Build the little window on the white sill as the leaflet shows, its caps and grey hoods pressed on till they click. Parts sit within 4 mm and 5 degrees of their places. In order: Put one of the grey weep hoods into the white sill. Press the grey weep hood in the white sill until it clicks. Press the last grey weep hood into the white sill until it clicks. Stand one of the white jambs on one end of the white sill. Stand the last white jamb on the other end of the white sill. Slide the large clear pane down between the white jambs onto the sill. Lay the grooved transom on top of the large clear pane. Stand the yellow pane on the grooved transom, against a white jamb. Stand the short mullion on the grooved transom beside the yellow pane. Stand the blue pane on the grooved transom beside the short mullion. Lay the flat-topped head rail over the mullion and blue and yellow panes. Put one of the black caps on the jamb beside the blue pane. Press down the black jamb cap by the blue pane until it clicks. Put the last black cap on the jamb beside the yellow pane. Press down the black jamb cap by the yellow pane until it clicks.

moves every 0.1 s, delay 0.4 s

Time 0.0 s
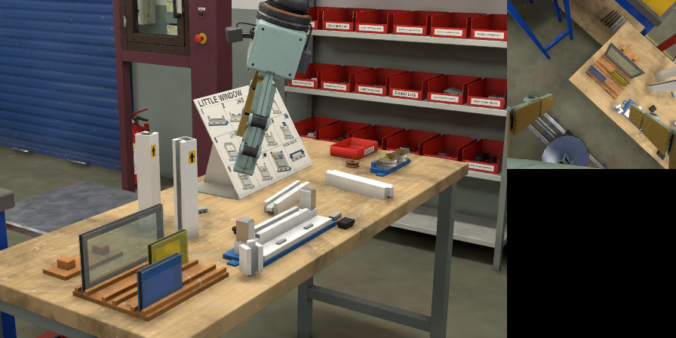C517 R498590574473596508500491600176e593416562

hold
B500504500
B500515500
B500530500
B500543500
B500551500
B500554499
B500552499
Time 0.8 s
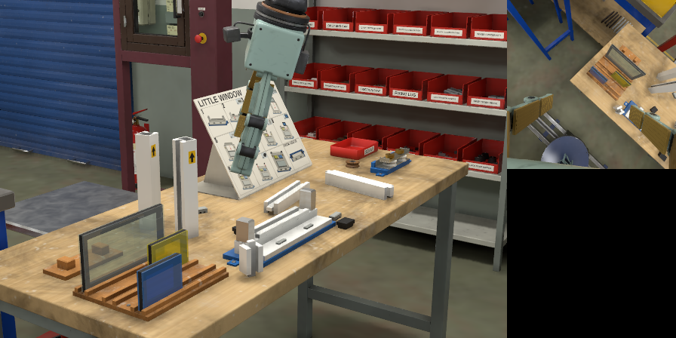C517 R496590571472596508500492600176e592416560

B500544500
B500532500
B500517500
hold
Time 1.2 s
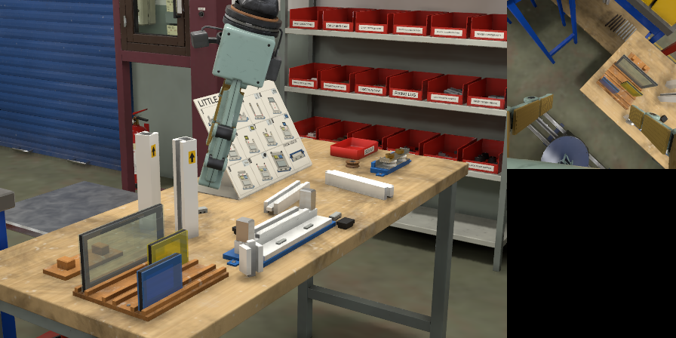C517 R484590553473596508500491600176e581416543

hold
hold
hold
hold
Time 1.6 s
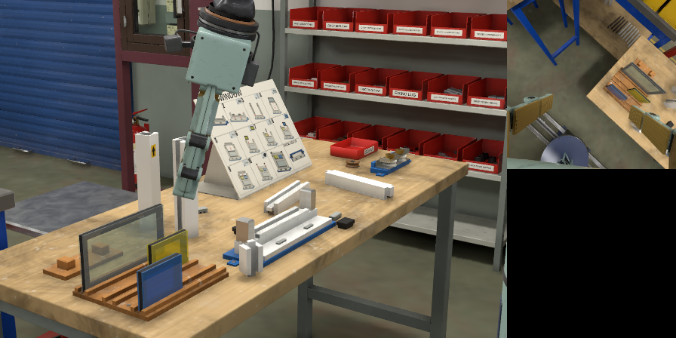C517 R477590543473596509500491600176e572416531

R505501510500503500460
R511503523500506499460
R517505537500512498460
R521507546500517498500
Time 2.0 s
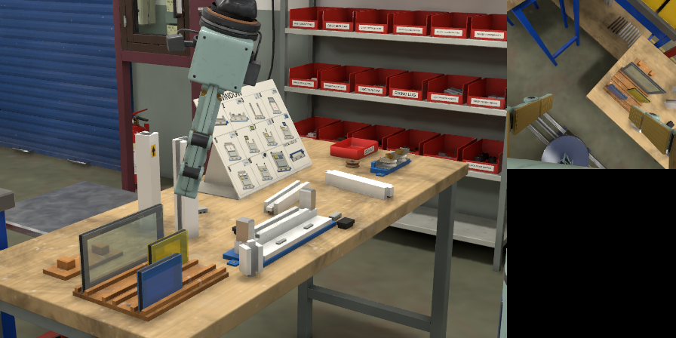C517 R478590544473596509500491600176e572416531

R524509552501520497460
R526510555502522497460
R526511556502522497460
R527510557503523497460
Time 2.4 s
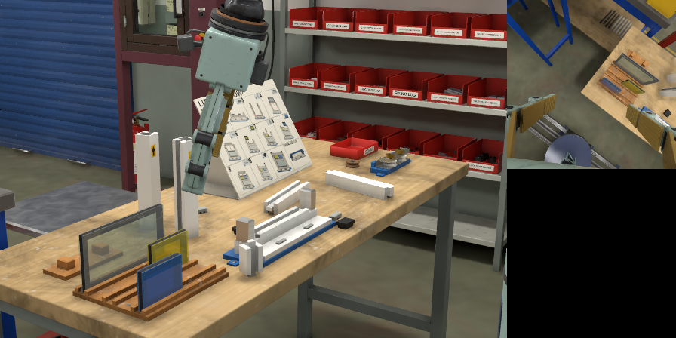C517 R483592555475596511512492599159e573415535

R526511557504523497460
R525512555504523498460
R526512556504523498468
R526512556504522498500
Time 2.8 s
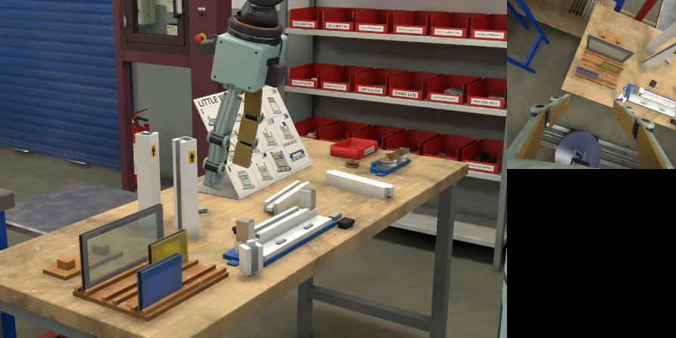C517 R494596578482597516542492590101e572417544

R525513556505522498500
R526514555505522498500
R526514555506522499500
R525514555506522500500
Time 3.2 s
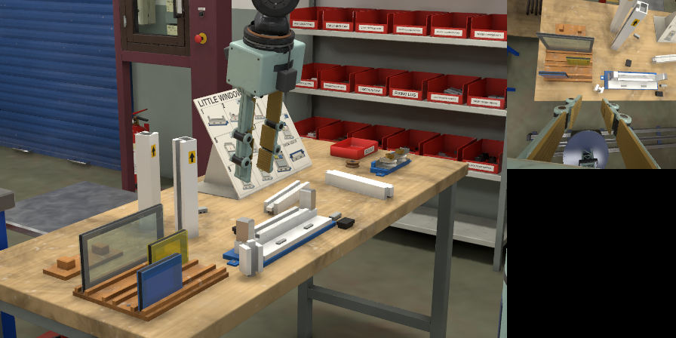C517 R505602602491597522569490572048e569419555

R525515555506521500500
R525516556507521499500
R525517555507521500500
R525517554507520500500
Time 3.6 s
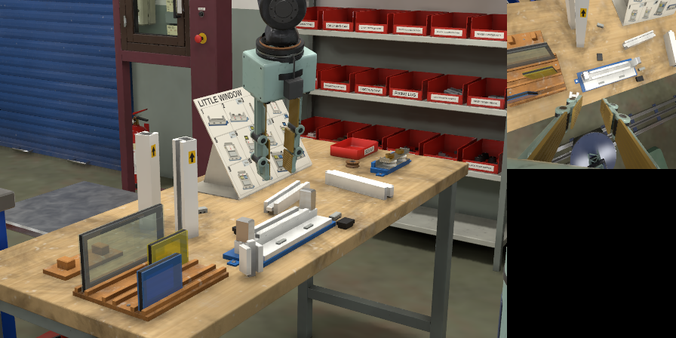C517 R515608625500596527588487546048e566424568

R525518554508520501500
R524520554508520501500
R524521554508519502500
R525521554508518502500
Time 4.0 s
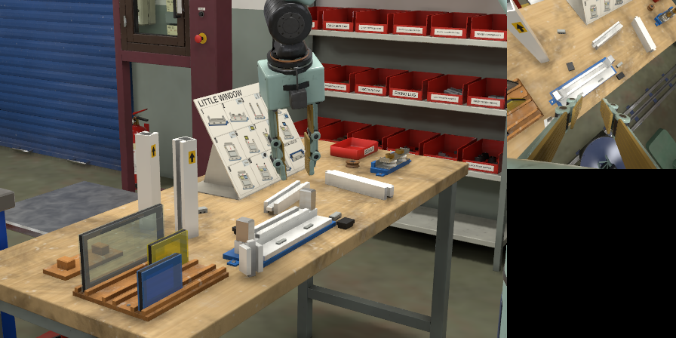C517 R526616649508595531598487516048e563431584

R524523552509518502500
R523525552509517502500
R522528551509517502500
R522530548509516502500
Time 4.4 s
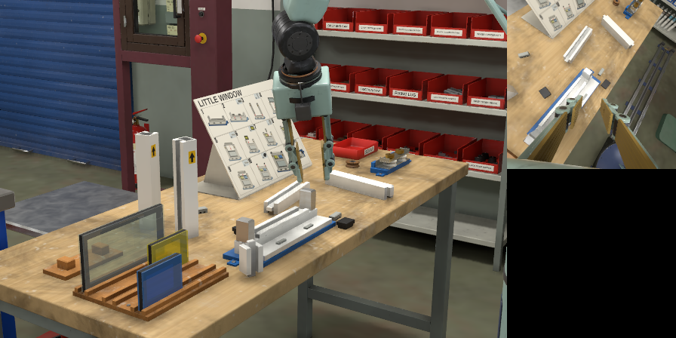C517 R537625671515593535598489486048e561440600

R519534542508514502500
R516534535507511502500
R511529524505507501500
R506522514503503500500
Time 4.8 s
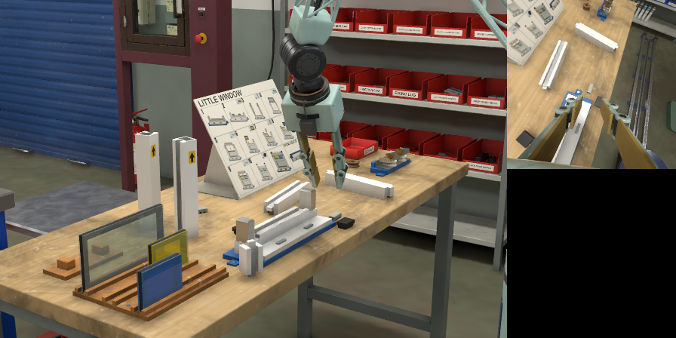C517 R547636693522590538592495460048e561452618

R503512506
R500504503
hold
hold
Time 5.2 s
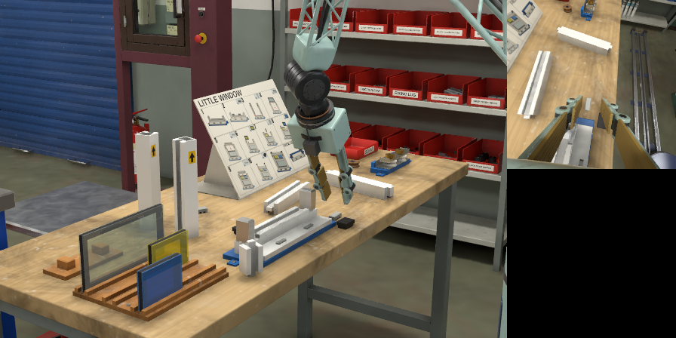C517 R553650706525588540585499447048e559466632

hold
hold
R499510504
R498518507500499500500
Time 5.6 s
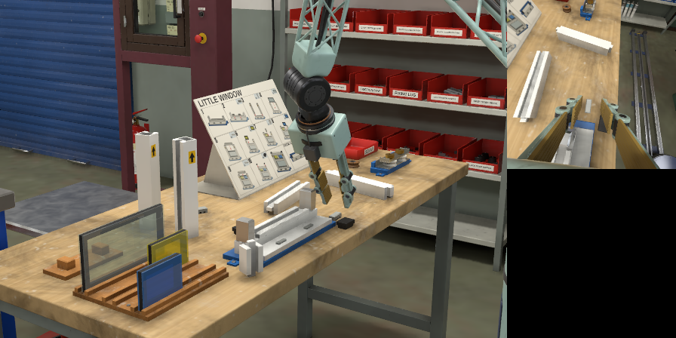C517 R553652707526588541585500447048e558469634

R499521507
R501514504
R501508502
hold
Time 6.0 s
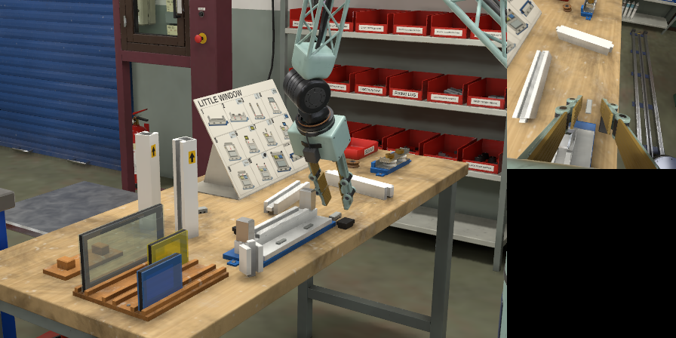C517 R553654708526588541585500447048e558470635

hold
hold
R500500500500500501460
R500500500500500501460
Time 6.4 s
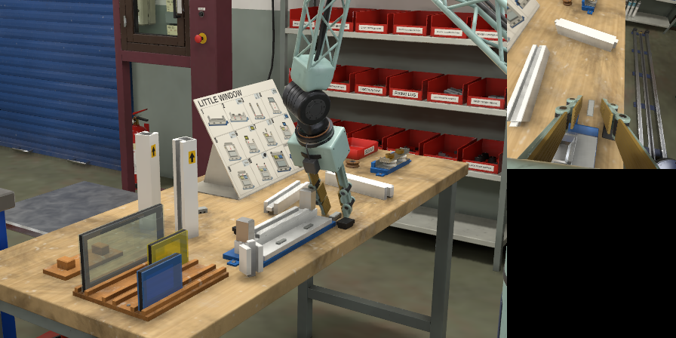C517 R553660710526588541585499448048e556476639

R500500500500500500460
R500500500500500500460
R500500500500500500468
hold
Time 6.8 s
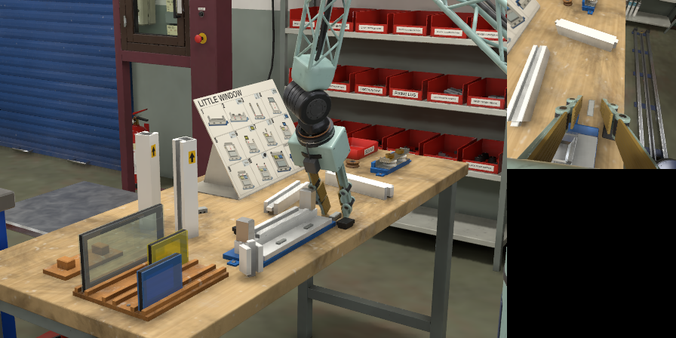C517 R553660710525588541585500448048e557476639

hold
hold
R500498500
R500488499
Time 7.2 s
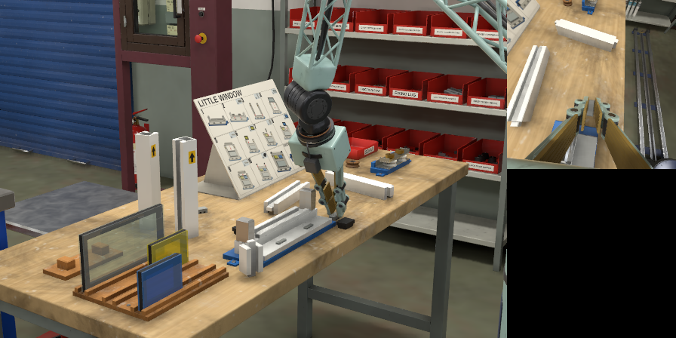C517 R553660710525588541585500448015e557476639

R499476498
R497462494
R493453489500501500500
R487450478499502499500
R482454468499503499500
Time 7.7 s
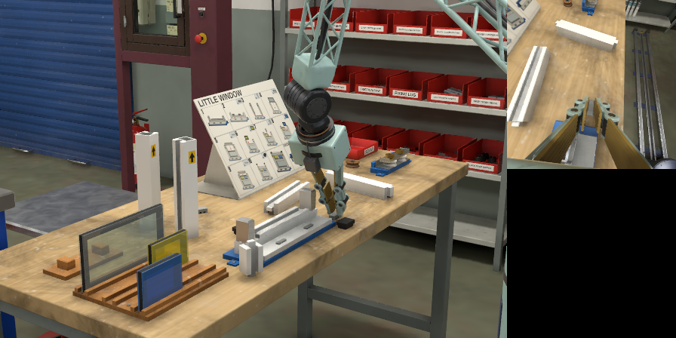C517 R553658710525588542585500448015e557474638

R476467459
R472482453499502499500
R472507454499502499500
R475527459499503499500
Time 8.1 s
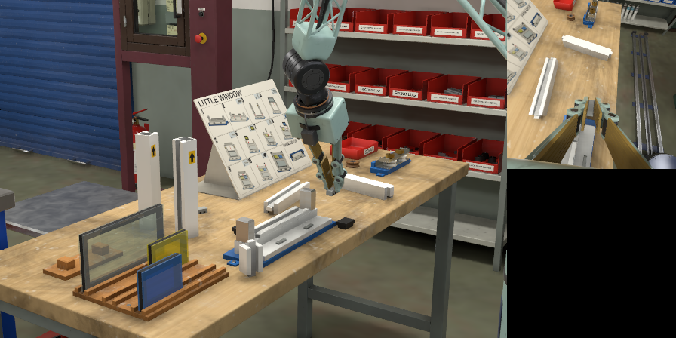C517 R550639704524588542585501448015e561459626

R483541473
R491542485
R497534495
R499524498
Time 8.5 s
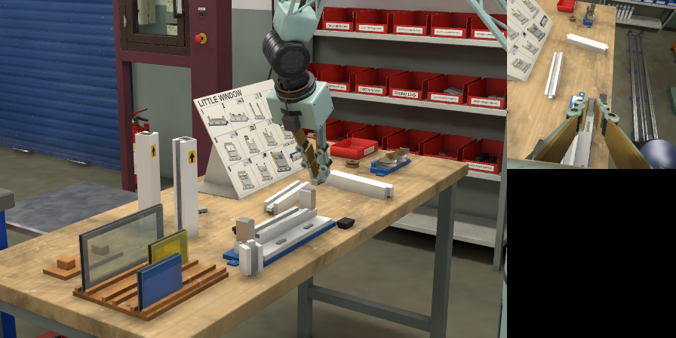C517 R539631686526587541584501445015e554452611

R500512499
hold
hold
hold
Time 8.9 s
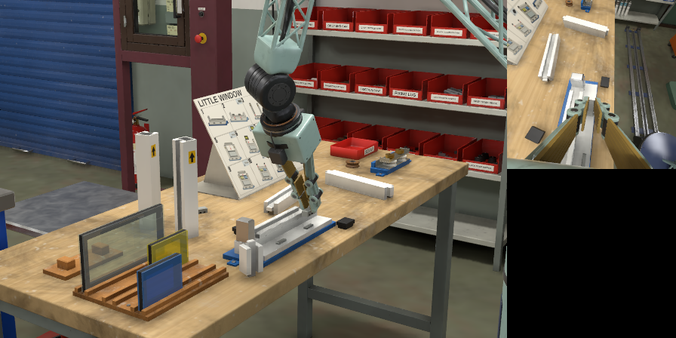C517 R534647678528587541583500443015e542463614

hold
hold
R500503500
R500506500
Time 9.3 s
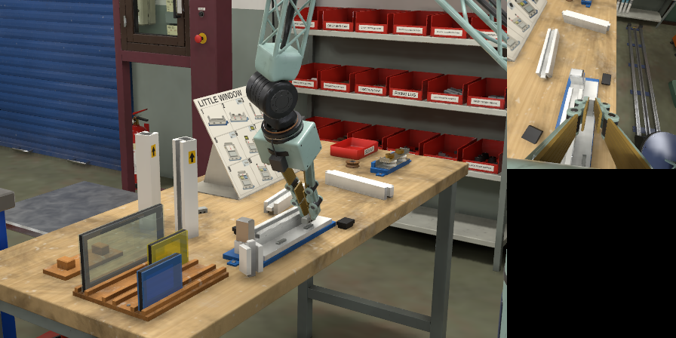C517 R534650678527588540583500444015e541465615

R500508501
R500507500
R500505500
R500502500500500500500
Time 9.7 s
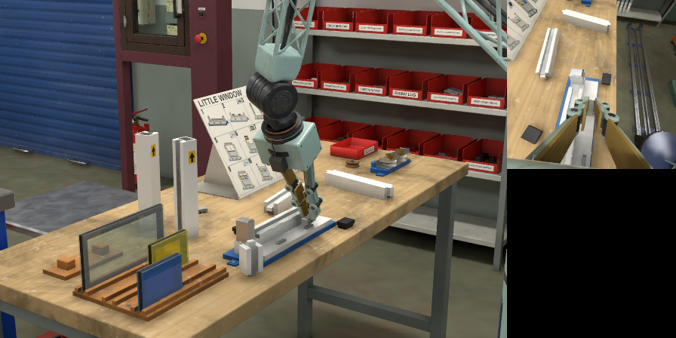C517 R534651678527588540583500444015e541465616

hold
hold
hold
hold
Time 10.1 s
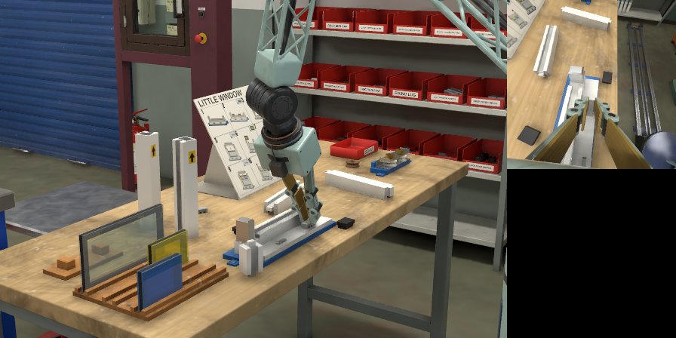C517 R534653678527588540583500444015e540468617

R500500500500500500510
R500500500500500500507
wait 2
R500498501
R500494501
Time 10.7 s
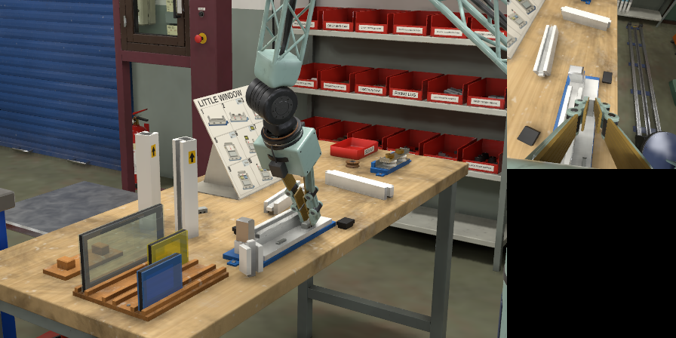C517 R534653678527588540583500444015e540468617

R500493501
hold
R501500501
hold
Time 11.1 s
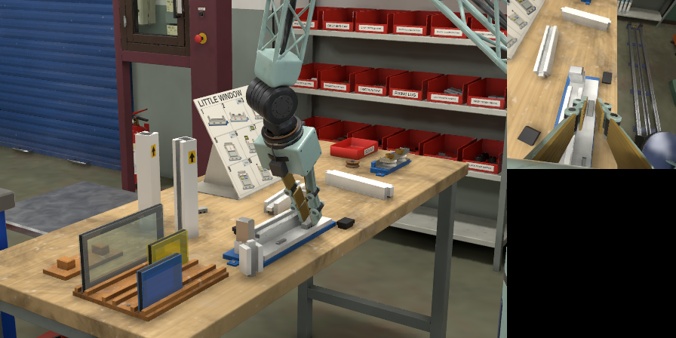C517 R535652678527588540583500444022e540467617

R500500500500500500478
hold
hold
hold
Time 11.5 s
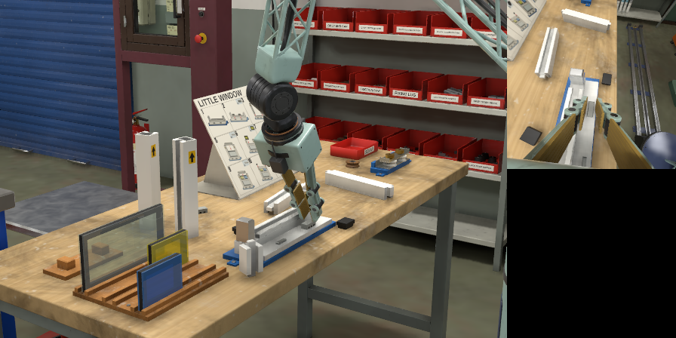C517 R535651678527588540583500444022e541466616

hold
hold
R500502500
R500505500
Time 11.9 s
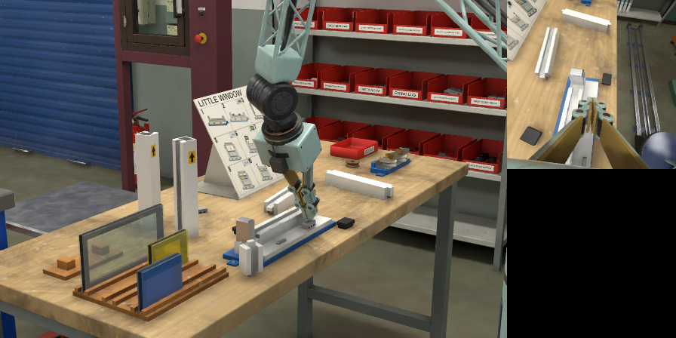C517 R535651678527588540583500444000e541466616

R500505500
R500503500
hold
hold
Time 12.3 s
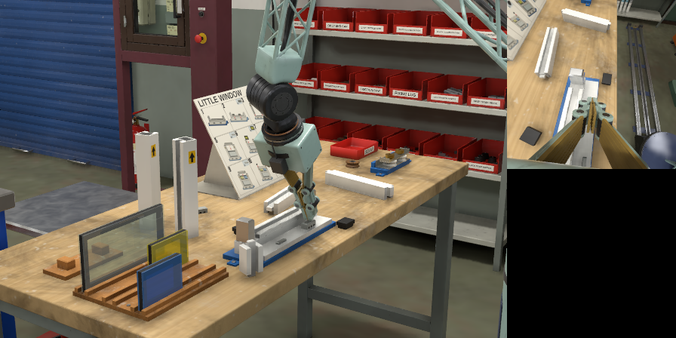C517 R535652678527588540583500444000e541466616

R501506500
R501511500
R501515500
R500518501
R501519501
hold
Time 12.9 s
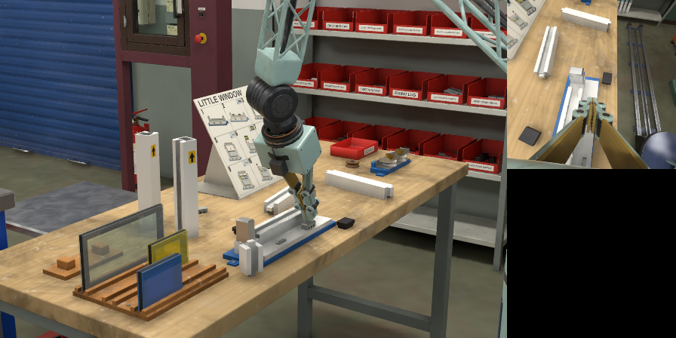C517 R535652678527588540583500444000e540467617

R501519501
hold
R501517501
R501508501
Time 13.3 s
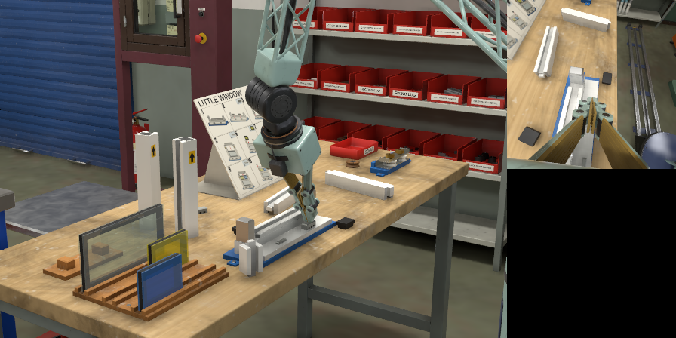C517 R535652678527587540583500444000e540468617

R500496502500501500500
R493482506498506501500
R485470511500511503540
R478473514500518505540
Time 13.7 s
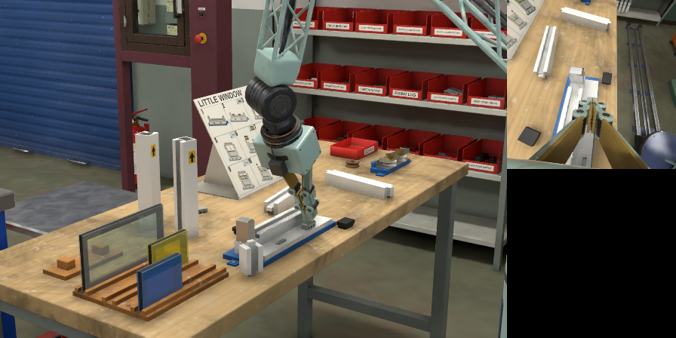C517 R535652678527587540583500444000e540468617

R473483516500523507540
R472489518501525508540
R471492519501525508540
R470494519501525508534
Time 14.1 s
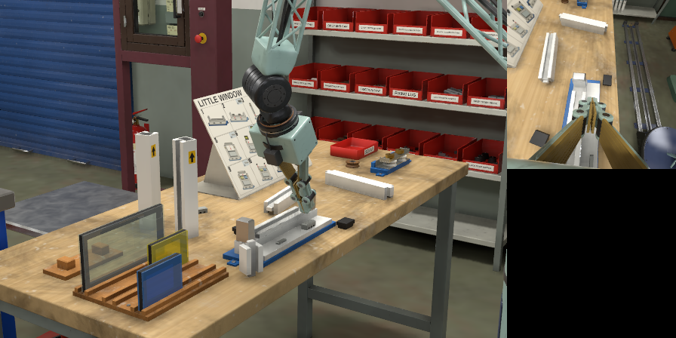C517 R532645681528588538578502437000e542463615

R470496519501525508500
R470497519501525508500
R470498520501525508500
R471500519502525509500
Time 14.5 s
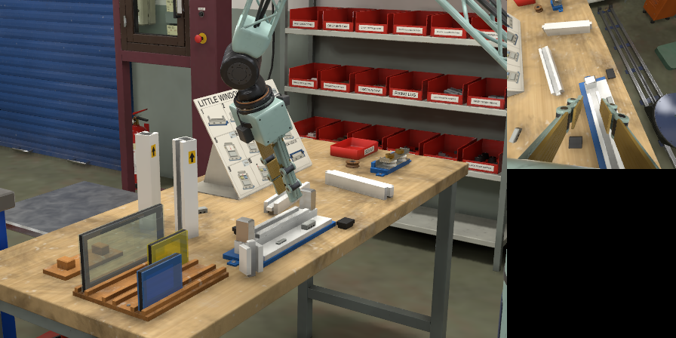C517 R520640688531591527550509414052e542466617

R471500519502525509500
R470502520502525509500
R470503520501525509500
R471504519501525509500
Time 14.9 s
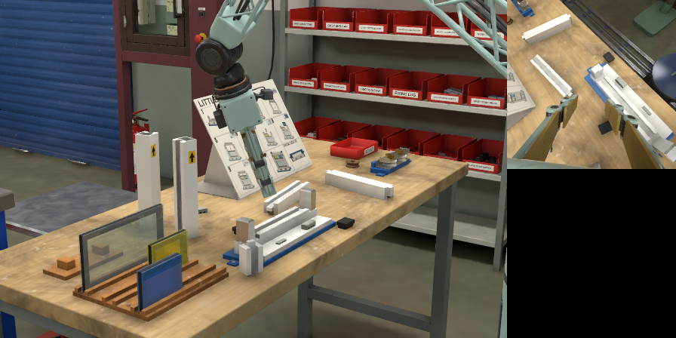C517 R507638696530594516512512401072e539474623

R471505519502525509500
R471506520502525509500
R471508520502525509500
R471510520502525509500
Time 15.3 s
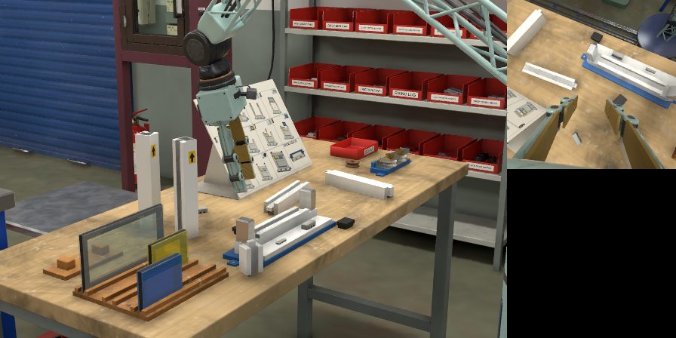C517 R493638704523597507472513405072e537483630

R472512519502525509500
R474515518502524509500
R476518517502521508500
R482522512501514506500
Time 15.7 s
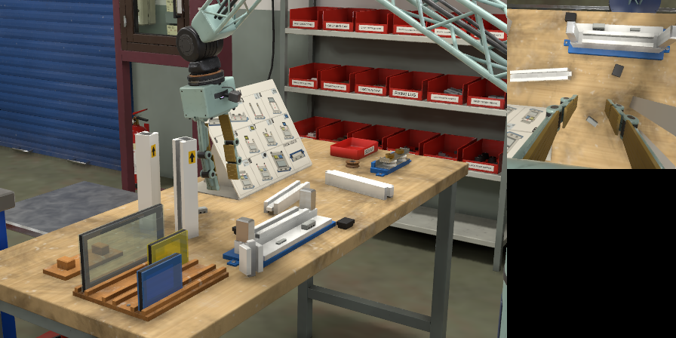C517 R481640712513599501437509422072e536494636

R489520507501507504500
R496513504
hold
hold
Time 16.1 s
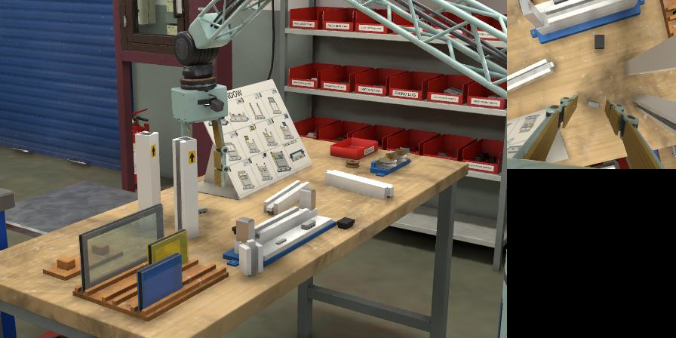C517 R469646719503600499414502449072e534505641

hold
hold
R500500500
R500504500
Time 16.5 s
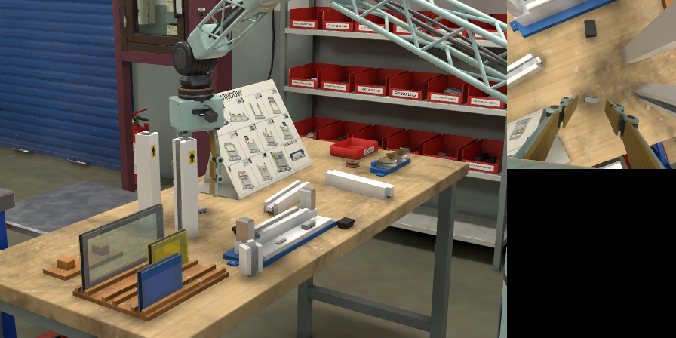C517 R466652721501600499411500455072e533511643

R500512501500501500500
R500518501
R500518501501501500500
R500514501
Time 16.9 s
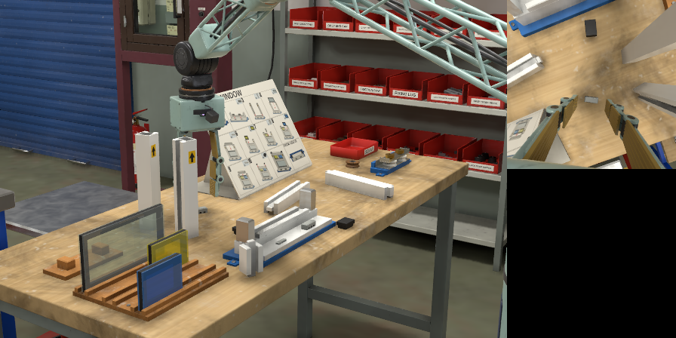C517 R466652721500600500411500455072e533510643

R500512500
R500510500
hold
hold
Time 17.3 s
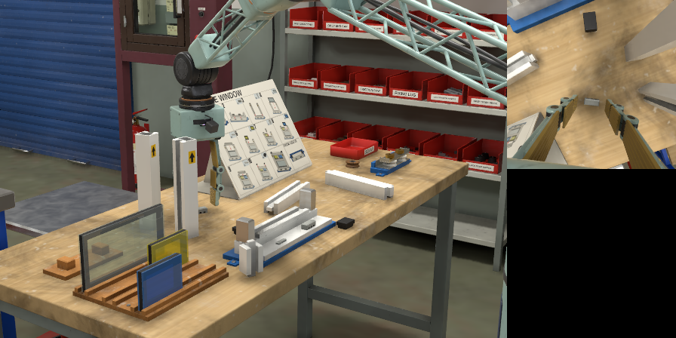C517 R466659722500600500410500456072e532514644

hold
hold
R500500500500500500460
R500500500500500500460
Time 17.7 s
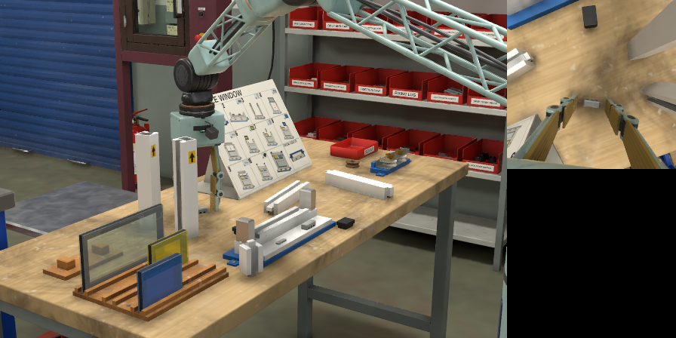C517 R466662722500600500410500456072e532516644

R500500500500500500460
R500500500500500500462
hold
hold
R500498500500500500490
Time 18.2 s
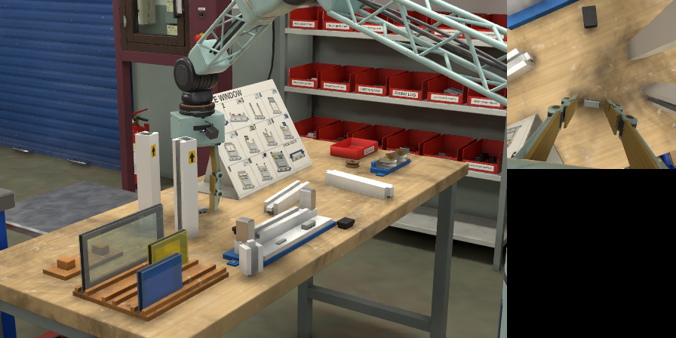C517 R466662722500600500410500456061e532516644

R501489499500500500490
R504477495500499500490
R513469482500496500500
R523467469499493500500
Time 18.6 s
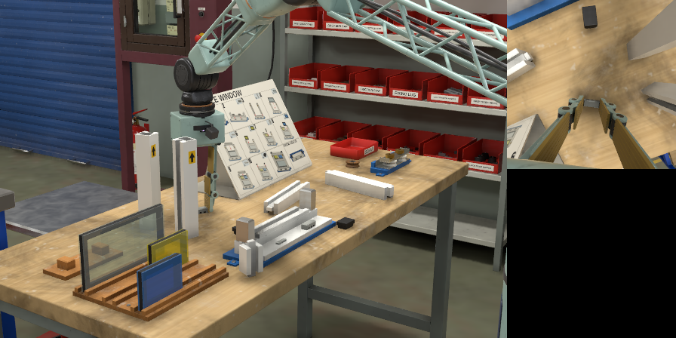C517 R466662722500600500410500456039e532516644

R531471458499491499500
R534477453498490499500
R536483451498489498500
R537486450497489497500
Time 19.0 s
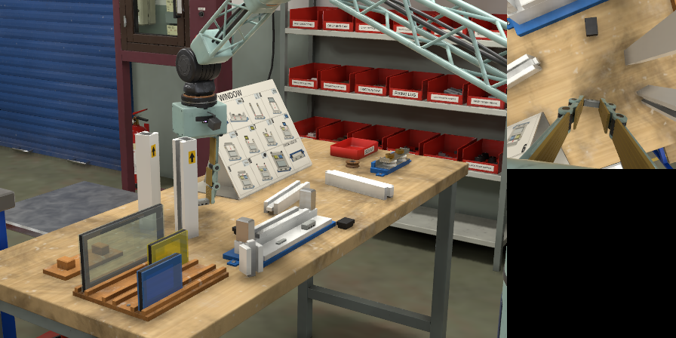C517 R469654718499600501411500454039e534506642

R537490449497489497500
R537493449497489498500
R538495449497489498500
R538498449497489498500
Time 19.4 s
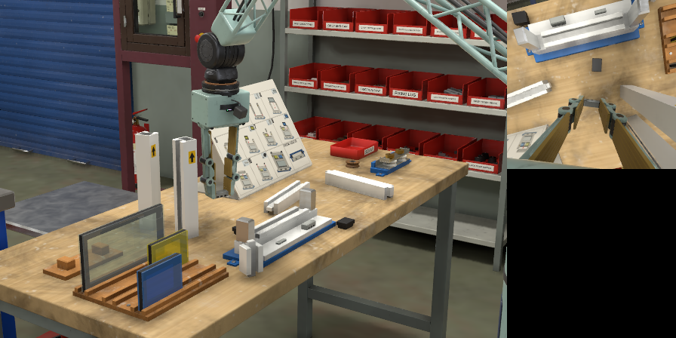C517 R483643700498600503419500441039e542480631

R537504449498489498500
R536509451498489498500
R530517459498492498500
R523523469498494498500
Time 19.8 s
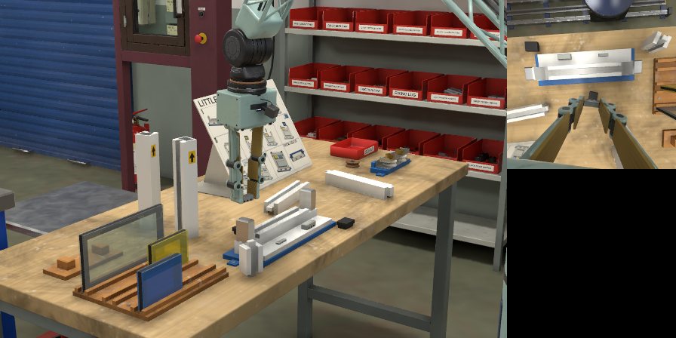C517 R499640678498600502430500429039e549463621

R513526482
R505521494
R501512499
hold
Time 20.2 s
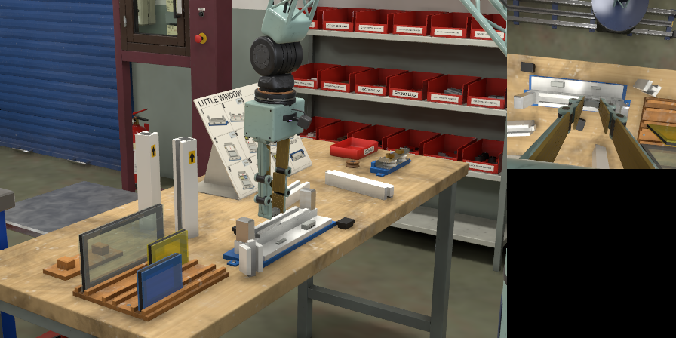C517 R514643658498600502441501419039e553455614

R500500500500500500500
hold
hold
R500503500
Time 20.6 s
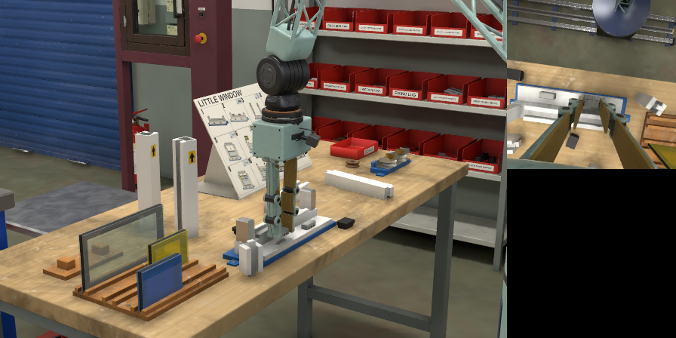C517 R517652653500600500444500417039e550459617

R500506501
R500507501
R500506500
R500505500
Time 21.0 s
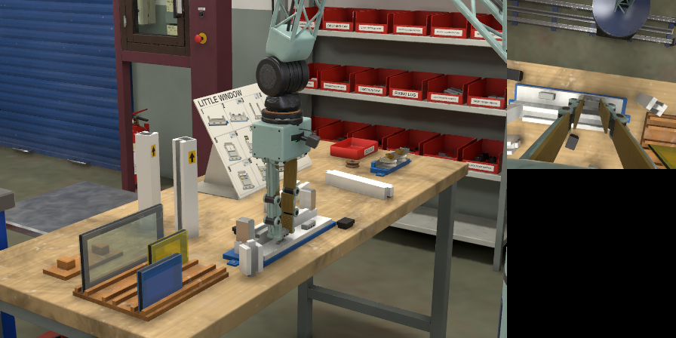C517 R518652653500600500444500417039e550459617

R500504500
R500502500
hold
hold
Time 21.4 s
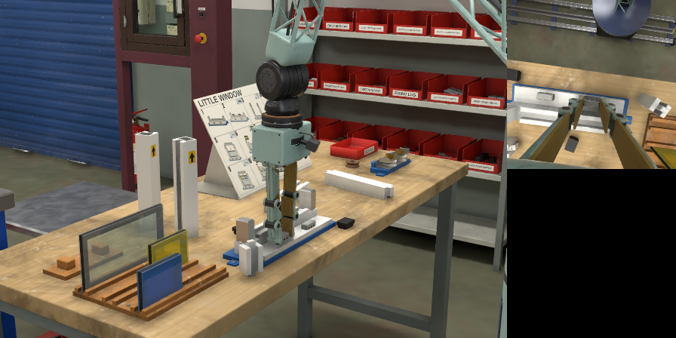C517 R517654653500600500444500417039e549461619

R500504500
R500507500
R500510500
R500512500
R500512500
R500511500
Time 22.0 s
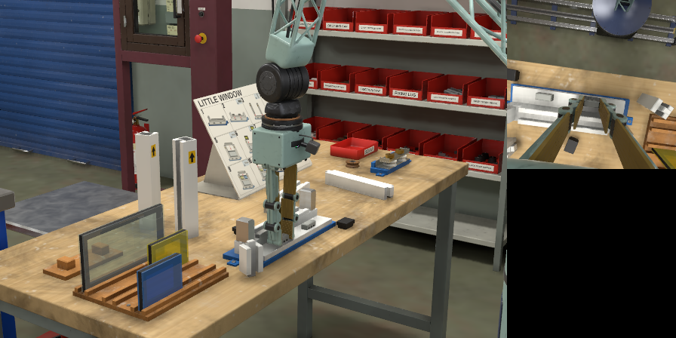C517 R517655653500600500444500417039e548462619

R500507500
R500503500
R500500500
R500498500
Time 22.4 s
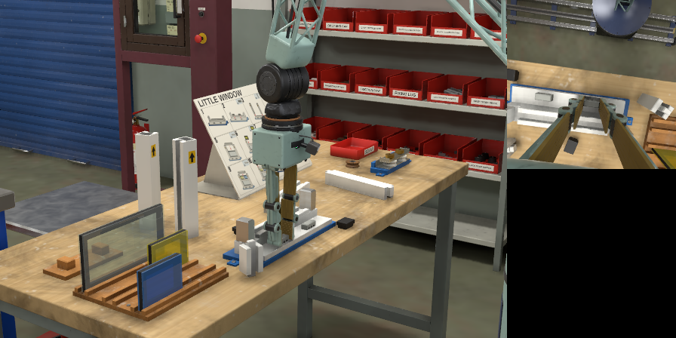C517 R517656653500600500443500418039e548462619

hold
hold
R500499500
R500500500500500500517
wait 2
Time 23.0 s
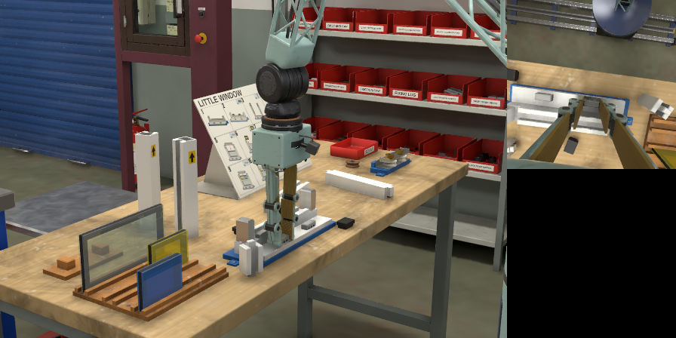C517 R517656653500600500444500417039e548462619

hold
R500498500
R500489500
R499476501500500501516
R494461503502502502500
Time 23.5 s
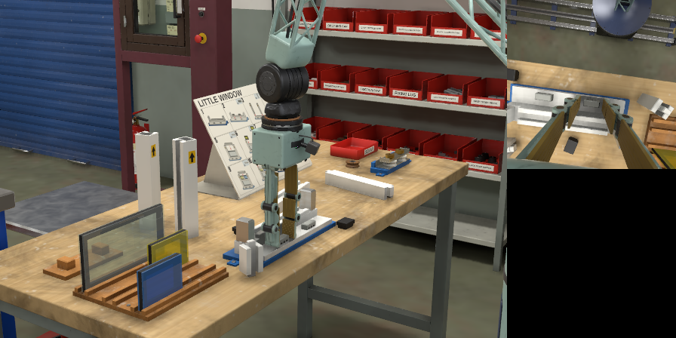C517 R517655653500600500444500417056e548462619

R487452506504503504500
R479448508505504506500
R473448511505505507500
R466450513506505507500
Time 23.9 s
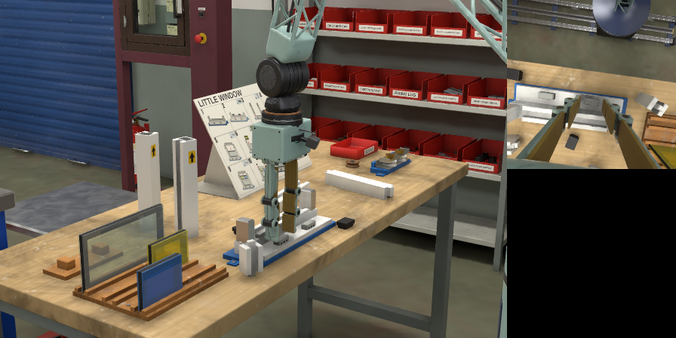C517 R517651653499600500443500417056e551458617

R462453515506505507500
R460456517506505508500
R458458518507505508500
R455460518507505508500
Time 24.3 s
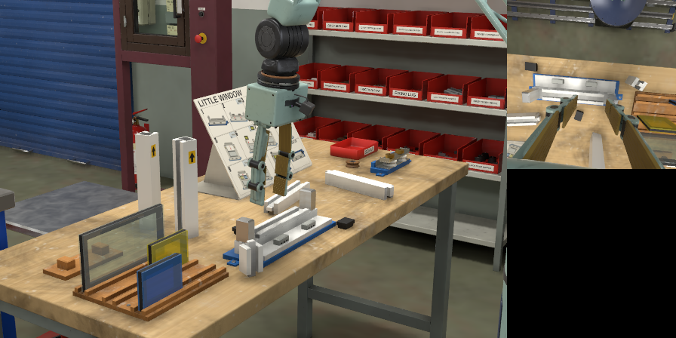C517 R509629657491599508438501421072e559444605

R453464519507505508500
R455470519506504508500
R458476518506503507500
R466487515505502505500
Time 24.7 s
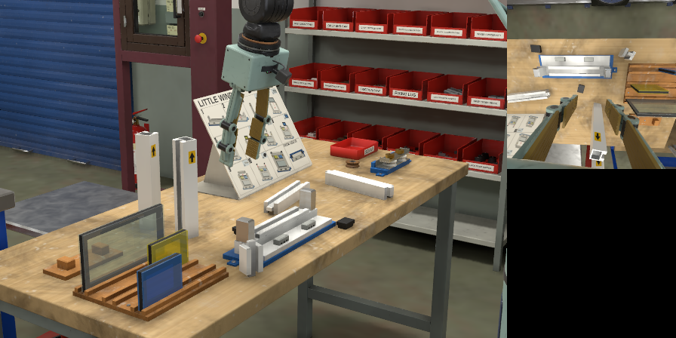C517 R493609663482597518432501426072e562437595

R476496511503501504500
R488501506
hold
hold
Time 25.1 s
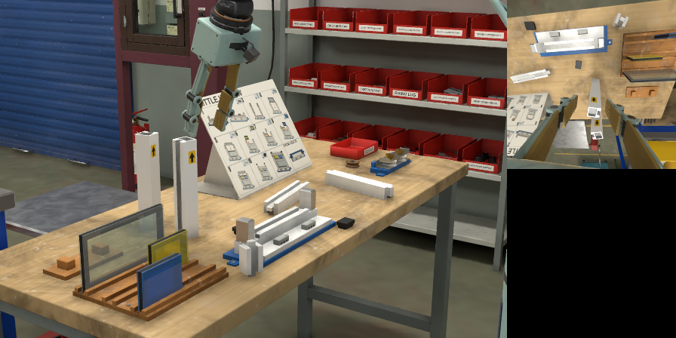C517 R473596671475593527428501431072e559437591

hold
hold
hold
R500500501
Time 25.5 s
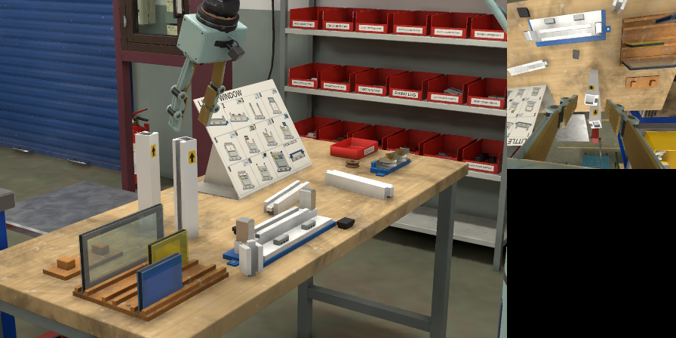C517 R467595674473592529427500432072e556438592

hold
hold
hold
R499510502
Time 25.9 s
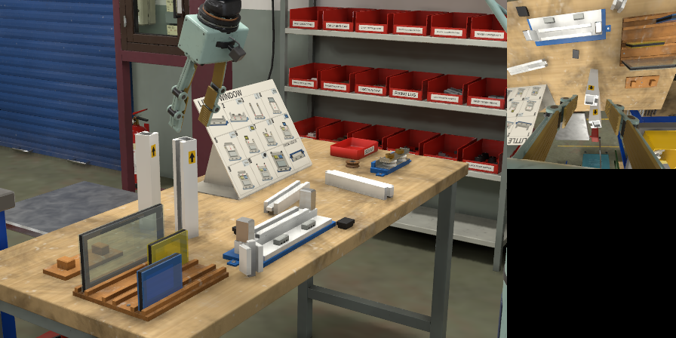C517 R467595674472592529427500432072e557438592

R498520503
R495530505
R495534505
R495537506
R495536505
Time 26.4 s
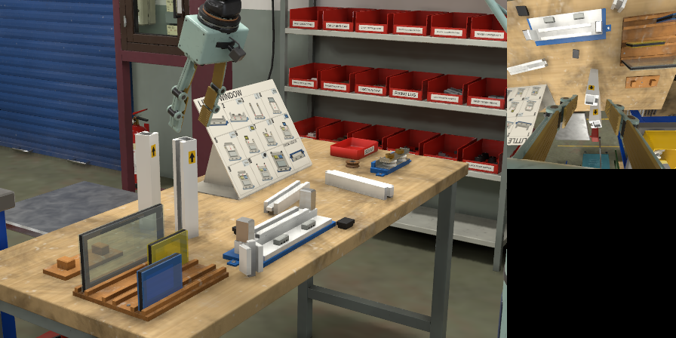C517 R467596674472592529427500432072e556439593

R496529504
R497524503
R498517503
R498512502
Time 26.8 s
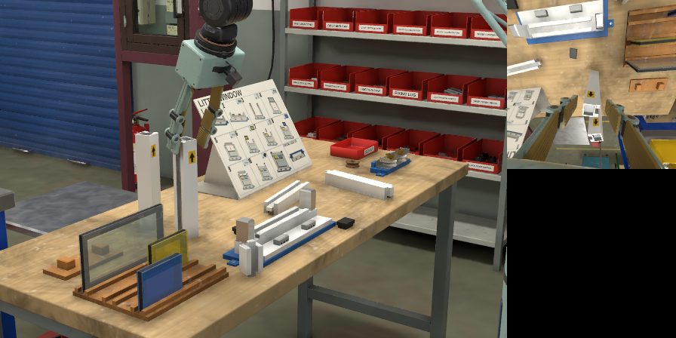C517 R465610677473592529427500431072e549447599

R499506501
hold
hold
hold
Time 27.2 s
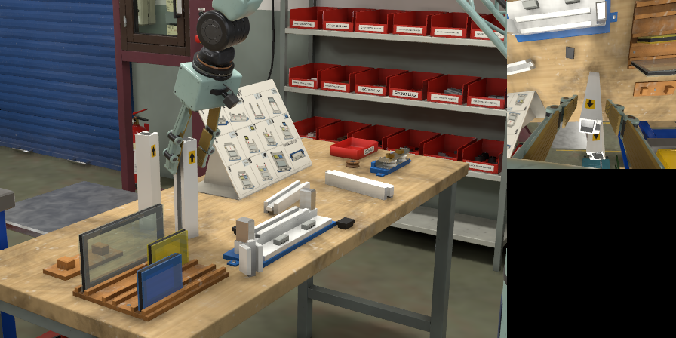C517 R463621678473592529427500432072e544454603

R500501500500500500460
R500500500500500500460
R500500500500500500460
R501500500500500500460
R500500500500500500473
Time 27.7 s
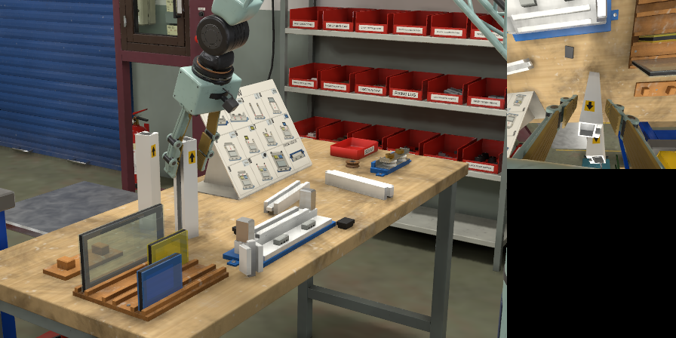C517 R463623679472592529427500432072e543454604

R500500500
R500498500500500500490
R500489500500500500490
R501478500500500500490
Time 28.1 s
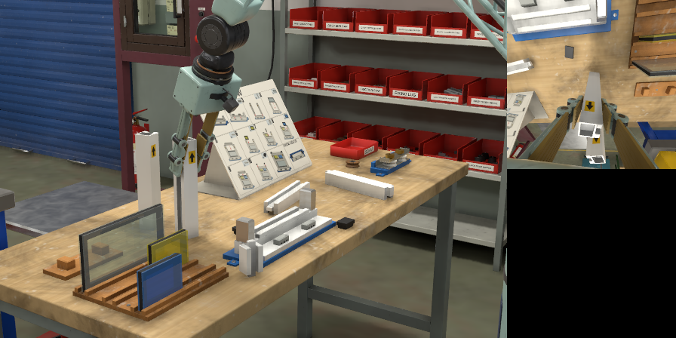C517 R463623679472591529427500432039e543454604

R507471502
R515469504
R530472508500498500500
R544474511500496500500
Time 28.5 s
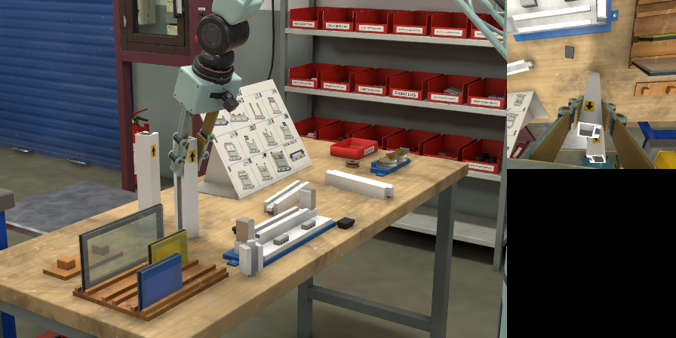C517 R463621679472592529427500432039e544454604

R552478513499495500500
R554481514499495500500
R554482515499495499500
R556484515500495499500
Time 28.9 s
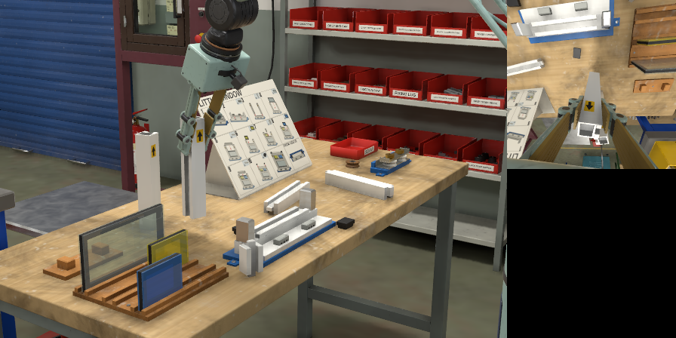C517 R470609680472591529428500431039e553445601

R558485514500495498500
R559486515500495499500
R559488515499495499500
R557491515499495499500
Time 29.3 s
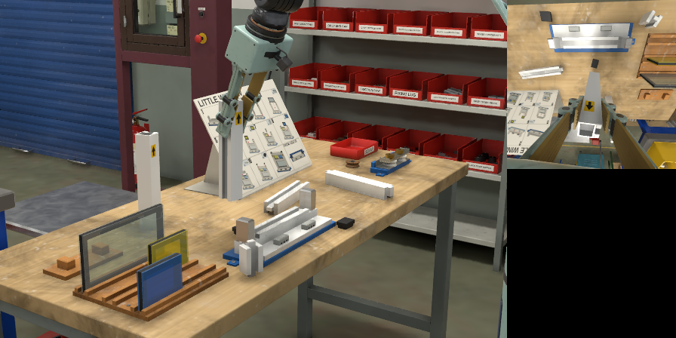C517 R492600686469591527434499425039e570437602

R551496513500496498500
R542502511501498498500
R527510507
R513514503500500498500
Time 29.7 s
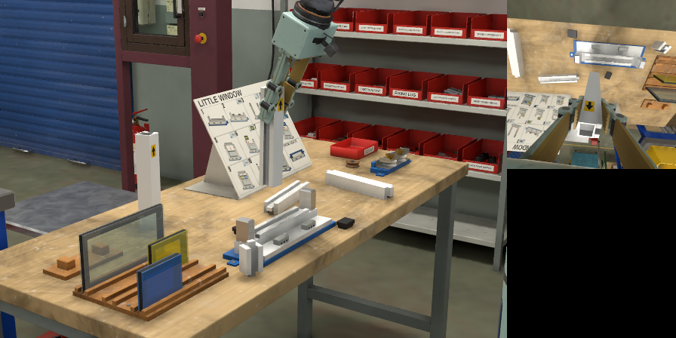C517 R517594693466591524440499420039e586431603

R503511500
hold
hold
R500500500
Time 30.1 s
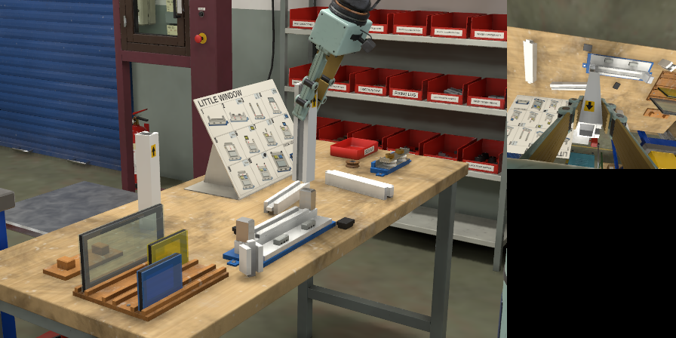C517 R535594698465591523444499417039e596430606

hold
R500504500500500501500
R500508501
R500510501
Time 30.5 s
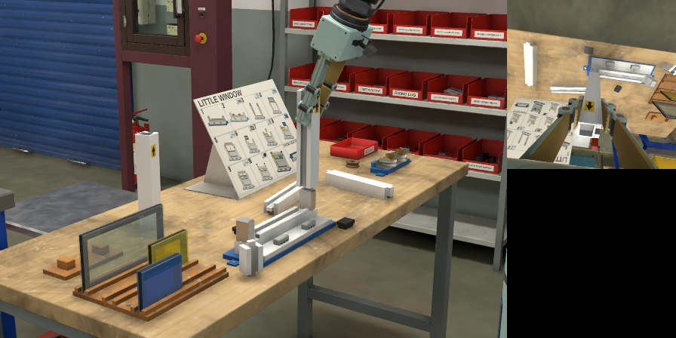C517 R536597698467592523444500417039e595431608

R501510500
R501515500
R500521500
R500521500
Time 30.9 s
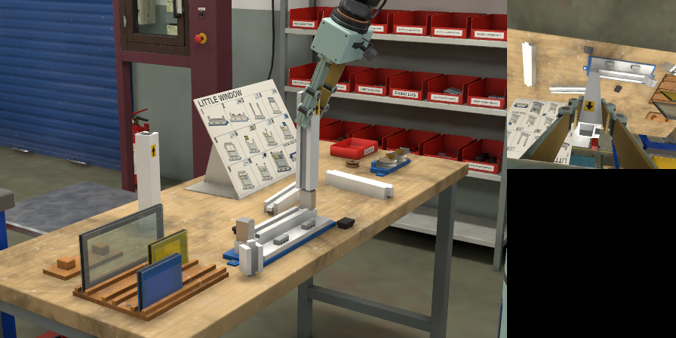C517 R535599698467591523444500417039e595431609

R500517500
R500512499
R500510499
hold
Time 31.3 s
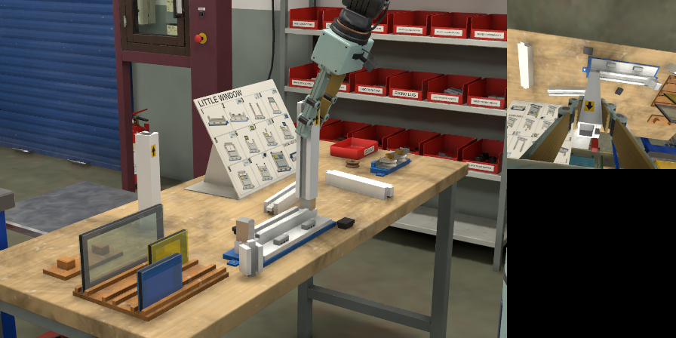C517 R536606698466591523444500417039e593435613

R501501500
hold
hold
R500502500500500500516
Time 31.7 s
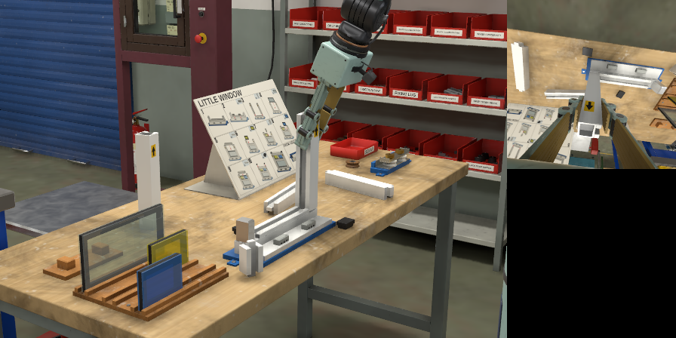C517 R535612698466591523444500417039e591438617

hold
hold
hold
R500497500
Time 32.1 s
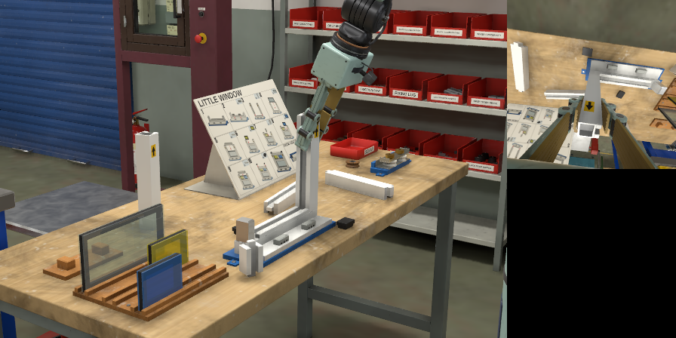C517 R536612698466591523444500417039e592438617

R502489499
R504478497
R506467495
R506461495
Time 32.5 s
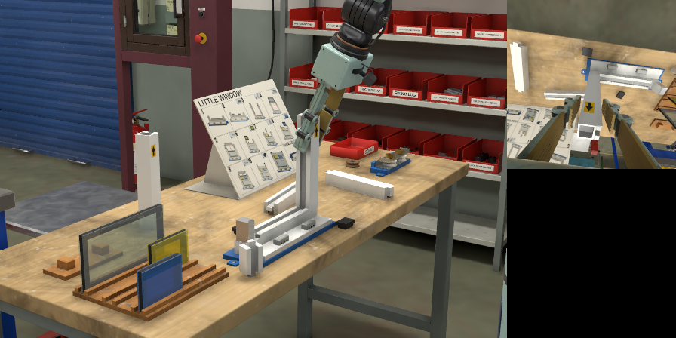C517 R536613698466591523444500417056e591438618

R506458495
R502459495500498498500
R486466496501493495500
R468475497502488492516
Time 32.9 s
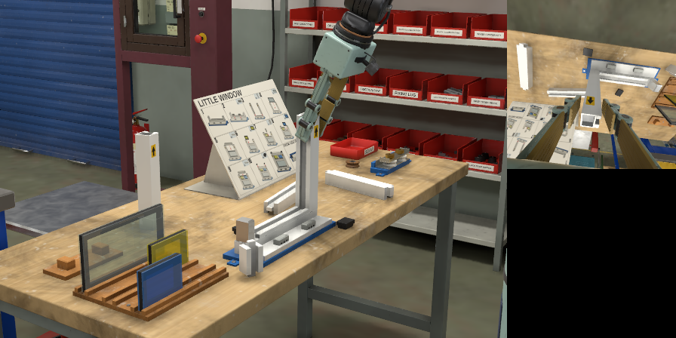C517 R537604697466591523443500417056e595433612

R456486496502483488500
R453492495503480486500
R451496496504479485500
R450499495504478486500
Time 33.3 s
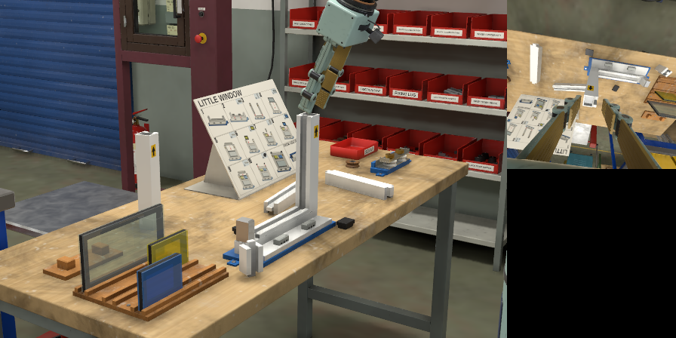C517 R537587695468592523447502415056e598425600

R450500495505478486500
R451502495505478486500
R450503495504478486500
R451504496504478486500
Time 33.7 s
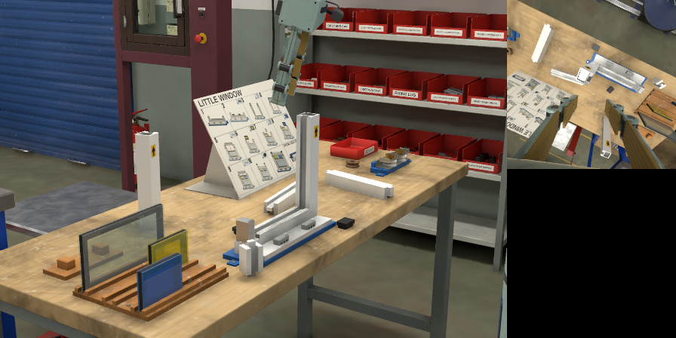C517 R517582693481596519474514404072e585429598

R451505495505478486500
R451505495505478487500
R451506495505478487500
R452507496505478486500
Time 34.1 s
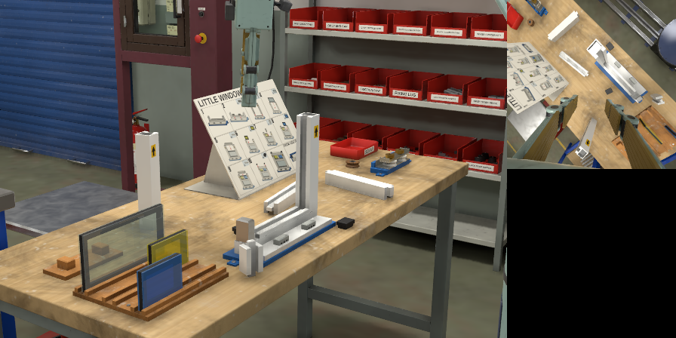C517 R496582691496598521511521403072e566437599

R451508496505477486500
R451509496505477486500
R452510496506478486500
R452511497506478487500
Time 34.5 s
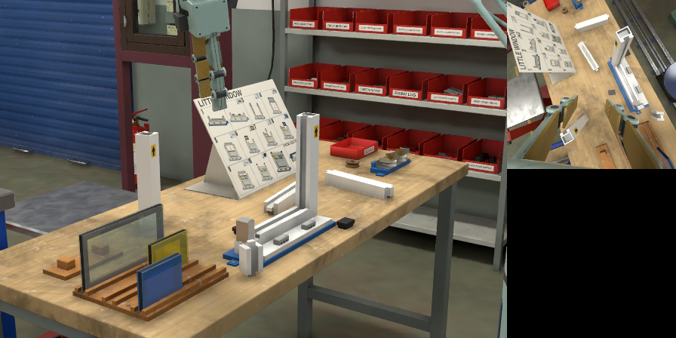C517 R475584688509596527546520414072e547448598

R454512497505480488500
R458512498504482490500
R466514499504488493500
R478514501503494497500
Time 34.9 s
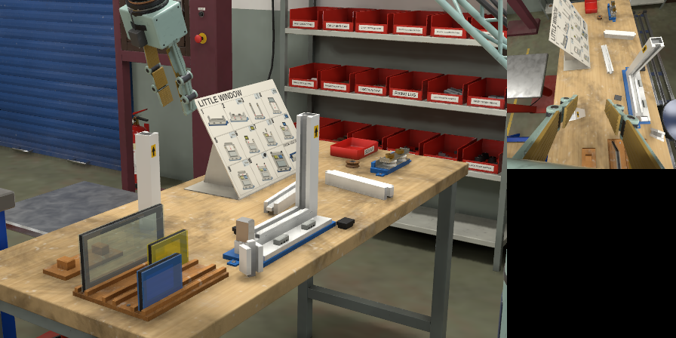C517 R454587687519591537575511435072e528462596

R490509501
R498504501
hold
R500500500500499501500
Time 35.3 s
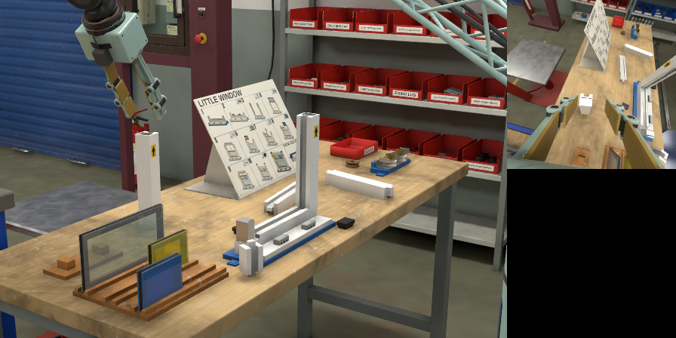C517 R437592685524585547590499456072e513477593

hold
R501501501
R502509503
R503519505
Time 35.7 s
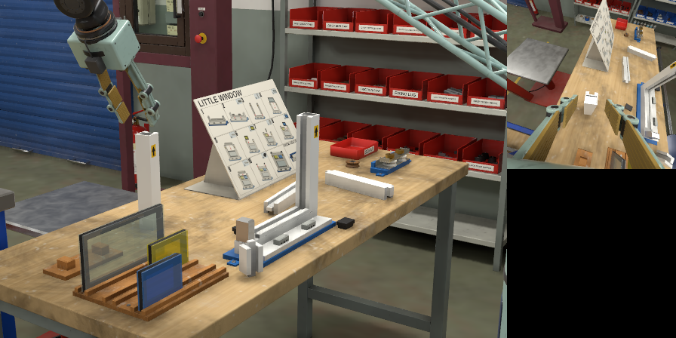C517 R434595686523584548590500457072e511480592

R503529507
R504534509
R504537509
R504537509
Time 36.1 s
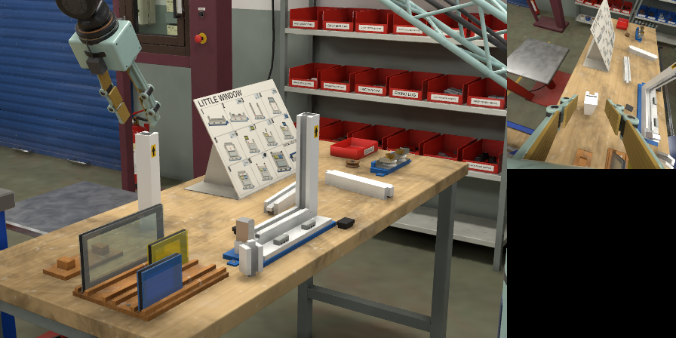C517 R434596686522585548591500458072e511480593

R503530508
R503524506
R503517504
R502512503
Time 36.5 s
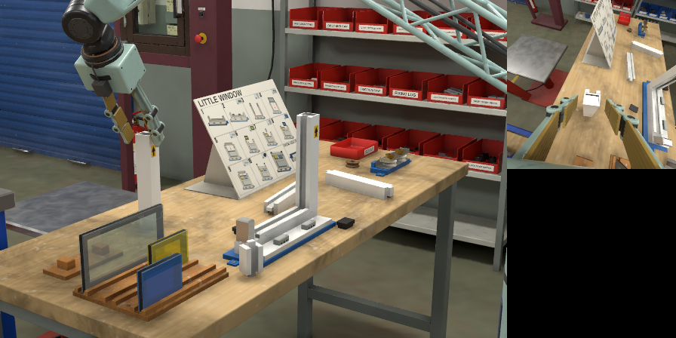C517 R436610690523585548591499458072e509486597

R501507502
R500502501
hold
hold
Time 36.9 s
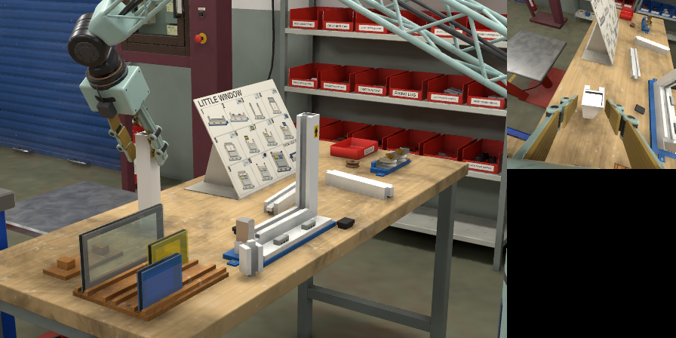C517 R437621692523585548591500458072e507492599

R500500500500500500460
R500500500500500500460
R500500500500500500460
R500500500500500500465
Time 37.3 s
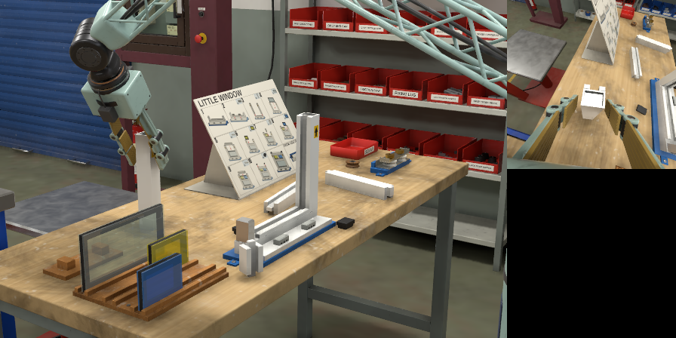C517 R437623693522585548591500458072e507493600

hold
hold
R500498500500500500490
R500489500500500500490
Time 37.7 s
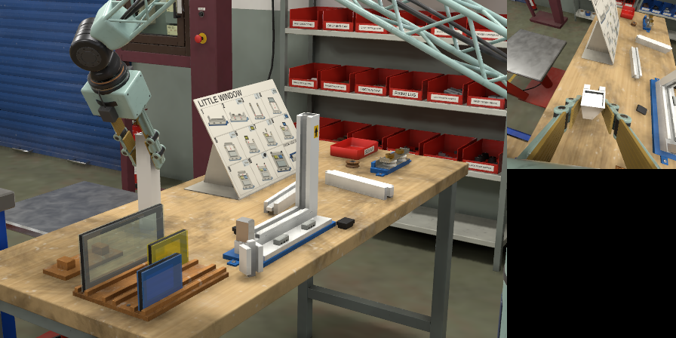C517 R437623693522585548591500458044e507493600

R501478499500500500490
R506470495
R512469490
R525471479500502500500
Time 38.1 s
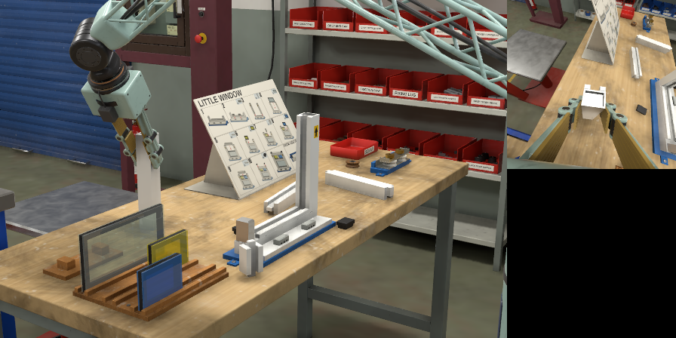C517 R437623693523585548591500458039e507493600

R536474470500504500500
R544477464499505499500
R545479463498505498500
R546482462498506497500
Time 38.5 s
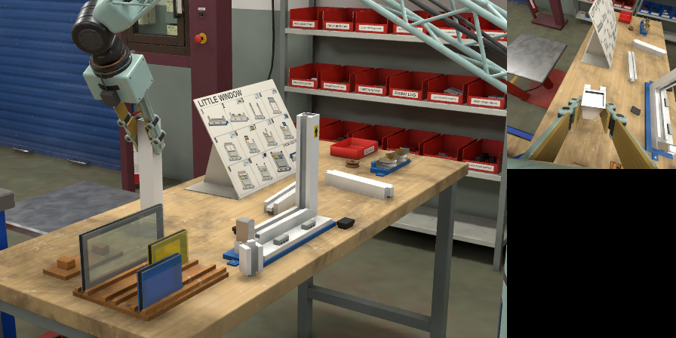C517 R440612691522585549591500458039e511484597

R546483462498506498500
R547484462498506498500
R547485461498506498500
R547488461498506497500
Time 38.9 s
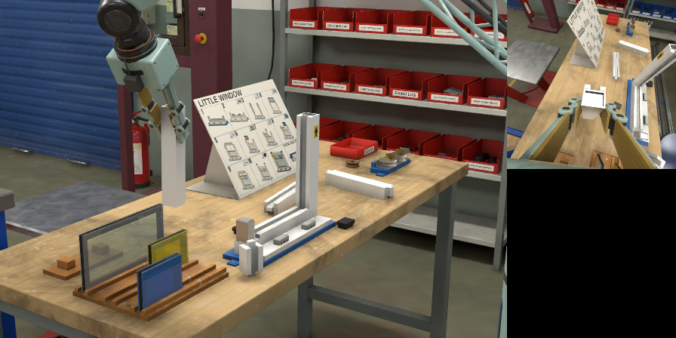C517 R457602677522584549589503455039e523463588

R546490462498506497500
R541495467498505498500
R534500472498504498500
R521509483
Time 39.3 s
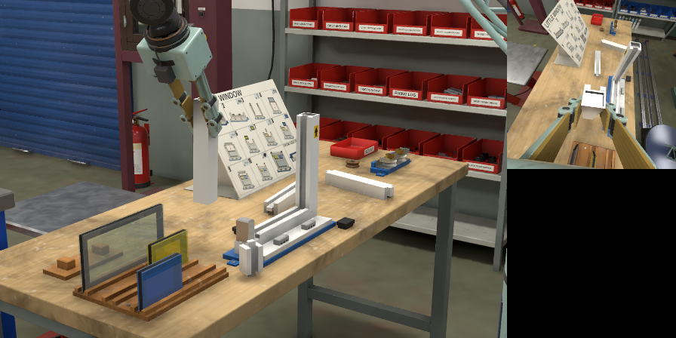C517 R477595661525584548586503450039e535447578

R510514492
R502511499
hold
hold
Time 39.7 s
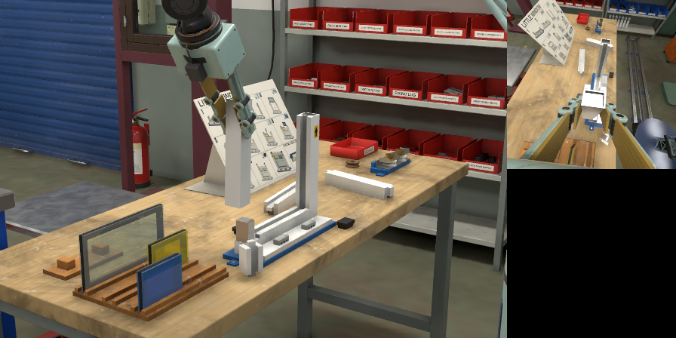C517 R495593646527584546584503445039e545437571

hold
R499504499
R499508499
R499510500
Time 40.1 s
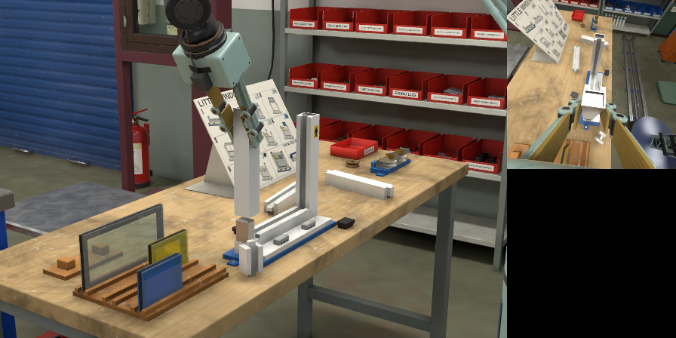C517 R498597644530584544583500444039e543438571

R500510500
R500516500499500500500
R500522500
R500521500
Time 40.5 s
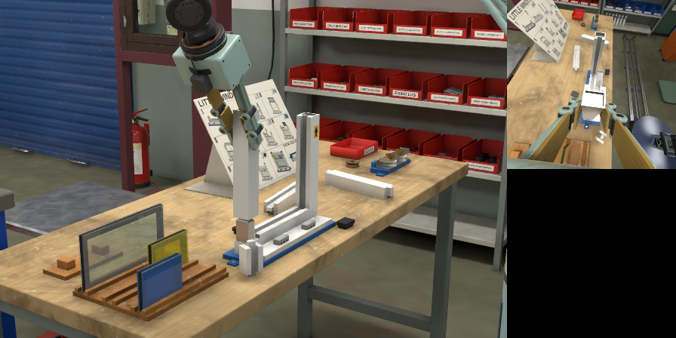C517 R497599644530585544583500444039e542439572

R500516500
R500512500
R500510500
hold
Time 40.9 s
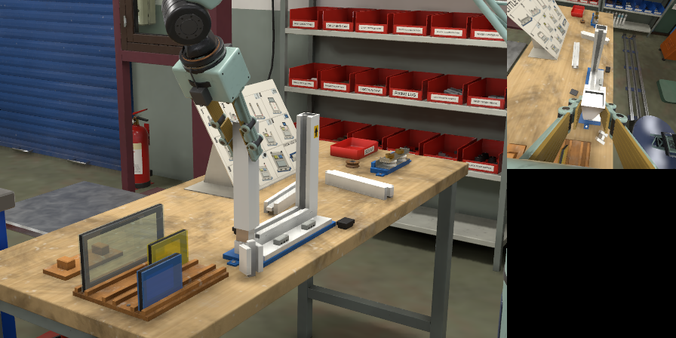C517 R497606644530585544583499444039e538443574

R500501499
hold
hold
R500501500500500500516
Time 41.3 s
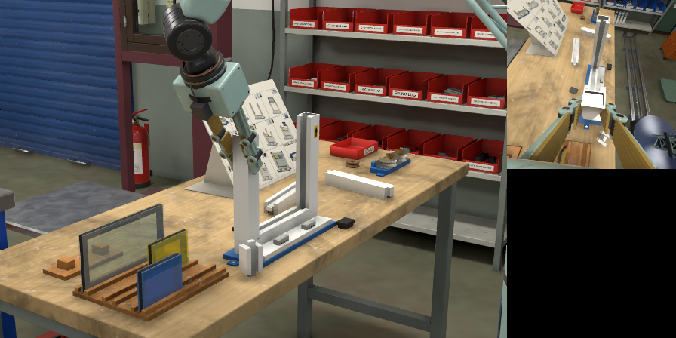C517 R497612644530585544583499444039e535446576

hold
hold
hold
R500500500
hold
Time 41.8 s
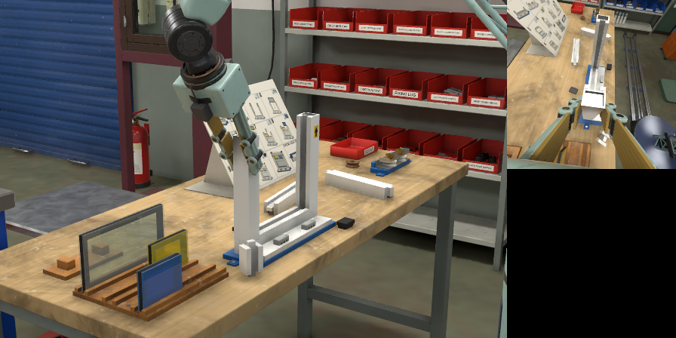C517 R497612644530584544583500444039e535446575

R499494499
R497483496
R495471493
R494462491
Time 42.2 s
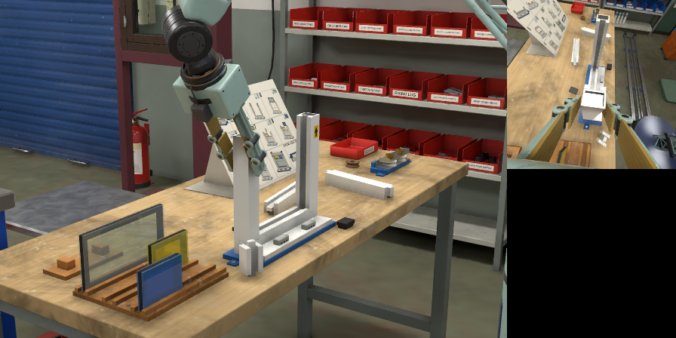C517 R497612644530584544583500444056e535446576

R492460490
R488460489499501500500
R476474487498501501493
R461497483496501502500
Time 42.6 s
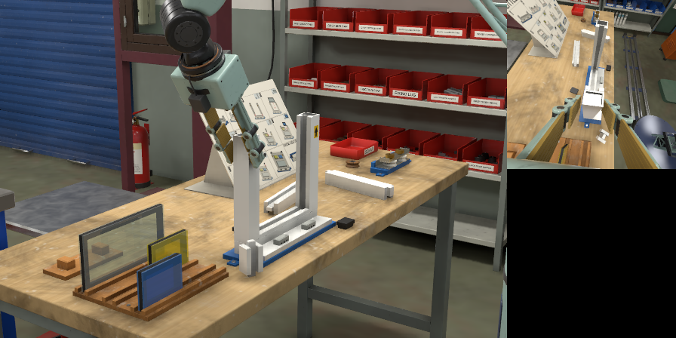C517 R496606643530585544583500444056e538442573

R449516481495500503500
R445525480494500504500
R446527480493500505500
R446529480492499506500
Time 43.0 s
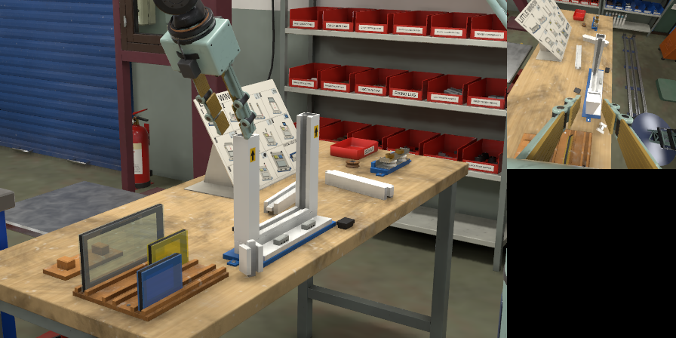C517 R490590638529586543583501444056e544436566

R446531480492499507500
R448532480492499508500
R450534482492499507500
R454534484493500507500
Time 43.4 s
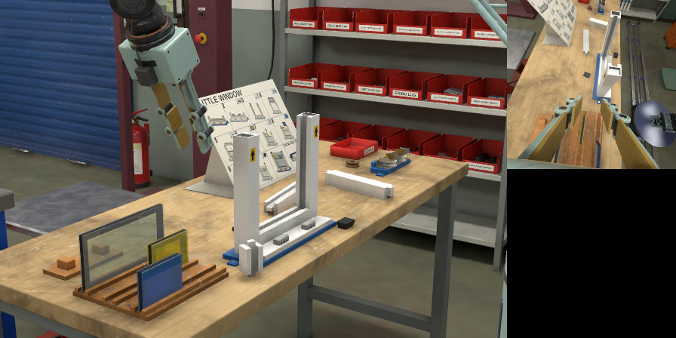C517 R468598629525590535582499443049e531446566

R464531488495500506500
R476526492497499505500
R487518496
hold
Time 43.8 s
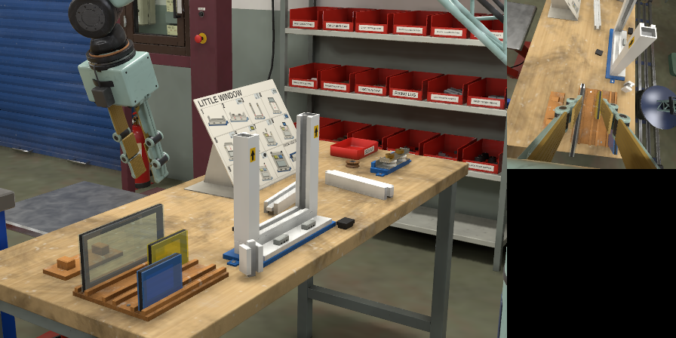C517 R446611621519595525582498443049e518458568

R499503500499500502500
hold
hold
R501510501
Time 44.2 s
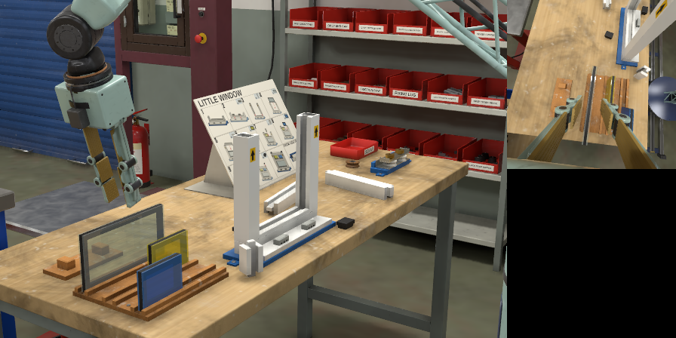C517 R435621617515597521583499444049e510467569

R501520502
R501527503
R502525503
R502520502
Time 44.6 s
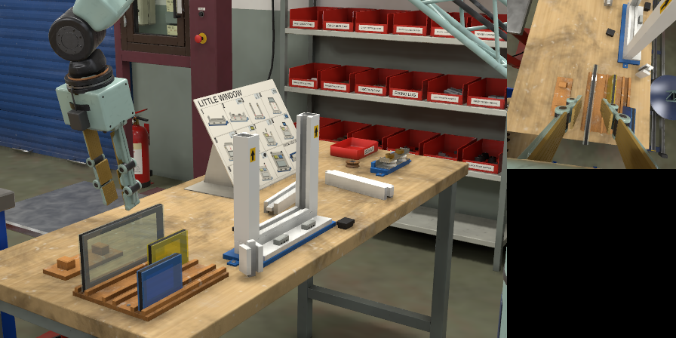C517 R435622617514597520583500444049e511467569

R501514501
R501506500
hold
hold
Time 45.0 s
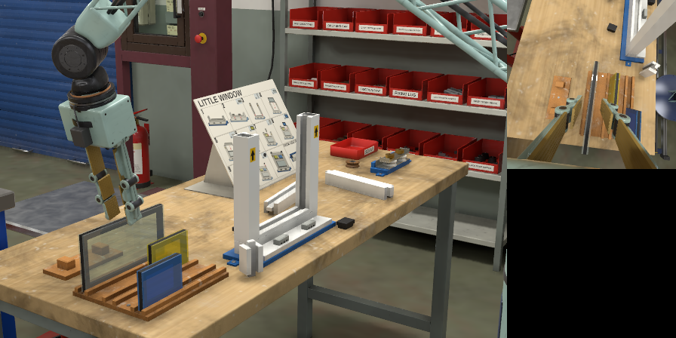C517 R435632618514597520583500444049e507472571

R500500500
R500500500500500500460
R500500500500500500460
R500500500500500500460
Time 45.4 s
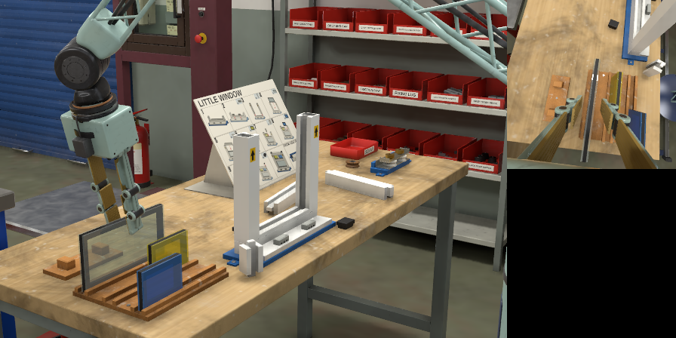C517 R436635618514597520583500444049e506474572

R500500500500500500460
R500500500500500500464
hold
hold
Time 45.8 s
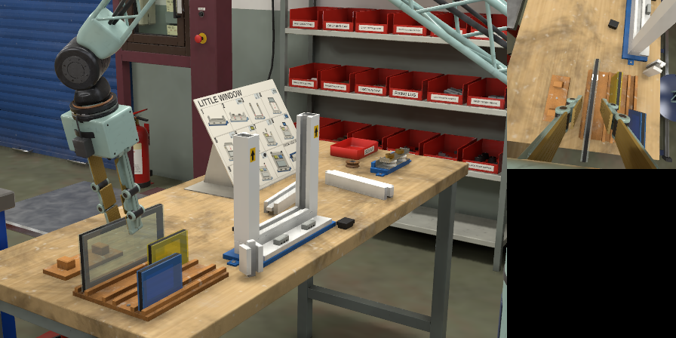C517 R436635618514597520583500444042e506474572

hold
R500498500
R500489500
R500476500
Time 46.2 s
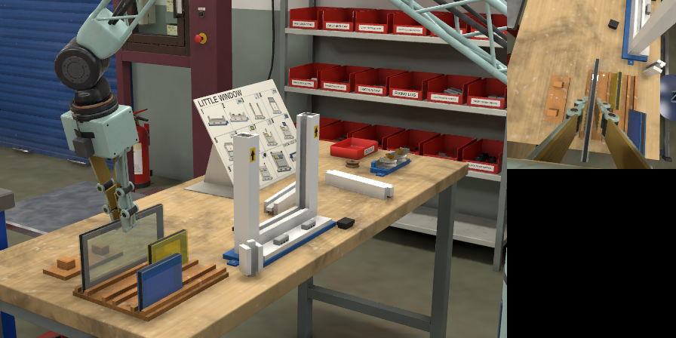C517 R436635618514597520583500444015e506474572

R501460501
R503449502
R508441505
R514438509
R521439514499500500500
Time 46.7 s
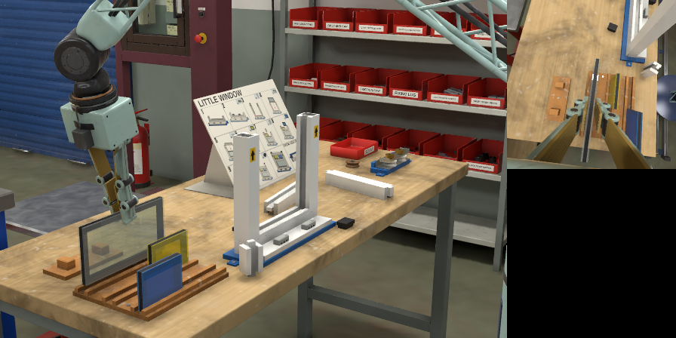C517 R436629618514597520583500444015e508471571

R527442518
R533446522
R537451525500501500500
R540456528
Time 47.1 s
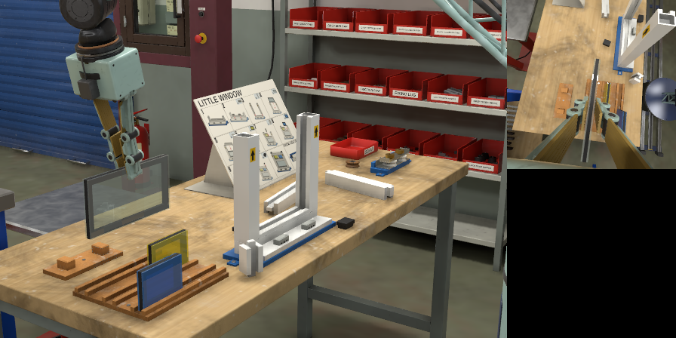C517 R440605621513597520583500444015e519458569

R543460529500500499500
R546463530500500499500
R548467531
R549472533500501499500
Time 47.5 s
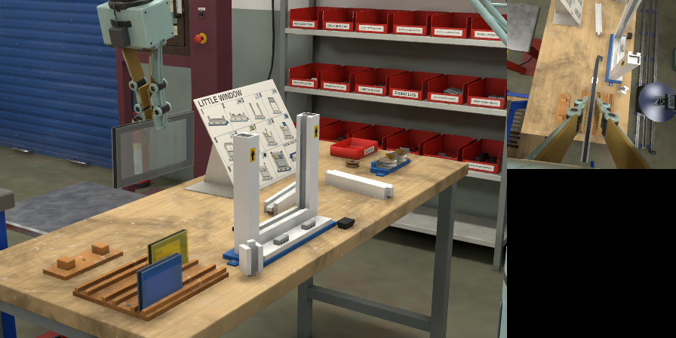C517 R454583630511598518583501444015e535444571

R550476534
R552479535500500499500
R553481534500500499500
R553485535
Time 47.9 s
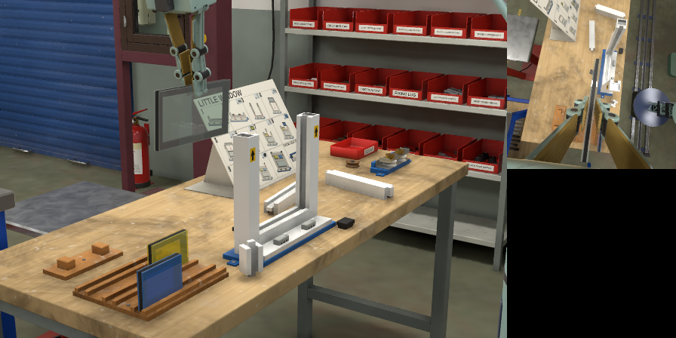C517 R474569644511598518583501444015e553433574

R552490535
R547496532
R540501526500500499500
R525509516
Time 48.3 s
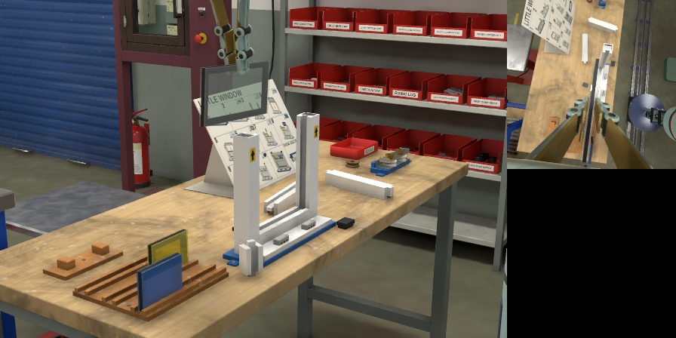C517 R496561659510598517583501444015e568426577

R511513508
R502510502
hold
hold
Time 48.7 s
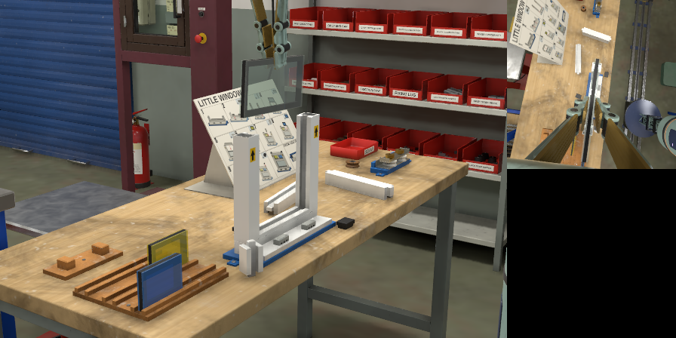C517 R515561671510598516583501444015e579423582

hold
R500501500500501500500
R500504500
R500507500
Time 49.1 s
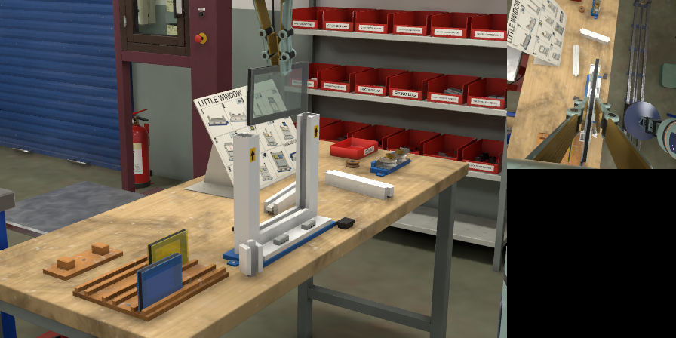C517 R516564672511598516583500444015e578424583

R500507500
R501503502
R502500503
R500500501501500499500
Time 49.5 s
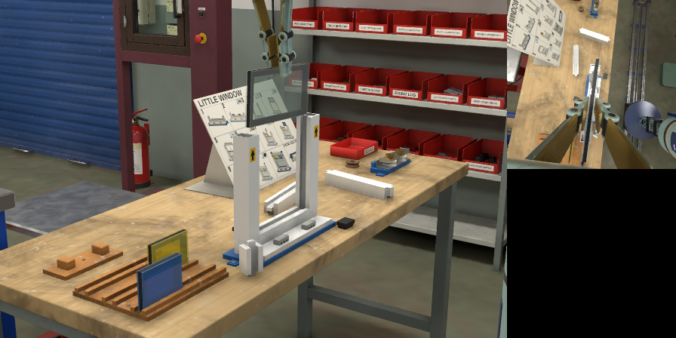C517 R516566672512598516582500443015e578425584

R498504498503500498500
R497510496503500498500
R499516496502500499500
R499525498
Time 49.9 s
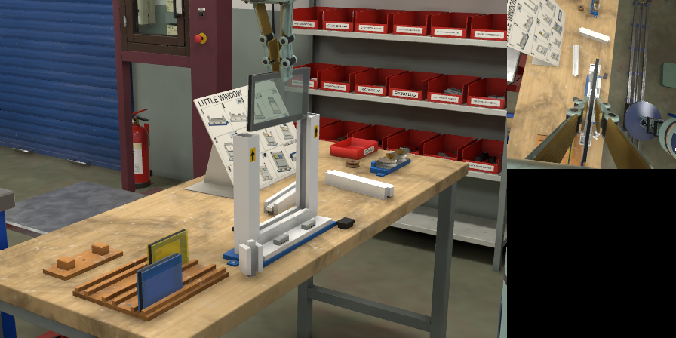C517 R517568673512598516582500443015e577425585

R500533499
R500539500
R500540500
R500540499
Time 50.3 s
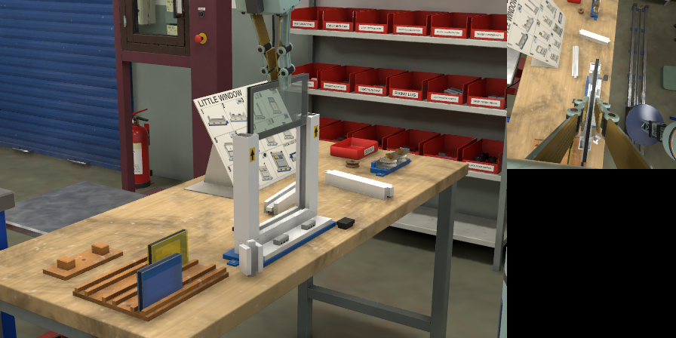C517 R516574672514597520582500443015e574426585

R500540499
R500539499
R500539499
R500539500
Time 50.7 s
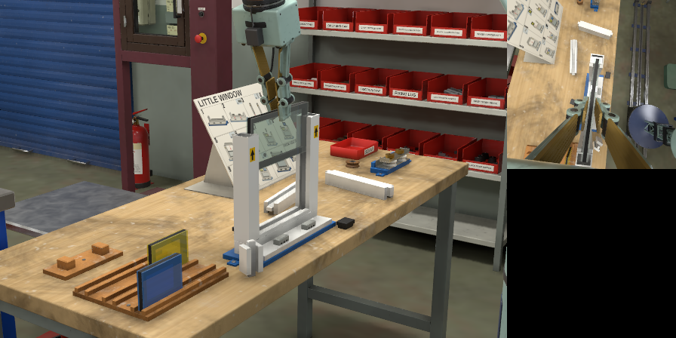C517 R516592672514597520582500443015e568432591

R500539500
R500532499
R500524499
R500515499
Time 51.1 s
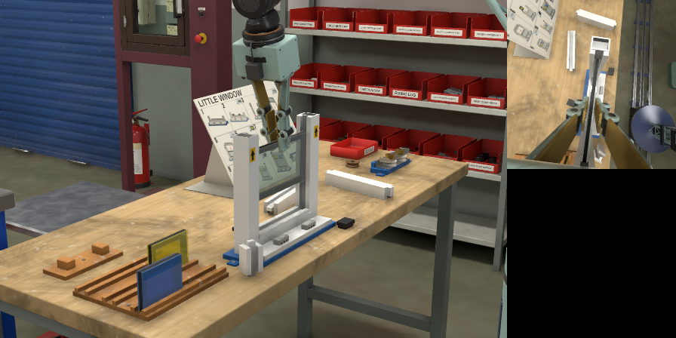C517 R516610672514597520582500443015e561439598

R500510499
R500508499
R500507500
hold
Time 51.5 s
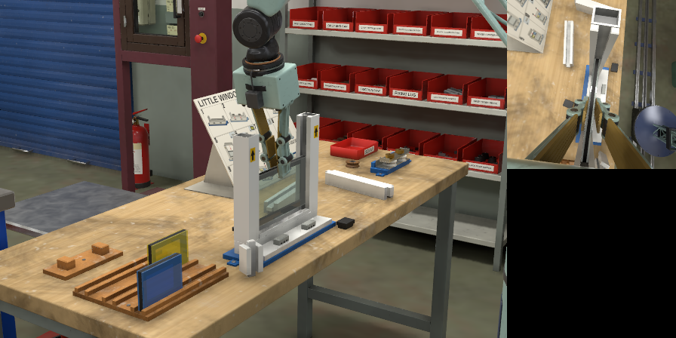C517 R516624672514597520582500443015e555447604

hold
hold
R500501500500500500516
hold
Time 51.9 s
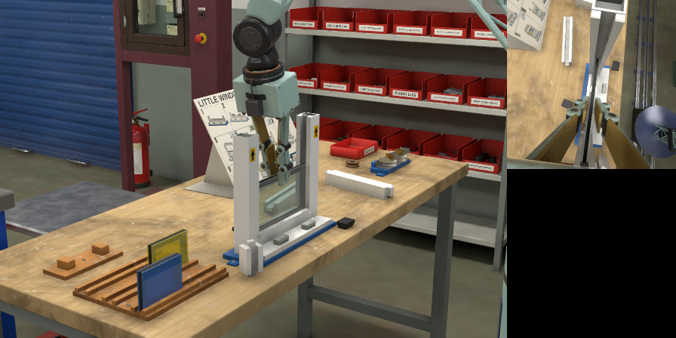C517 R516627672514597520582500443015e553449606

hold
hold
hold
hold
R500493500
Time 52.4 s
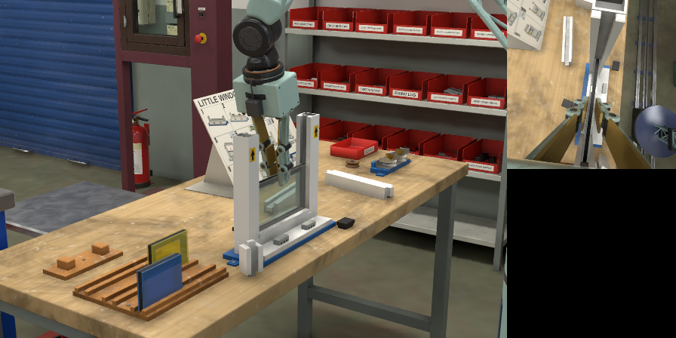C517 R516627672514597520582500443023e553449607

R500481500
R495469504501499500500
R485462512501499499500
R474467525502499498540
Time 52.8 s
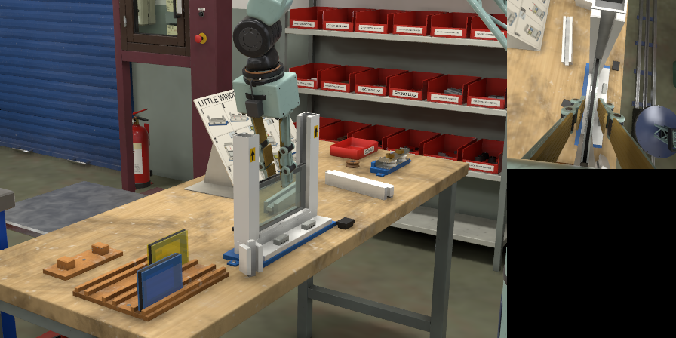C517 R516627672514597520582500443032e553449607

R465482538504498497500
R464500550506497496500
R469513556507497496500
R480521558507497497500
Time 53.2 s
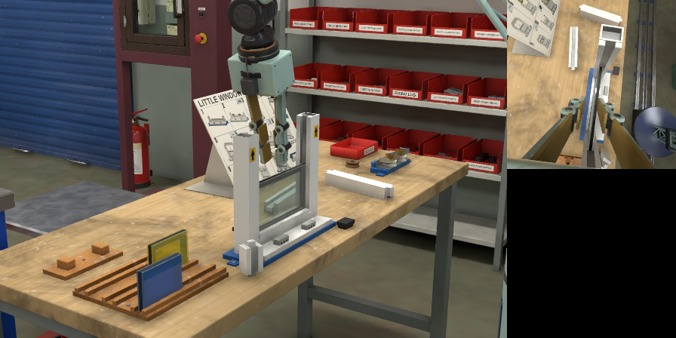C517 R512614675514597521583501444032e556444602

R492528559508496498500
R505532558509496498500
R516534554509496498500
R525535549509496498500
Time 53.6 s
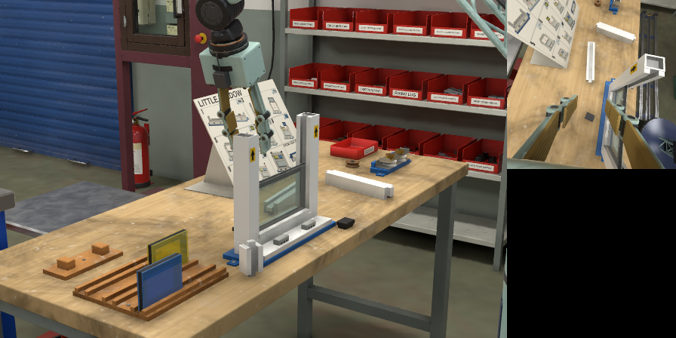C517 R498614696519594527585499447072e548455609

R533535546509496498500
R538534540508496498500
R540533533507497498500
R535527526506498498500
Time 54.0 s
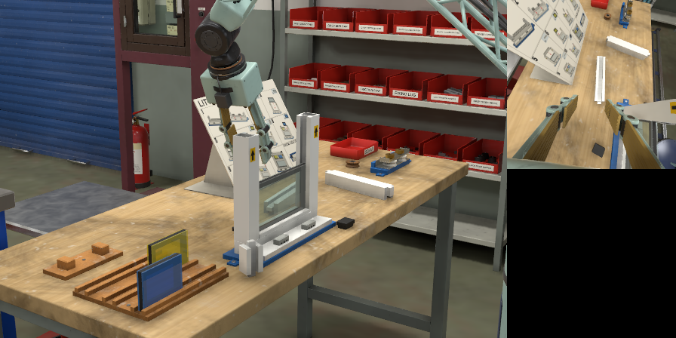C517 R501627719522591536587499451072e543470623

R526523517504498499500
R515514509
R507507504
hold
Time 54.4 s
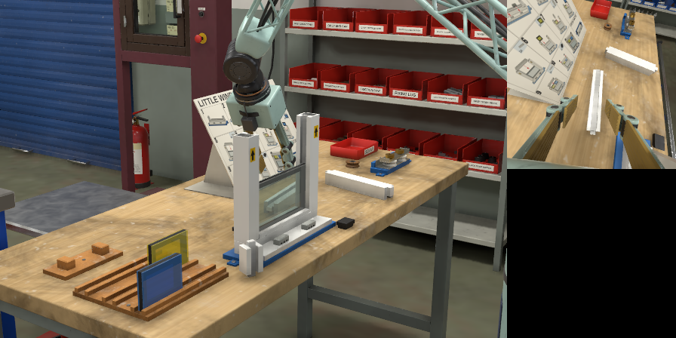C517 R517641735523587544589500455072e546480634

hold
hold
R502510502
R503520504
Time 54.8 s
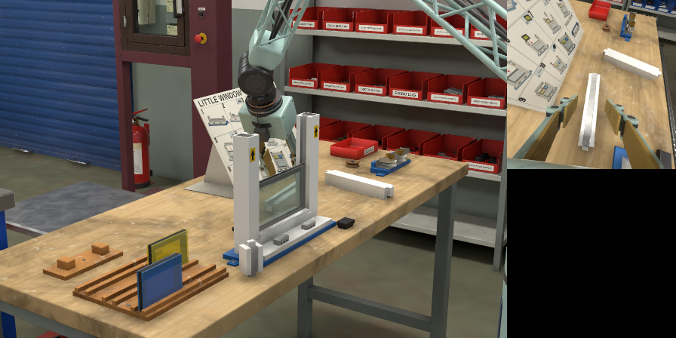C517 R522646739522586546590500456072e549483639

R503526506
R503523506
R502519505
R502515504
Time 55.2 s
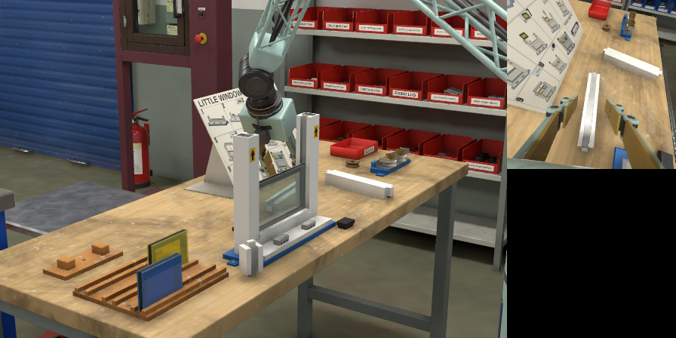C517 R523649739523586546590500456072e548484639

R501507502
R500502501
hold
hold
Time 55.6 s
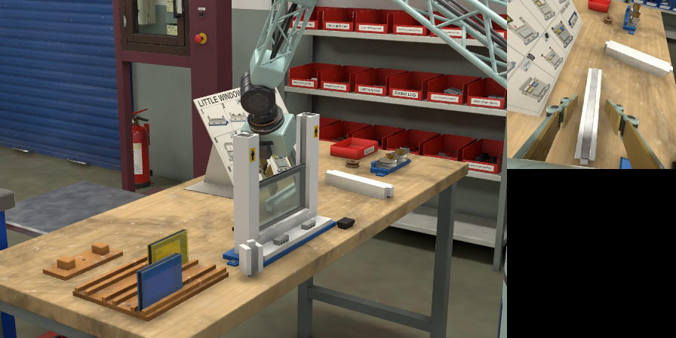C517 R524658742523586546590500456072e547492644

R500500500500500500460
R500500500500500500460
R500500500500500500460
R500500500500500500463
hold
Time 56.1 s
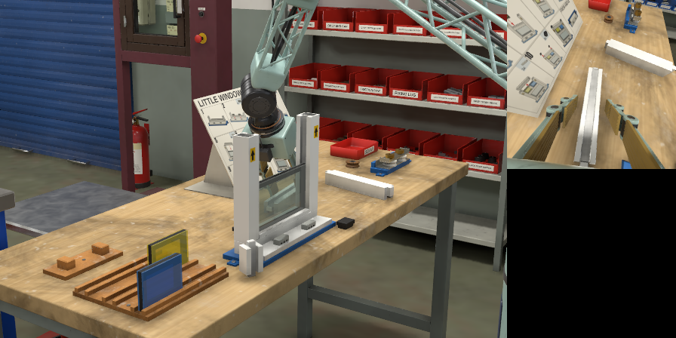C517 R524659742523586547590500456072e547493645

hold
R500498500500500500490
R499488499500500500490
R497474498500500500490
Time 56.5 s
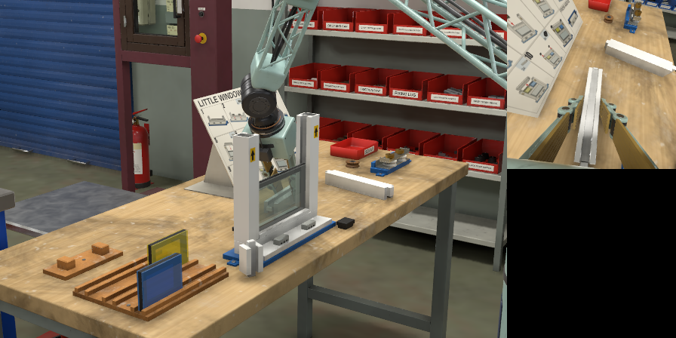C517 R524659742523586547590500456039e547494645

R488460493500501500500
R480452488499502500500
R473449482498503500500
R469449478498503500500
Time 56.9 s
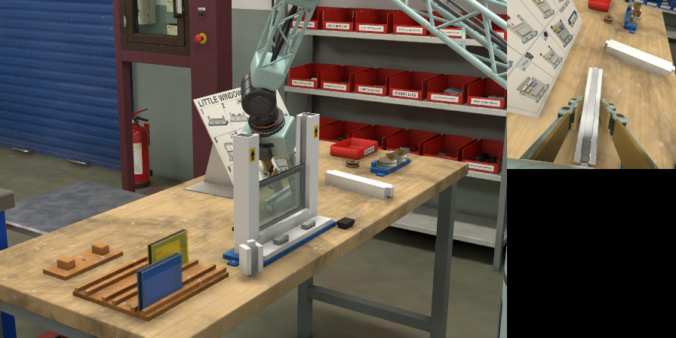C517 R524658742523586547590500456039e547492644

R468451473498502500500
R469451469499502500500
R473452466499503501500
R475453463498503501500
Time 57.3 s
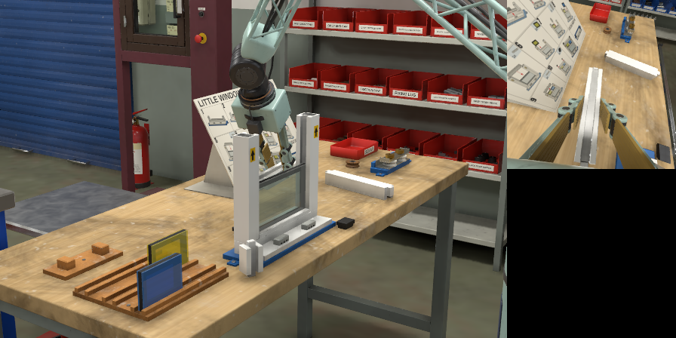C517 R516639737523586545589501454039e547480635

R481453460
R486454457497502500500
R493455454497503500500
R499457453497503500500
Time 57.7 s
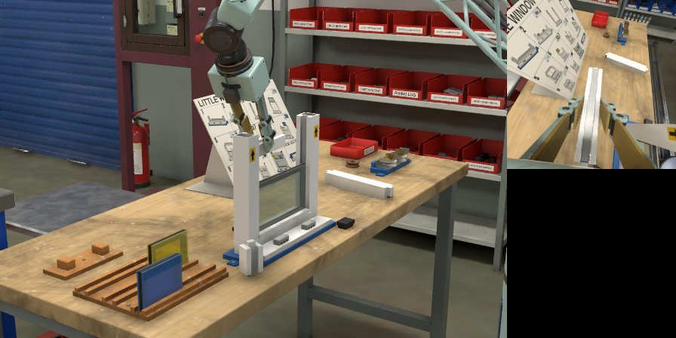C517 R504618725523587544587501451039e545468622

R508459451497503500500
R516463450497503500500
R524468450497504500500
R530474451497504500500
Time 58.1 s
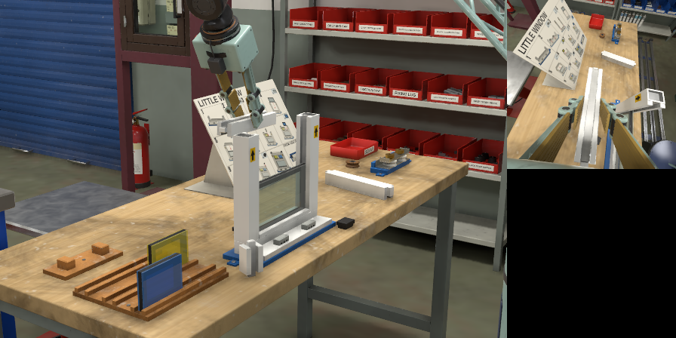C517 R498599707523588542586501449039e547454607

R531486458496503499500
R529499468
R519512481497502498500
R509516492
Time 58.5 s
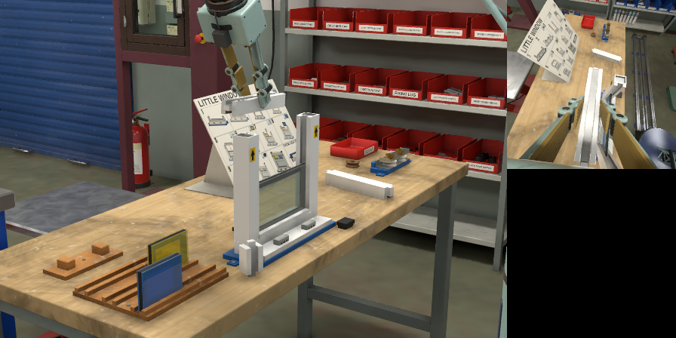C517 R504583686523589540584502446039e557438591

R502512498
R501504500
hold
hold
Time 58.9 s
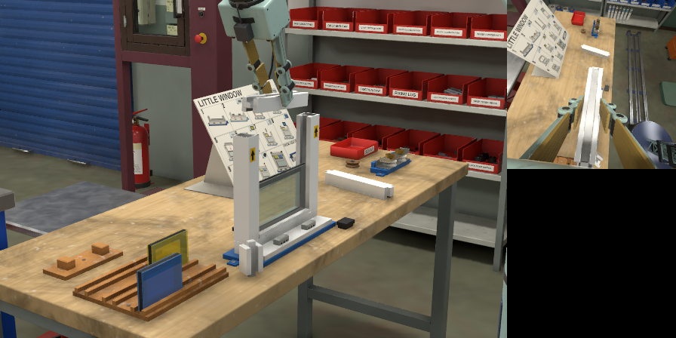C517 R515581672523590537583501445039e565430582

R500503500
R499506500
R499509500
R500509499
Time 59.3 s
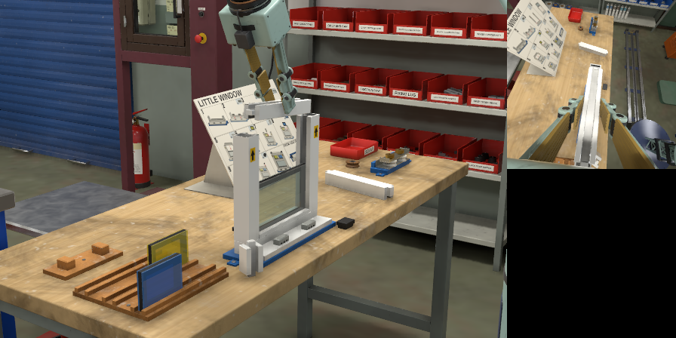C517 R516584671525590536583500444039e563431584

R500509499
R500509499
R501506501
R502502503
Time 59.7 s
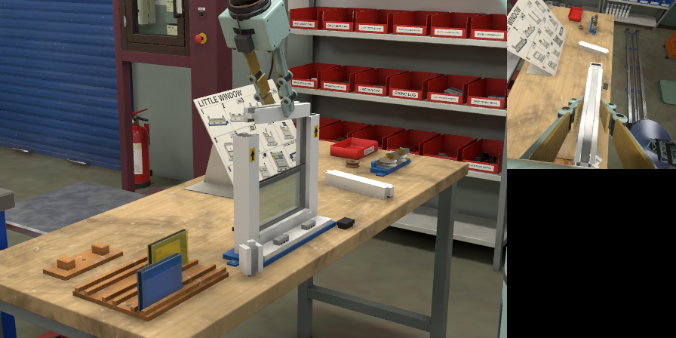C517 R515587671525590536583500444039e562432585

R502502502502501499500
R500504500504501498500
R499506499505500497500
R499507499505499496500
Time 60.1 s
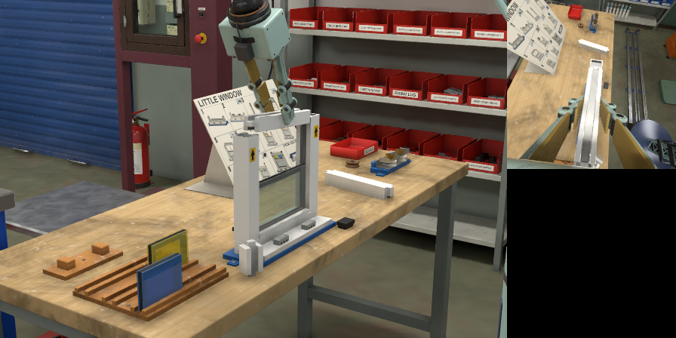C517 R516591671525590536583500444039e560433586

R499512499
R498516498502500499500
R500524499
R500532499
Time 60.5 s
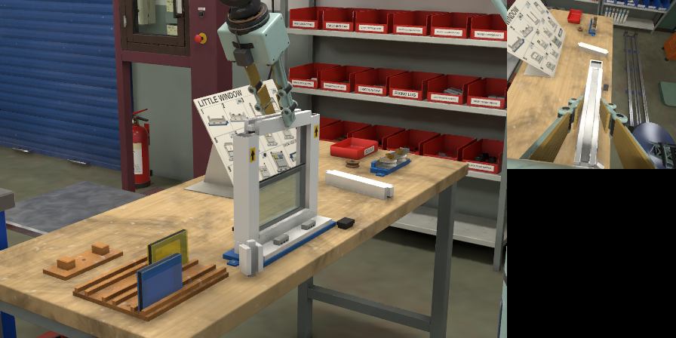C517 R516592672527588540582500443039e558435586

R500537500
R500536500
R500529500
R500522499
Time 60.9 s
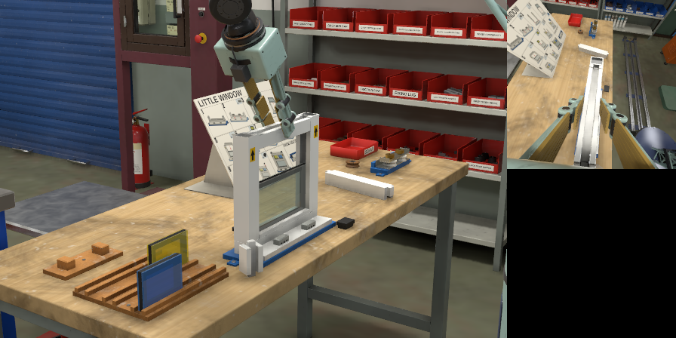C517 R515600671529585543582500443039e552439588

R500514499
R500511500
R500509500
R500507500
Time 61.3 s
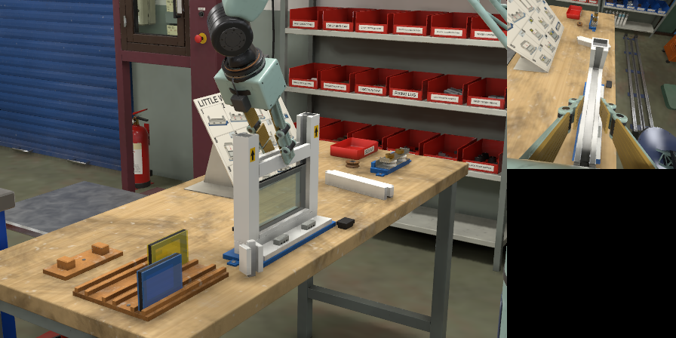C517 R516615671530585543582500443039e545447593

hold
hold
hold
R500501500500500500516
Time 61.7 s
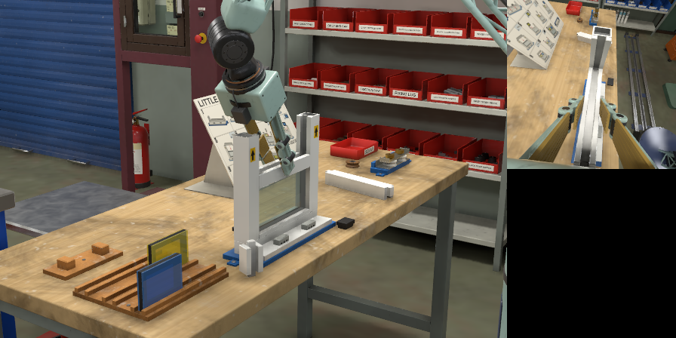C517 R515621671529586543582500443039e542450595

hold
hold
hold
hold
hold
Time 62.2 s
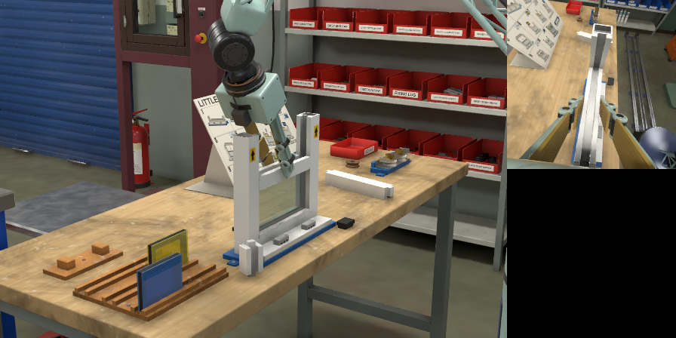C517 R515621671529585543583500444039e542450596

R500493500
R500482500
R497467500
R491455501
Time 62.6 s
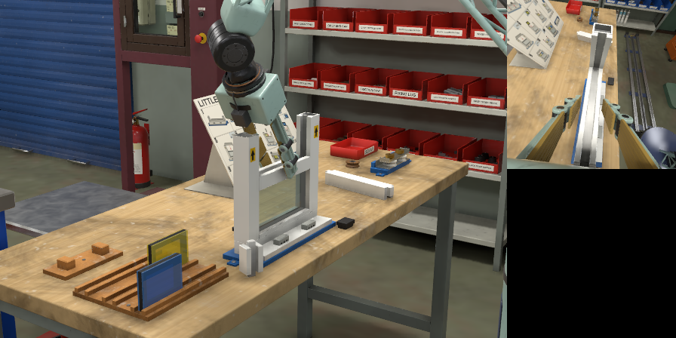C517 R515622671529585543583500444056e542450596

R479452501499500500492
R463456500
R450466497
R442477492
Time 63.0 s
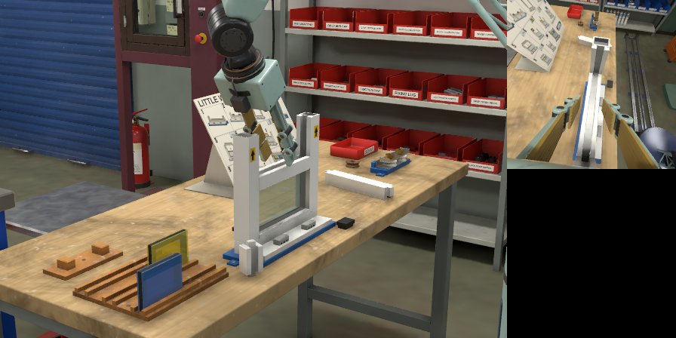C517 R515612671529585543583501444056e545446593

R440488486500500500500
R440498479
R443506472
R446513465
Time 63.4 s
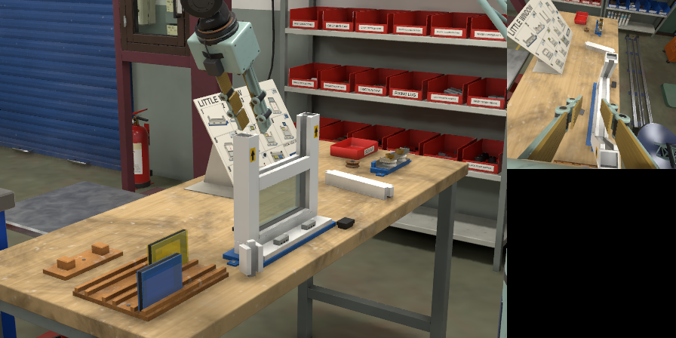C517 R498594670528586542583500444048e547441586

R454518459500500501500
R461523454
R468527450499499502500
R475531448
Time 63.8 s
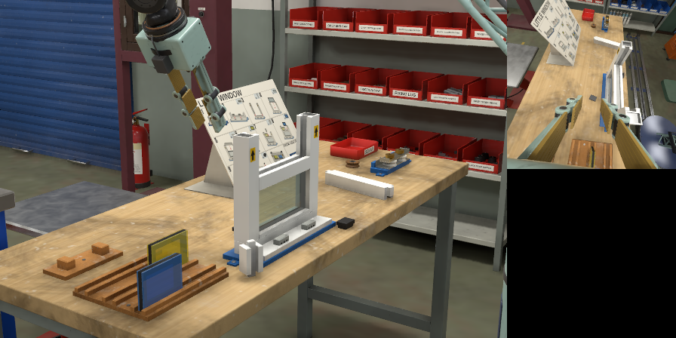C517 R473594660529586541582499443048e534449581

R483534448
R489538449
R495541453498500501500
R501542461
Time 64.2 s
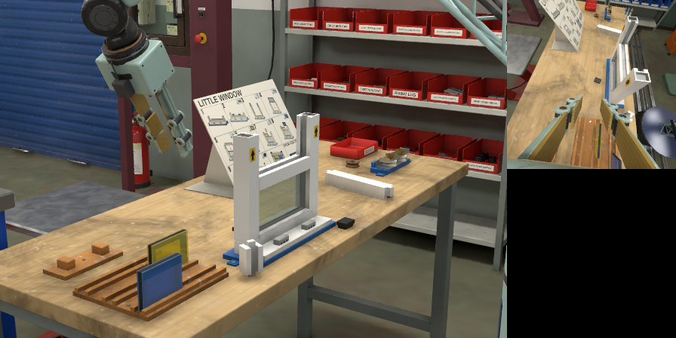C517 R458603640529586541582500443048e521457573

R504540473
R504533487
R503521495
hold
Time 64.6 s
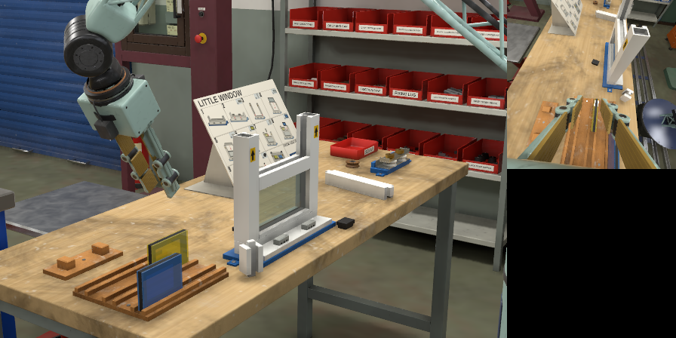C517 R454620619528586542583500444048e512463562

R501501500498500501500
hold
hold
R501510502
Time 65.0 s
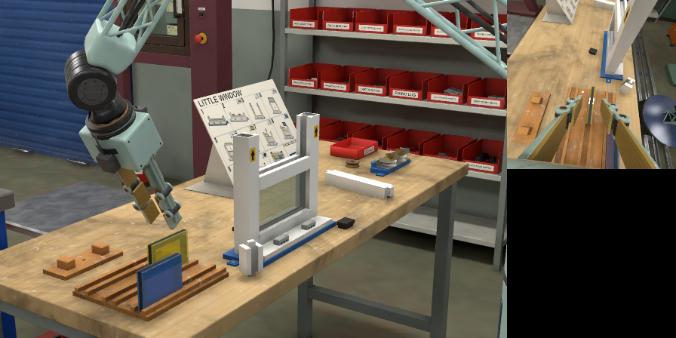C517 R456632614528587541583500444048e507469560

R503520504
R504527506
R504525506
R503520505
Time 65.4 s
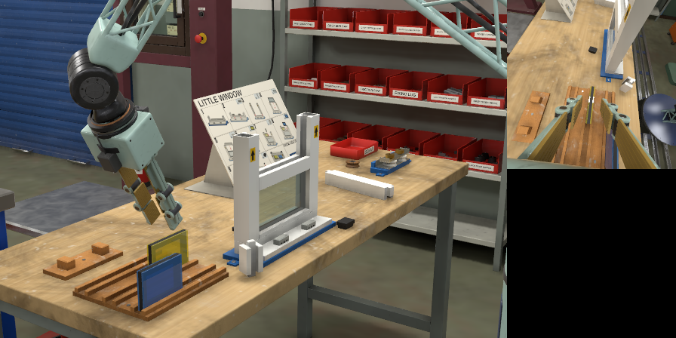C517 R456632614527588540583500444048e507468561

R502515503
R501507501
hold
hold
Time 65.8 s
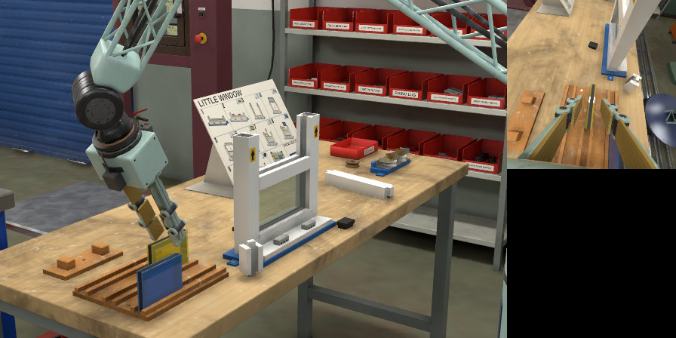C517 R457643617528587540583499443048e503474563

hold
hold
R500500500500500500460
R500500500500500500460
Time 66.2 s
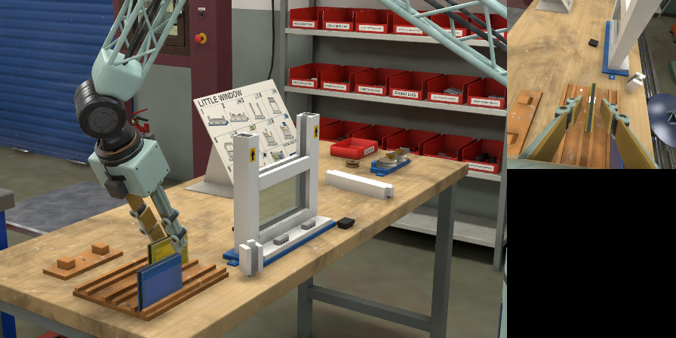C517 R458645617527588540583500444048e502477564

R500500500500500500460
hold
R500500500500500500461
hold
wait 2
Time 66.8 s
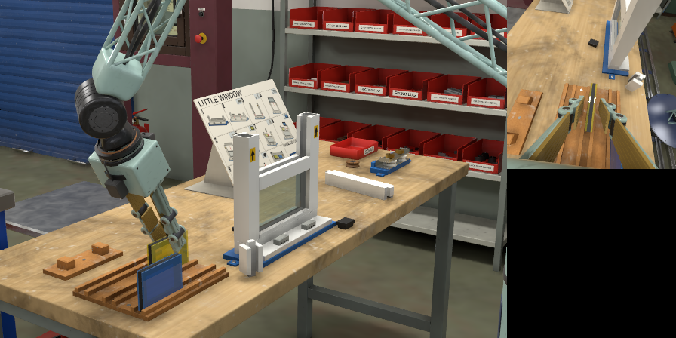C517 R458645617527588540583500444032e502476564

R500494500
R500484500
R499473506
R498468517
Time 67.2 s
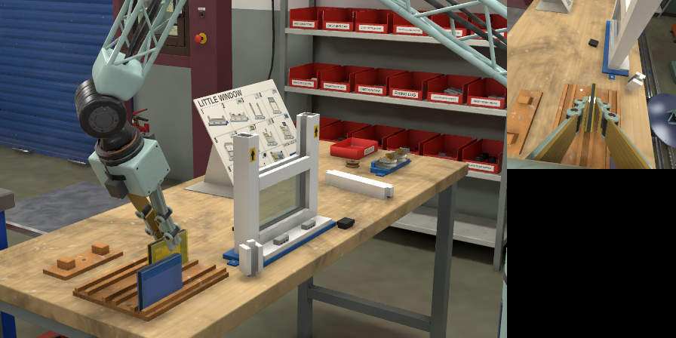C517 R458645617527588540583500444015e502476564

R499465530
R500461539
R503459543
R506457543
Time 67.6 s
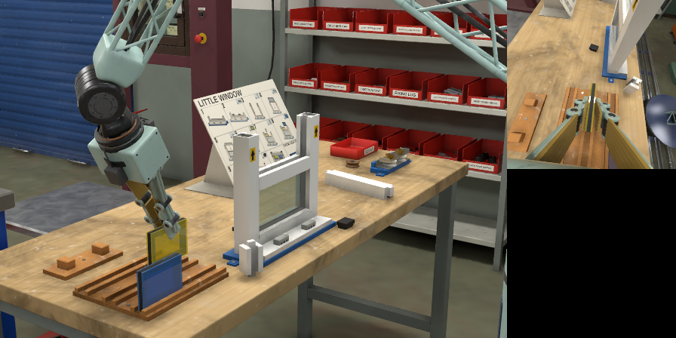C517 R457638619527588540583500444015e505472564

R511457541
R516455539
R520455536
R524455532
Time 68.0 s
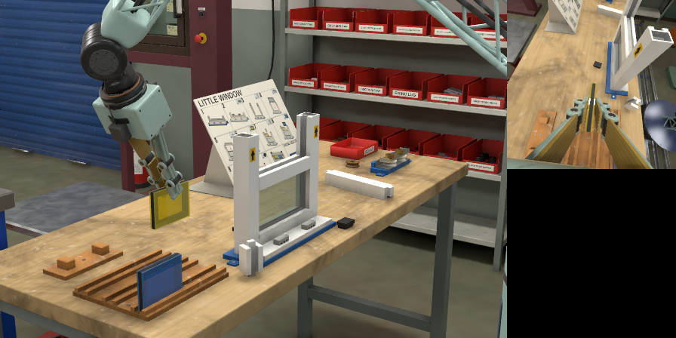C517 R458621636527588538582499443015e513465571

R530455527
R535455523
R539457517
R543459512
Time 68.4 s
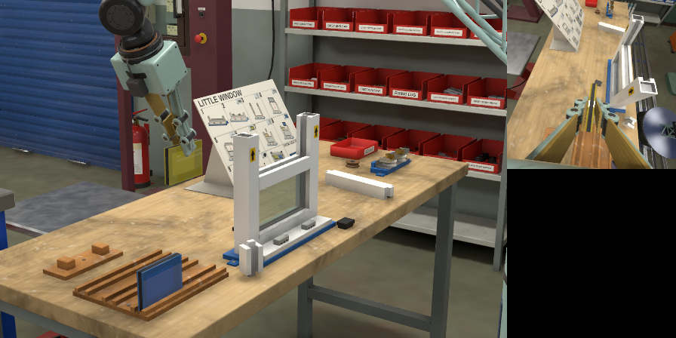C517 R465602652527588539583500444015e525456578

R547462506
R551467500
R549478495
R544490492
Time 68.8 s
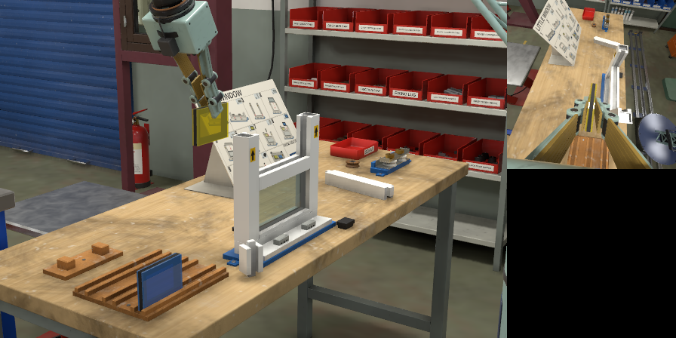C517 R481583661526588540583501444015e540443579

R530503492
R516513495
R505514498
R500509500
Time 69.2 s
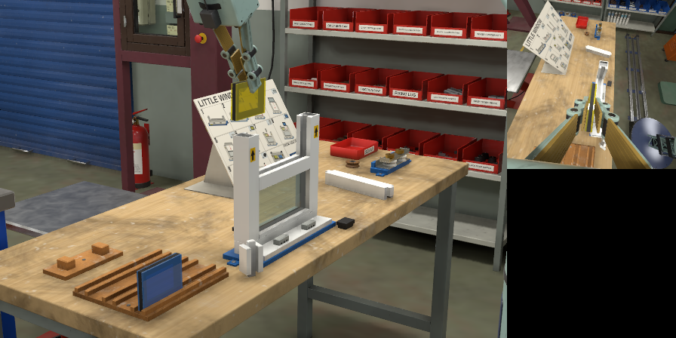C517 R501571661525588540583502444015e559430575

hold
hold
hold
R500503499
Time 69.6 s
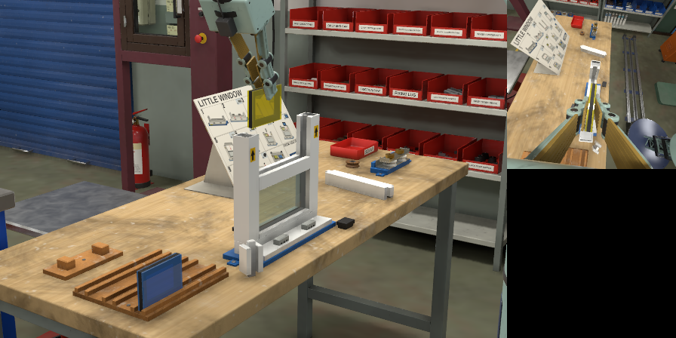C517 R508575660527588540583500444015e562428574

R500507499500500501500
R499509500
R500509500
R500513500
R500518500
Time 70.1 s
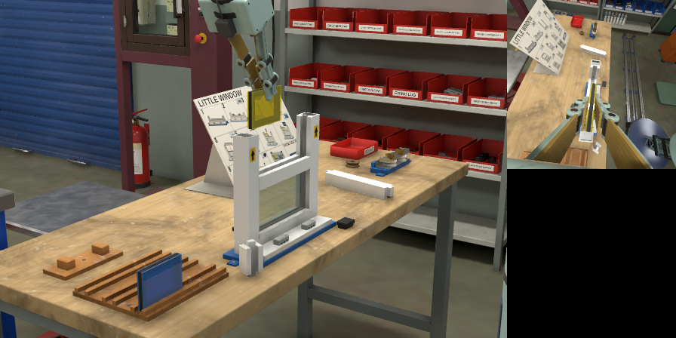C517 R508576659527588540583500444015e561428574

R499524500
R500529499
R500531499
R500529499
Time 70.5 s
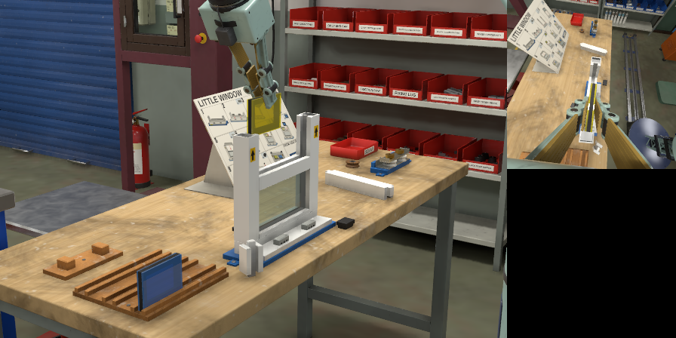C517 R508581659527588540583500444015e559430576

R499523499
R499519499
R499513498
R499511498
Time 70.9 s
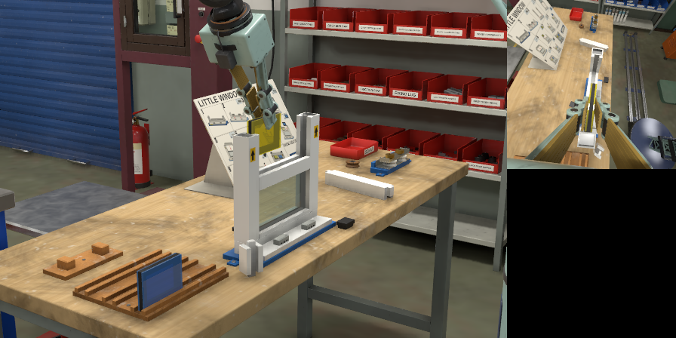C517 R508593659527588540582500443015e554434579

R500509499
R500507499
R500504500
hold
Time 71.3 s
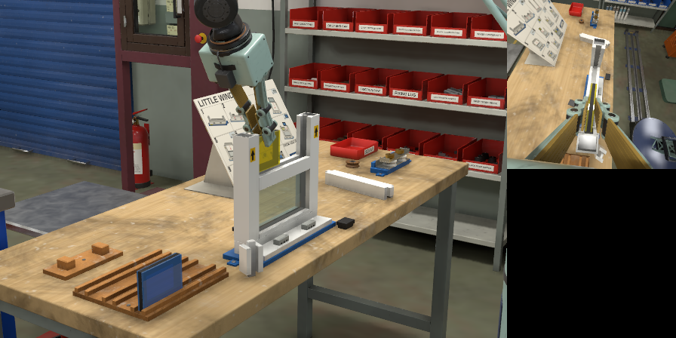C517 R507602659527588540583500444015e549438582

R500501500
hold
R500501500500500500517
hold
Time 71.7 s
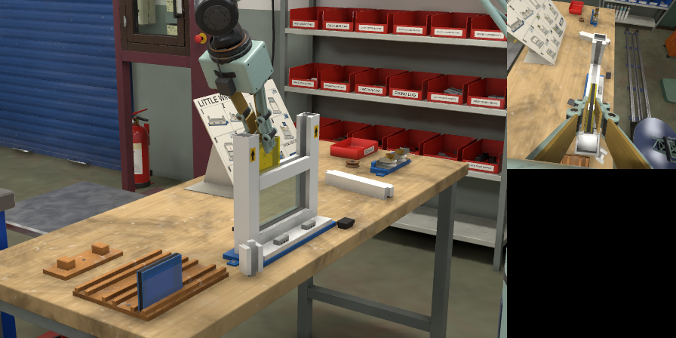C517 R507604658527588540583501444015e547440583

hold
hold
R500498500
R500489500
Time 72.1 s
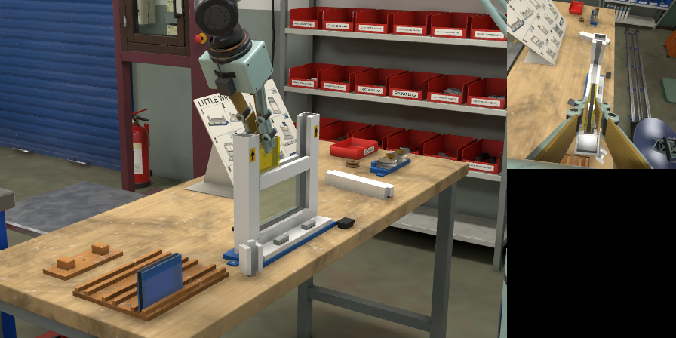C517 R507604658527588540583501444015e547440583

R501477500
R507465496500497500500
R515462491499493500540
R529471481499486500500
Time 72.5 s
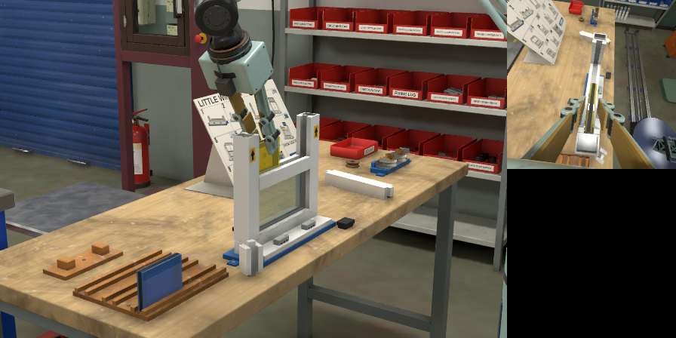C517 R507605658527588540583500444032e547440583

R540487472499480500500
R541505463500477500500
R534517459499477499500
R520526461498479498500
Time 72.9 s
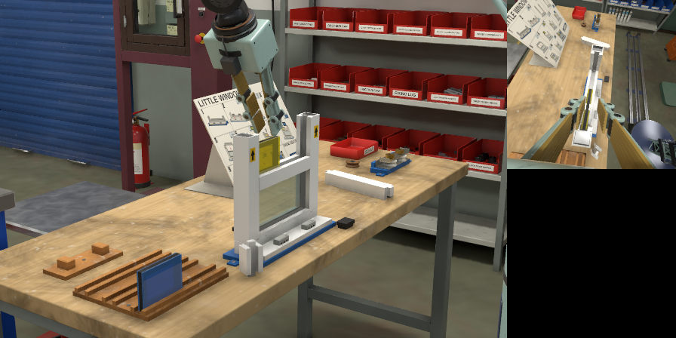C517 R510592657524588541585501448032e557432577

R509529466498482498500
R499530471498484499500
R493530474498485499500
R488529478498485499500
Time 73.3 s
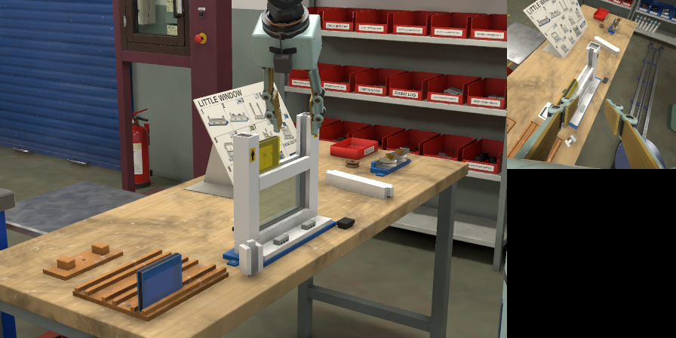C517 R526592642509588547598501479072e574420566

R484528480497485500500
R482527482497486500500
R480527483498485500500
R475527486499484501500
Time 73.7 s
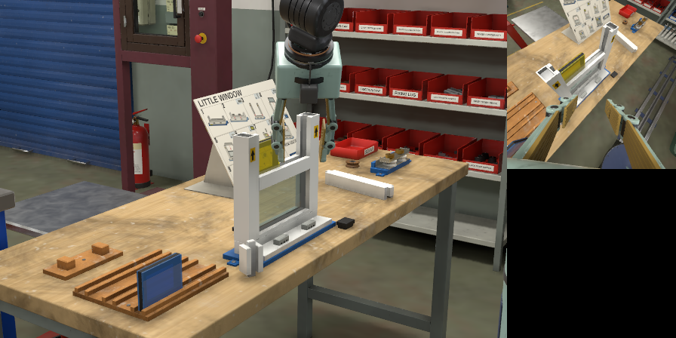C517 R527604629498588548600500505072e569421564

R474527488498484501500
R473529489498484501500
R472530491498485501500
R477526495499489501500
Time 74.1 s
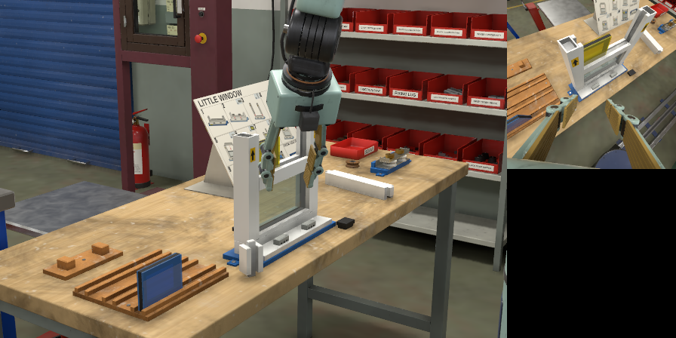C517 R519616621489588545596499527072e558428567

R484520499499494501500
R491511501
hold
R500500500
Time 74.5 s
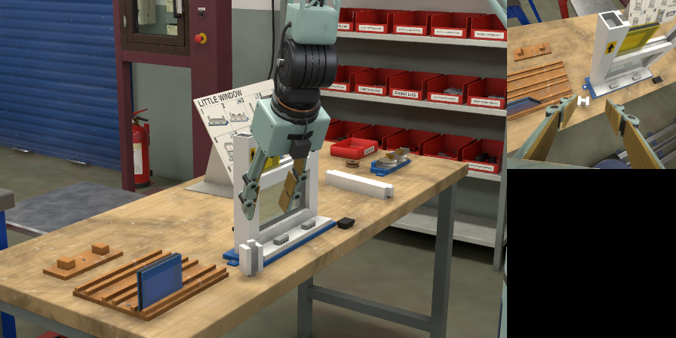C517 R508628616480589540588499548072e545437572

hold
R500501501
R498510502
R497522504
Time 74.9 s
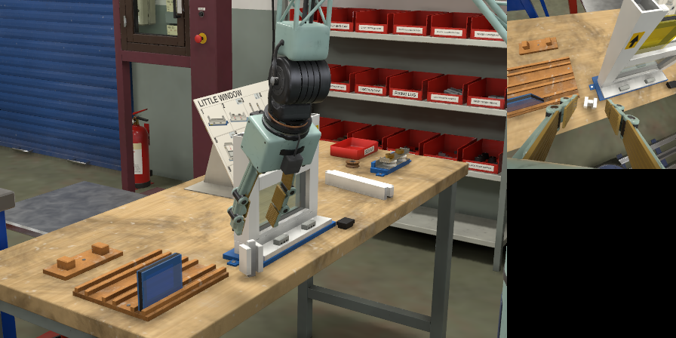C517 R504634616477589539585499552072e539442574

R496530506500499500500
R496530506
R497524505
R497518504
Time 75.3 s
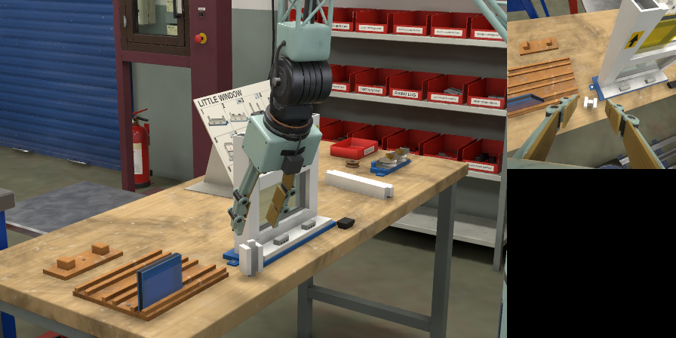C517 R504636616477589538585500552072e538443576

R499508502
hold
hold
hold
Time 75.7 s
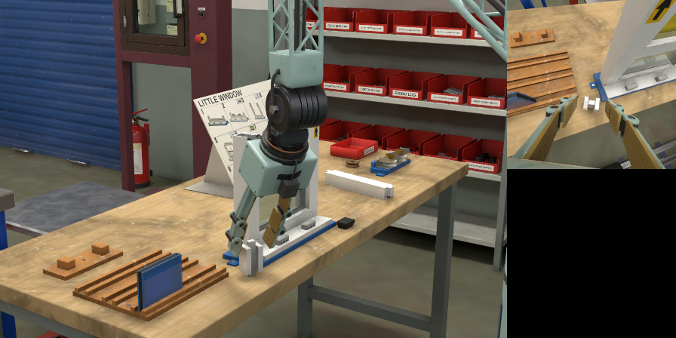C517 R502648618477589538585500553072e528454582

R500500500500500500460
R501500500500500500460
R500500500500500500460
hold
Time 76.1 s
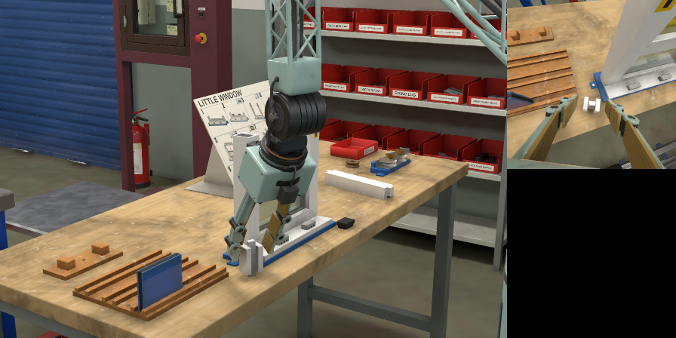C517 R502650619476589538585500553072e527457584

hold
hold
R500500500500500500460
hold
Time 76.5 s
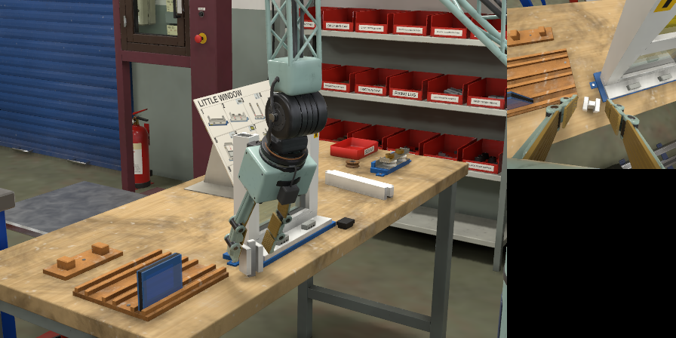C517 R502650619476589538585500553072e527457584

hold
hold
R501499500500500500490
R504490501500501501490
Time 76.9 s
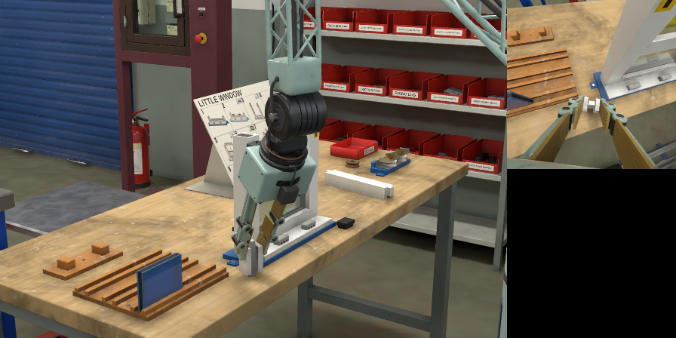C517 R502650619476589538585500553039e527457584

R508478502501502501490
R520468506504505499500
R532463511508509496500
R538460515511512495500
R538459517512515494500
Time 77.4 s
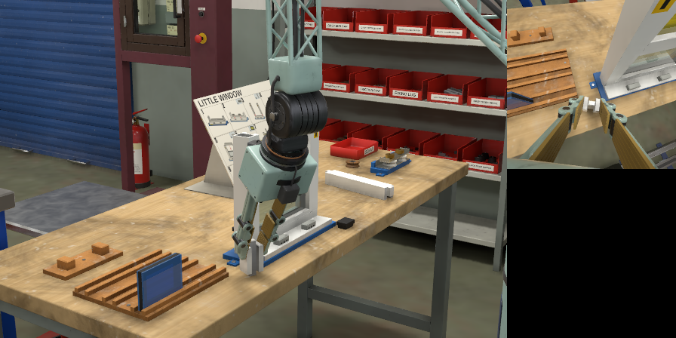C517 R502649619476589538585500552039e528455583

R534459521512517494500
R531457523511518494500
R526455526510520495500
R521455529508521497500
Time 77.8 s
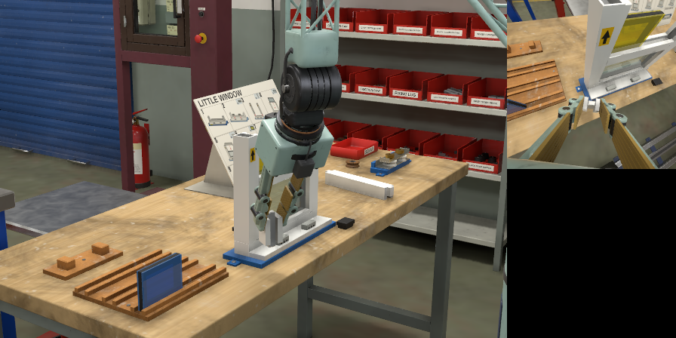C517 R514633623482586548590495543039e539443577

R514456531506523499500
R509456534505524501500
R502457536502525503500
R495458538500525506500
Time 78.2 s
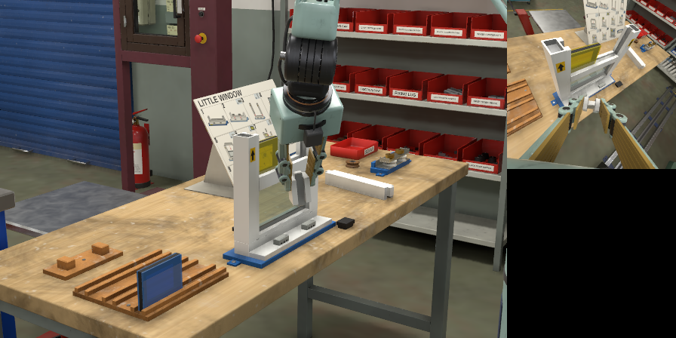C517 R527614633500579561597485518039e550433569

R487461538497525508500
R480466539495523510500
R475473539494520511500
R472484537494515511500
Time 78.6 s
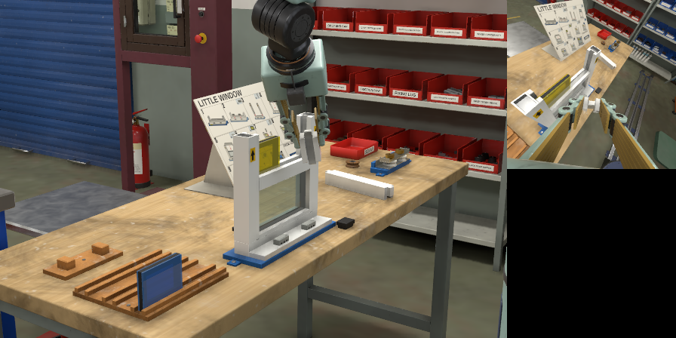C517 R531596647520577560598487484039e562426568

R474498529496509509500
R483511517499504504500
R493515507
R498511502502499501500
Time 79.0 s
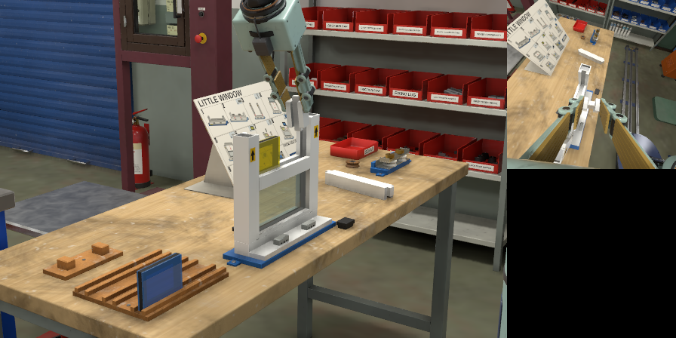C517 R524581663528586543587496451039e567426576

hold
hold
hold
R499504500
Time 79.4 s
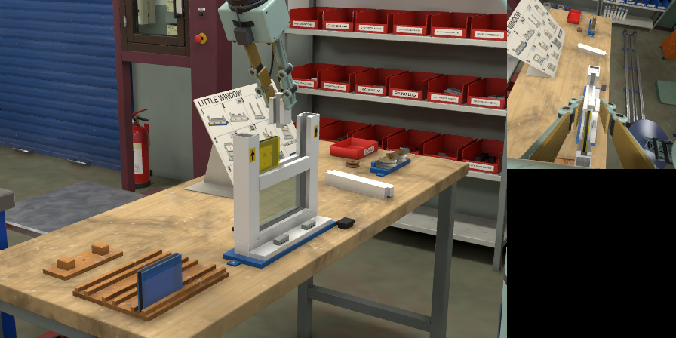C517 R516583672526589536582499443039e563431584

R499508500
R499510500
R500510500
R500510500
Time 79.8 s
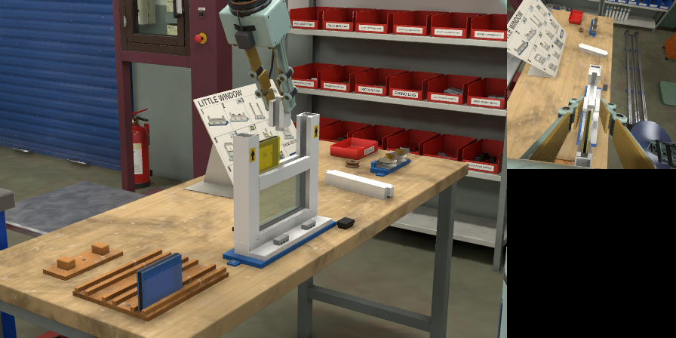C517 R516584671525589537583500444039e563431583

R500512500
R500517500
R500523500
R500527500
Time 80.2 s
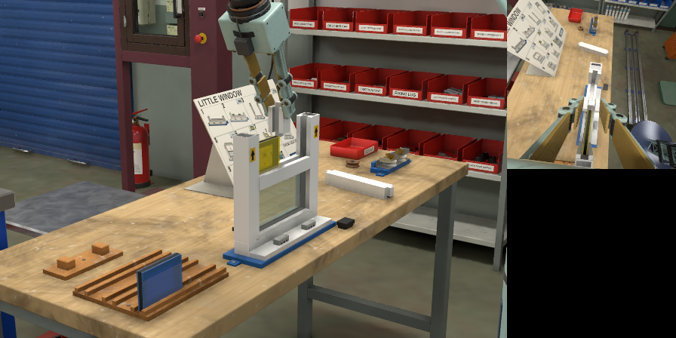C517 R516588671525589537583500444039e561432585

R500526499
R499520498
R499514498
R499510498
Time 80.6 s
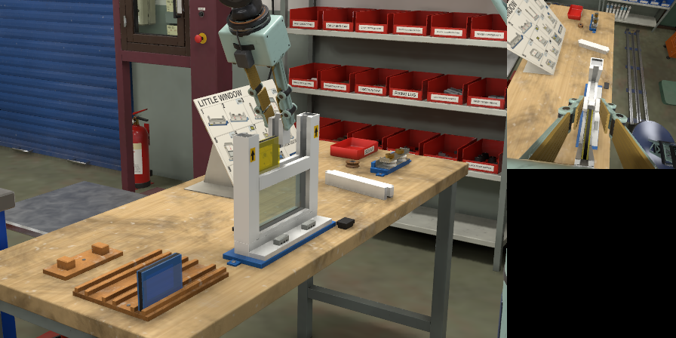C517 R516595672525589537582500443039e558435588

R500509499
hold
R500502500
hold
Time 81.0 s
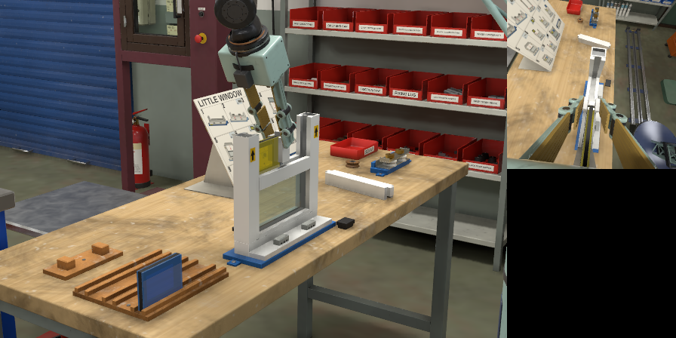C517 R515605671526589537583500444039e554440591

hold
hold
hold
R500501500499500500517
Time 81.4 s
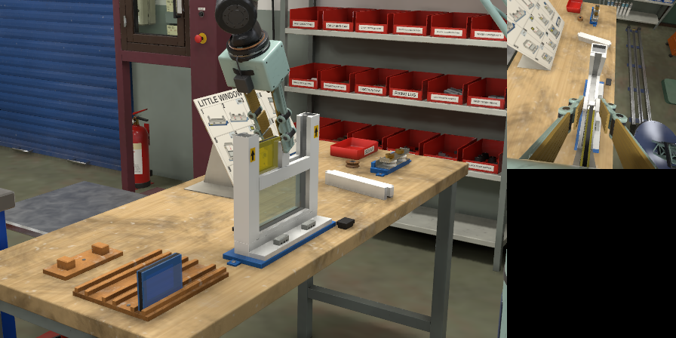C517 R515607671525589537583500444039e553440592

hold
hold
hold
hold
hold
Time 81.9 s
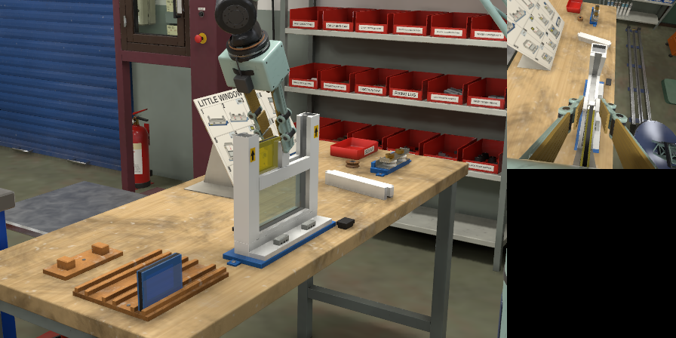C517 R515607671525589537583500444039e553441592

R500496500
R500484500
R500470500
R499458498
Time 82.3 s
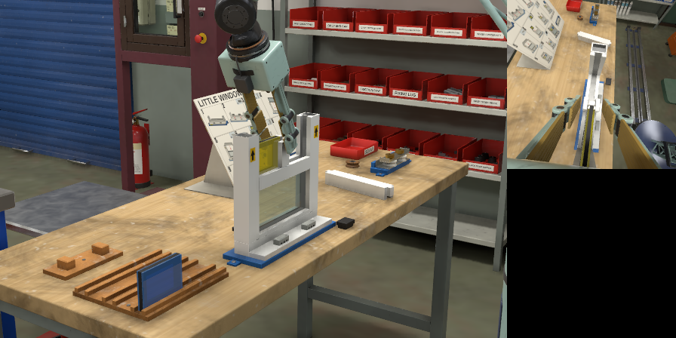C517 R515607671525590537583500444056e553441592

R494454491500500500492
R484456477
R474466463
R467483452
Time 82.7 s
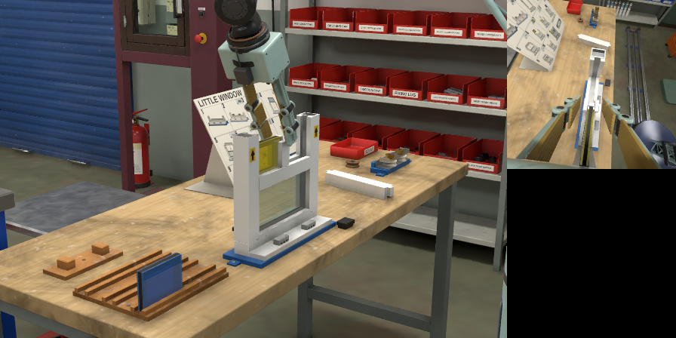C517 R515600671525590537583500444056e556437589

R465498448
R464509447500501499500
R464516448500500499500
R465521449500500499500
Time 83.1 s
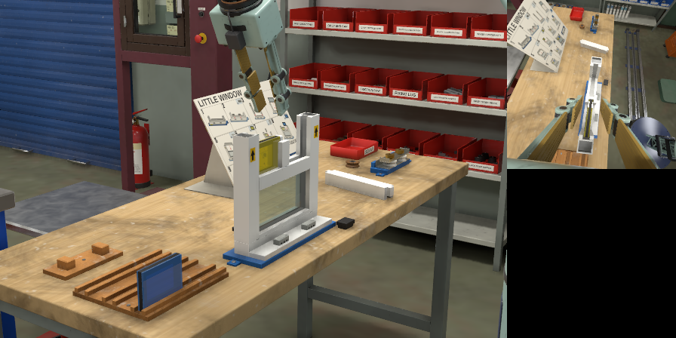C517 R509582662524590537583501444048e561430578

R466523449
R465526449
R466528451
R468532452
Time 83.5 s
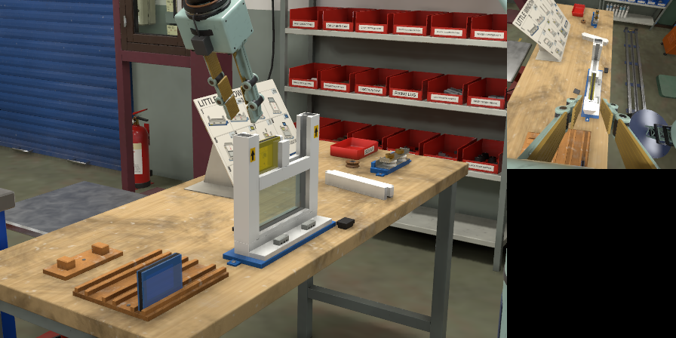C517 R494584639526589539583501444048e552431567

R469534453
R469535453499500501500
R469536455
R470539456
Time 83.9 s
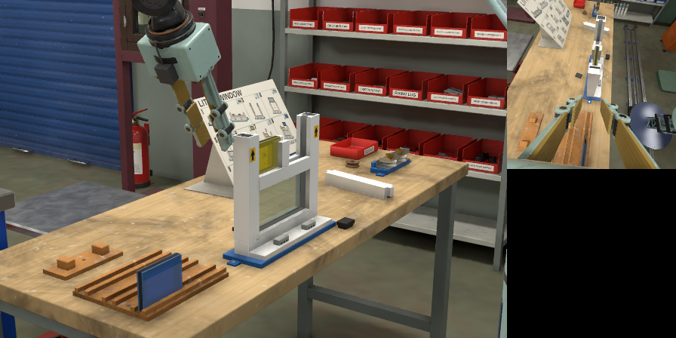C517 R480594618526588539583500444048e538438558

R472541459
R476543463499500501500
R481540472
R489534483
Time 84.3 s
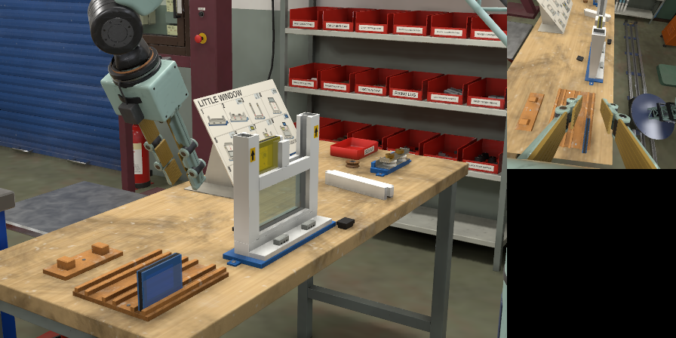C517 R467608598527588540582500443048e523448549

R495523493
R499512497
hold
hold
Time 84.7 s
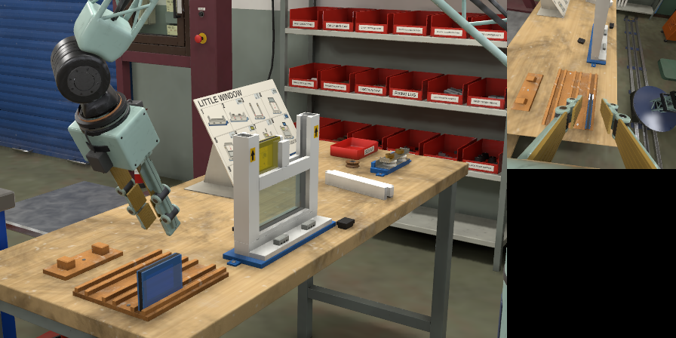C517 R457625583528587540582500443048e509461541

hold
R501511503
R502521505
R503528506
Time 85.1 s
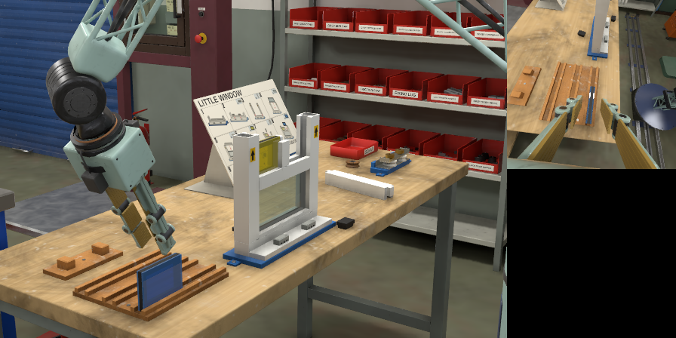C517 R456631581527588539582500443048e506465540

R504525505500499500500
R503520504
R502515503
R502508502
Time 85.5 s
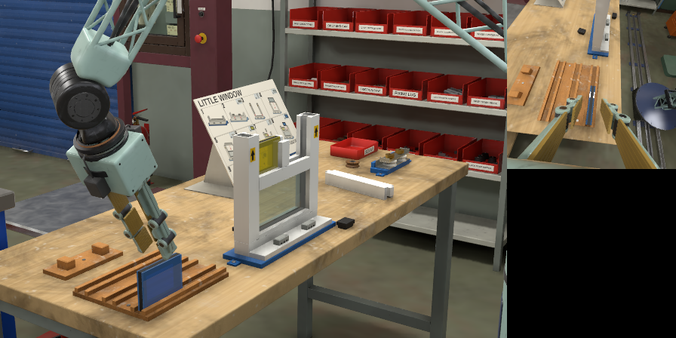C517 R456636582527588539582500443048e504467541

hold
hold
hold
R499500500500500500460
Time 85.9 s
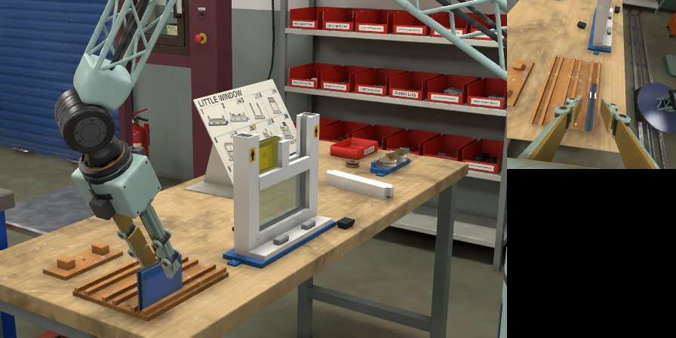C517 R457645584527588539583500444048e500473543

R499500500500500500460
R500500500500500500460
hold
R500500500500500500464
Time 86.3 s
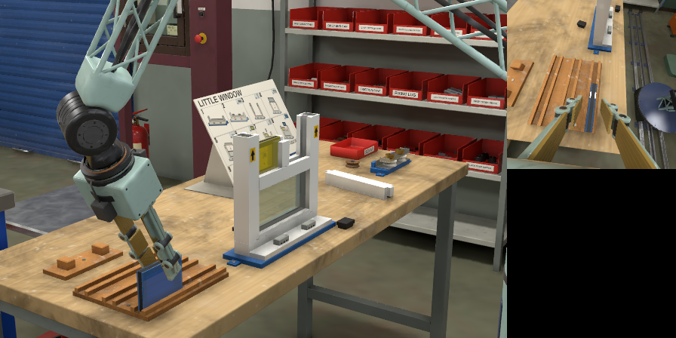C517 R458646584526588539583500444048e500473543

hold
hold
hold
R500494500
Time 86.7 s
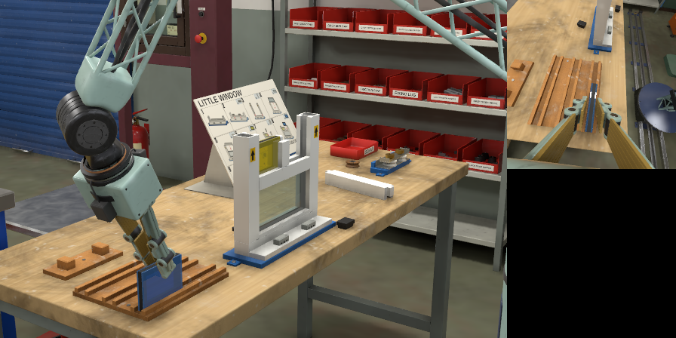C517 R458646584526588539583500444016e500473543

R500484500
R499474506
R498470519
R499469533
R500468544
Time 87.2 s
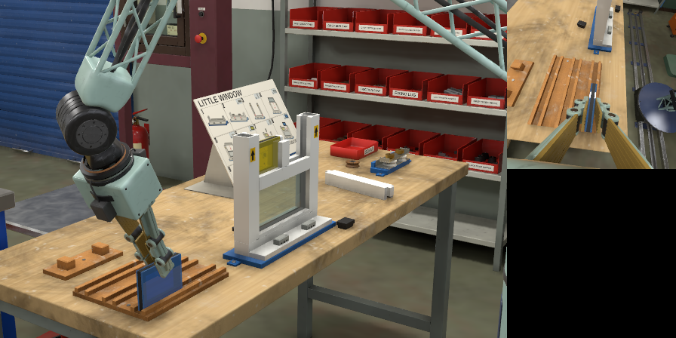C517 R458645584526588539583500444015e501472543

R502467550
R504467552
R508467551
R511467550502500500500
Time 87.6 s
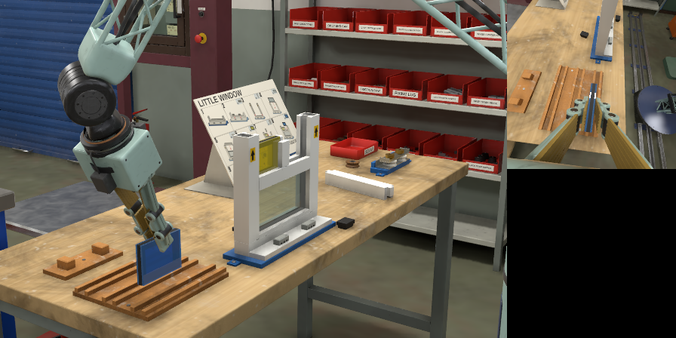C517 R457633592526588539583500444015e507465547

R514467549
R517467548
R520467547
R522468546
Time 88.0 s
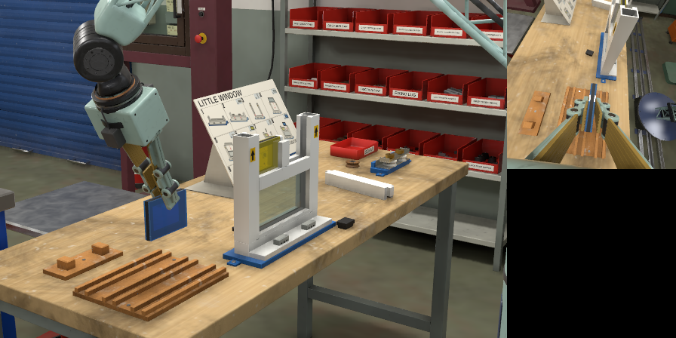C517 R459619613526589537583499444015e515458560

R525468545
R528468544
R532468542
R534470540
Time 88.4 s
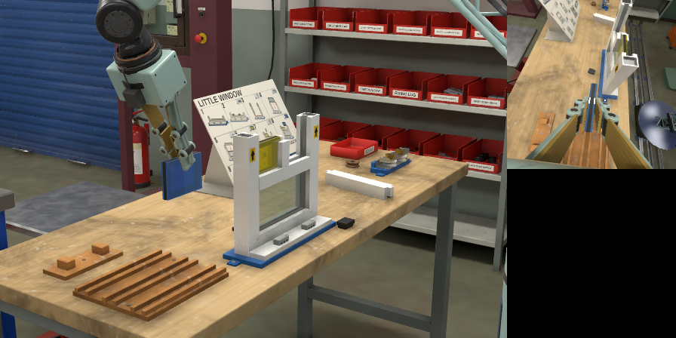C517 R466605634526589538583500444015e526451570

R537471537
R539471536
R543473533
R545475531
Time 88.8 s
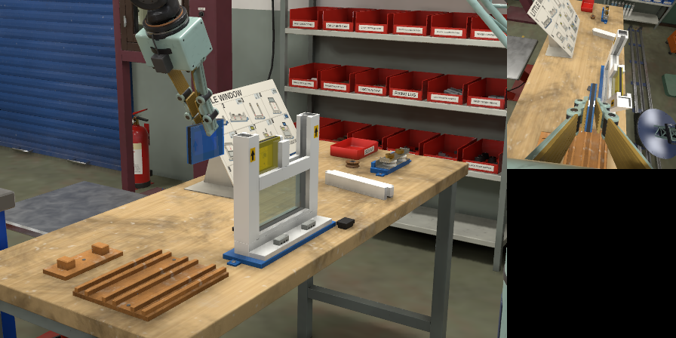C517 R478591654526589538583500444015e538444577

R548477529
R551479526
R549487521
R543496516
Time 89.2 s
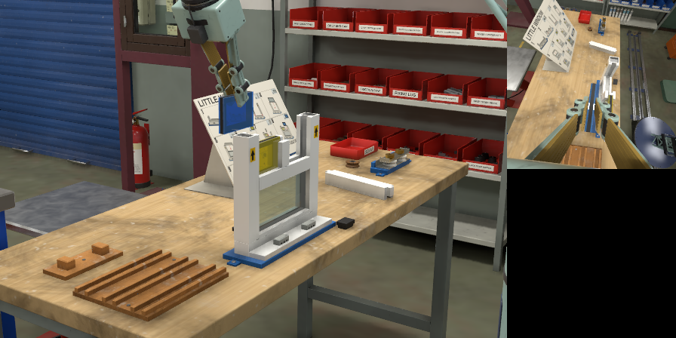C517 R495579669525589538583500444015e553436582

R531506510
R516514504
R504513501
R500507499
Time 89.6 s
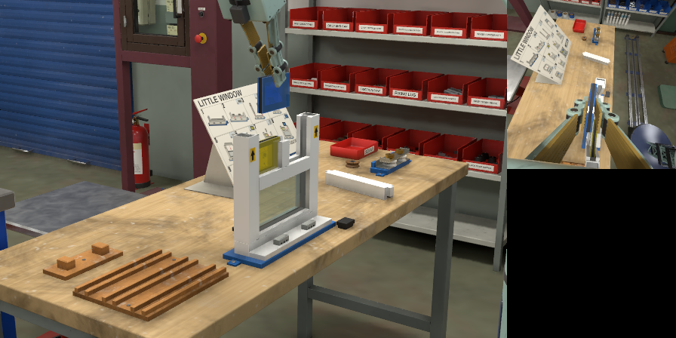C517 R516571681525589538583501444015e567429584

hold
R499500499
hold
hold
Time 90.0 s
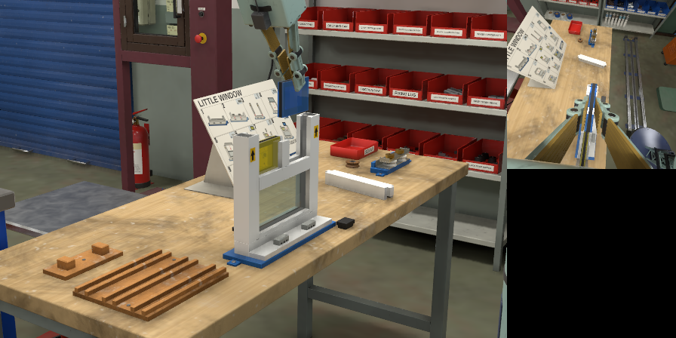C517 R524575684526588539583500444015e570429586

R500503500
R500508500
R499510500
R500509500
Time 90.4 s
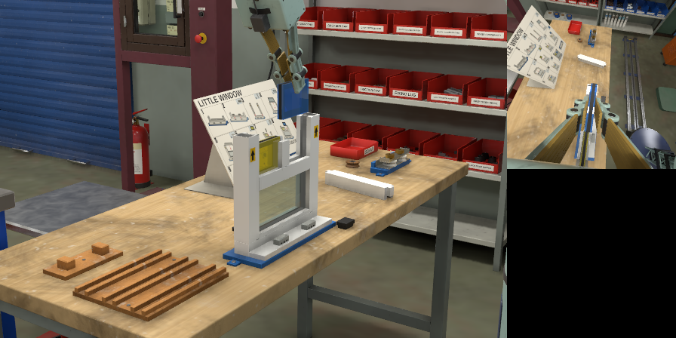C517 R524576684526588539583500444015e570429586

R501510501
R502513503
R501514502
R501513500
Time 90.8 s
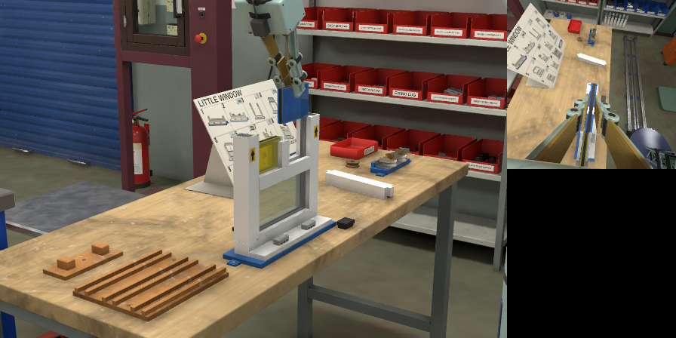C517 R524579684526588539583500444015e568430587

R500513500
R500514500
R500520500
R500525499
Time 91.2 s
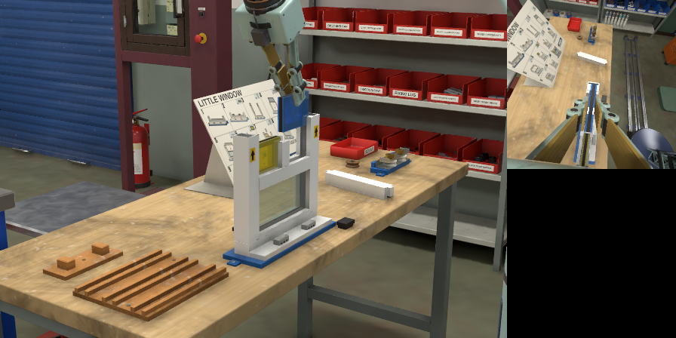C517 R525584685526588539583500444015e567432590

R499527500
R500524499
R500518499
R500513499
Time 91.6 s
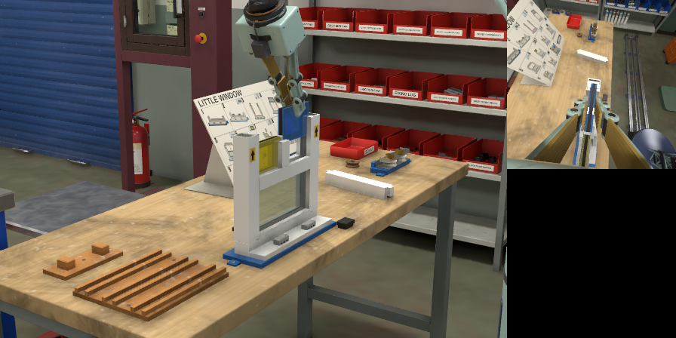C517 R525591684526588539583500444015e564435593

R500509499
R500508500
hold
R500501500
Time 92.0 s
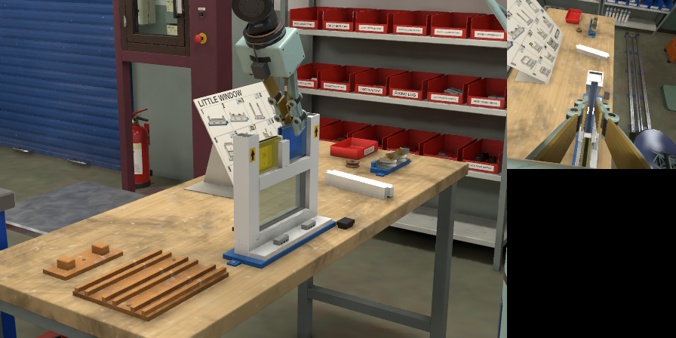C517 R525602684527588539583500444015e559439597

hold
hold
hold
R500501500500500500517
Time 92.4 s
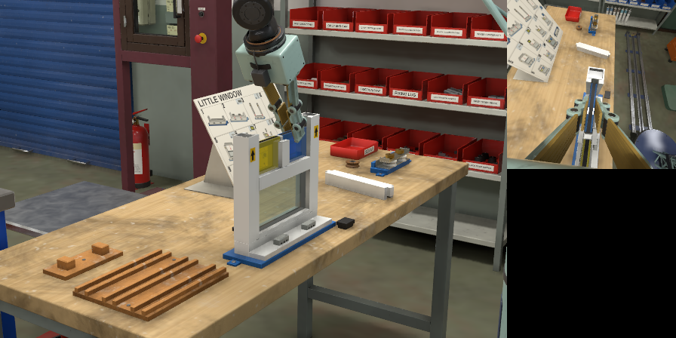C517 R525605684526588539583500444015e558441598

hold
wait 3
R500500500
R500498500
R500488500
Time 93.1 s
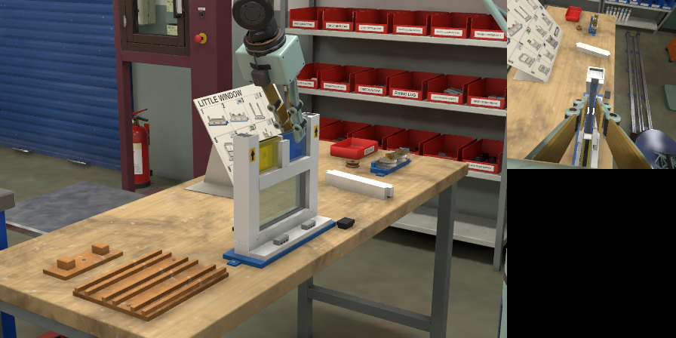C517 R525605684526588539583500444025e558441598

R500475500
R501462501500502502500
R503454504499507504540
R509450513499514508500
R515454523498519512500
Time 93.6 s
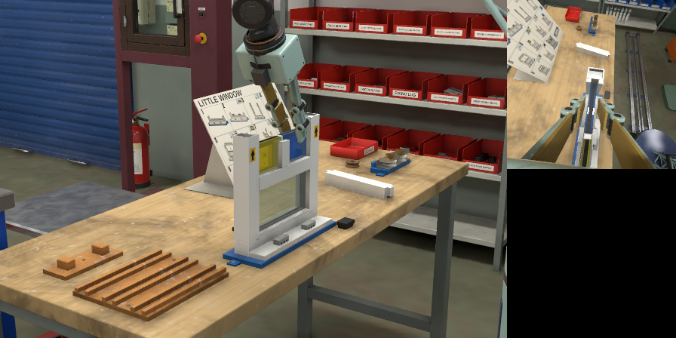C517 R525603684526588539583500444032e559440597

R525471535498521514500
R531491545499522514500
R532510549499522514500
R532520547499522514500
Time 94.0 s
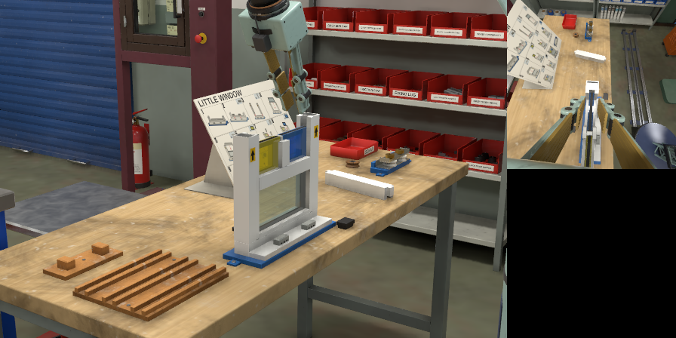C517 R526584687524590536576505436036e568432592

R531528545500522513500
R529533544501521513500
R528535541501521514500
R528537540501522514500
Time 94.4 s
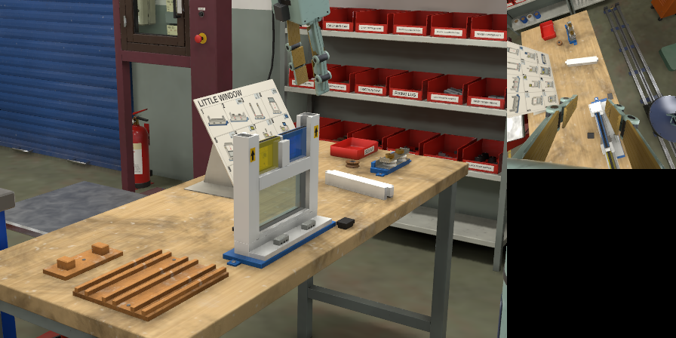C517 R538578704515595527550516415072e581432601

R527538540501522514500
R525540538501521514500
R526541537501521514500
R525542537501522514500
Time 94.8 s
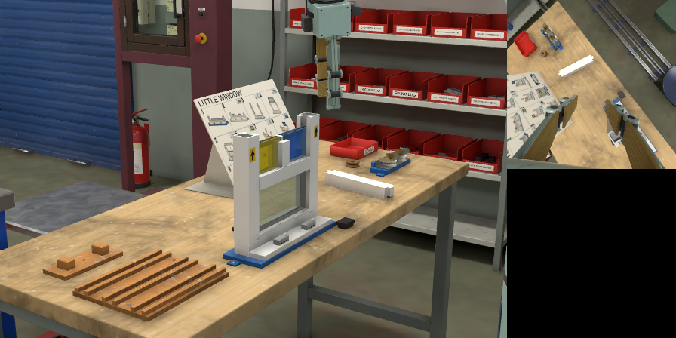C517 R550591722504598521516520403072e588440618

R524543537501522514500
R524544536501522514500
R524545535501522514500
R522545534501521514500
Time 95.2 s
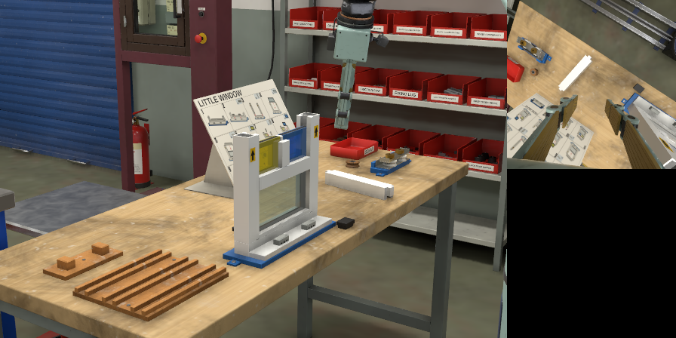C517 R561608739491597521480519404072e597451635

R520543530501519513500
R517540527501516511500
R511531519502510507500
R506522512502504503500
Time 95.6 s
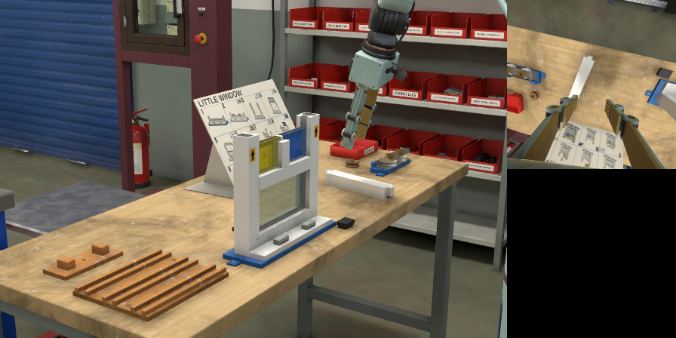C517 R571626755479595524447510416072e606465651

R502511505
hold
hold
hold
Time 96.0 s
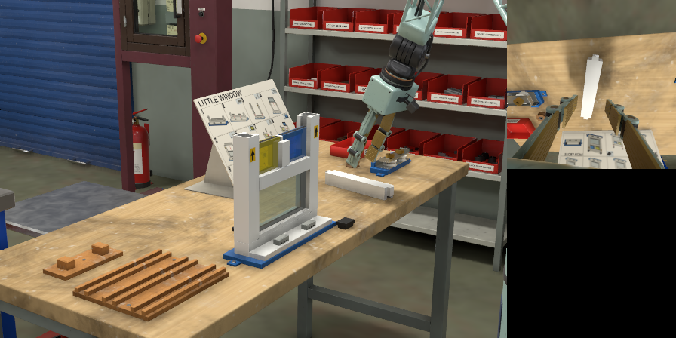C517 R578642766471591529429499430072e613479662

R497511501
R495521503
R495528505
R496526504
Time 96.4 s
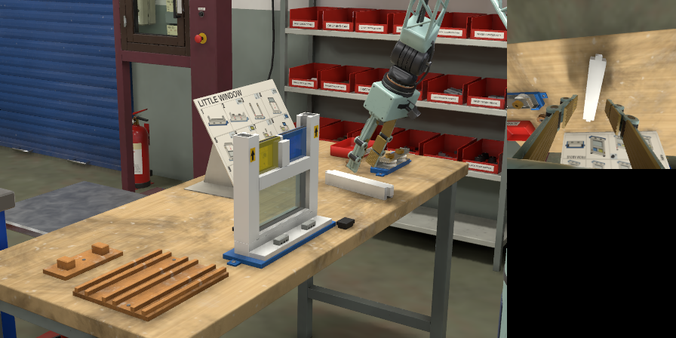C517 R578645767471591530428500431072e614481664

R497520503
R497515502
R499506501
R500502500
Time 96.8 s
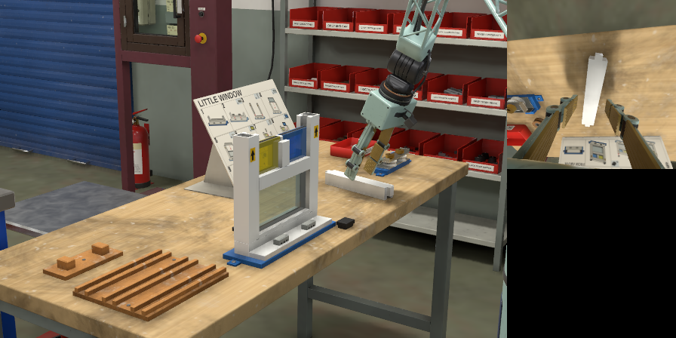C517 R577652769471591530428500431072e612486667

hold
hold
R500500500500500500460
R500500500500500500460
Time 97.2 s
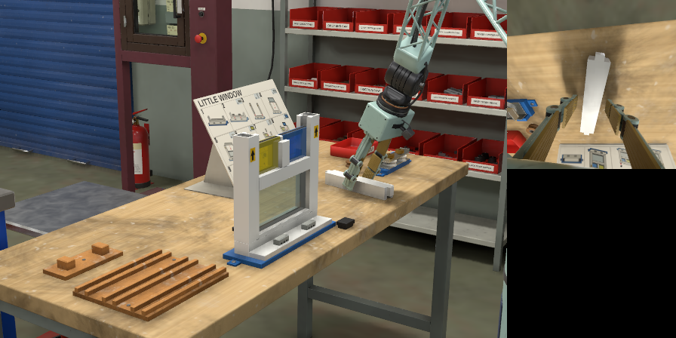C517 R576659770471591530428500431072e611491669

R500500500500500500460
R500500500500500500460
R500500500500500500470
hold
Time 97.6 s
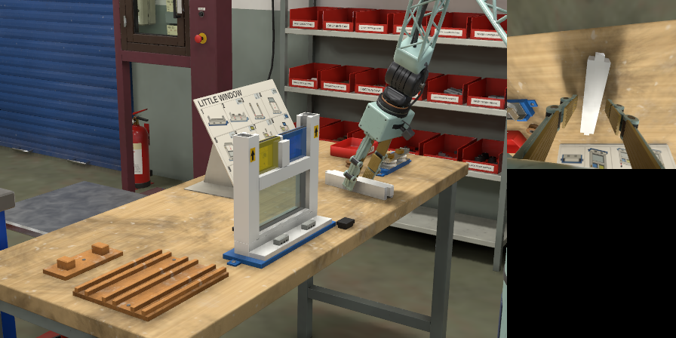C517 R576659770471591530428500431072e611491669

R499498500500500500490
R499488500500501500490
R500474500500502500490
R499457498499505500500
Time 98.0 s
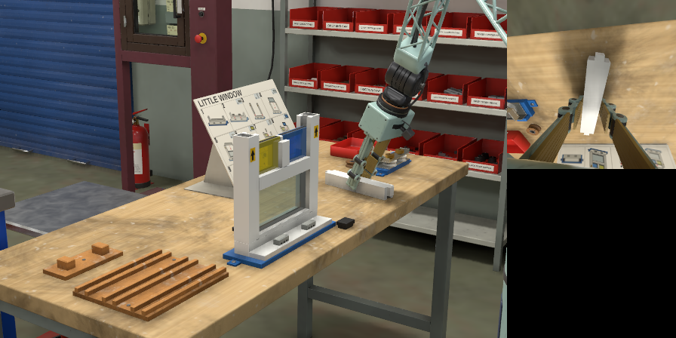C517 R576659770471591530428500431039e611491669

R498447495499509500500
R496444492499512499500
R494444490498514499500
R491448487498514499500
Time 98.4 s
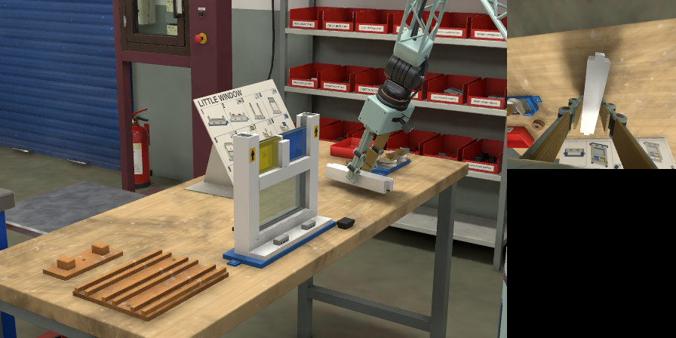C517 R576652770471591531426500432039e611488667

R490450484498513500500
R488452480499512500500
R487454478498512500500
R484457475498513499500
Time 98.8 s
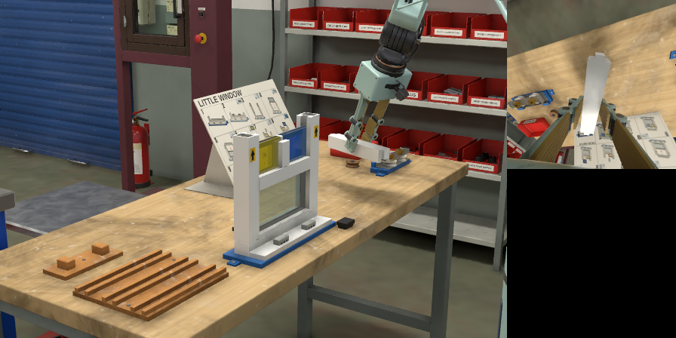C517 R574629766478591535415499447039e609470656

R483459473498513499500
R480461470498513499500
R479462467498514500500
R477465462498514500500
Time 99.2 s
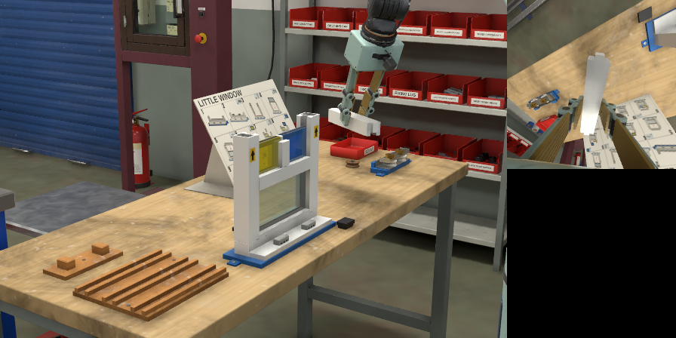C517 R569609757484591537407498464039e604455642

R475467459498514499500
R472470455498515499500
R469472452497516500500
R468475450497516500500
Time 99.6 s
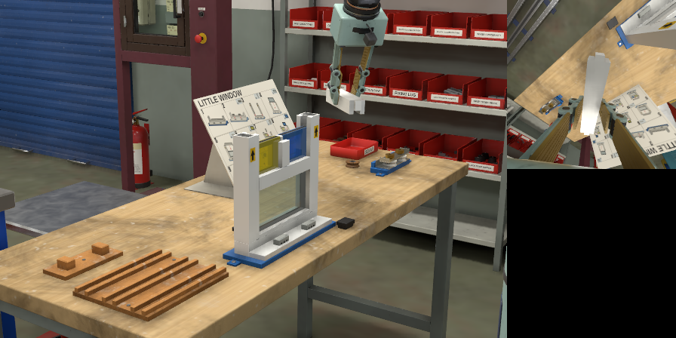C517 R560592744492592538401498484039e599442626

R468479448497516500500
R467484447497516500500
R466487446497516500500
R465492446497516500500
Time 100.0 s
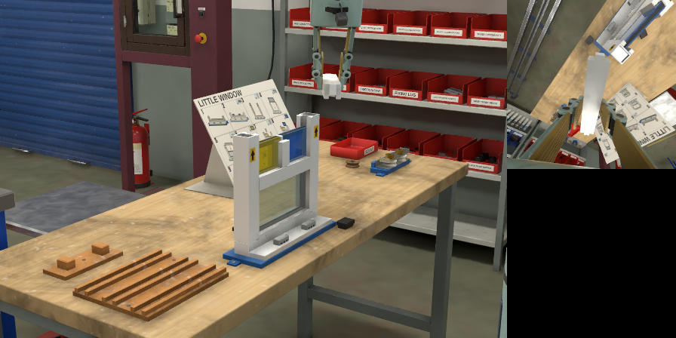C517 R548580724501593538400498507039e592433609

R466495445497516500500
R466501445497516500500
R467508447497515500500
R471516455497512500500
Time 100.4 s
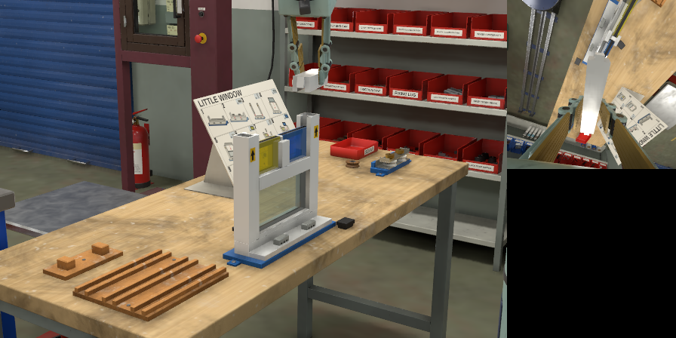C517 R534573702510593535405498530039e584427595

R478522465497509500500
R488523480498505501500
R495521491
R499513498
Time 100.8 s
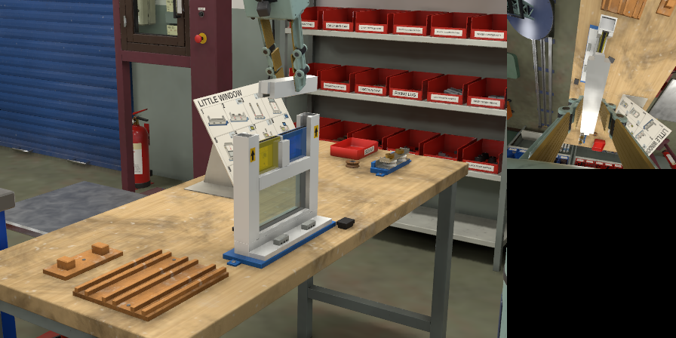C517 R520575679517594531414499551039e575426586

hold
R500499499
hold
R500500500
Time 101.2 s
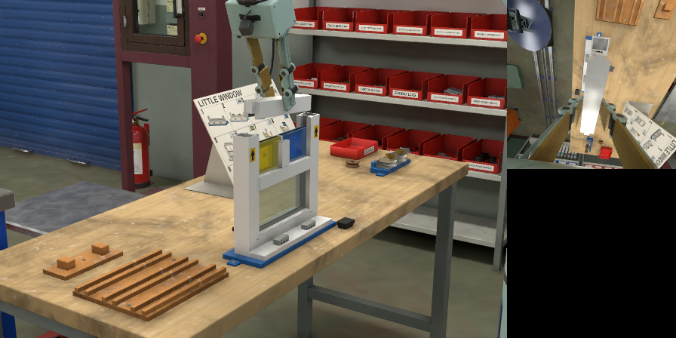C517 R516584671519594528417500556039e568429585

R500502500
R500505500499500500500
R499508500
R499509500
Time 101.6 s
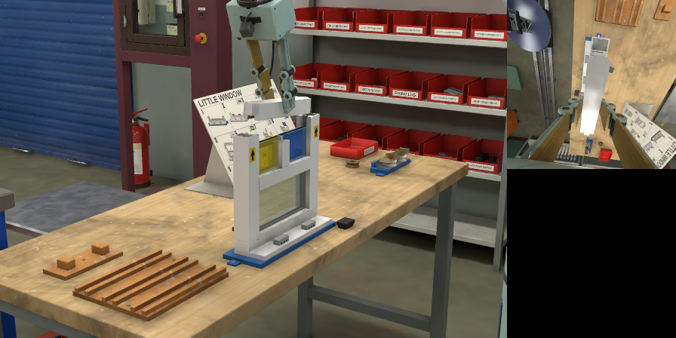C517 R516584671519594528417500556039e568430586

R499510499
R500509499
R502506501
R503502503
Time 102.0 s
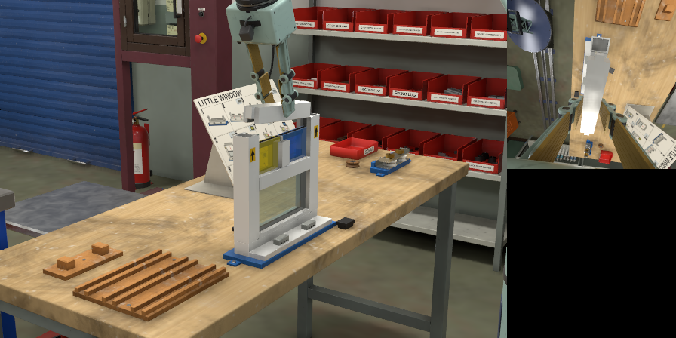C517 R516587671519595527417500556039e567431587

R502502502502500499500
R500504500504500498500
R499506499505500497500
R499507499505500496500
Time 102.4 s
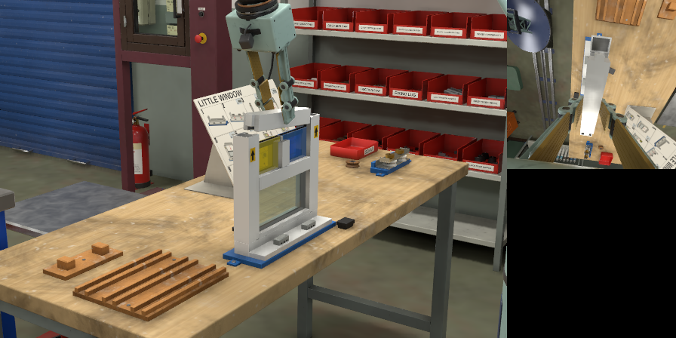C517 R516590672519594527417500556039e565432589

R498509498503500497500
R498511498502500499500
R500511499
R500509499
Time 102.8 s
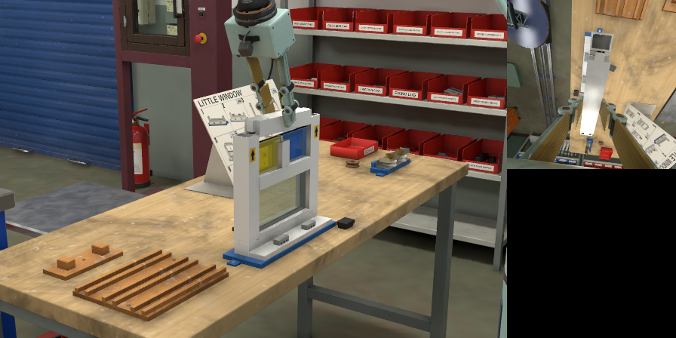C517 R516593672522592532417500556039e563433588

R500505499
hold
hold
hold
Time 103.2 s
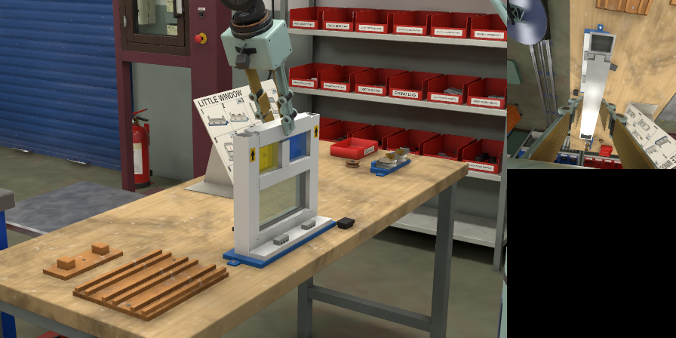C517 R516597671523591534417500556039e559435589

R500501500499500500517
hold
hold
hold
R500493500
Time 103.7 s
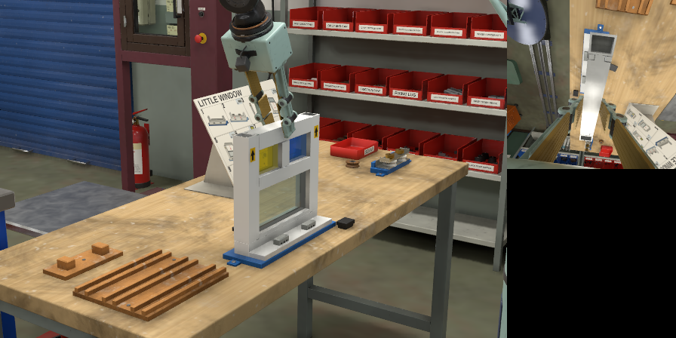C517 R516598671523591535417500556039e558436589

R500481500
R501471509
R504469524501501500500
R505475542501502499504
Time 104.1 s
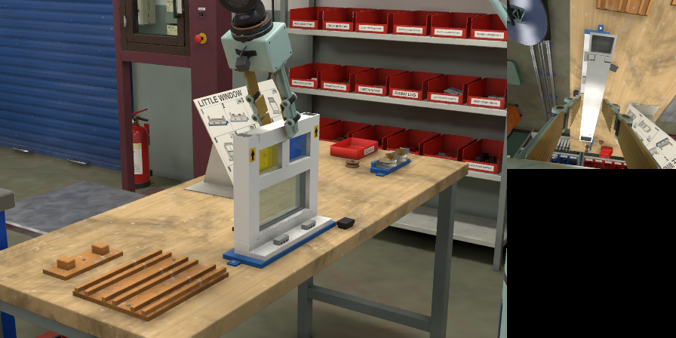C517 R516598671523591534417500556056e558436590

R506483555501504499500
R504494563501504499500
R502502566502504498500
R493512558503504498500
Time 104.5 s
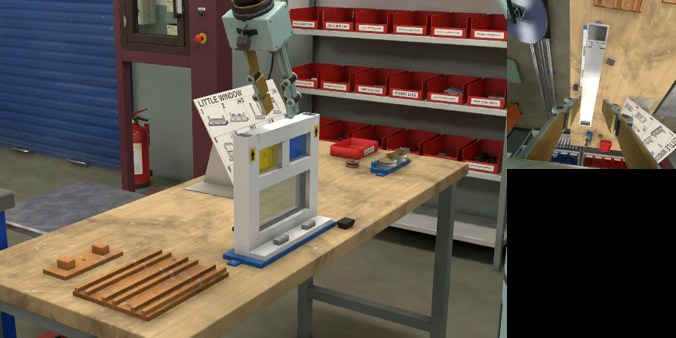C517 R517586678523591534418500557056e563433588

R480527545503504499500
R471539520504504499500
R468544491505503499500
R469544469505503499500
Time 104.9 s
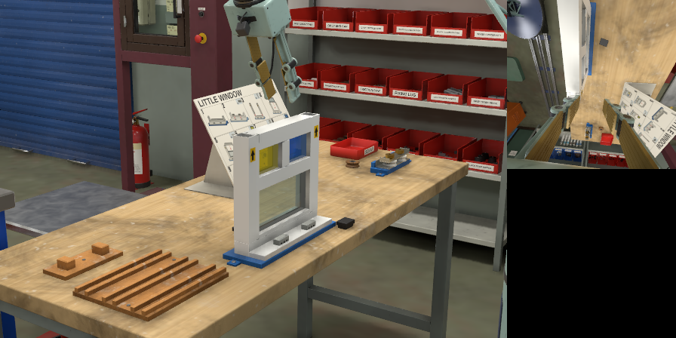C517 R517584704527591532422501562060e562441602

R472544461504503499500
R475545459502503499500
R478546458501504500500
R481547461501504500500
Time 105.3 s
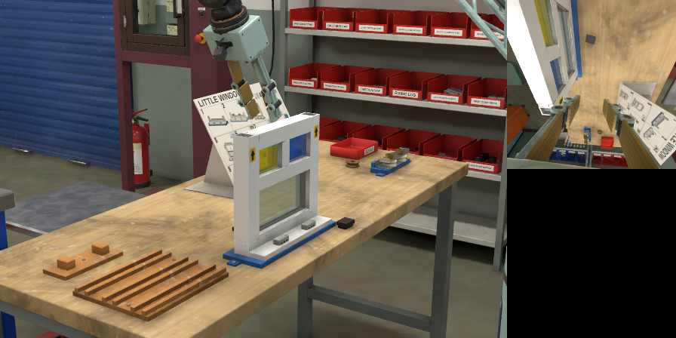C517 R505600708531590532426501567060e550456612

R485551464500504500500
R490553470500504500500
R495553479500503500500
R500547489499502500500
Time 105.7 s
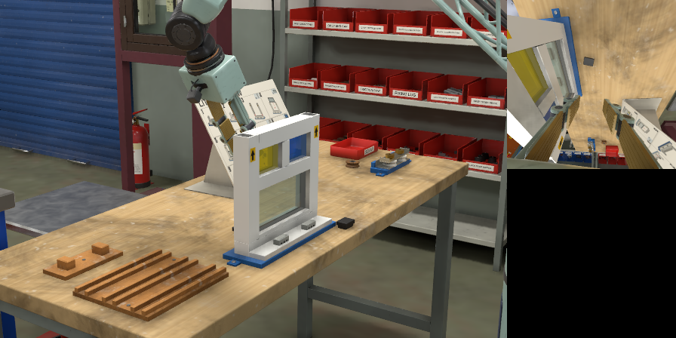C517 R495619690534588534430500572060e535464607

R503535496499502501500
R503521500
R501509501
hold
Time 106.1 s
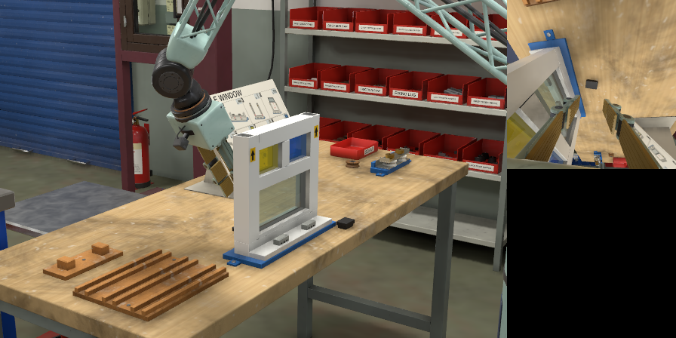C517 R492642679538586533434500575060e523476606

hold
hold
R501507501
R503514502
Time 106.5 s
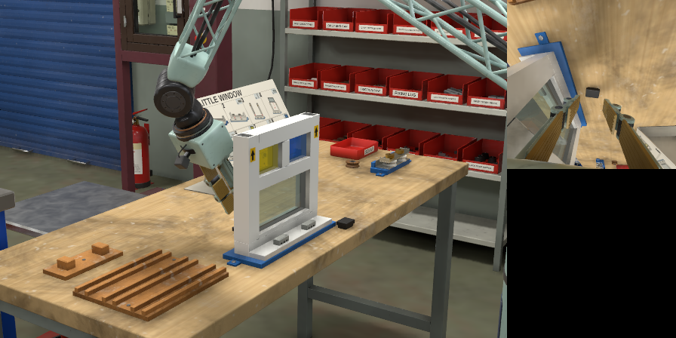C517 R492649679538587532435500576060e519483609

R503517503
R503515503
R502512502
R502511501
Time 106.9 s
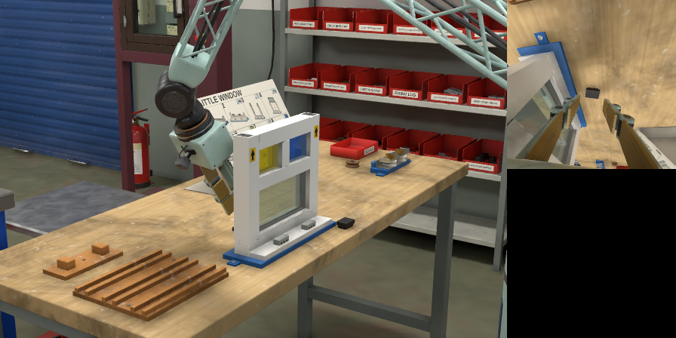C517 R493651679537587532435500576060e519483609

hold
hold
R500499501
R500500501
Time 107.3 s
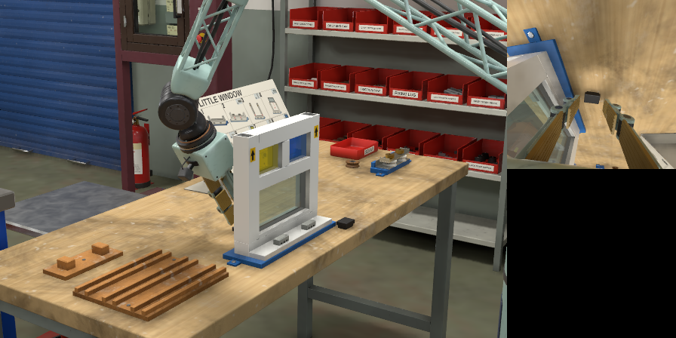C517 R494658680537587532435500576060e518488612

hold
hold
R500500500500500500464
hold
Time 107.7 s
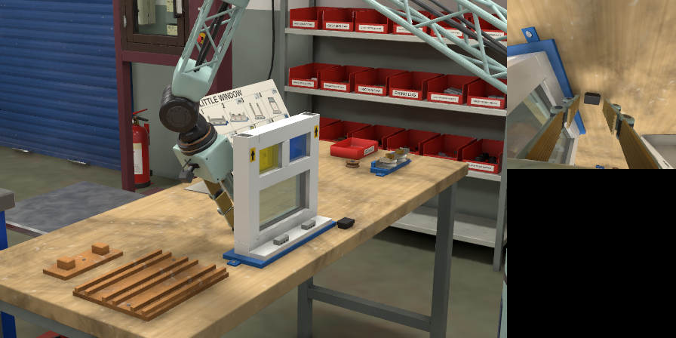C517 R494658680537587532435500576060e518489612

hold
hold
hold
hold
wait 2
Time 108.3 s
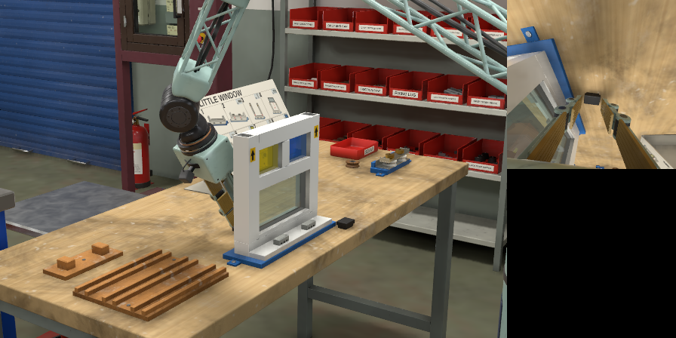C517 R494658680537587532435500576043e518489612

R500494500
R500482501
R500468507500499500500
R500457516500497500500
R501451525499497500500
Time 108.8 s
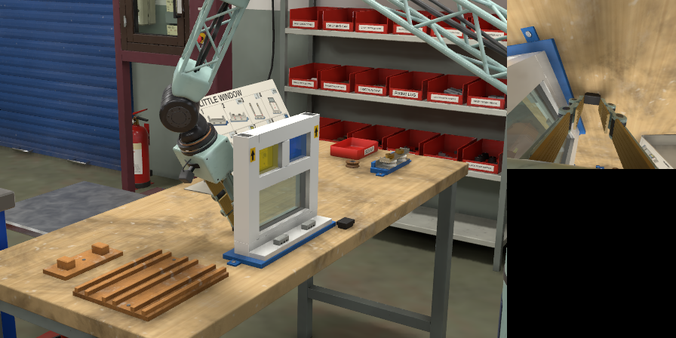C517 R494658680537587532435500576038e518489612

R503448532499496500500
R506450536500496499500
R509449536501496499500
R512449534502495499500
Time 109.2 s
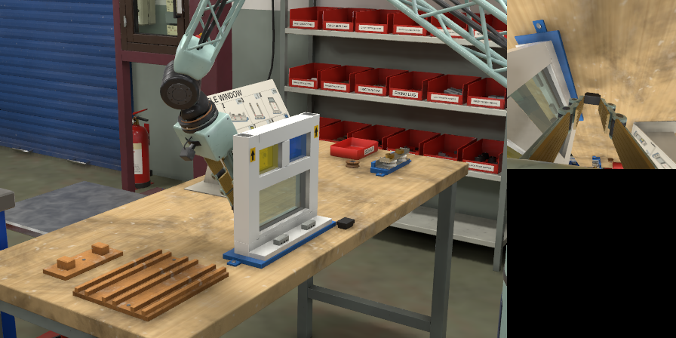C517 R494643685536587533432499574038e522480611

R516449531501495499500
R521449527501495499500
R527448521501495499500
R533449512501495500500
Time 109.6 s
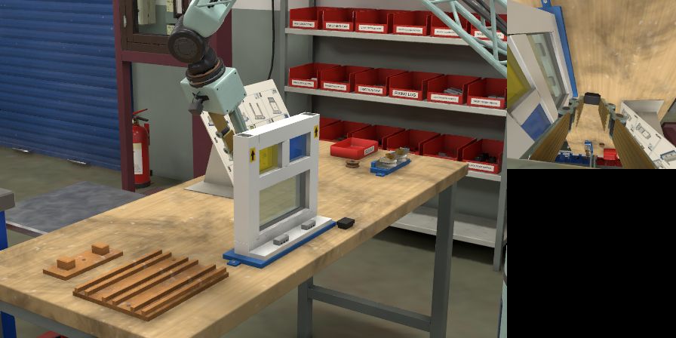C517 R497621700534588534428500570038e533470612

R538452503501496500500
R542458493500496499500
R545464483500496498500
R543476477500497498500
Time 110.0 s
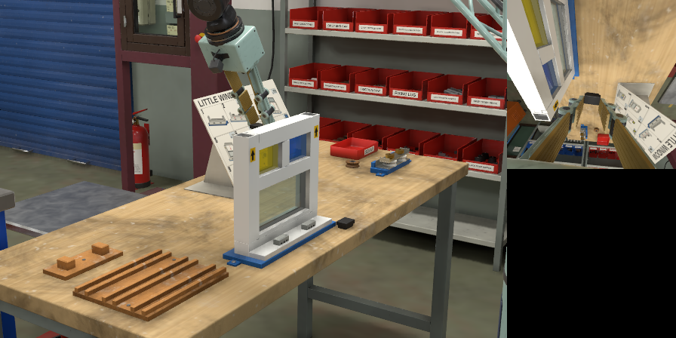C517 R507599710530588537423500563038e546458612

R538491474499498498500
R527507479
R513517489
R503516497
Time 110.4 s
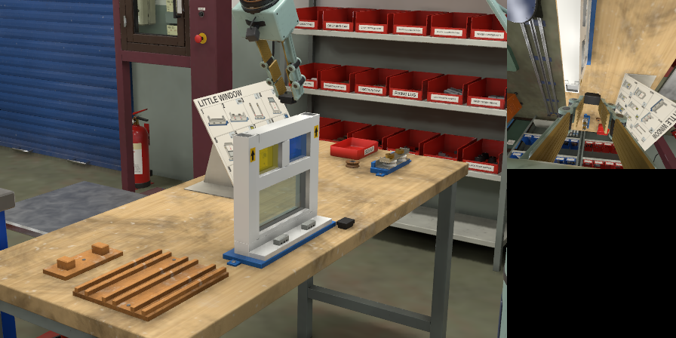C517 R525582706527587541418498557038e564440602

hold
R500502499
hold
hold
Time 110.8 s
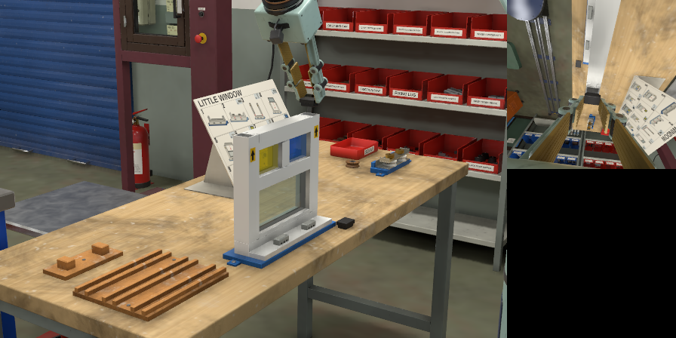C517 R535585699527587541417499556038e571433597

hold
R499504500
R499509500
R499511500501499500500
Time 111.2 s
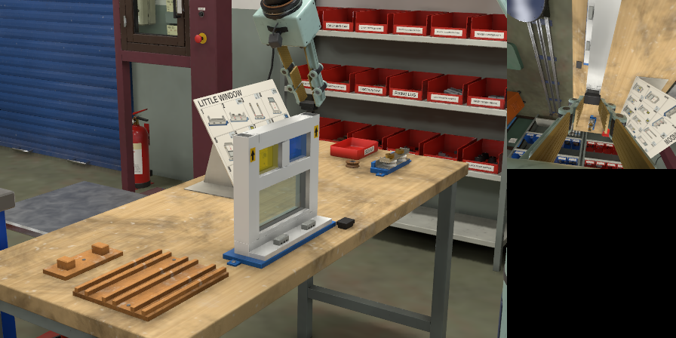C517 R535586699528587540418500557038e570434598

R500509500
R500505500
R500503500
hold
hold
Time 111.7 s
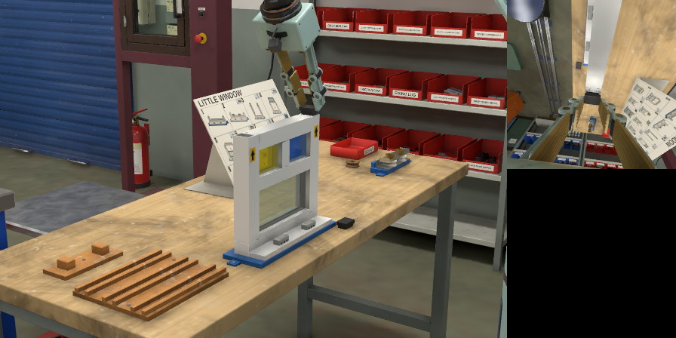C517 R535589699528587540417500557038e568436599

R500501500500500500517
hold
hold
hold
hold
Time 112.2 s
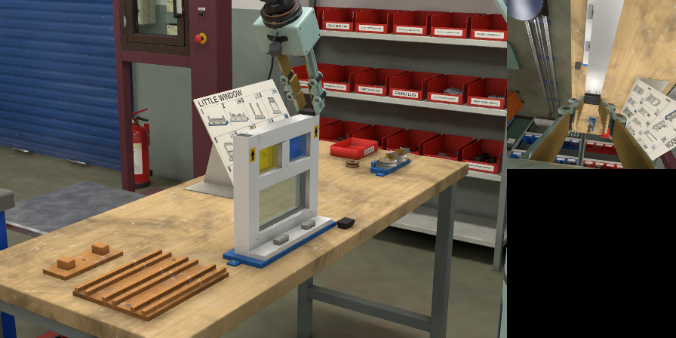C517 R534590699528587541417500556038e568436599

hold
R500499500
R501494501
R501489501500500500488
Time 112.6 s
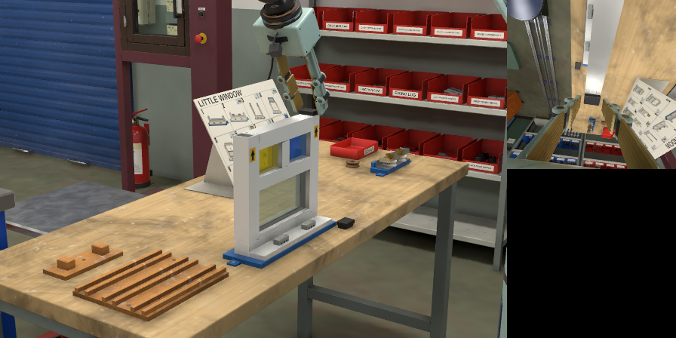C517 R534591699528587541417500556056e568436600

R502492502
hold
R501501502
hold
R500500500500500500470
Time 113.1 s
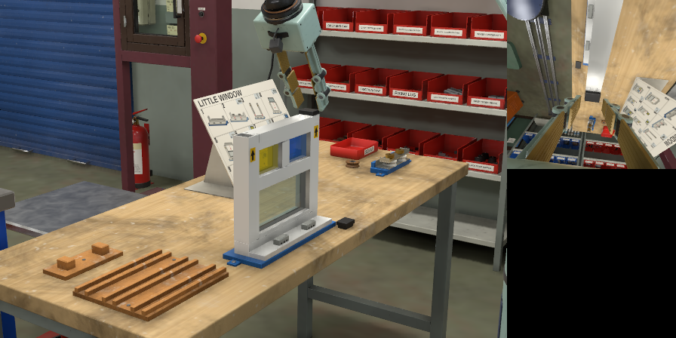C517 R535588699527587541417500556056e569435599

hold
hold
hold
hold
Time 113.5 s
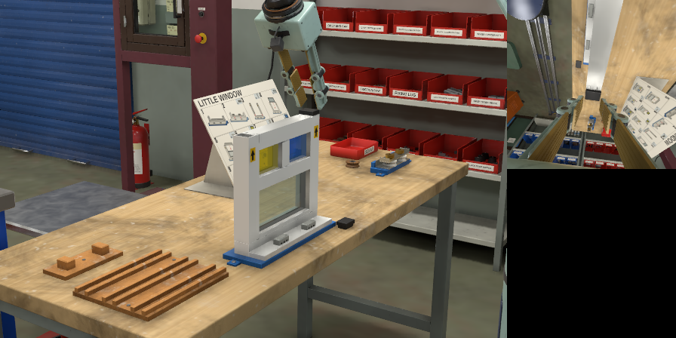C517 R535588700528587541417500556041e570435599

R500503500
R500505500
R500505500
R500503500
hold
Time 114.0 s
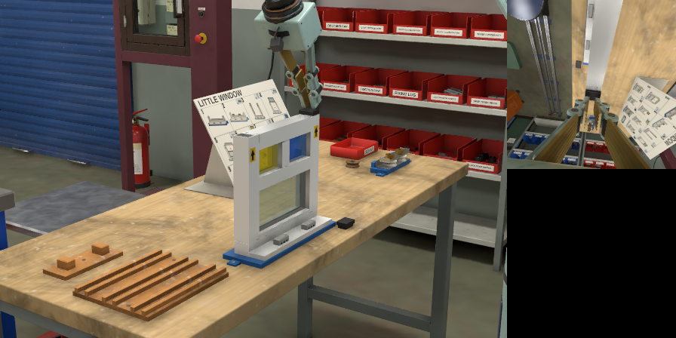C517 R535588700528587541417500556014e569435599

hold
R500508500
R500512500
R500516500
R500519501
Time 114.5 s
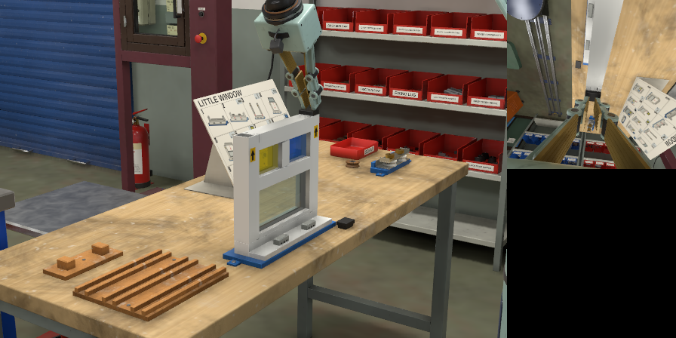C517 R535589700528587541417500556014e569436599

R500520501
hold
hold
R501508501
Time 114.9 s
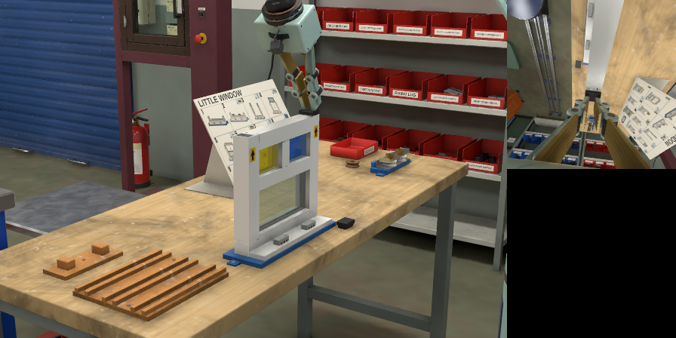C517 R535589700528587542417500556014e569436599

R502496503498501502500
R509486511497506506500
R518479519496511511540
R523488522492514516540
R523499521489516519540
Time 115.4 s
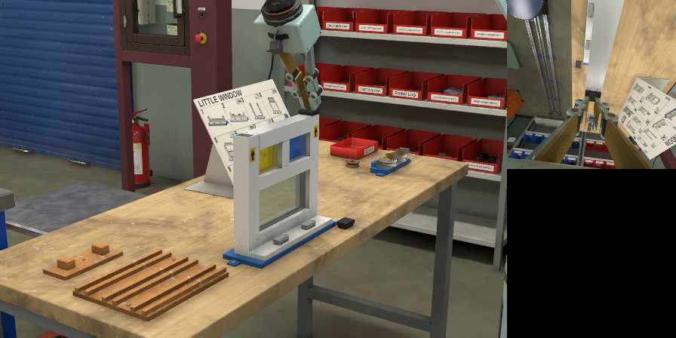C517 R535589699528587541417500556014e569436599

R524507519489516520540
R524511516489515521531
R524515512489515521500
R523519509489516522500
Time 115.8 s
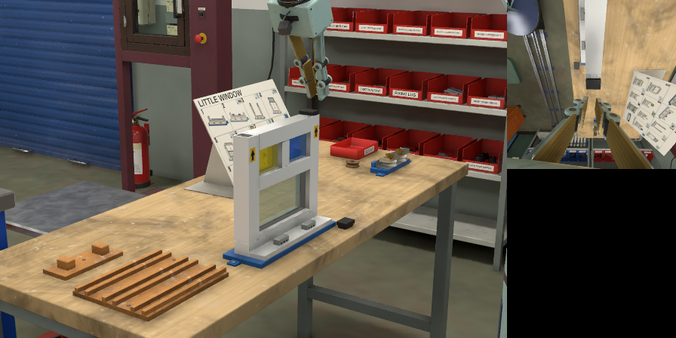C517 R541583706521593532426493567027e578433603

R521522503490516522500
R521523499491516521500
R518526494492516521500
R515527491492516521500
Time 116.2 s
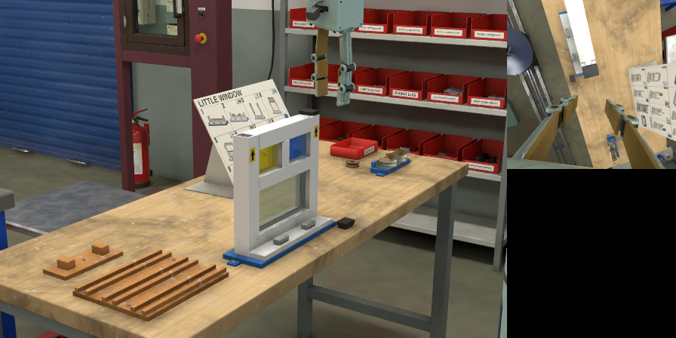C517 R551587713498599513447488584072e592435614

R513527488493517519500
R510527486493518518500
R508527484494518516500
R507526484495518514500
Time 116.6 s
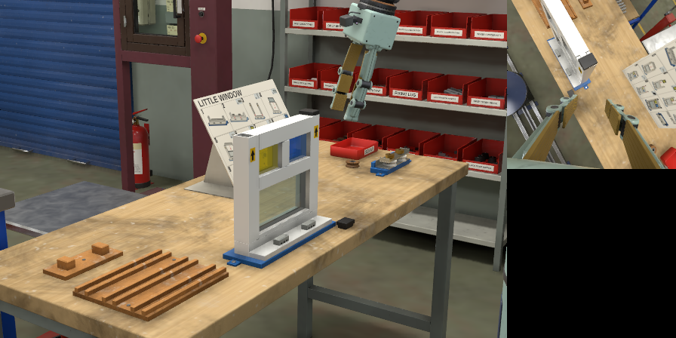C517 R559598713470595503473488595072e607439624

R504527483495518512500
R502527482496518510500
R501527483497517507500
R501526483497517504500
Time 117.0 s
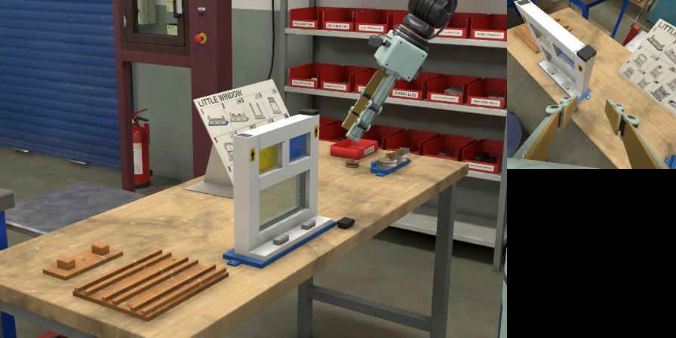C517 R564609707448585506501494600072e618443632

R499528485497516502500
R498528486498515500500
R497529487499514498500
R496530488499513495500
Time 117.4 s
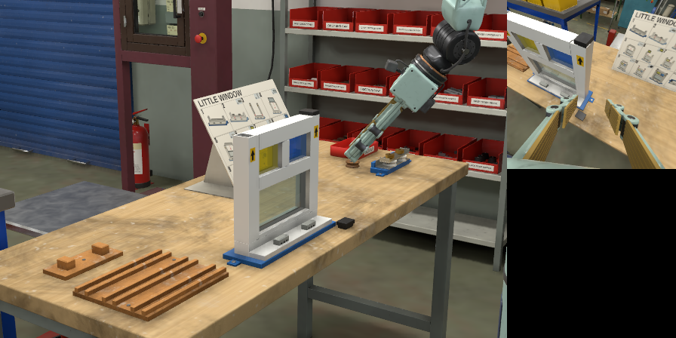C517 R565620700438577517528501596072e622448637

R495532491499512493500
R494532494500510493500
R494529498500506494500
R495524500499503496500
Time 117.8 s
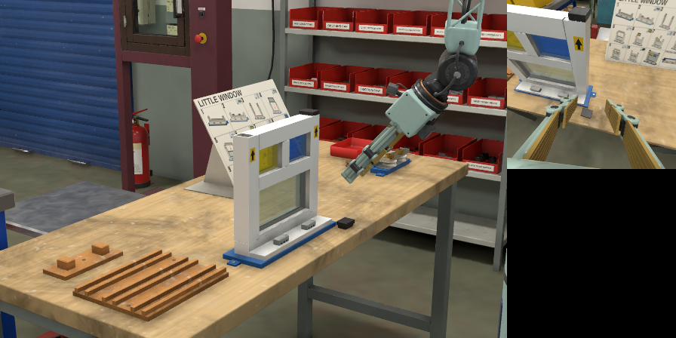C517 R565633694442576529549505587072e617453642

R497513501
hold
hold
hold
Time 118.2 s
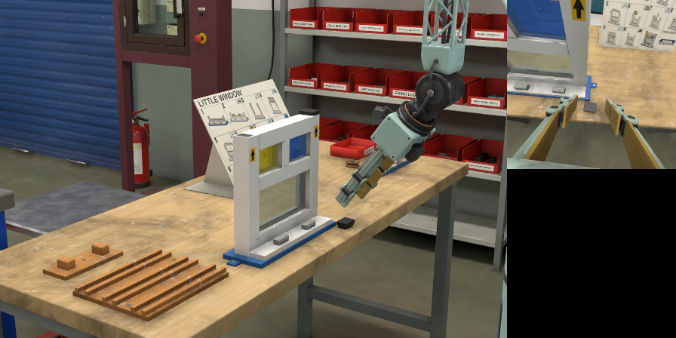C517 R562646691453581535561500580072e605461647

R498507502500501500500
R496514503500502500500
R495517504
R496515503
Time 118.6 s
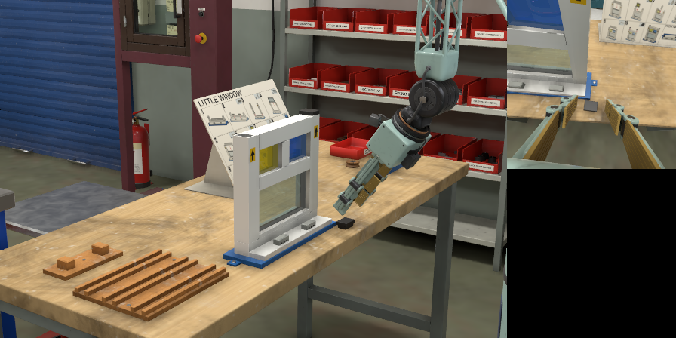C517 R562649691454582535561500579072e603463649

R497513502500501500500
R497510501
R499505500
hold
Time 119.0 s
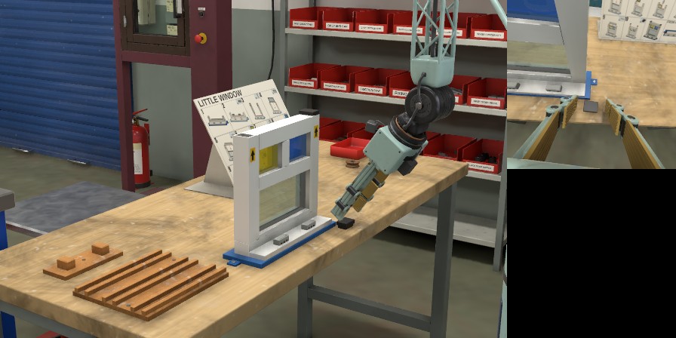C517 R560654692455582536563500578072e601467652

hold
R500500500
R500500500500500500460
R500500500500500500460
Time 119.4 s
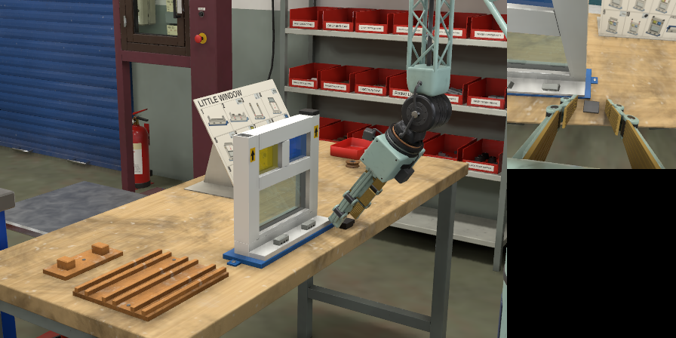C517 R559658693455582536563500577072e599471654

R500500500500500500460
hold
R500500500500500500462
hold
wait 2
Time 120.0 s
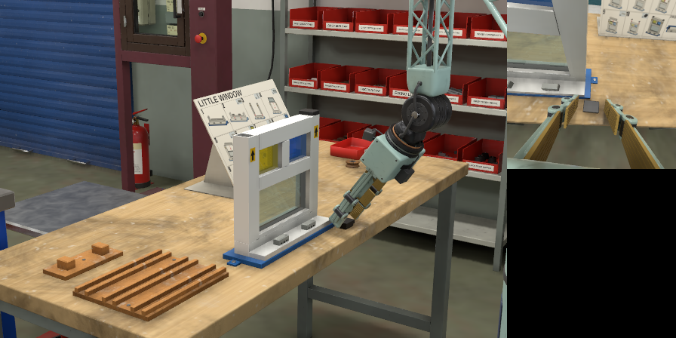C517 R559658693455582536563500577062e599471654

R500498500500500500490
R500488499500499500490
R500476497500498500490
R500465489500493500500
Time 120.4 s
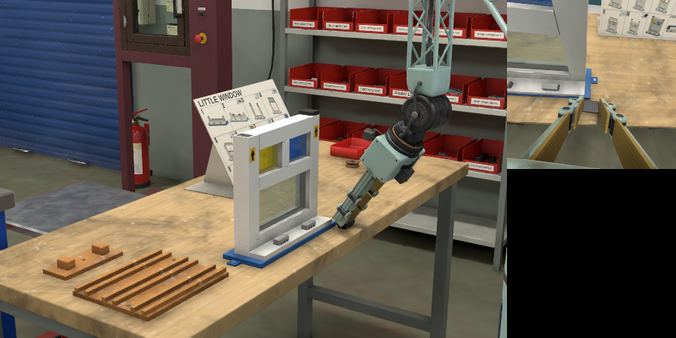C517 R559658693455582536563500577039e599471654

R499459480500486500500
R498458472500481500500
R496460468499479500500
R494462466498478501500
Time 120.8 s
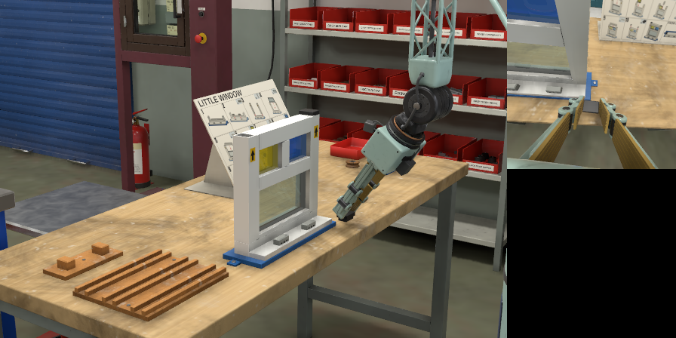C517 R559651692455582536562500579039e600467651

R492462466498477501500
R489463465498477501500
R485463464498476501500
R481461463498475501500
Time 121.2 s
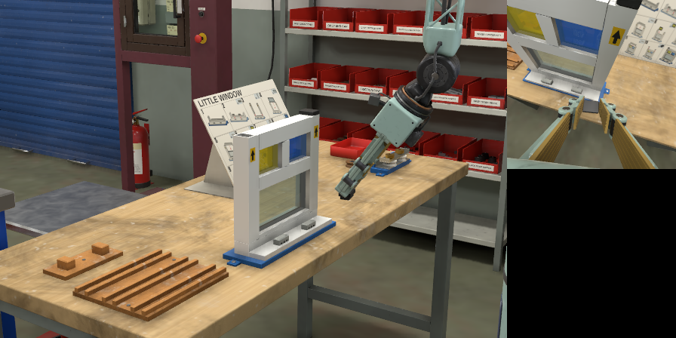C517 R558634680448582524539498592039e607451638

R477459463498474501500
R472459465498474501500
R466459467498473501500
R460460472498473501500
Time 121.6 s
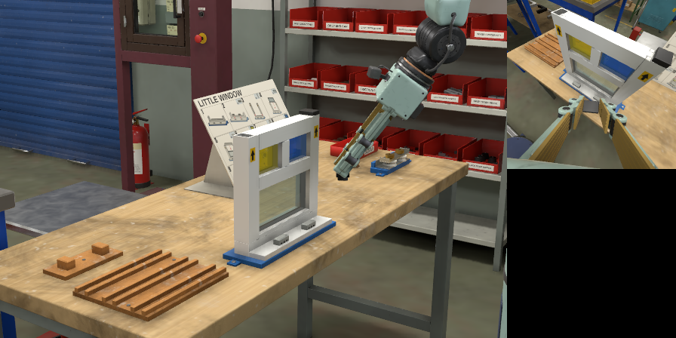C517 R553617665443582505507498600039e610438623

R456461476498473501500
R452465483498473502500
R448468488498473502500
R444473495498474502500
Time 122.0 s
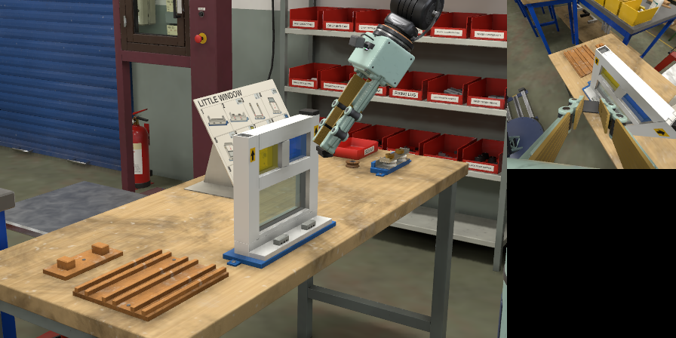C517 R540599650446583484470499595039e606429608

R443479500498475502500
R448491504498480503500
R457503507499487503500
R474513505499494504500
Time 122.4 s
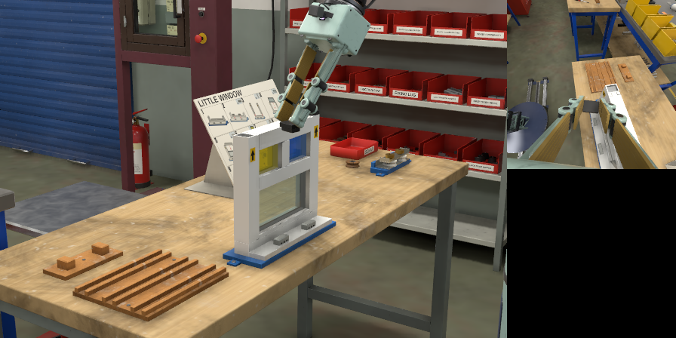C517 R520584644458583464435501576039e595428602

R488517503
R497512501
hold
R500500499
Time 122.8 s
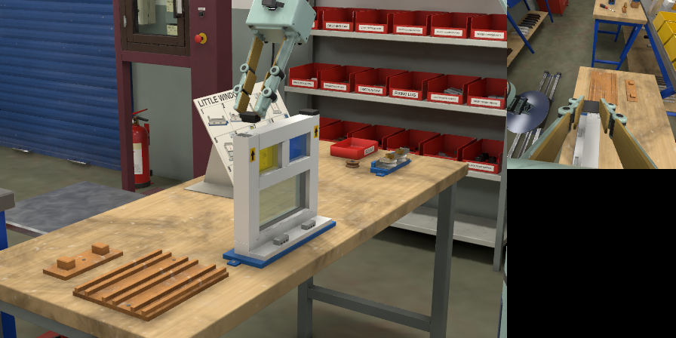C517 R500582646470583453417502556039e578437608

hold
hold
hold
R500505500
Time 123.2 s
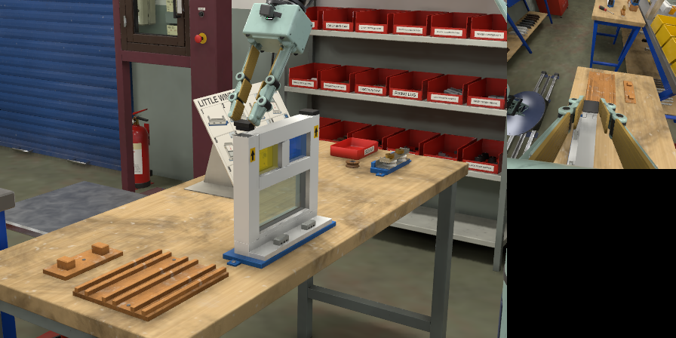C517 R499586646467581452418500557039e576440612

R499509500
R499511500
R500510500
R500507500
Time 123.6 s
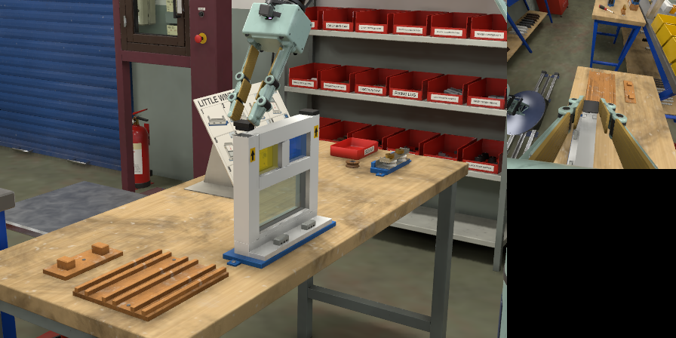C517 R498586646467582453418500557039e576440611

R500504500
R500501500501500499500
hold
hold
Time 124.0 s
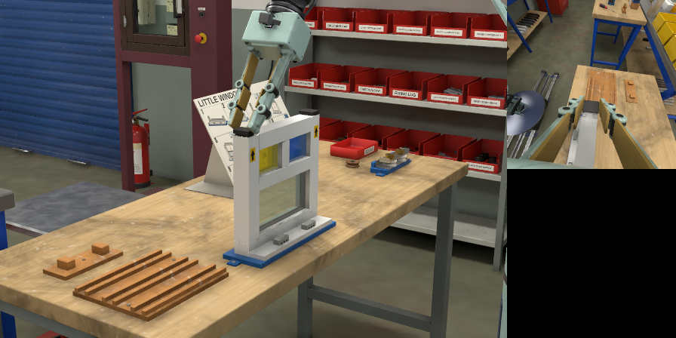C517 R498590646467581452418500557039e575442613

hold
R500501500499500500517
hold
hold
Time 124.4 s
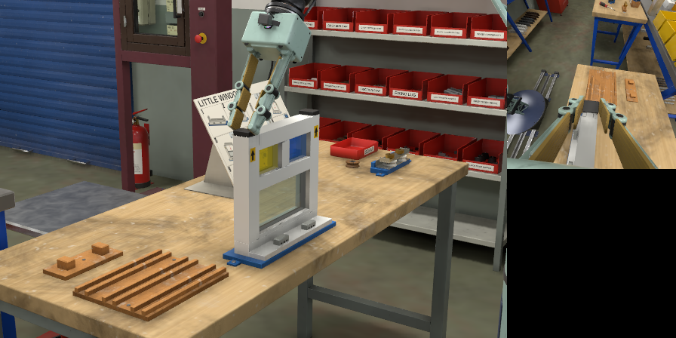C517 R498590646468582453418500557039e574442613

hold
hold
hold
R500497499
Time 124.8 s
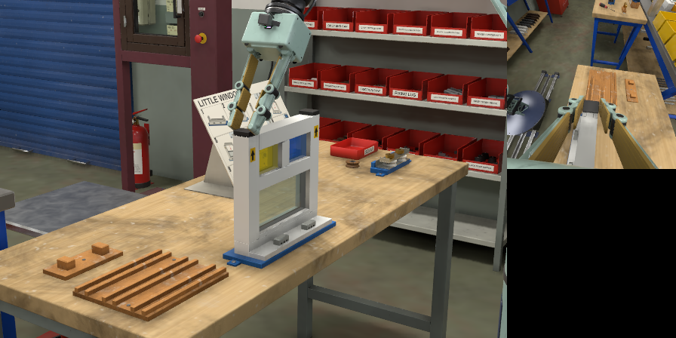C517 R498591646468582452418501557044e574442614

R499491498
R499489498501500500488
R499494499
R499500499
hold
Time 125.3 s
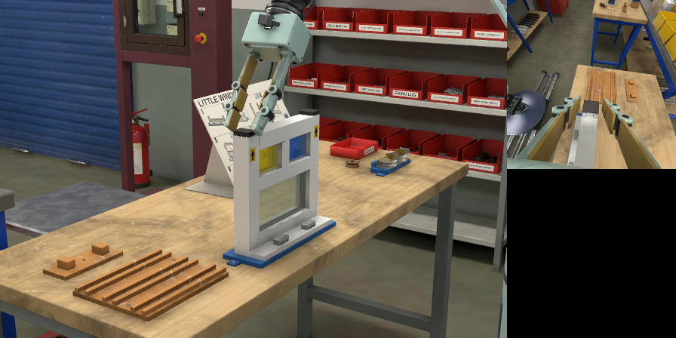C517 R498590646468582452418501557056e574442613

R500500499499500500468
R500500500
hold
hold
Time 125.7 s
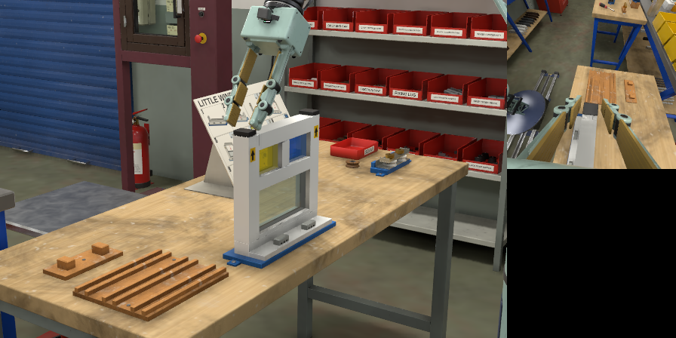C517 R498588645468582453418500557046e575440611

R500501500
R500503500
R500506500
hold
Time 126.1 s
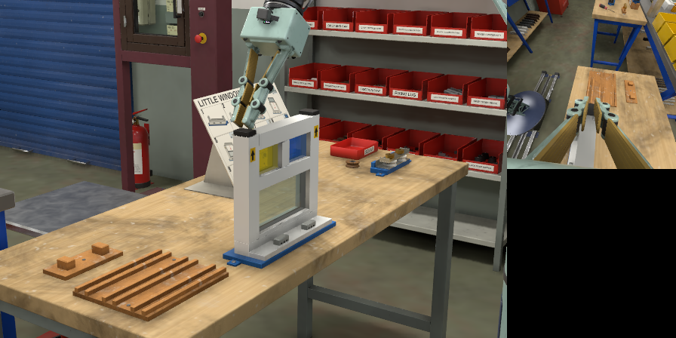C517 R498588645468582452418501557014e575441612

hold
hold
R500507500
R500512500
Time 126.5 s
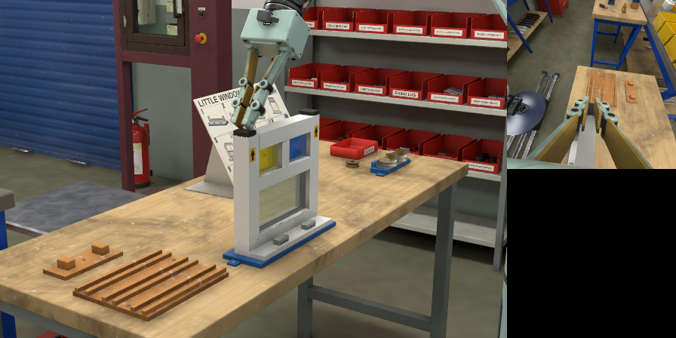C517 R498589645468582452418501557014e574441612

R500516500
R499519500
R499520499
hold
R499501501500500500500
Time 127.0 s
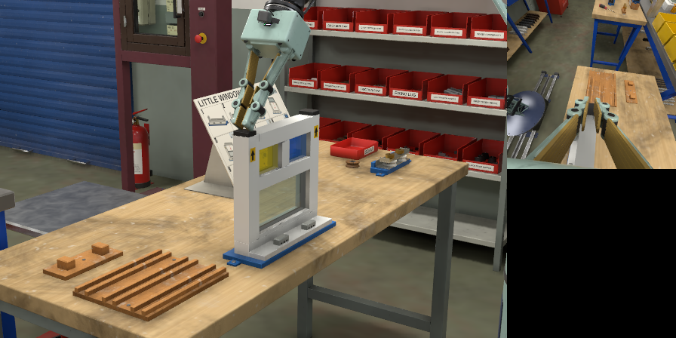C517 R498589645467581452418500557014e574441613

hold
R499502500
hold
hold
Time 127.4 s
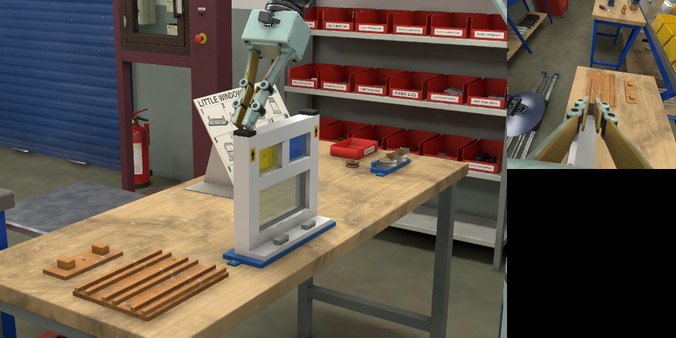C517 R498589645467581452418500557014e574442613

R500491499500500500540
R502478497500500500540
R510464491500500500540
R518459483500500500540
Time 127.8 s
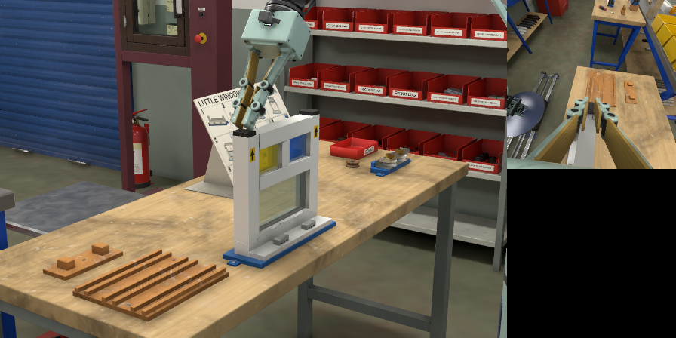C517 R498589646467581452418500557014e575442613

R527461475500500500540
R535466469500500500540
R537474467499499499540
R536481468498499499540
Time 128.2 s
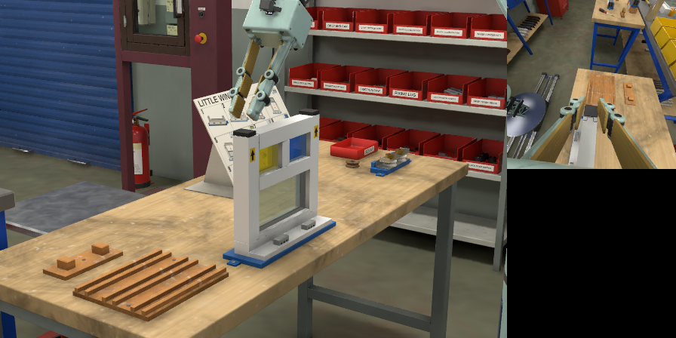C517 R499580644467581452418500557041e578437608

R527489475498499499540
R520492483
R510497492
R503500497
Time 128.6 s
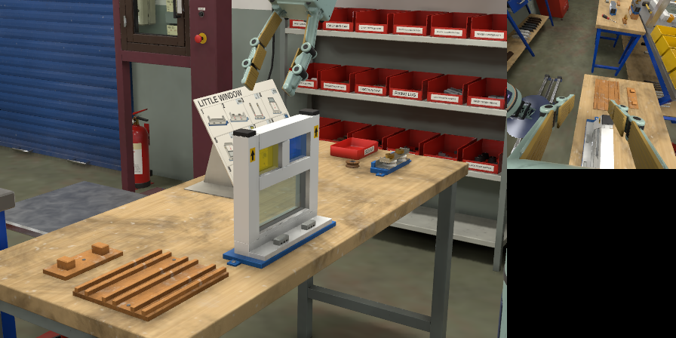C517 R513566632466582453418498558095e591424593

hold
hold
hold
hold
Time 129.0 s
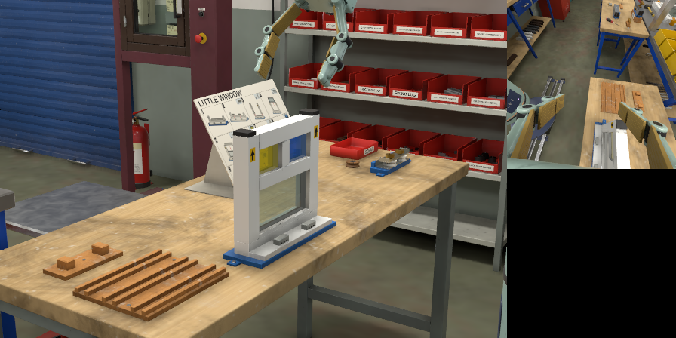C517 R522562624465581453418499558135e598419585

hold
hold
R499500500
hold
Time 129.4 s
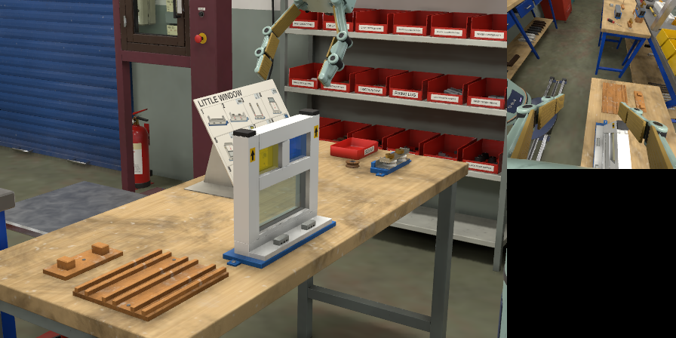C517 R522562624467581452418500557135e597419586

hold
hold
hold
hold
hold
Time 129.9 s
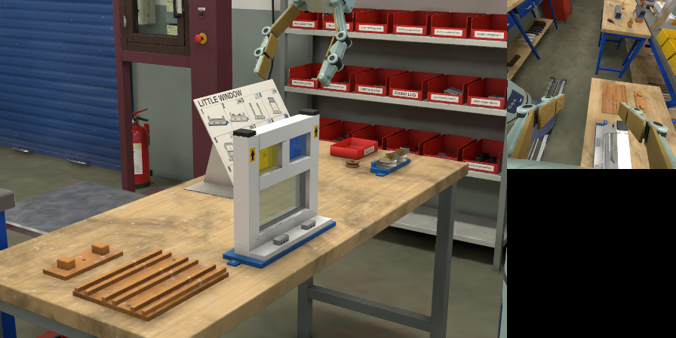C517 R522562624467581452418500557135e597419586

hold
hold
hold
hold
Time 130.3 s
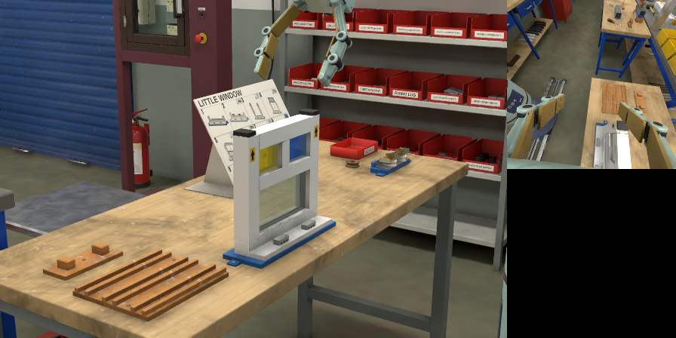C517 R522562624467581452418500557135e597419586

hold
hold
hold
hold
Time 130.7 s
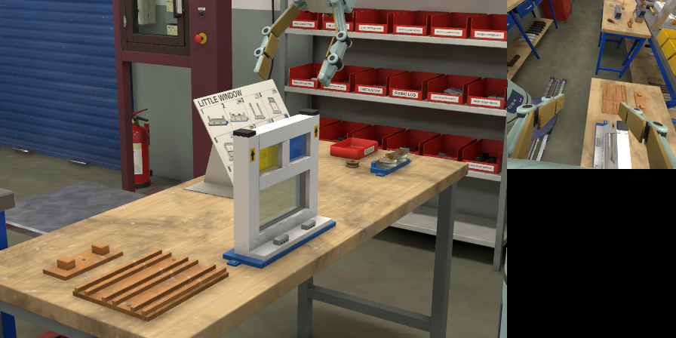C517 R522562624467581452418500557135e597419586

done
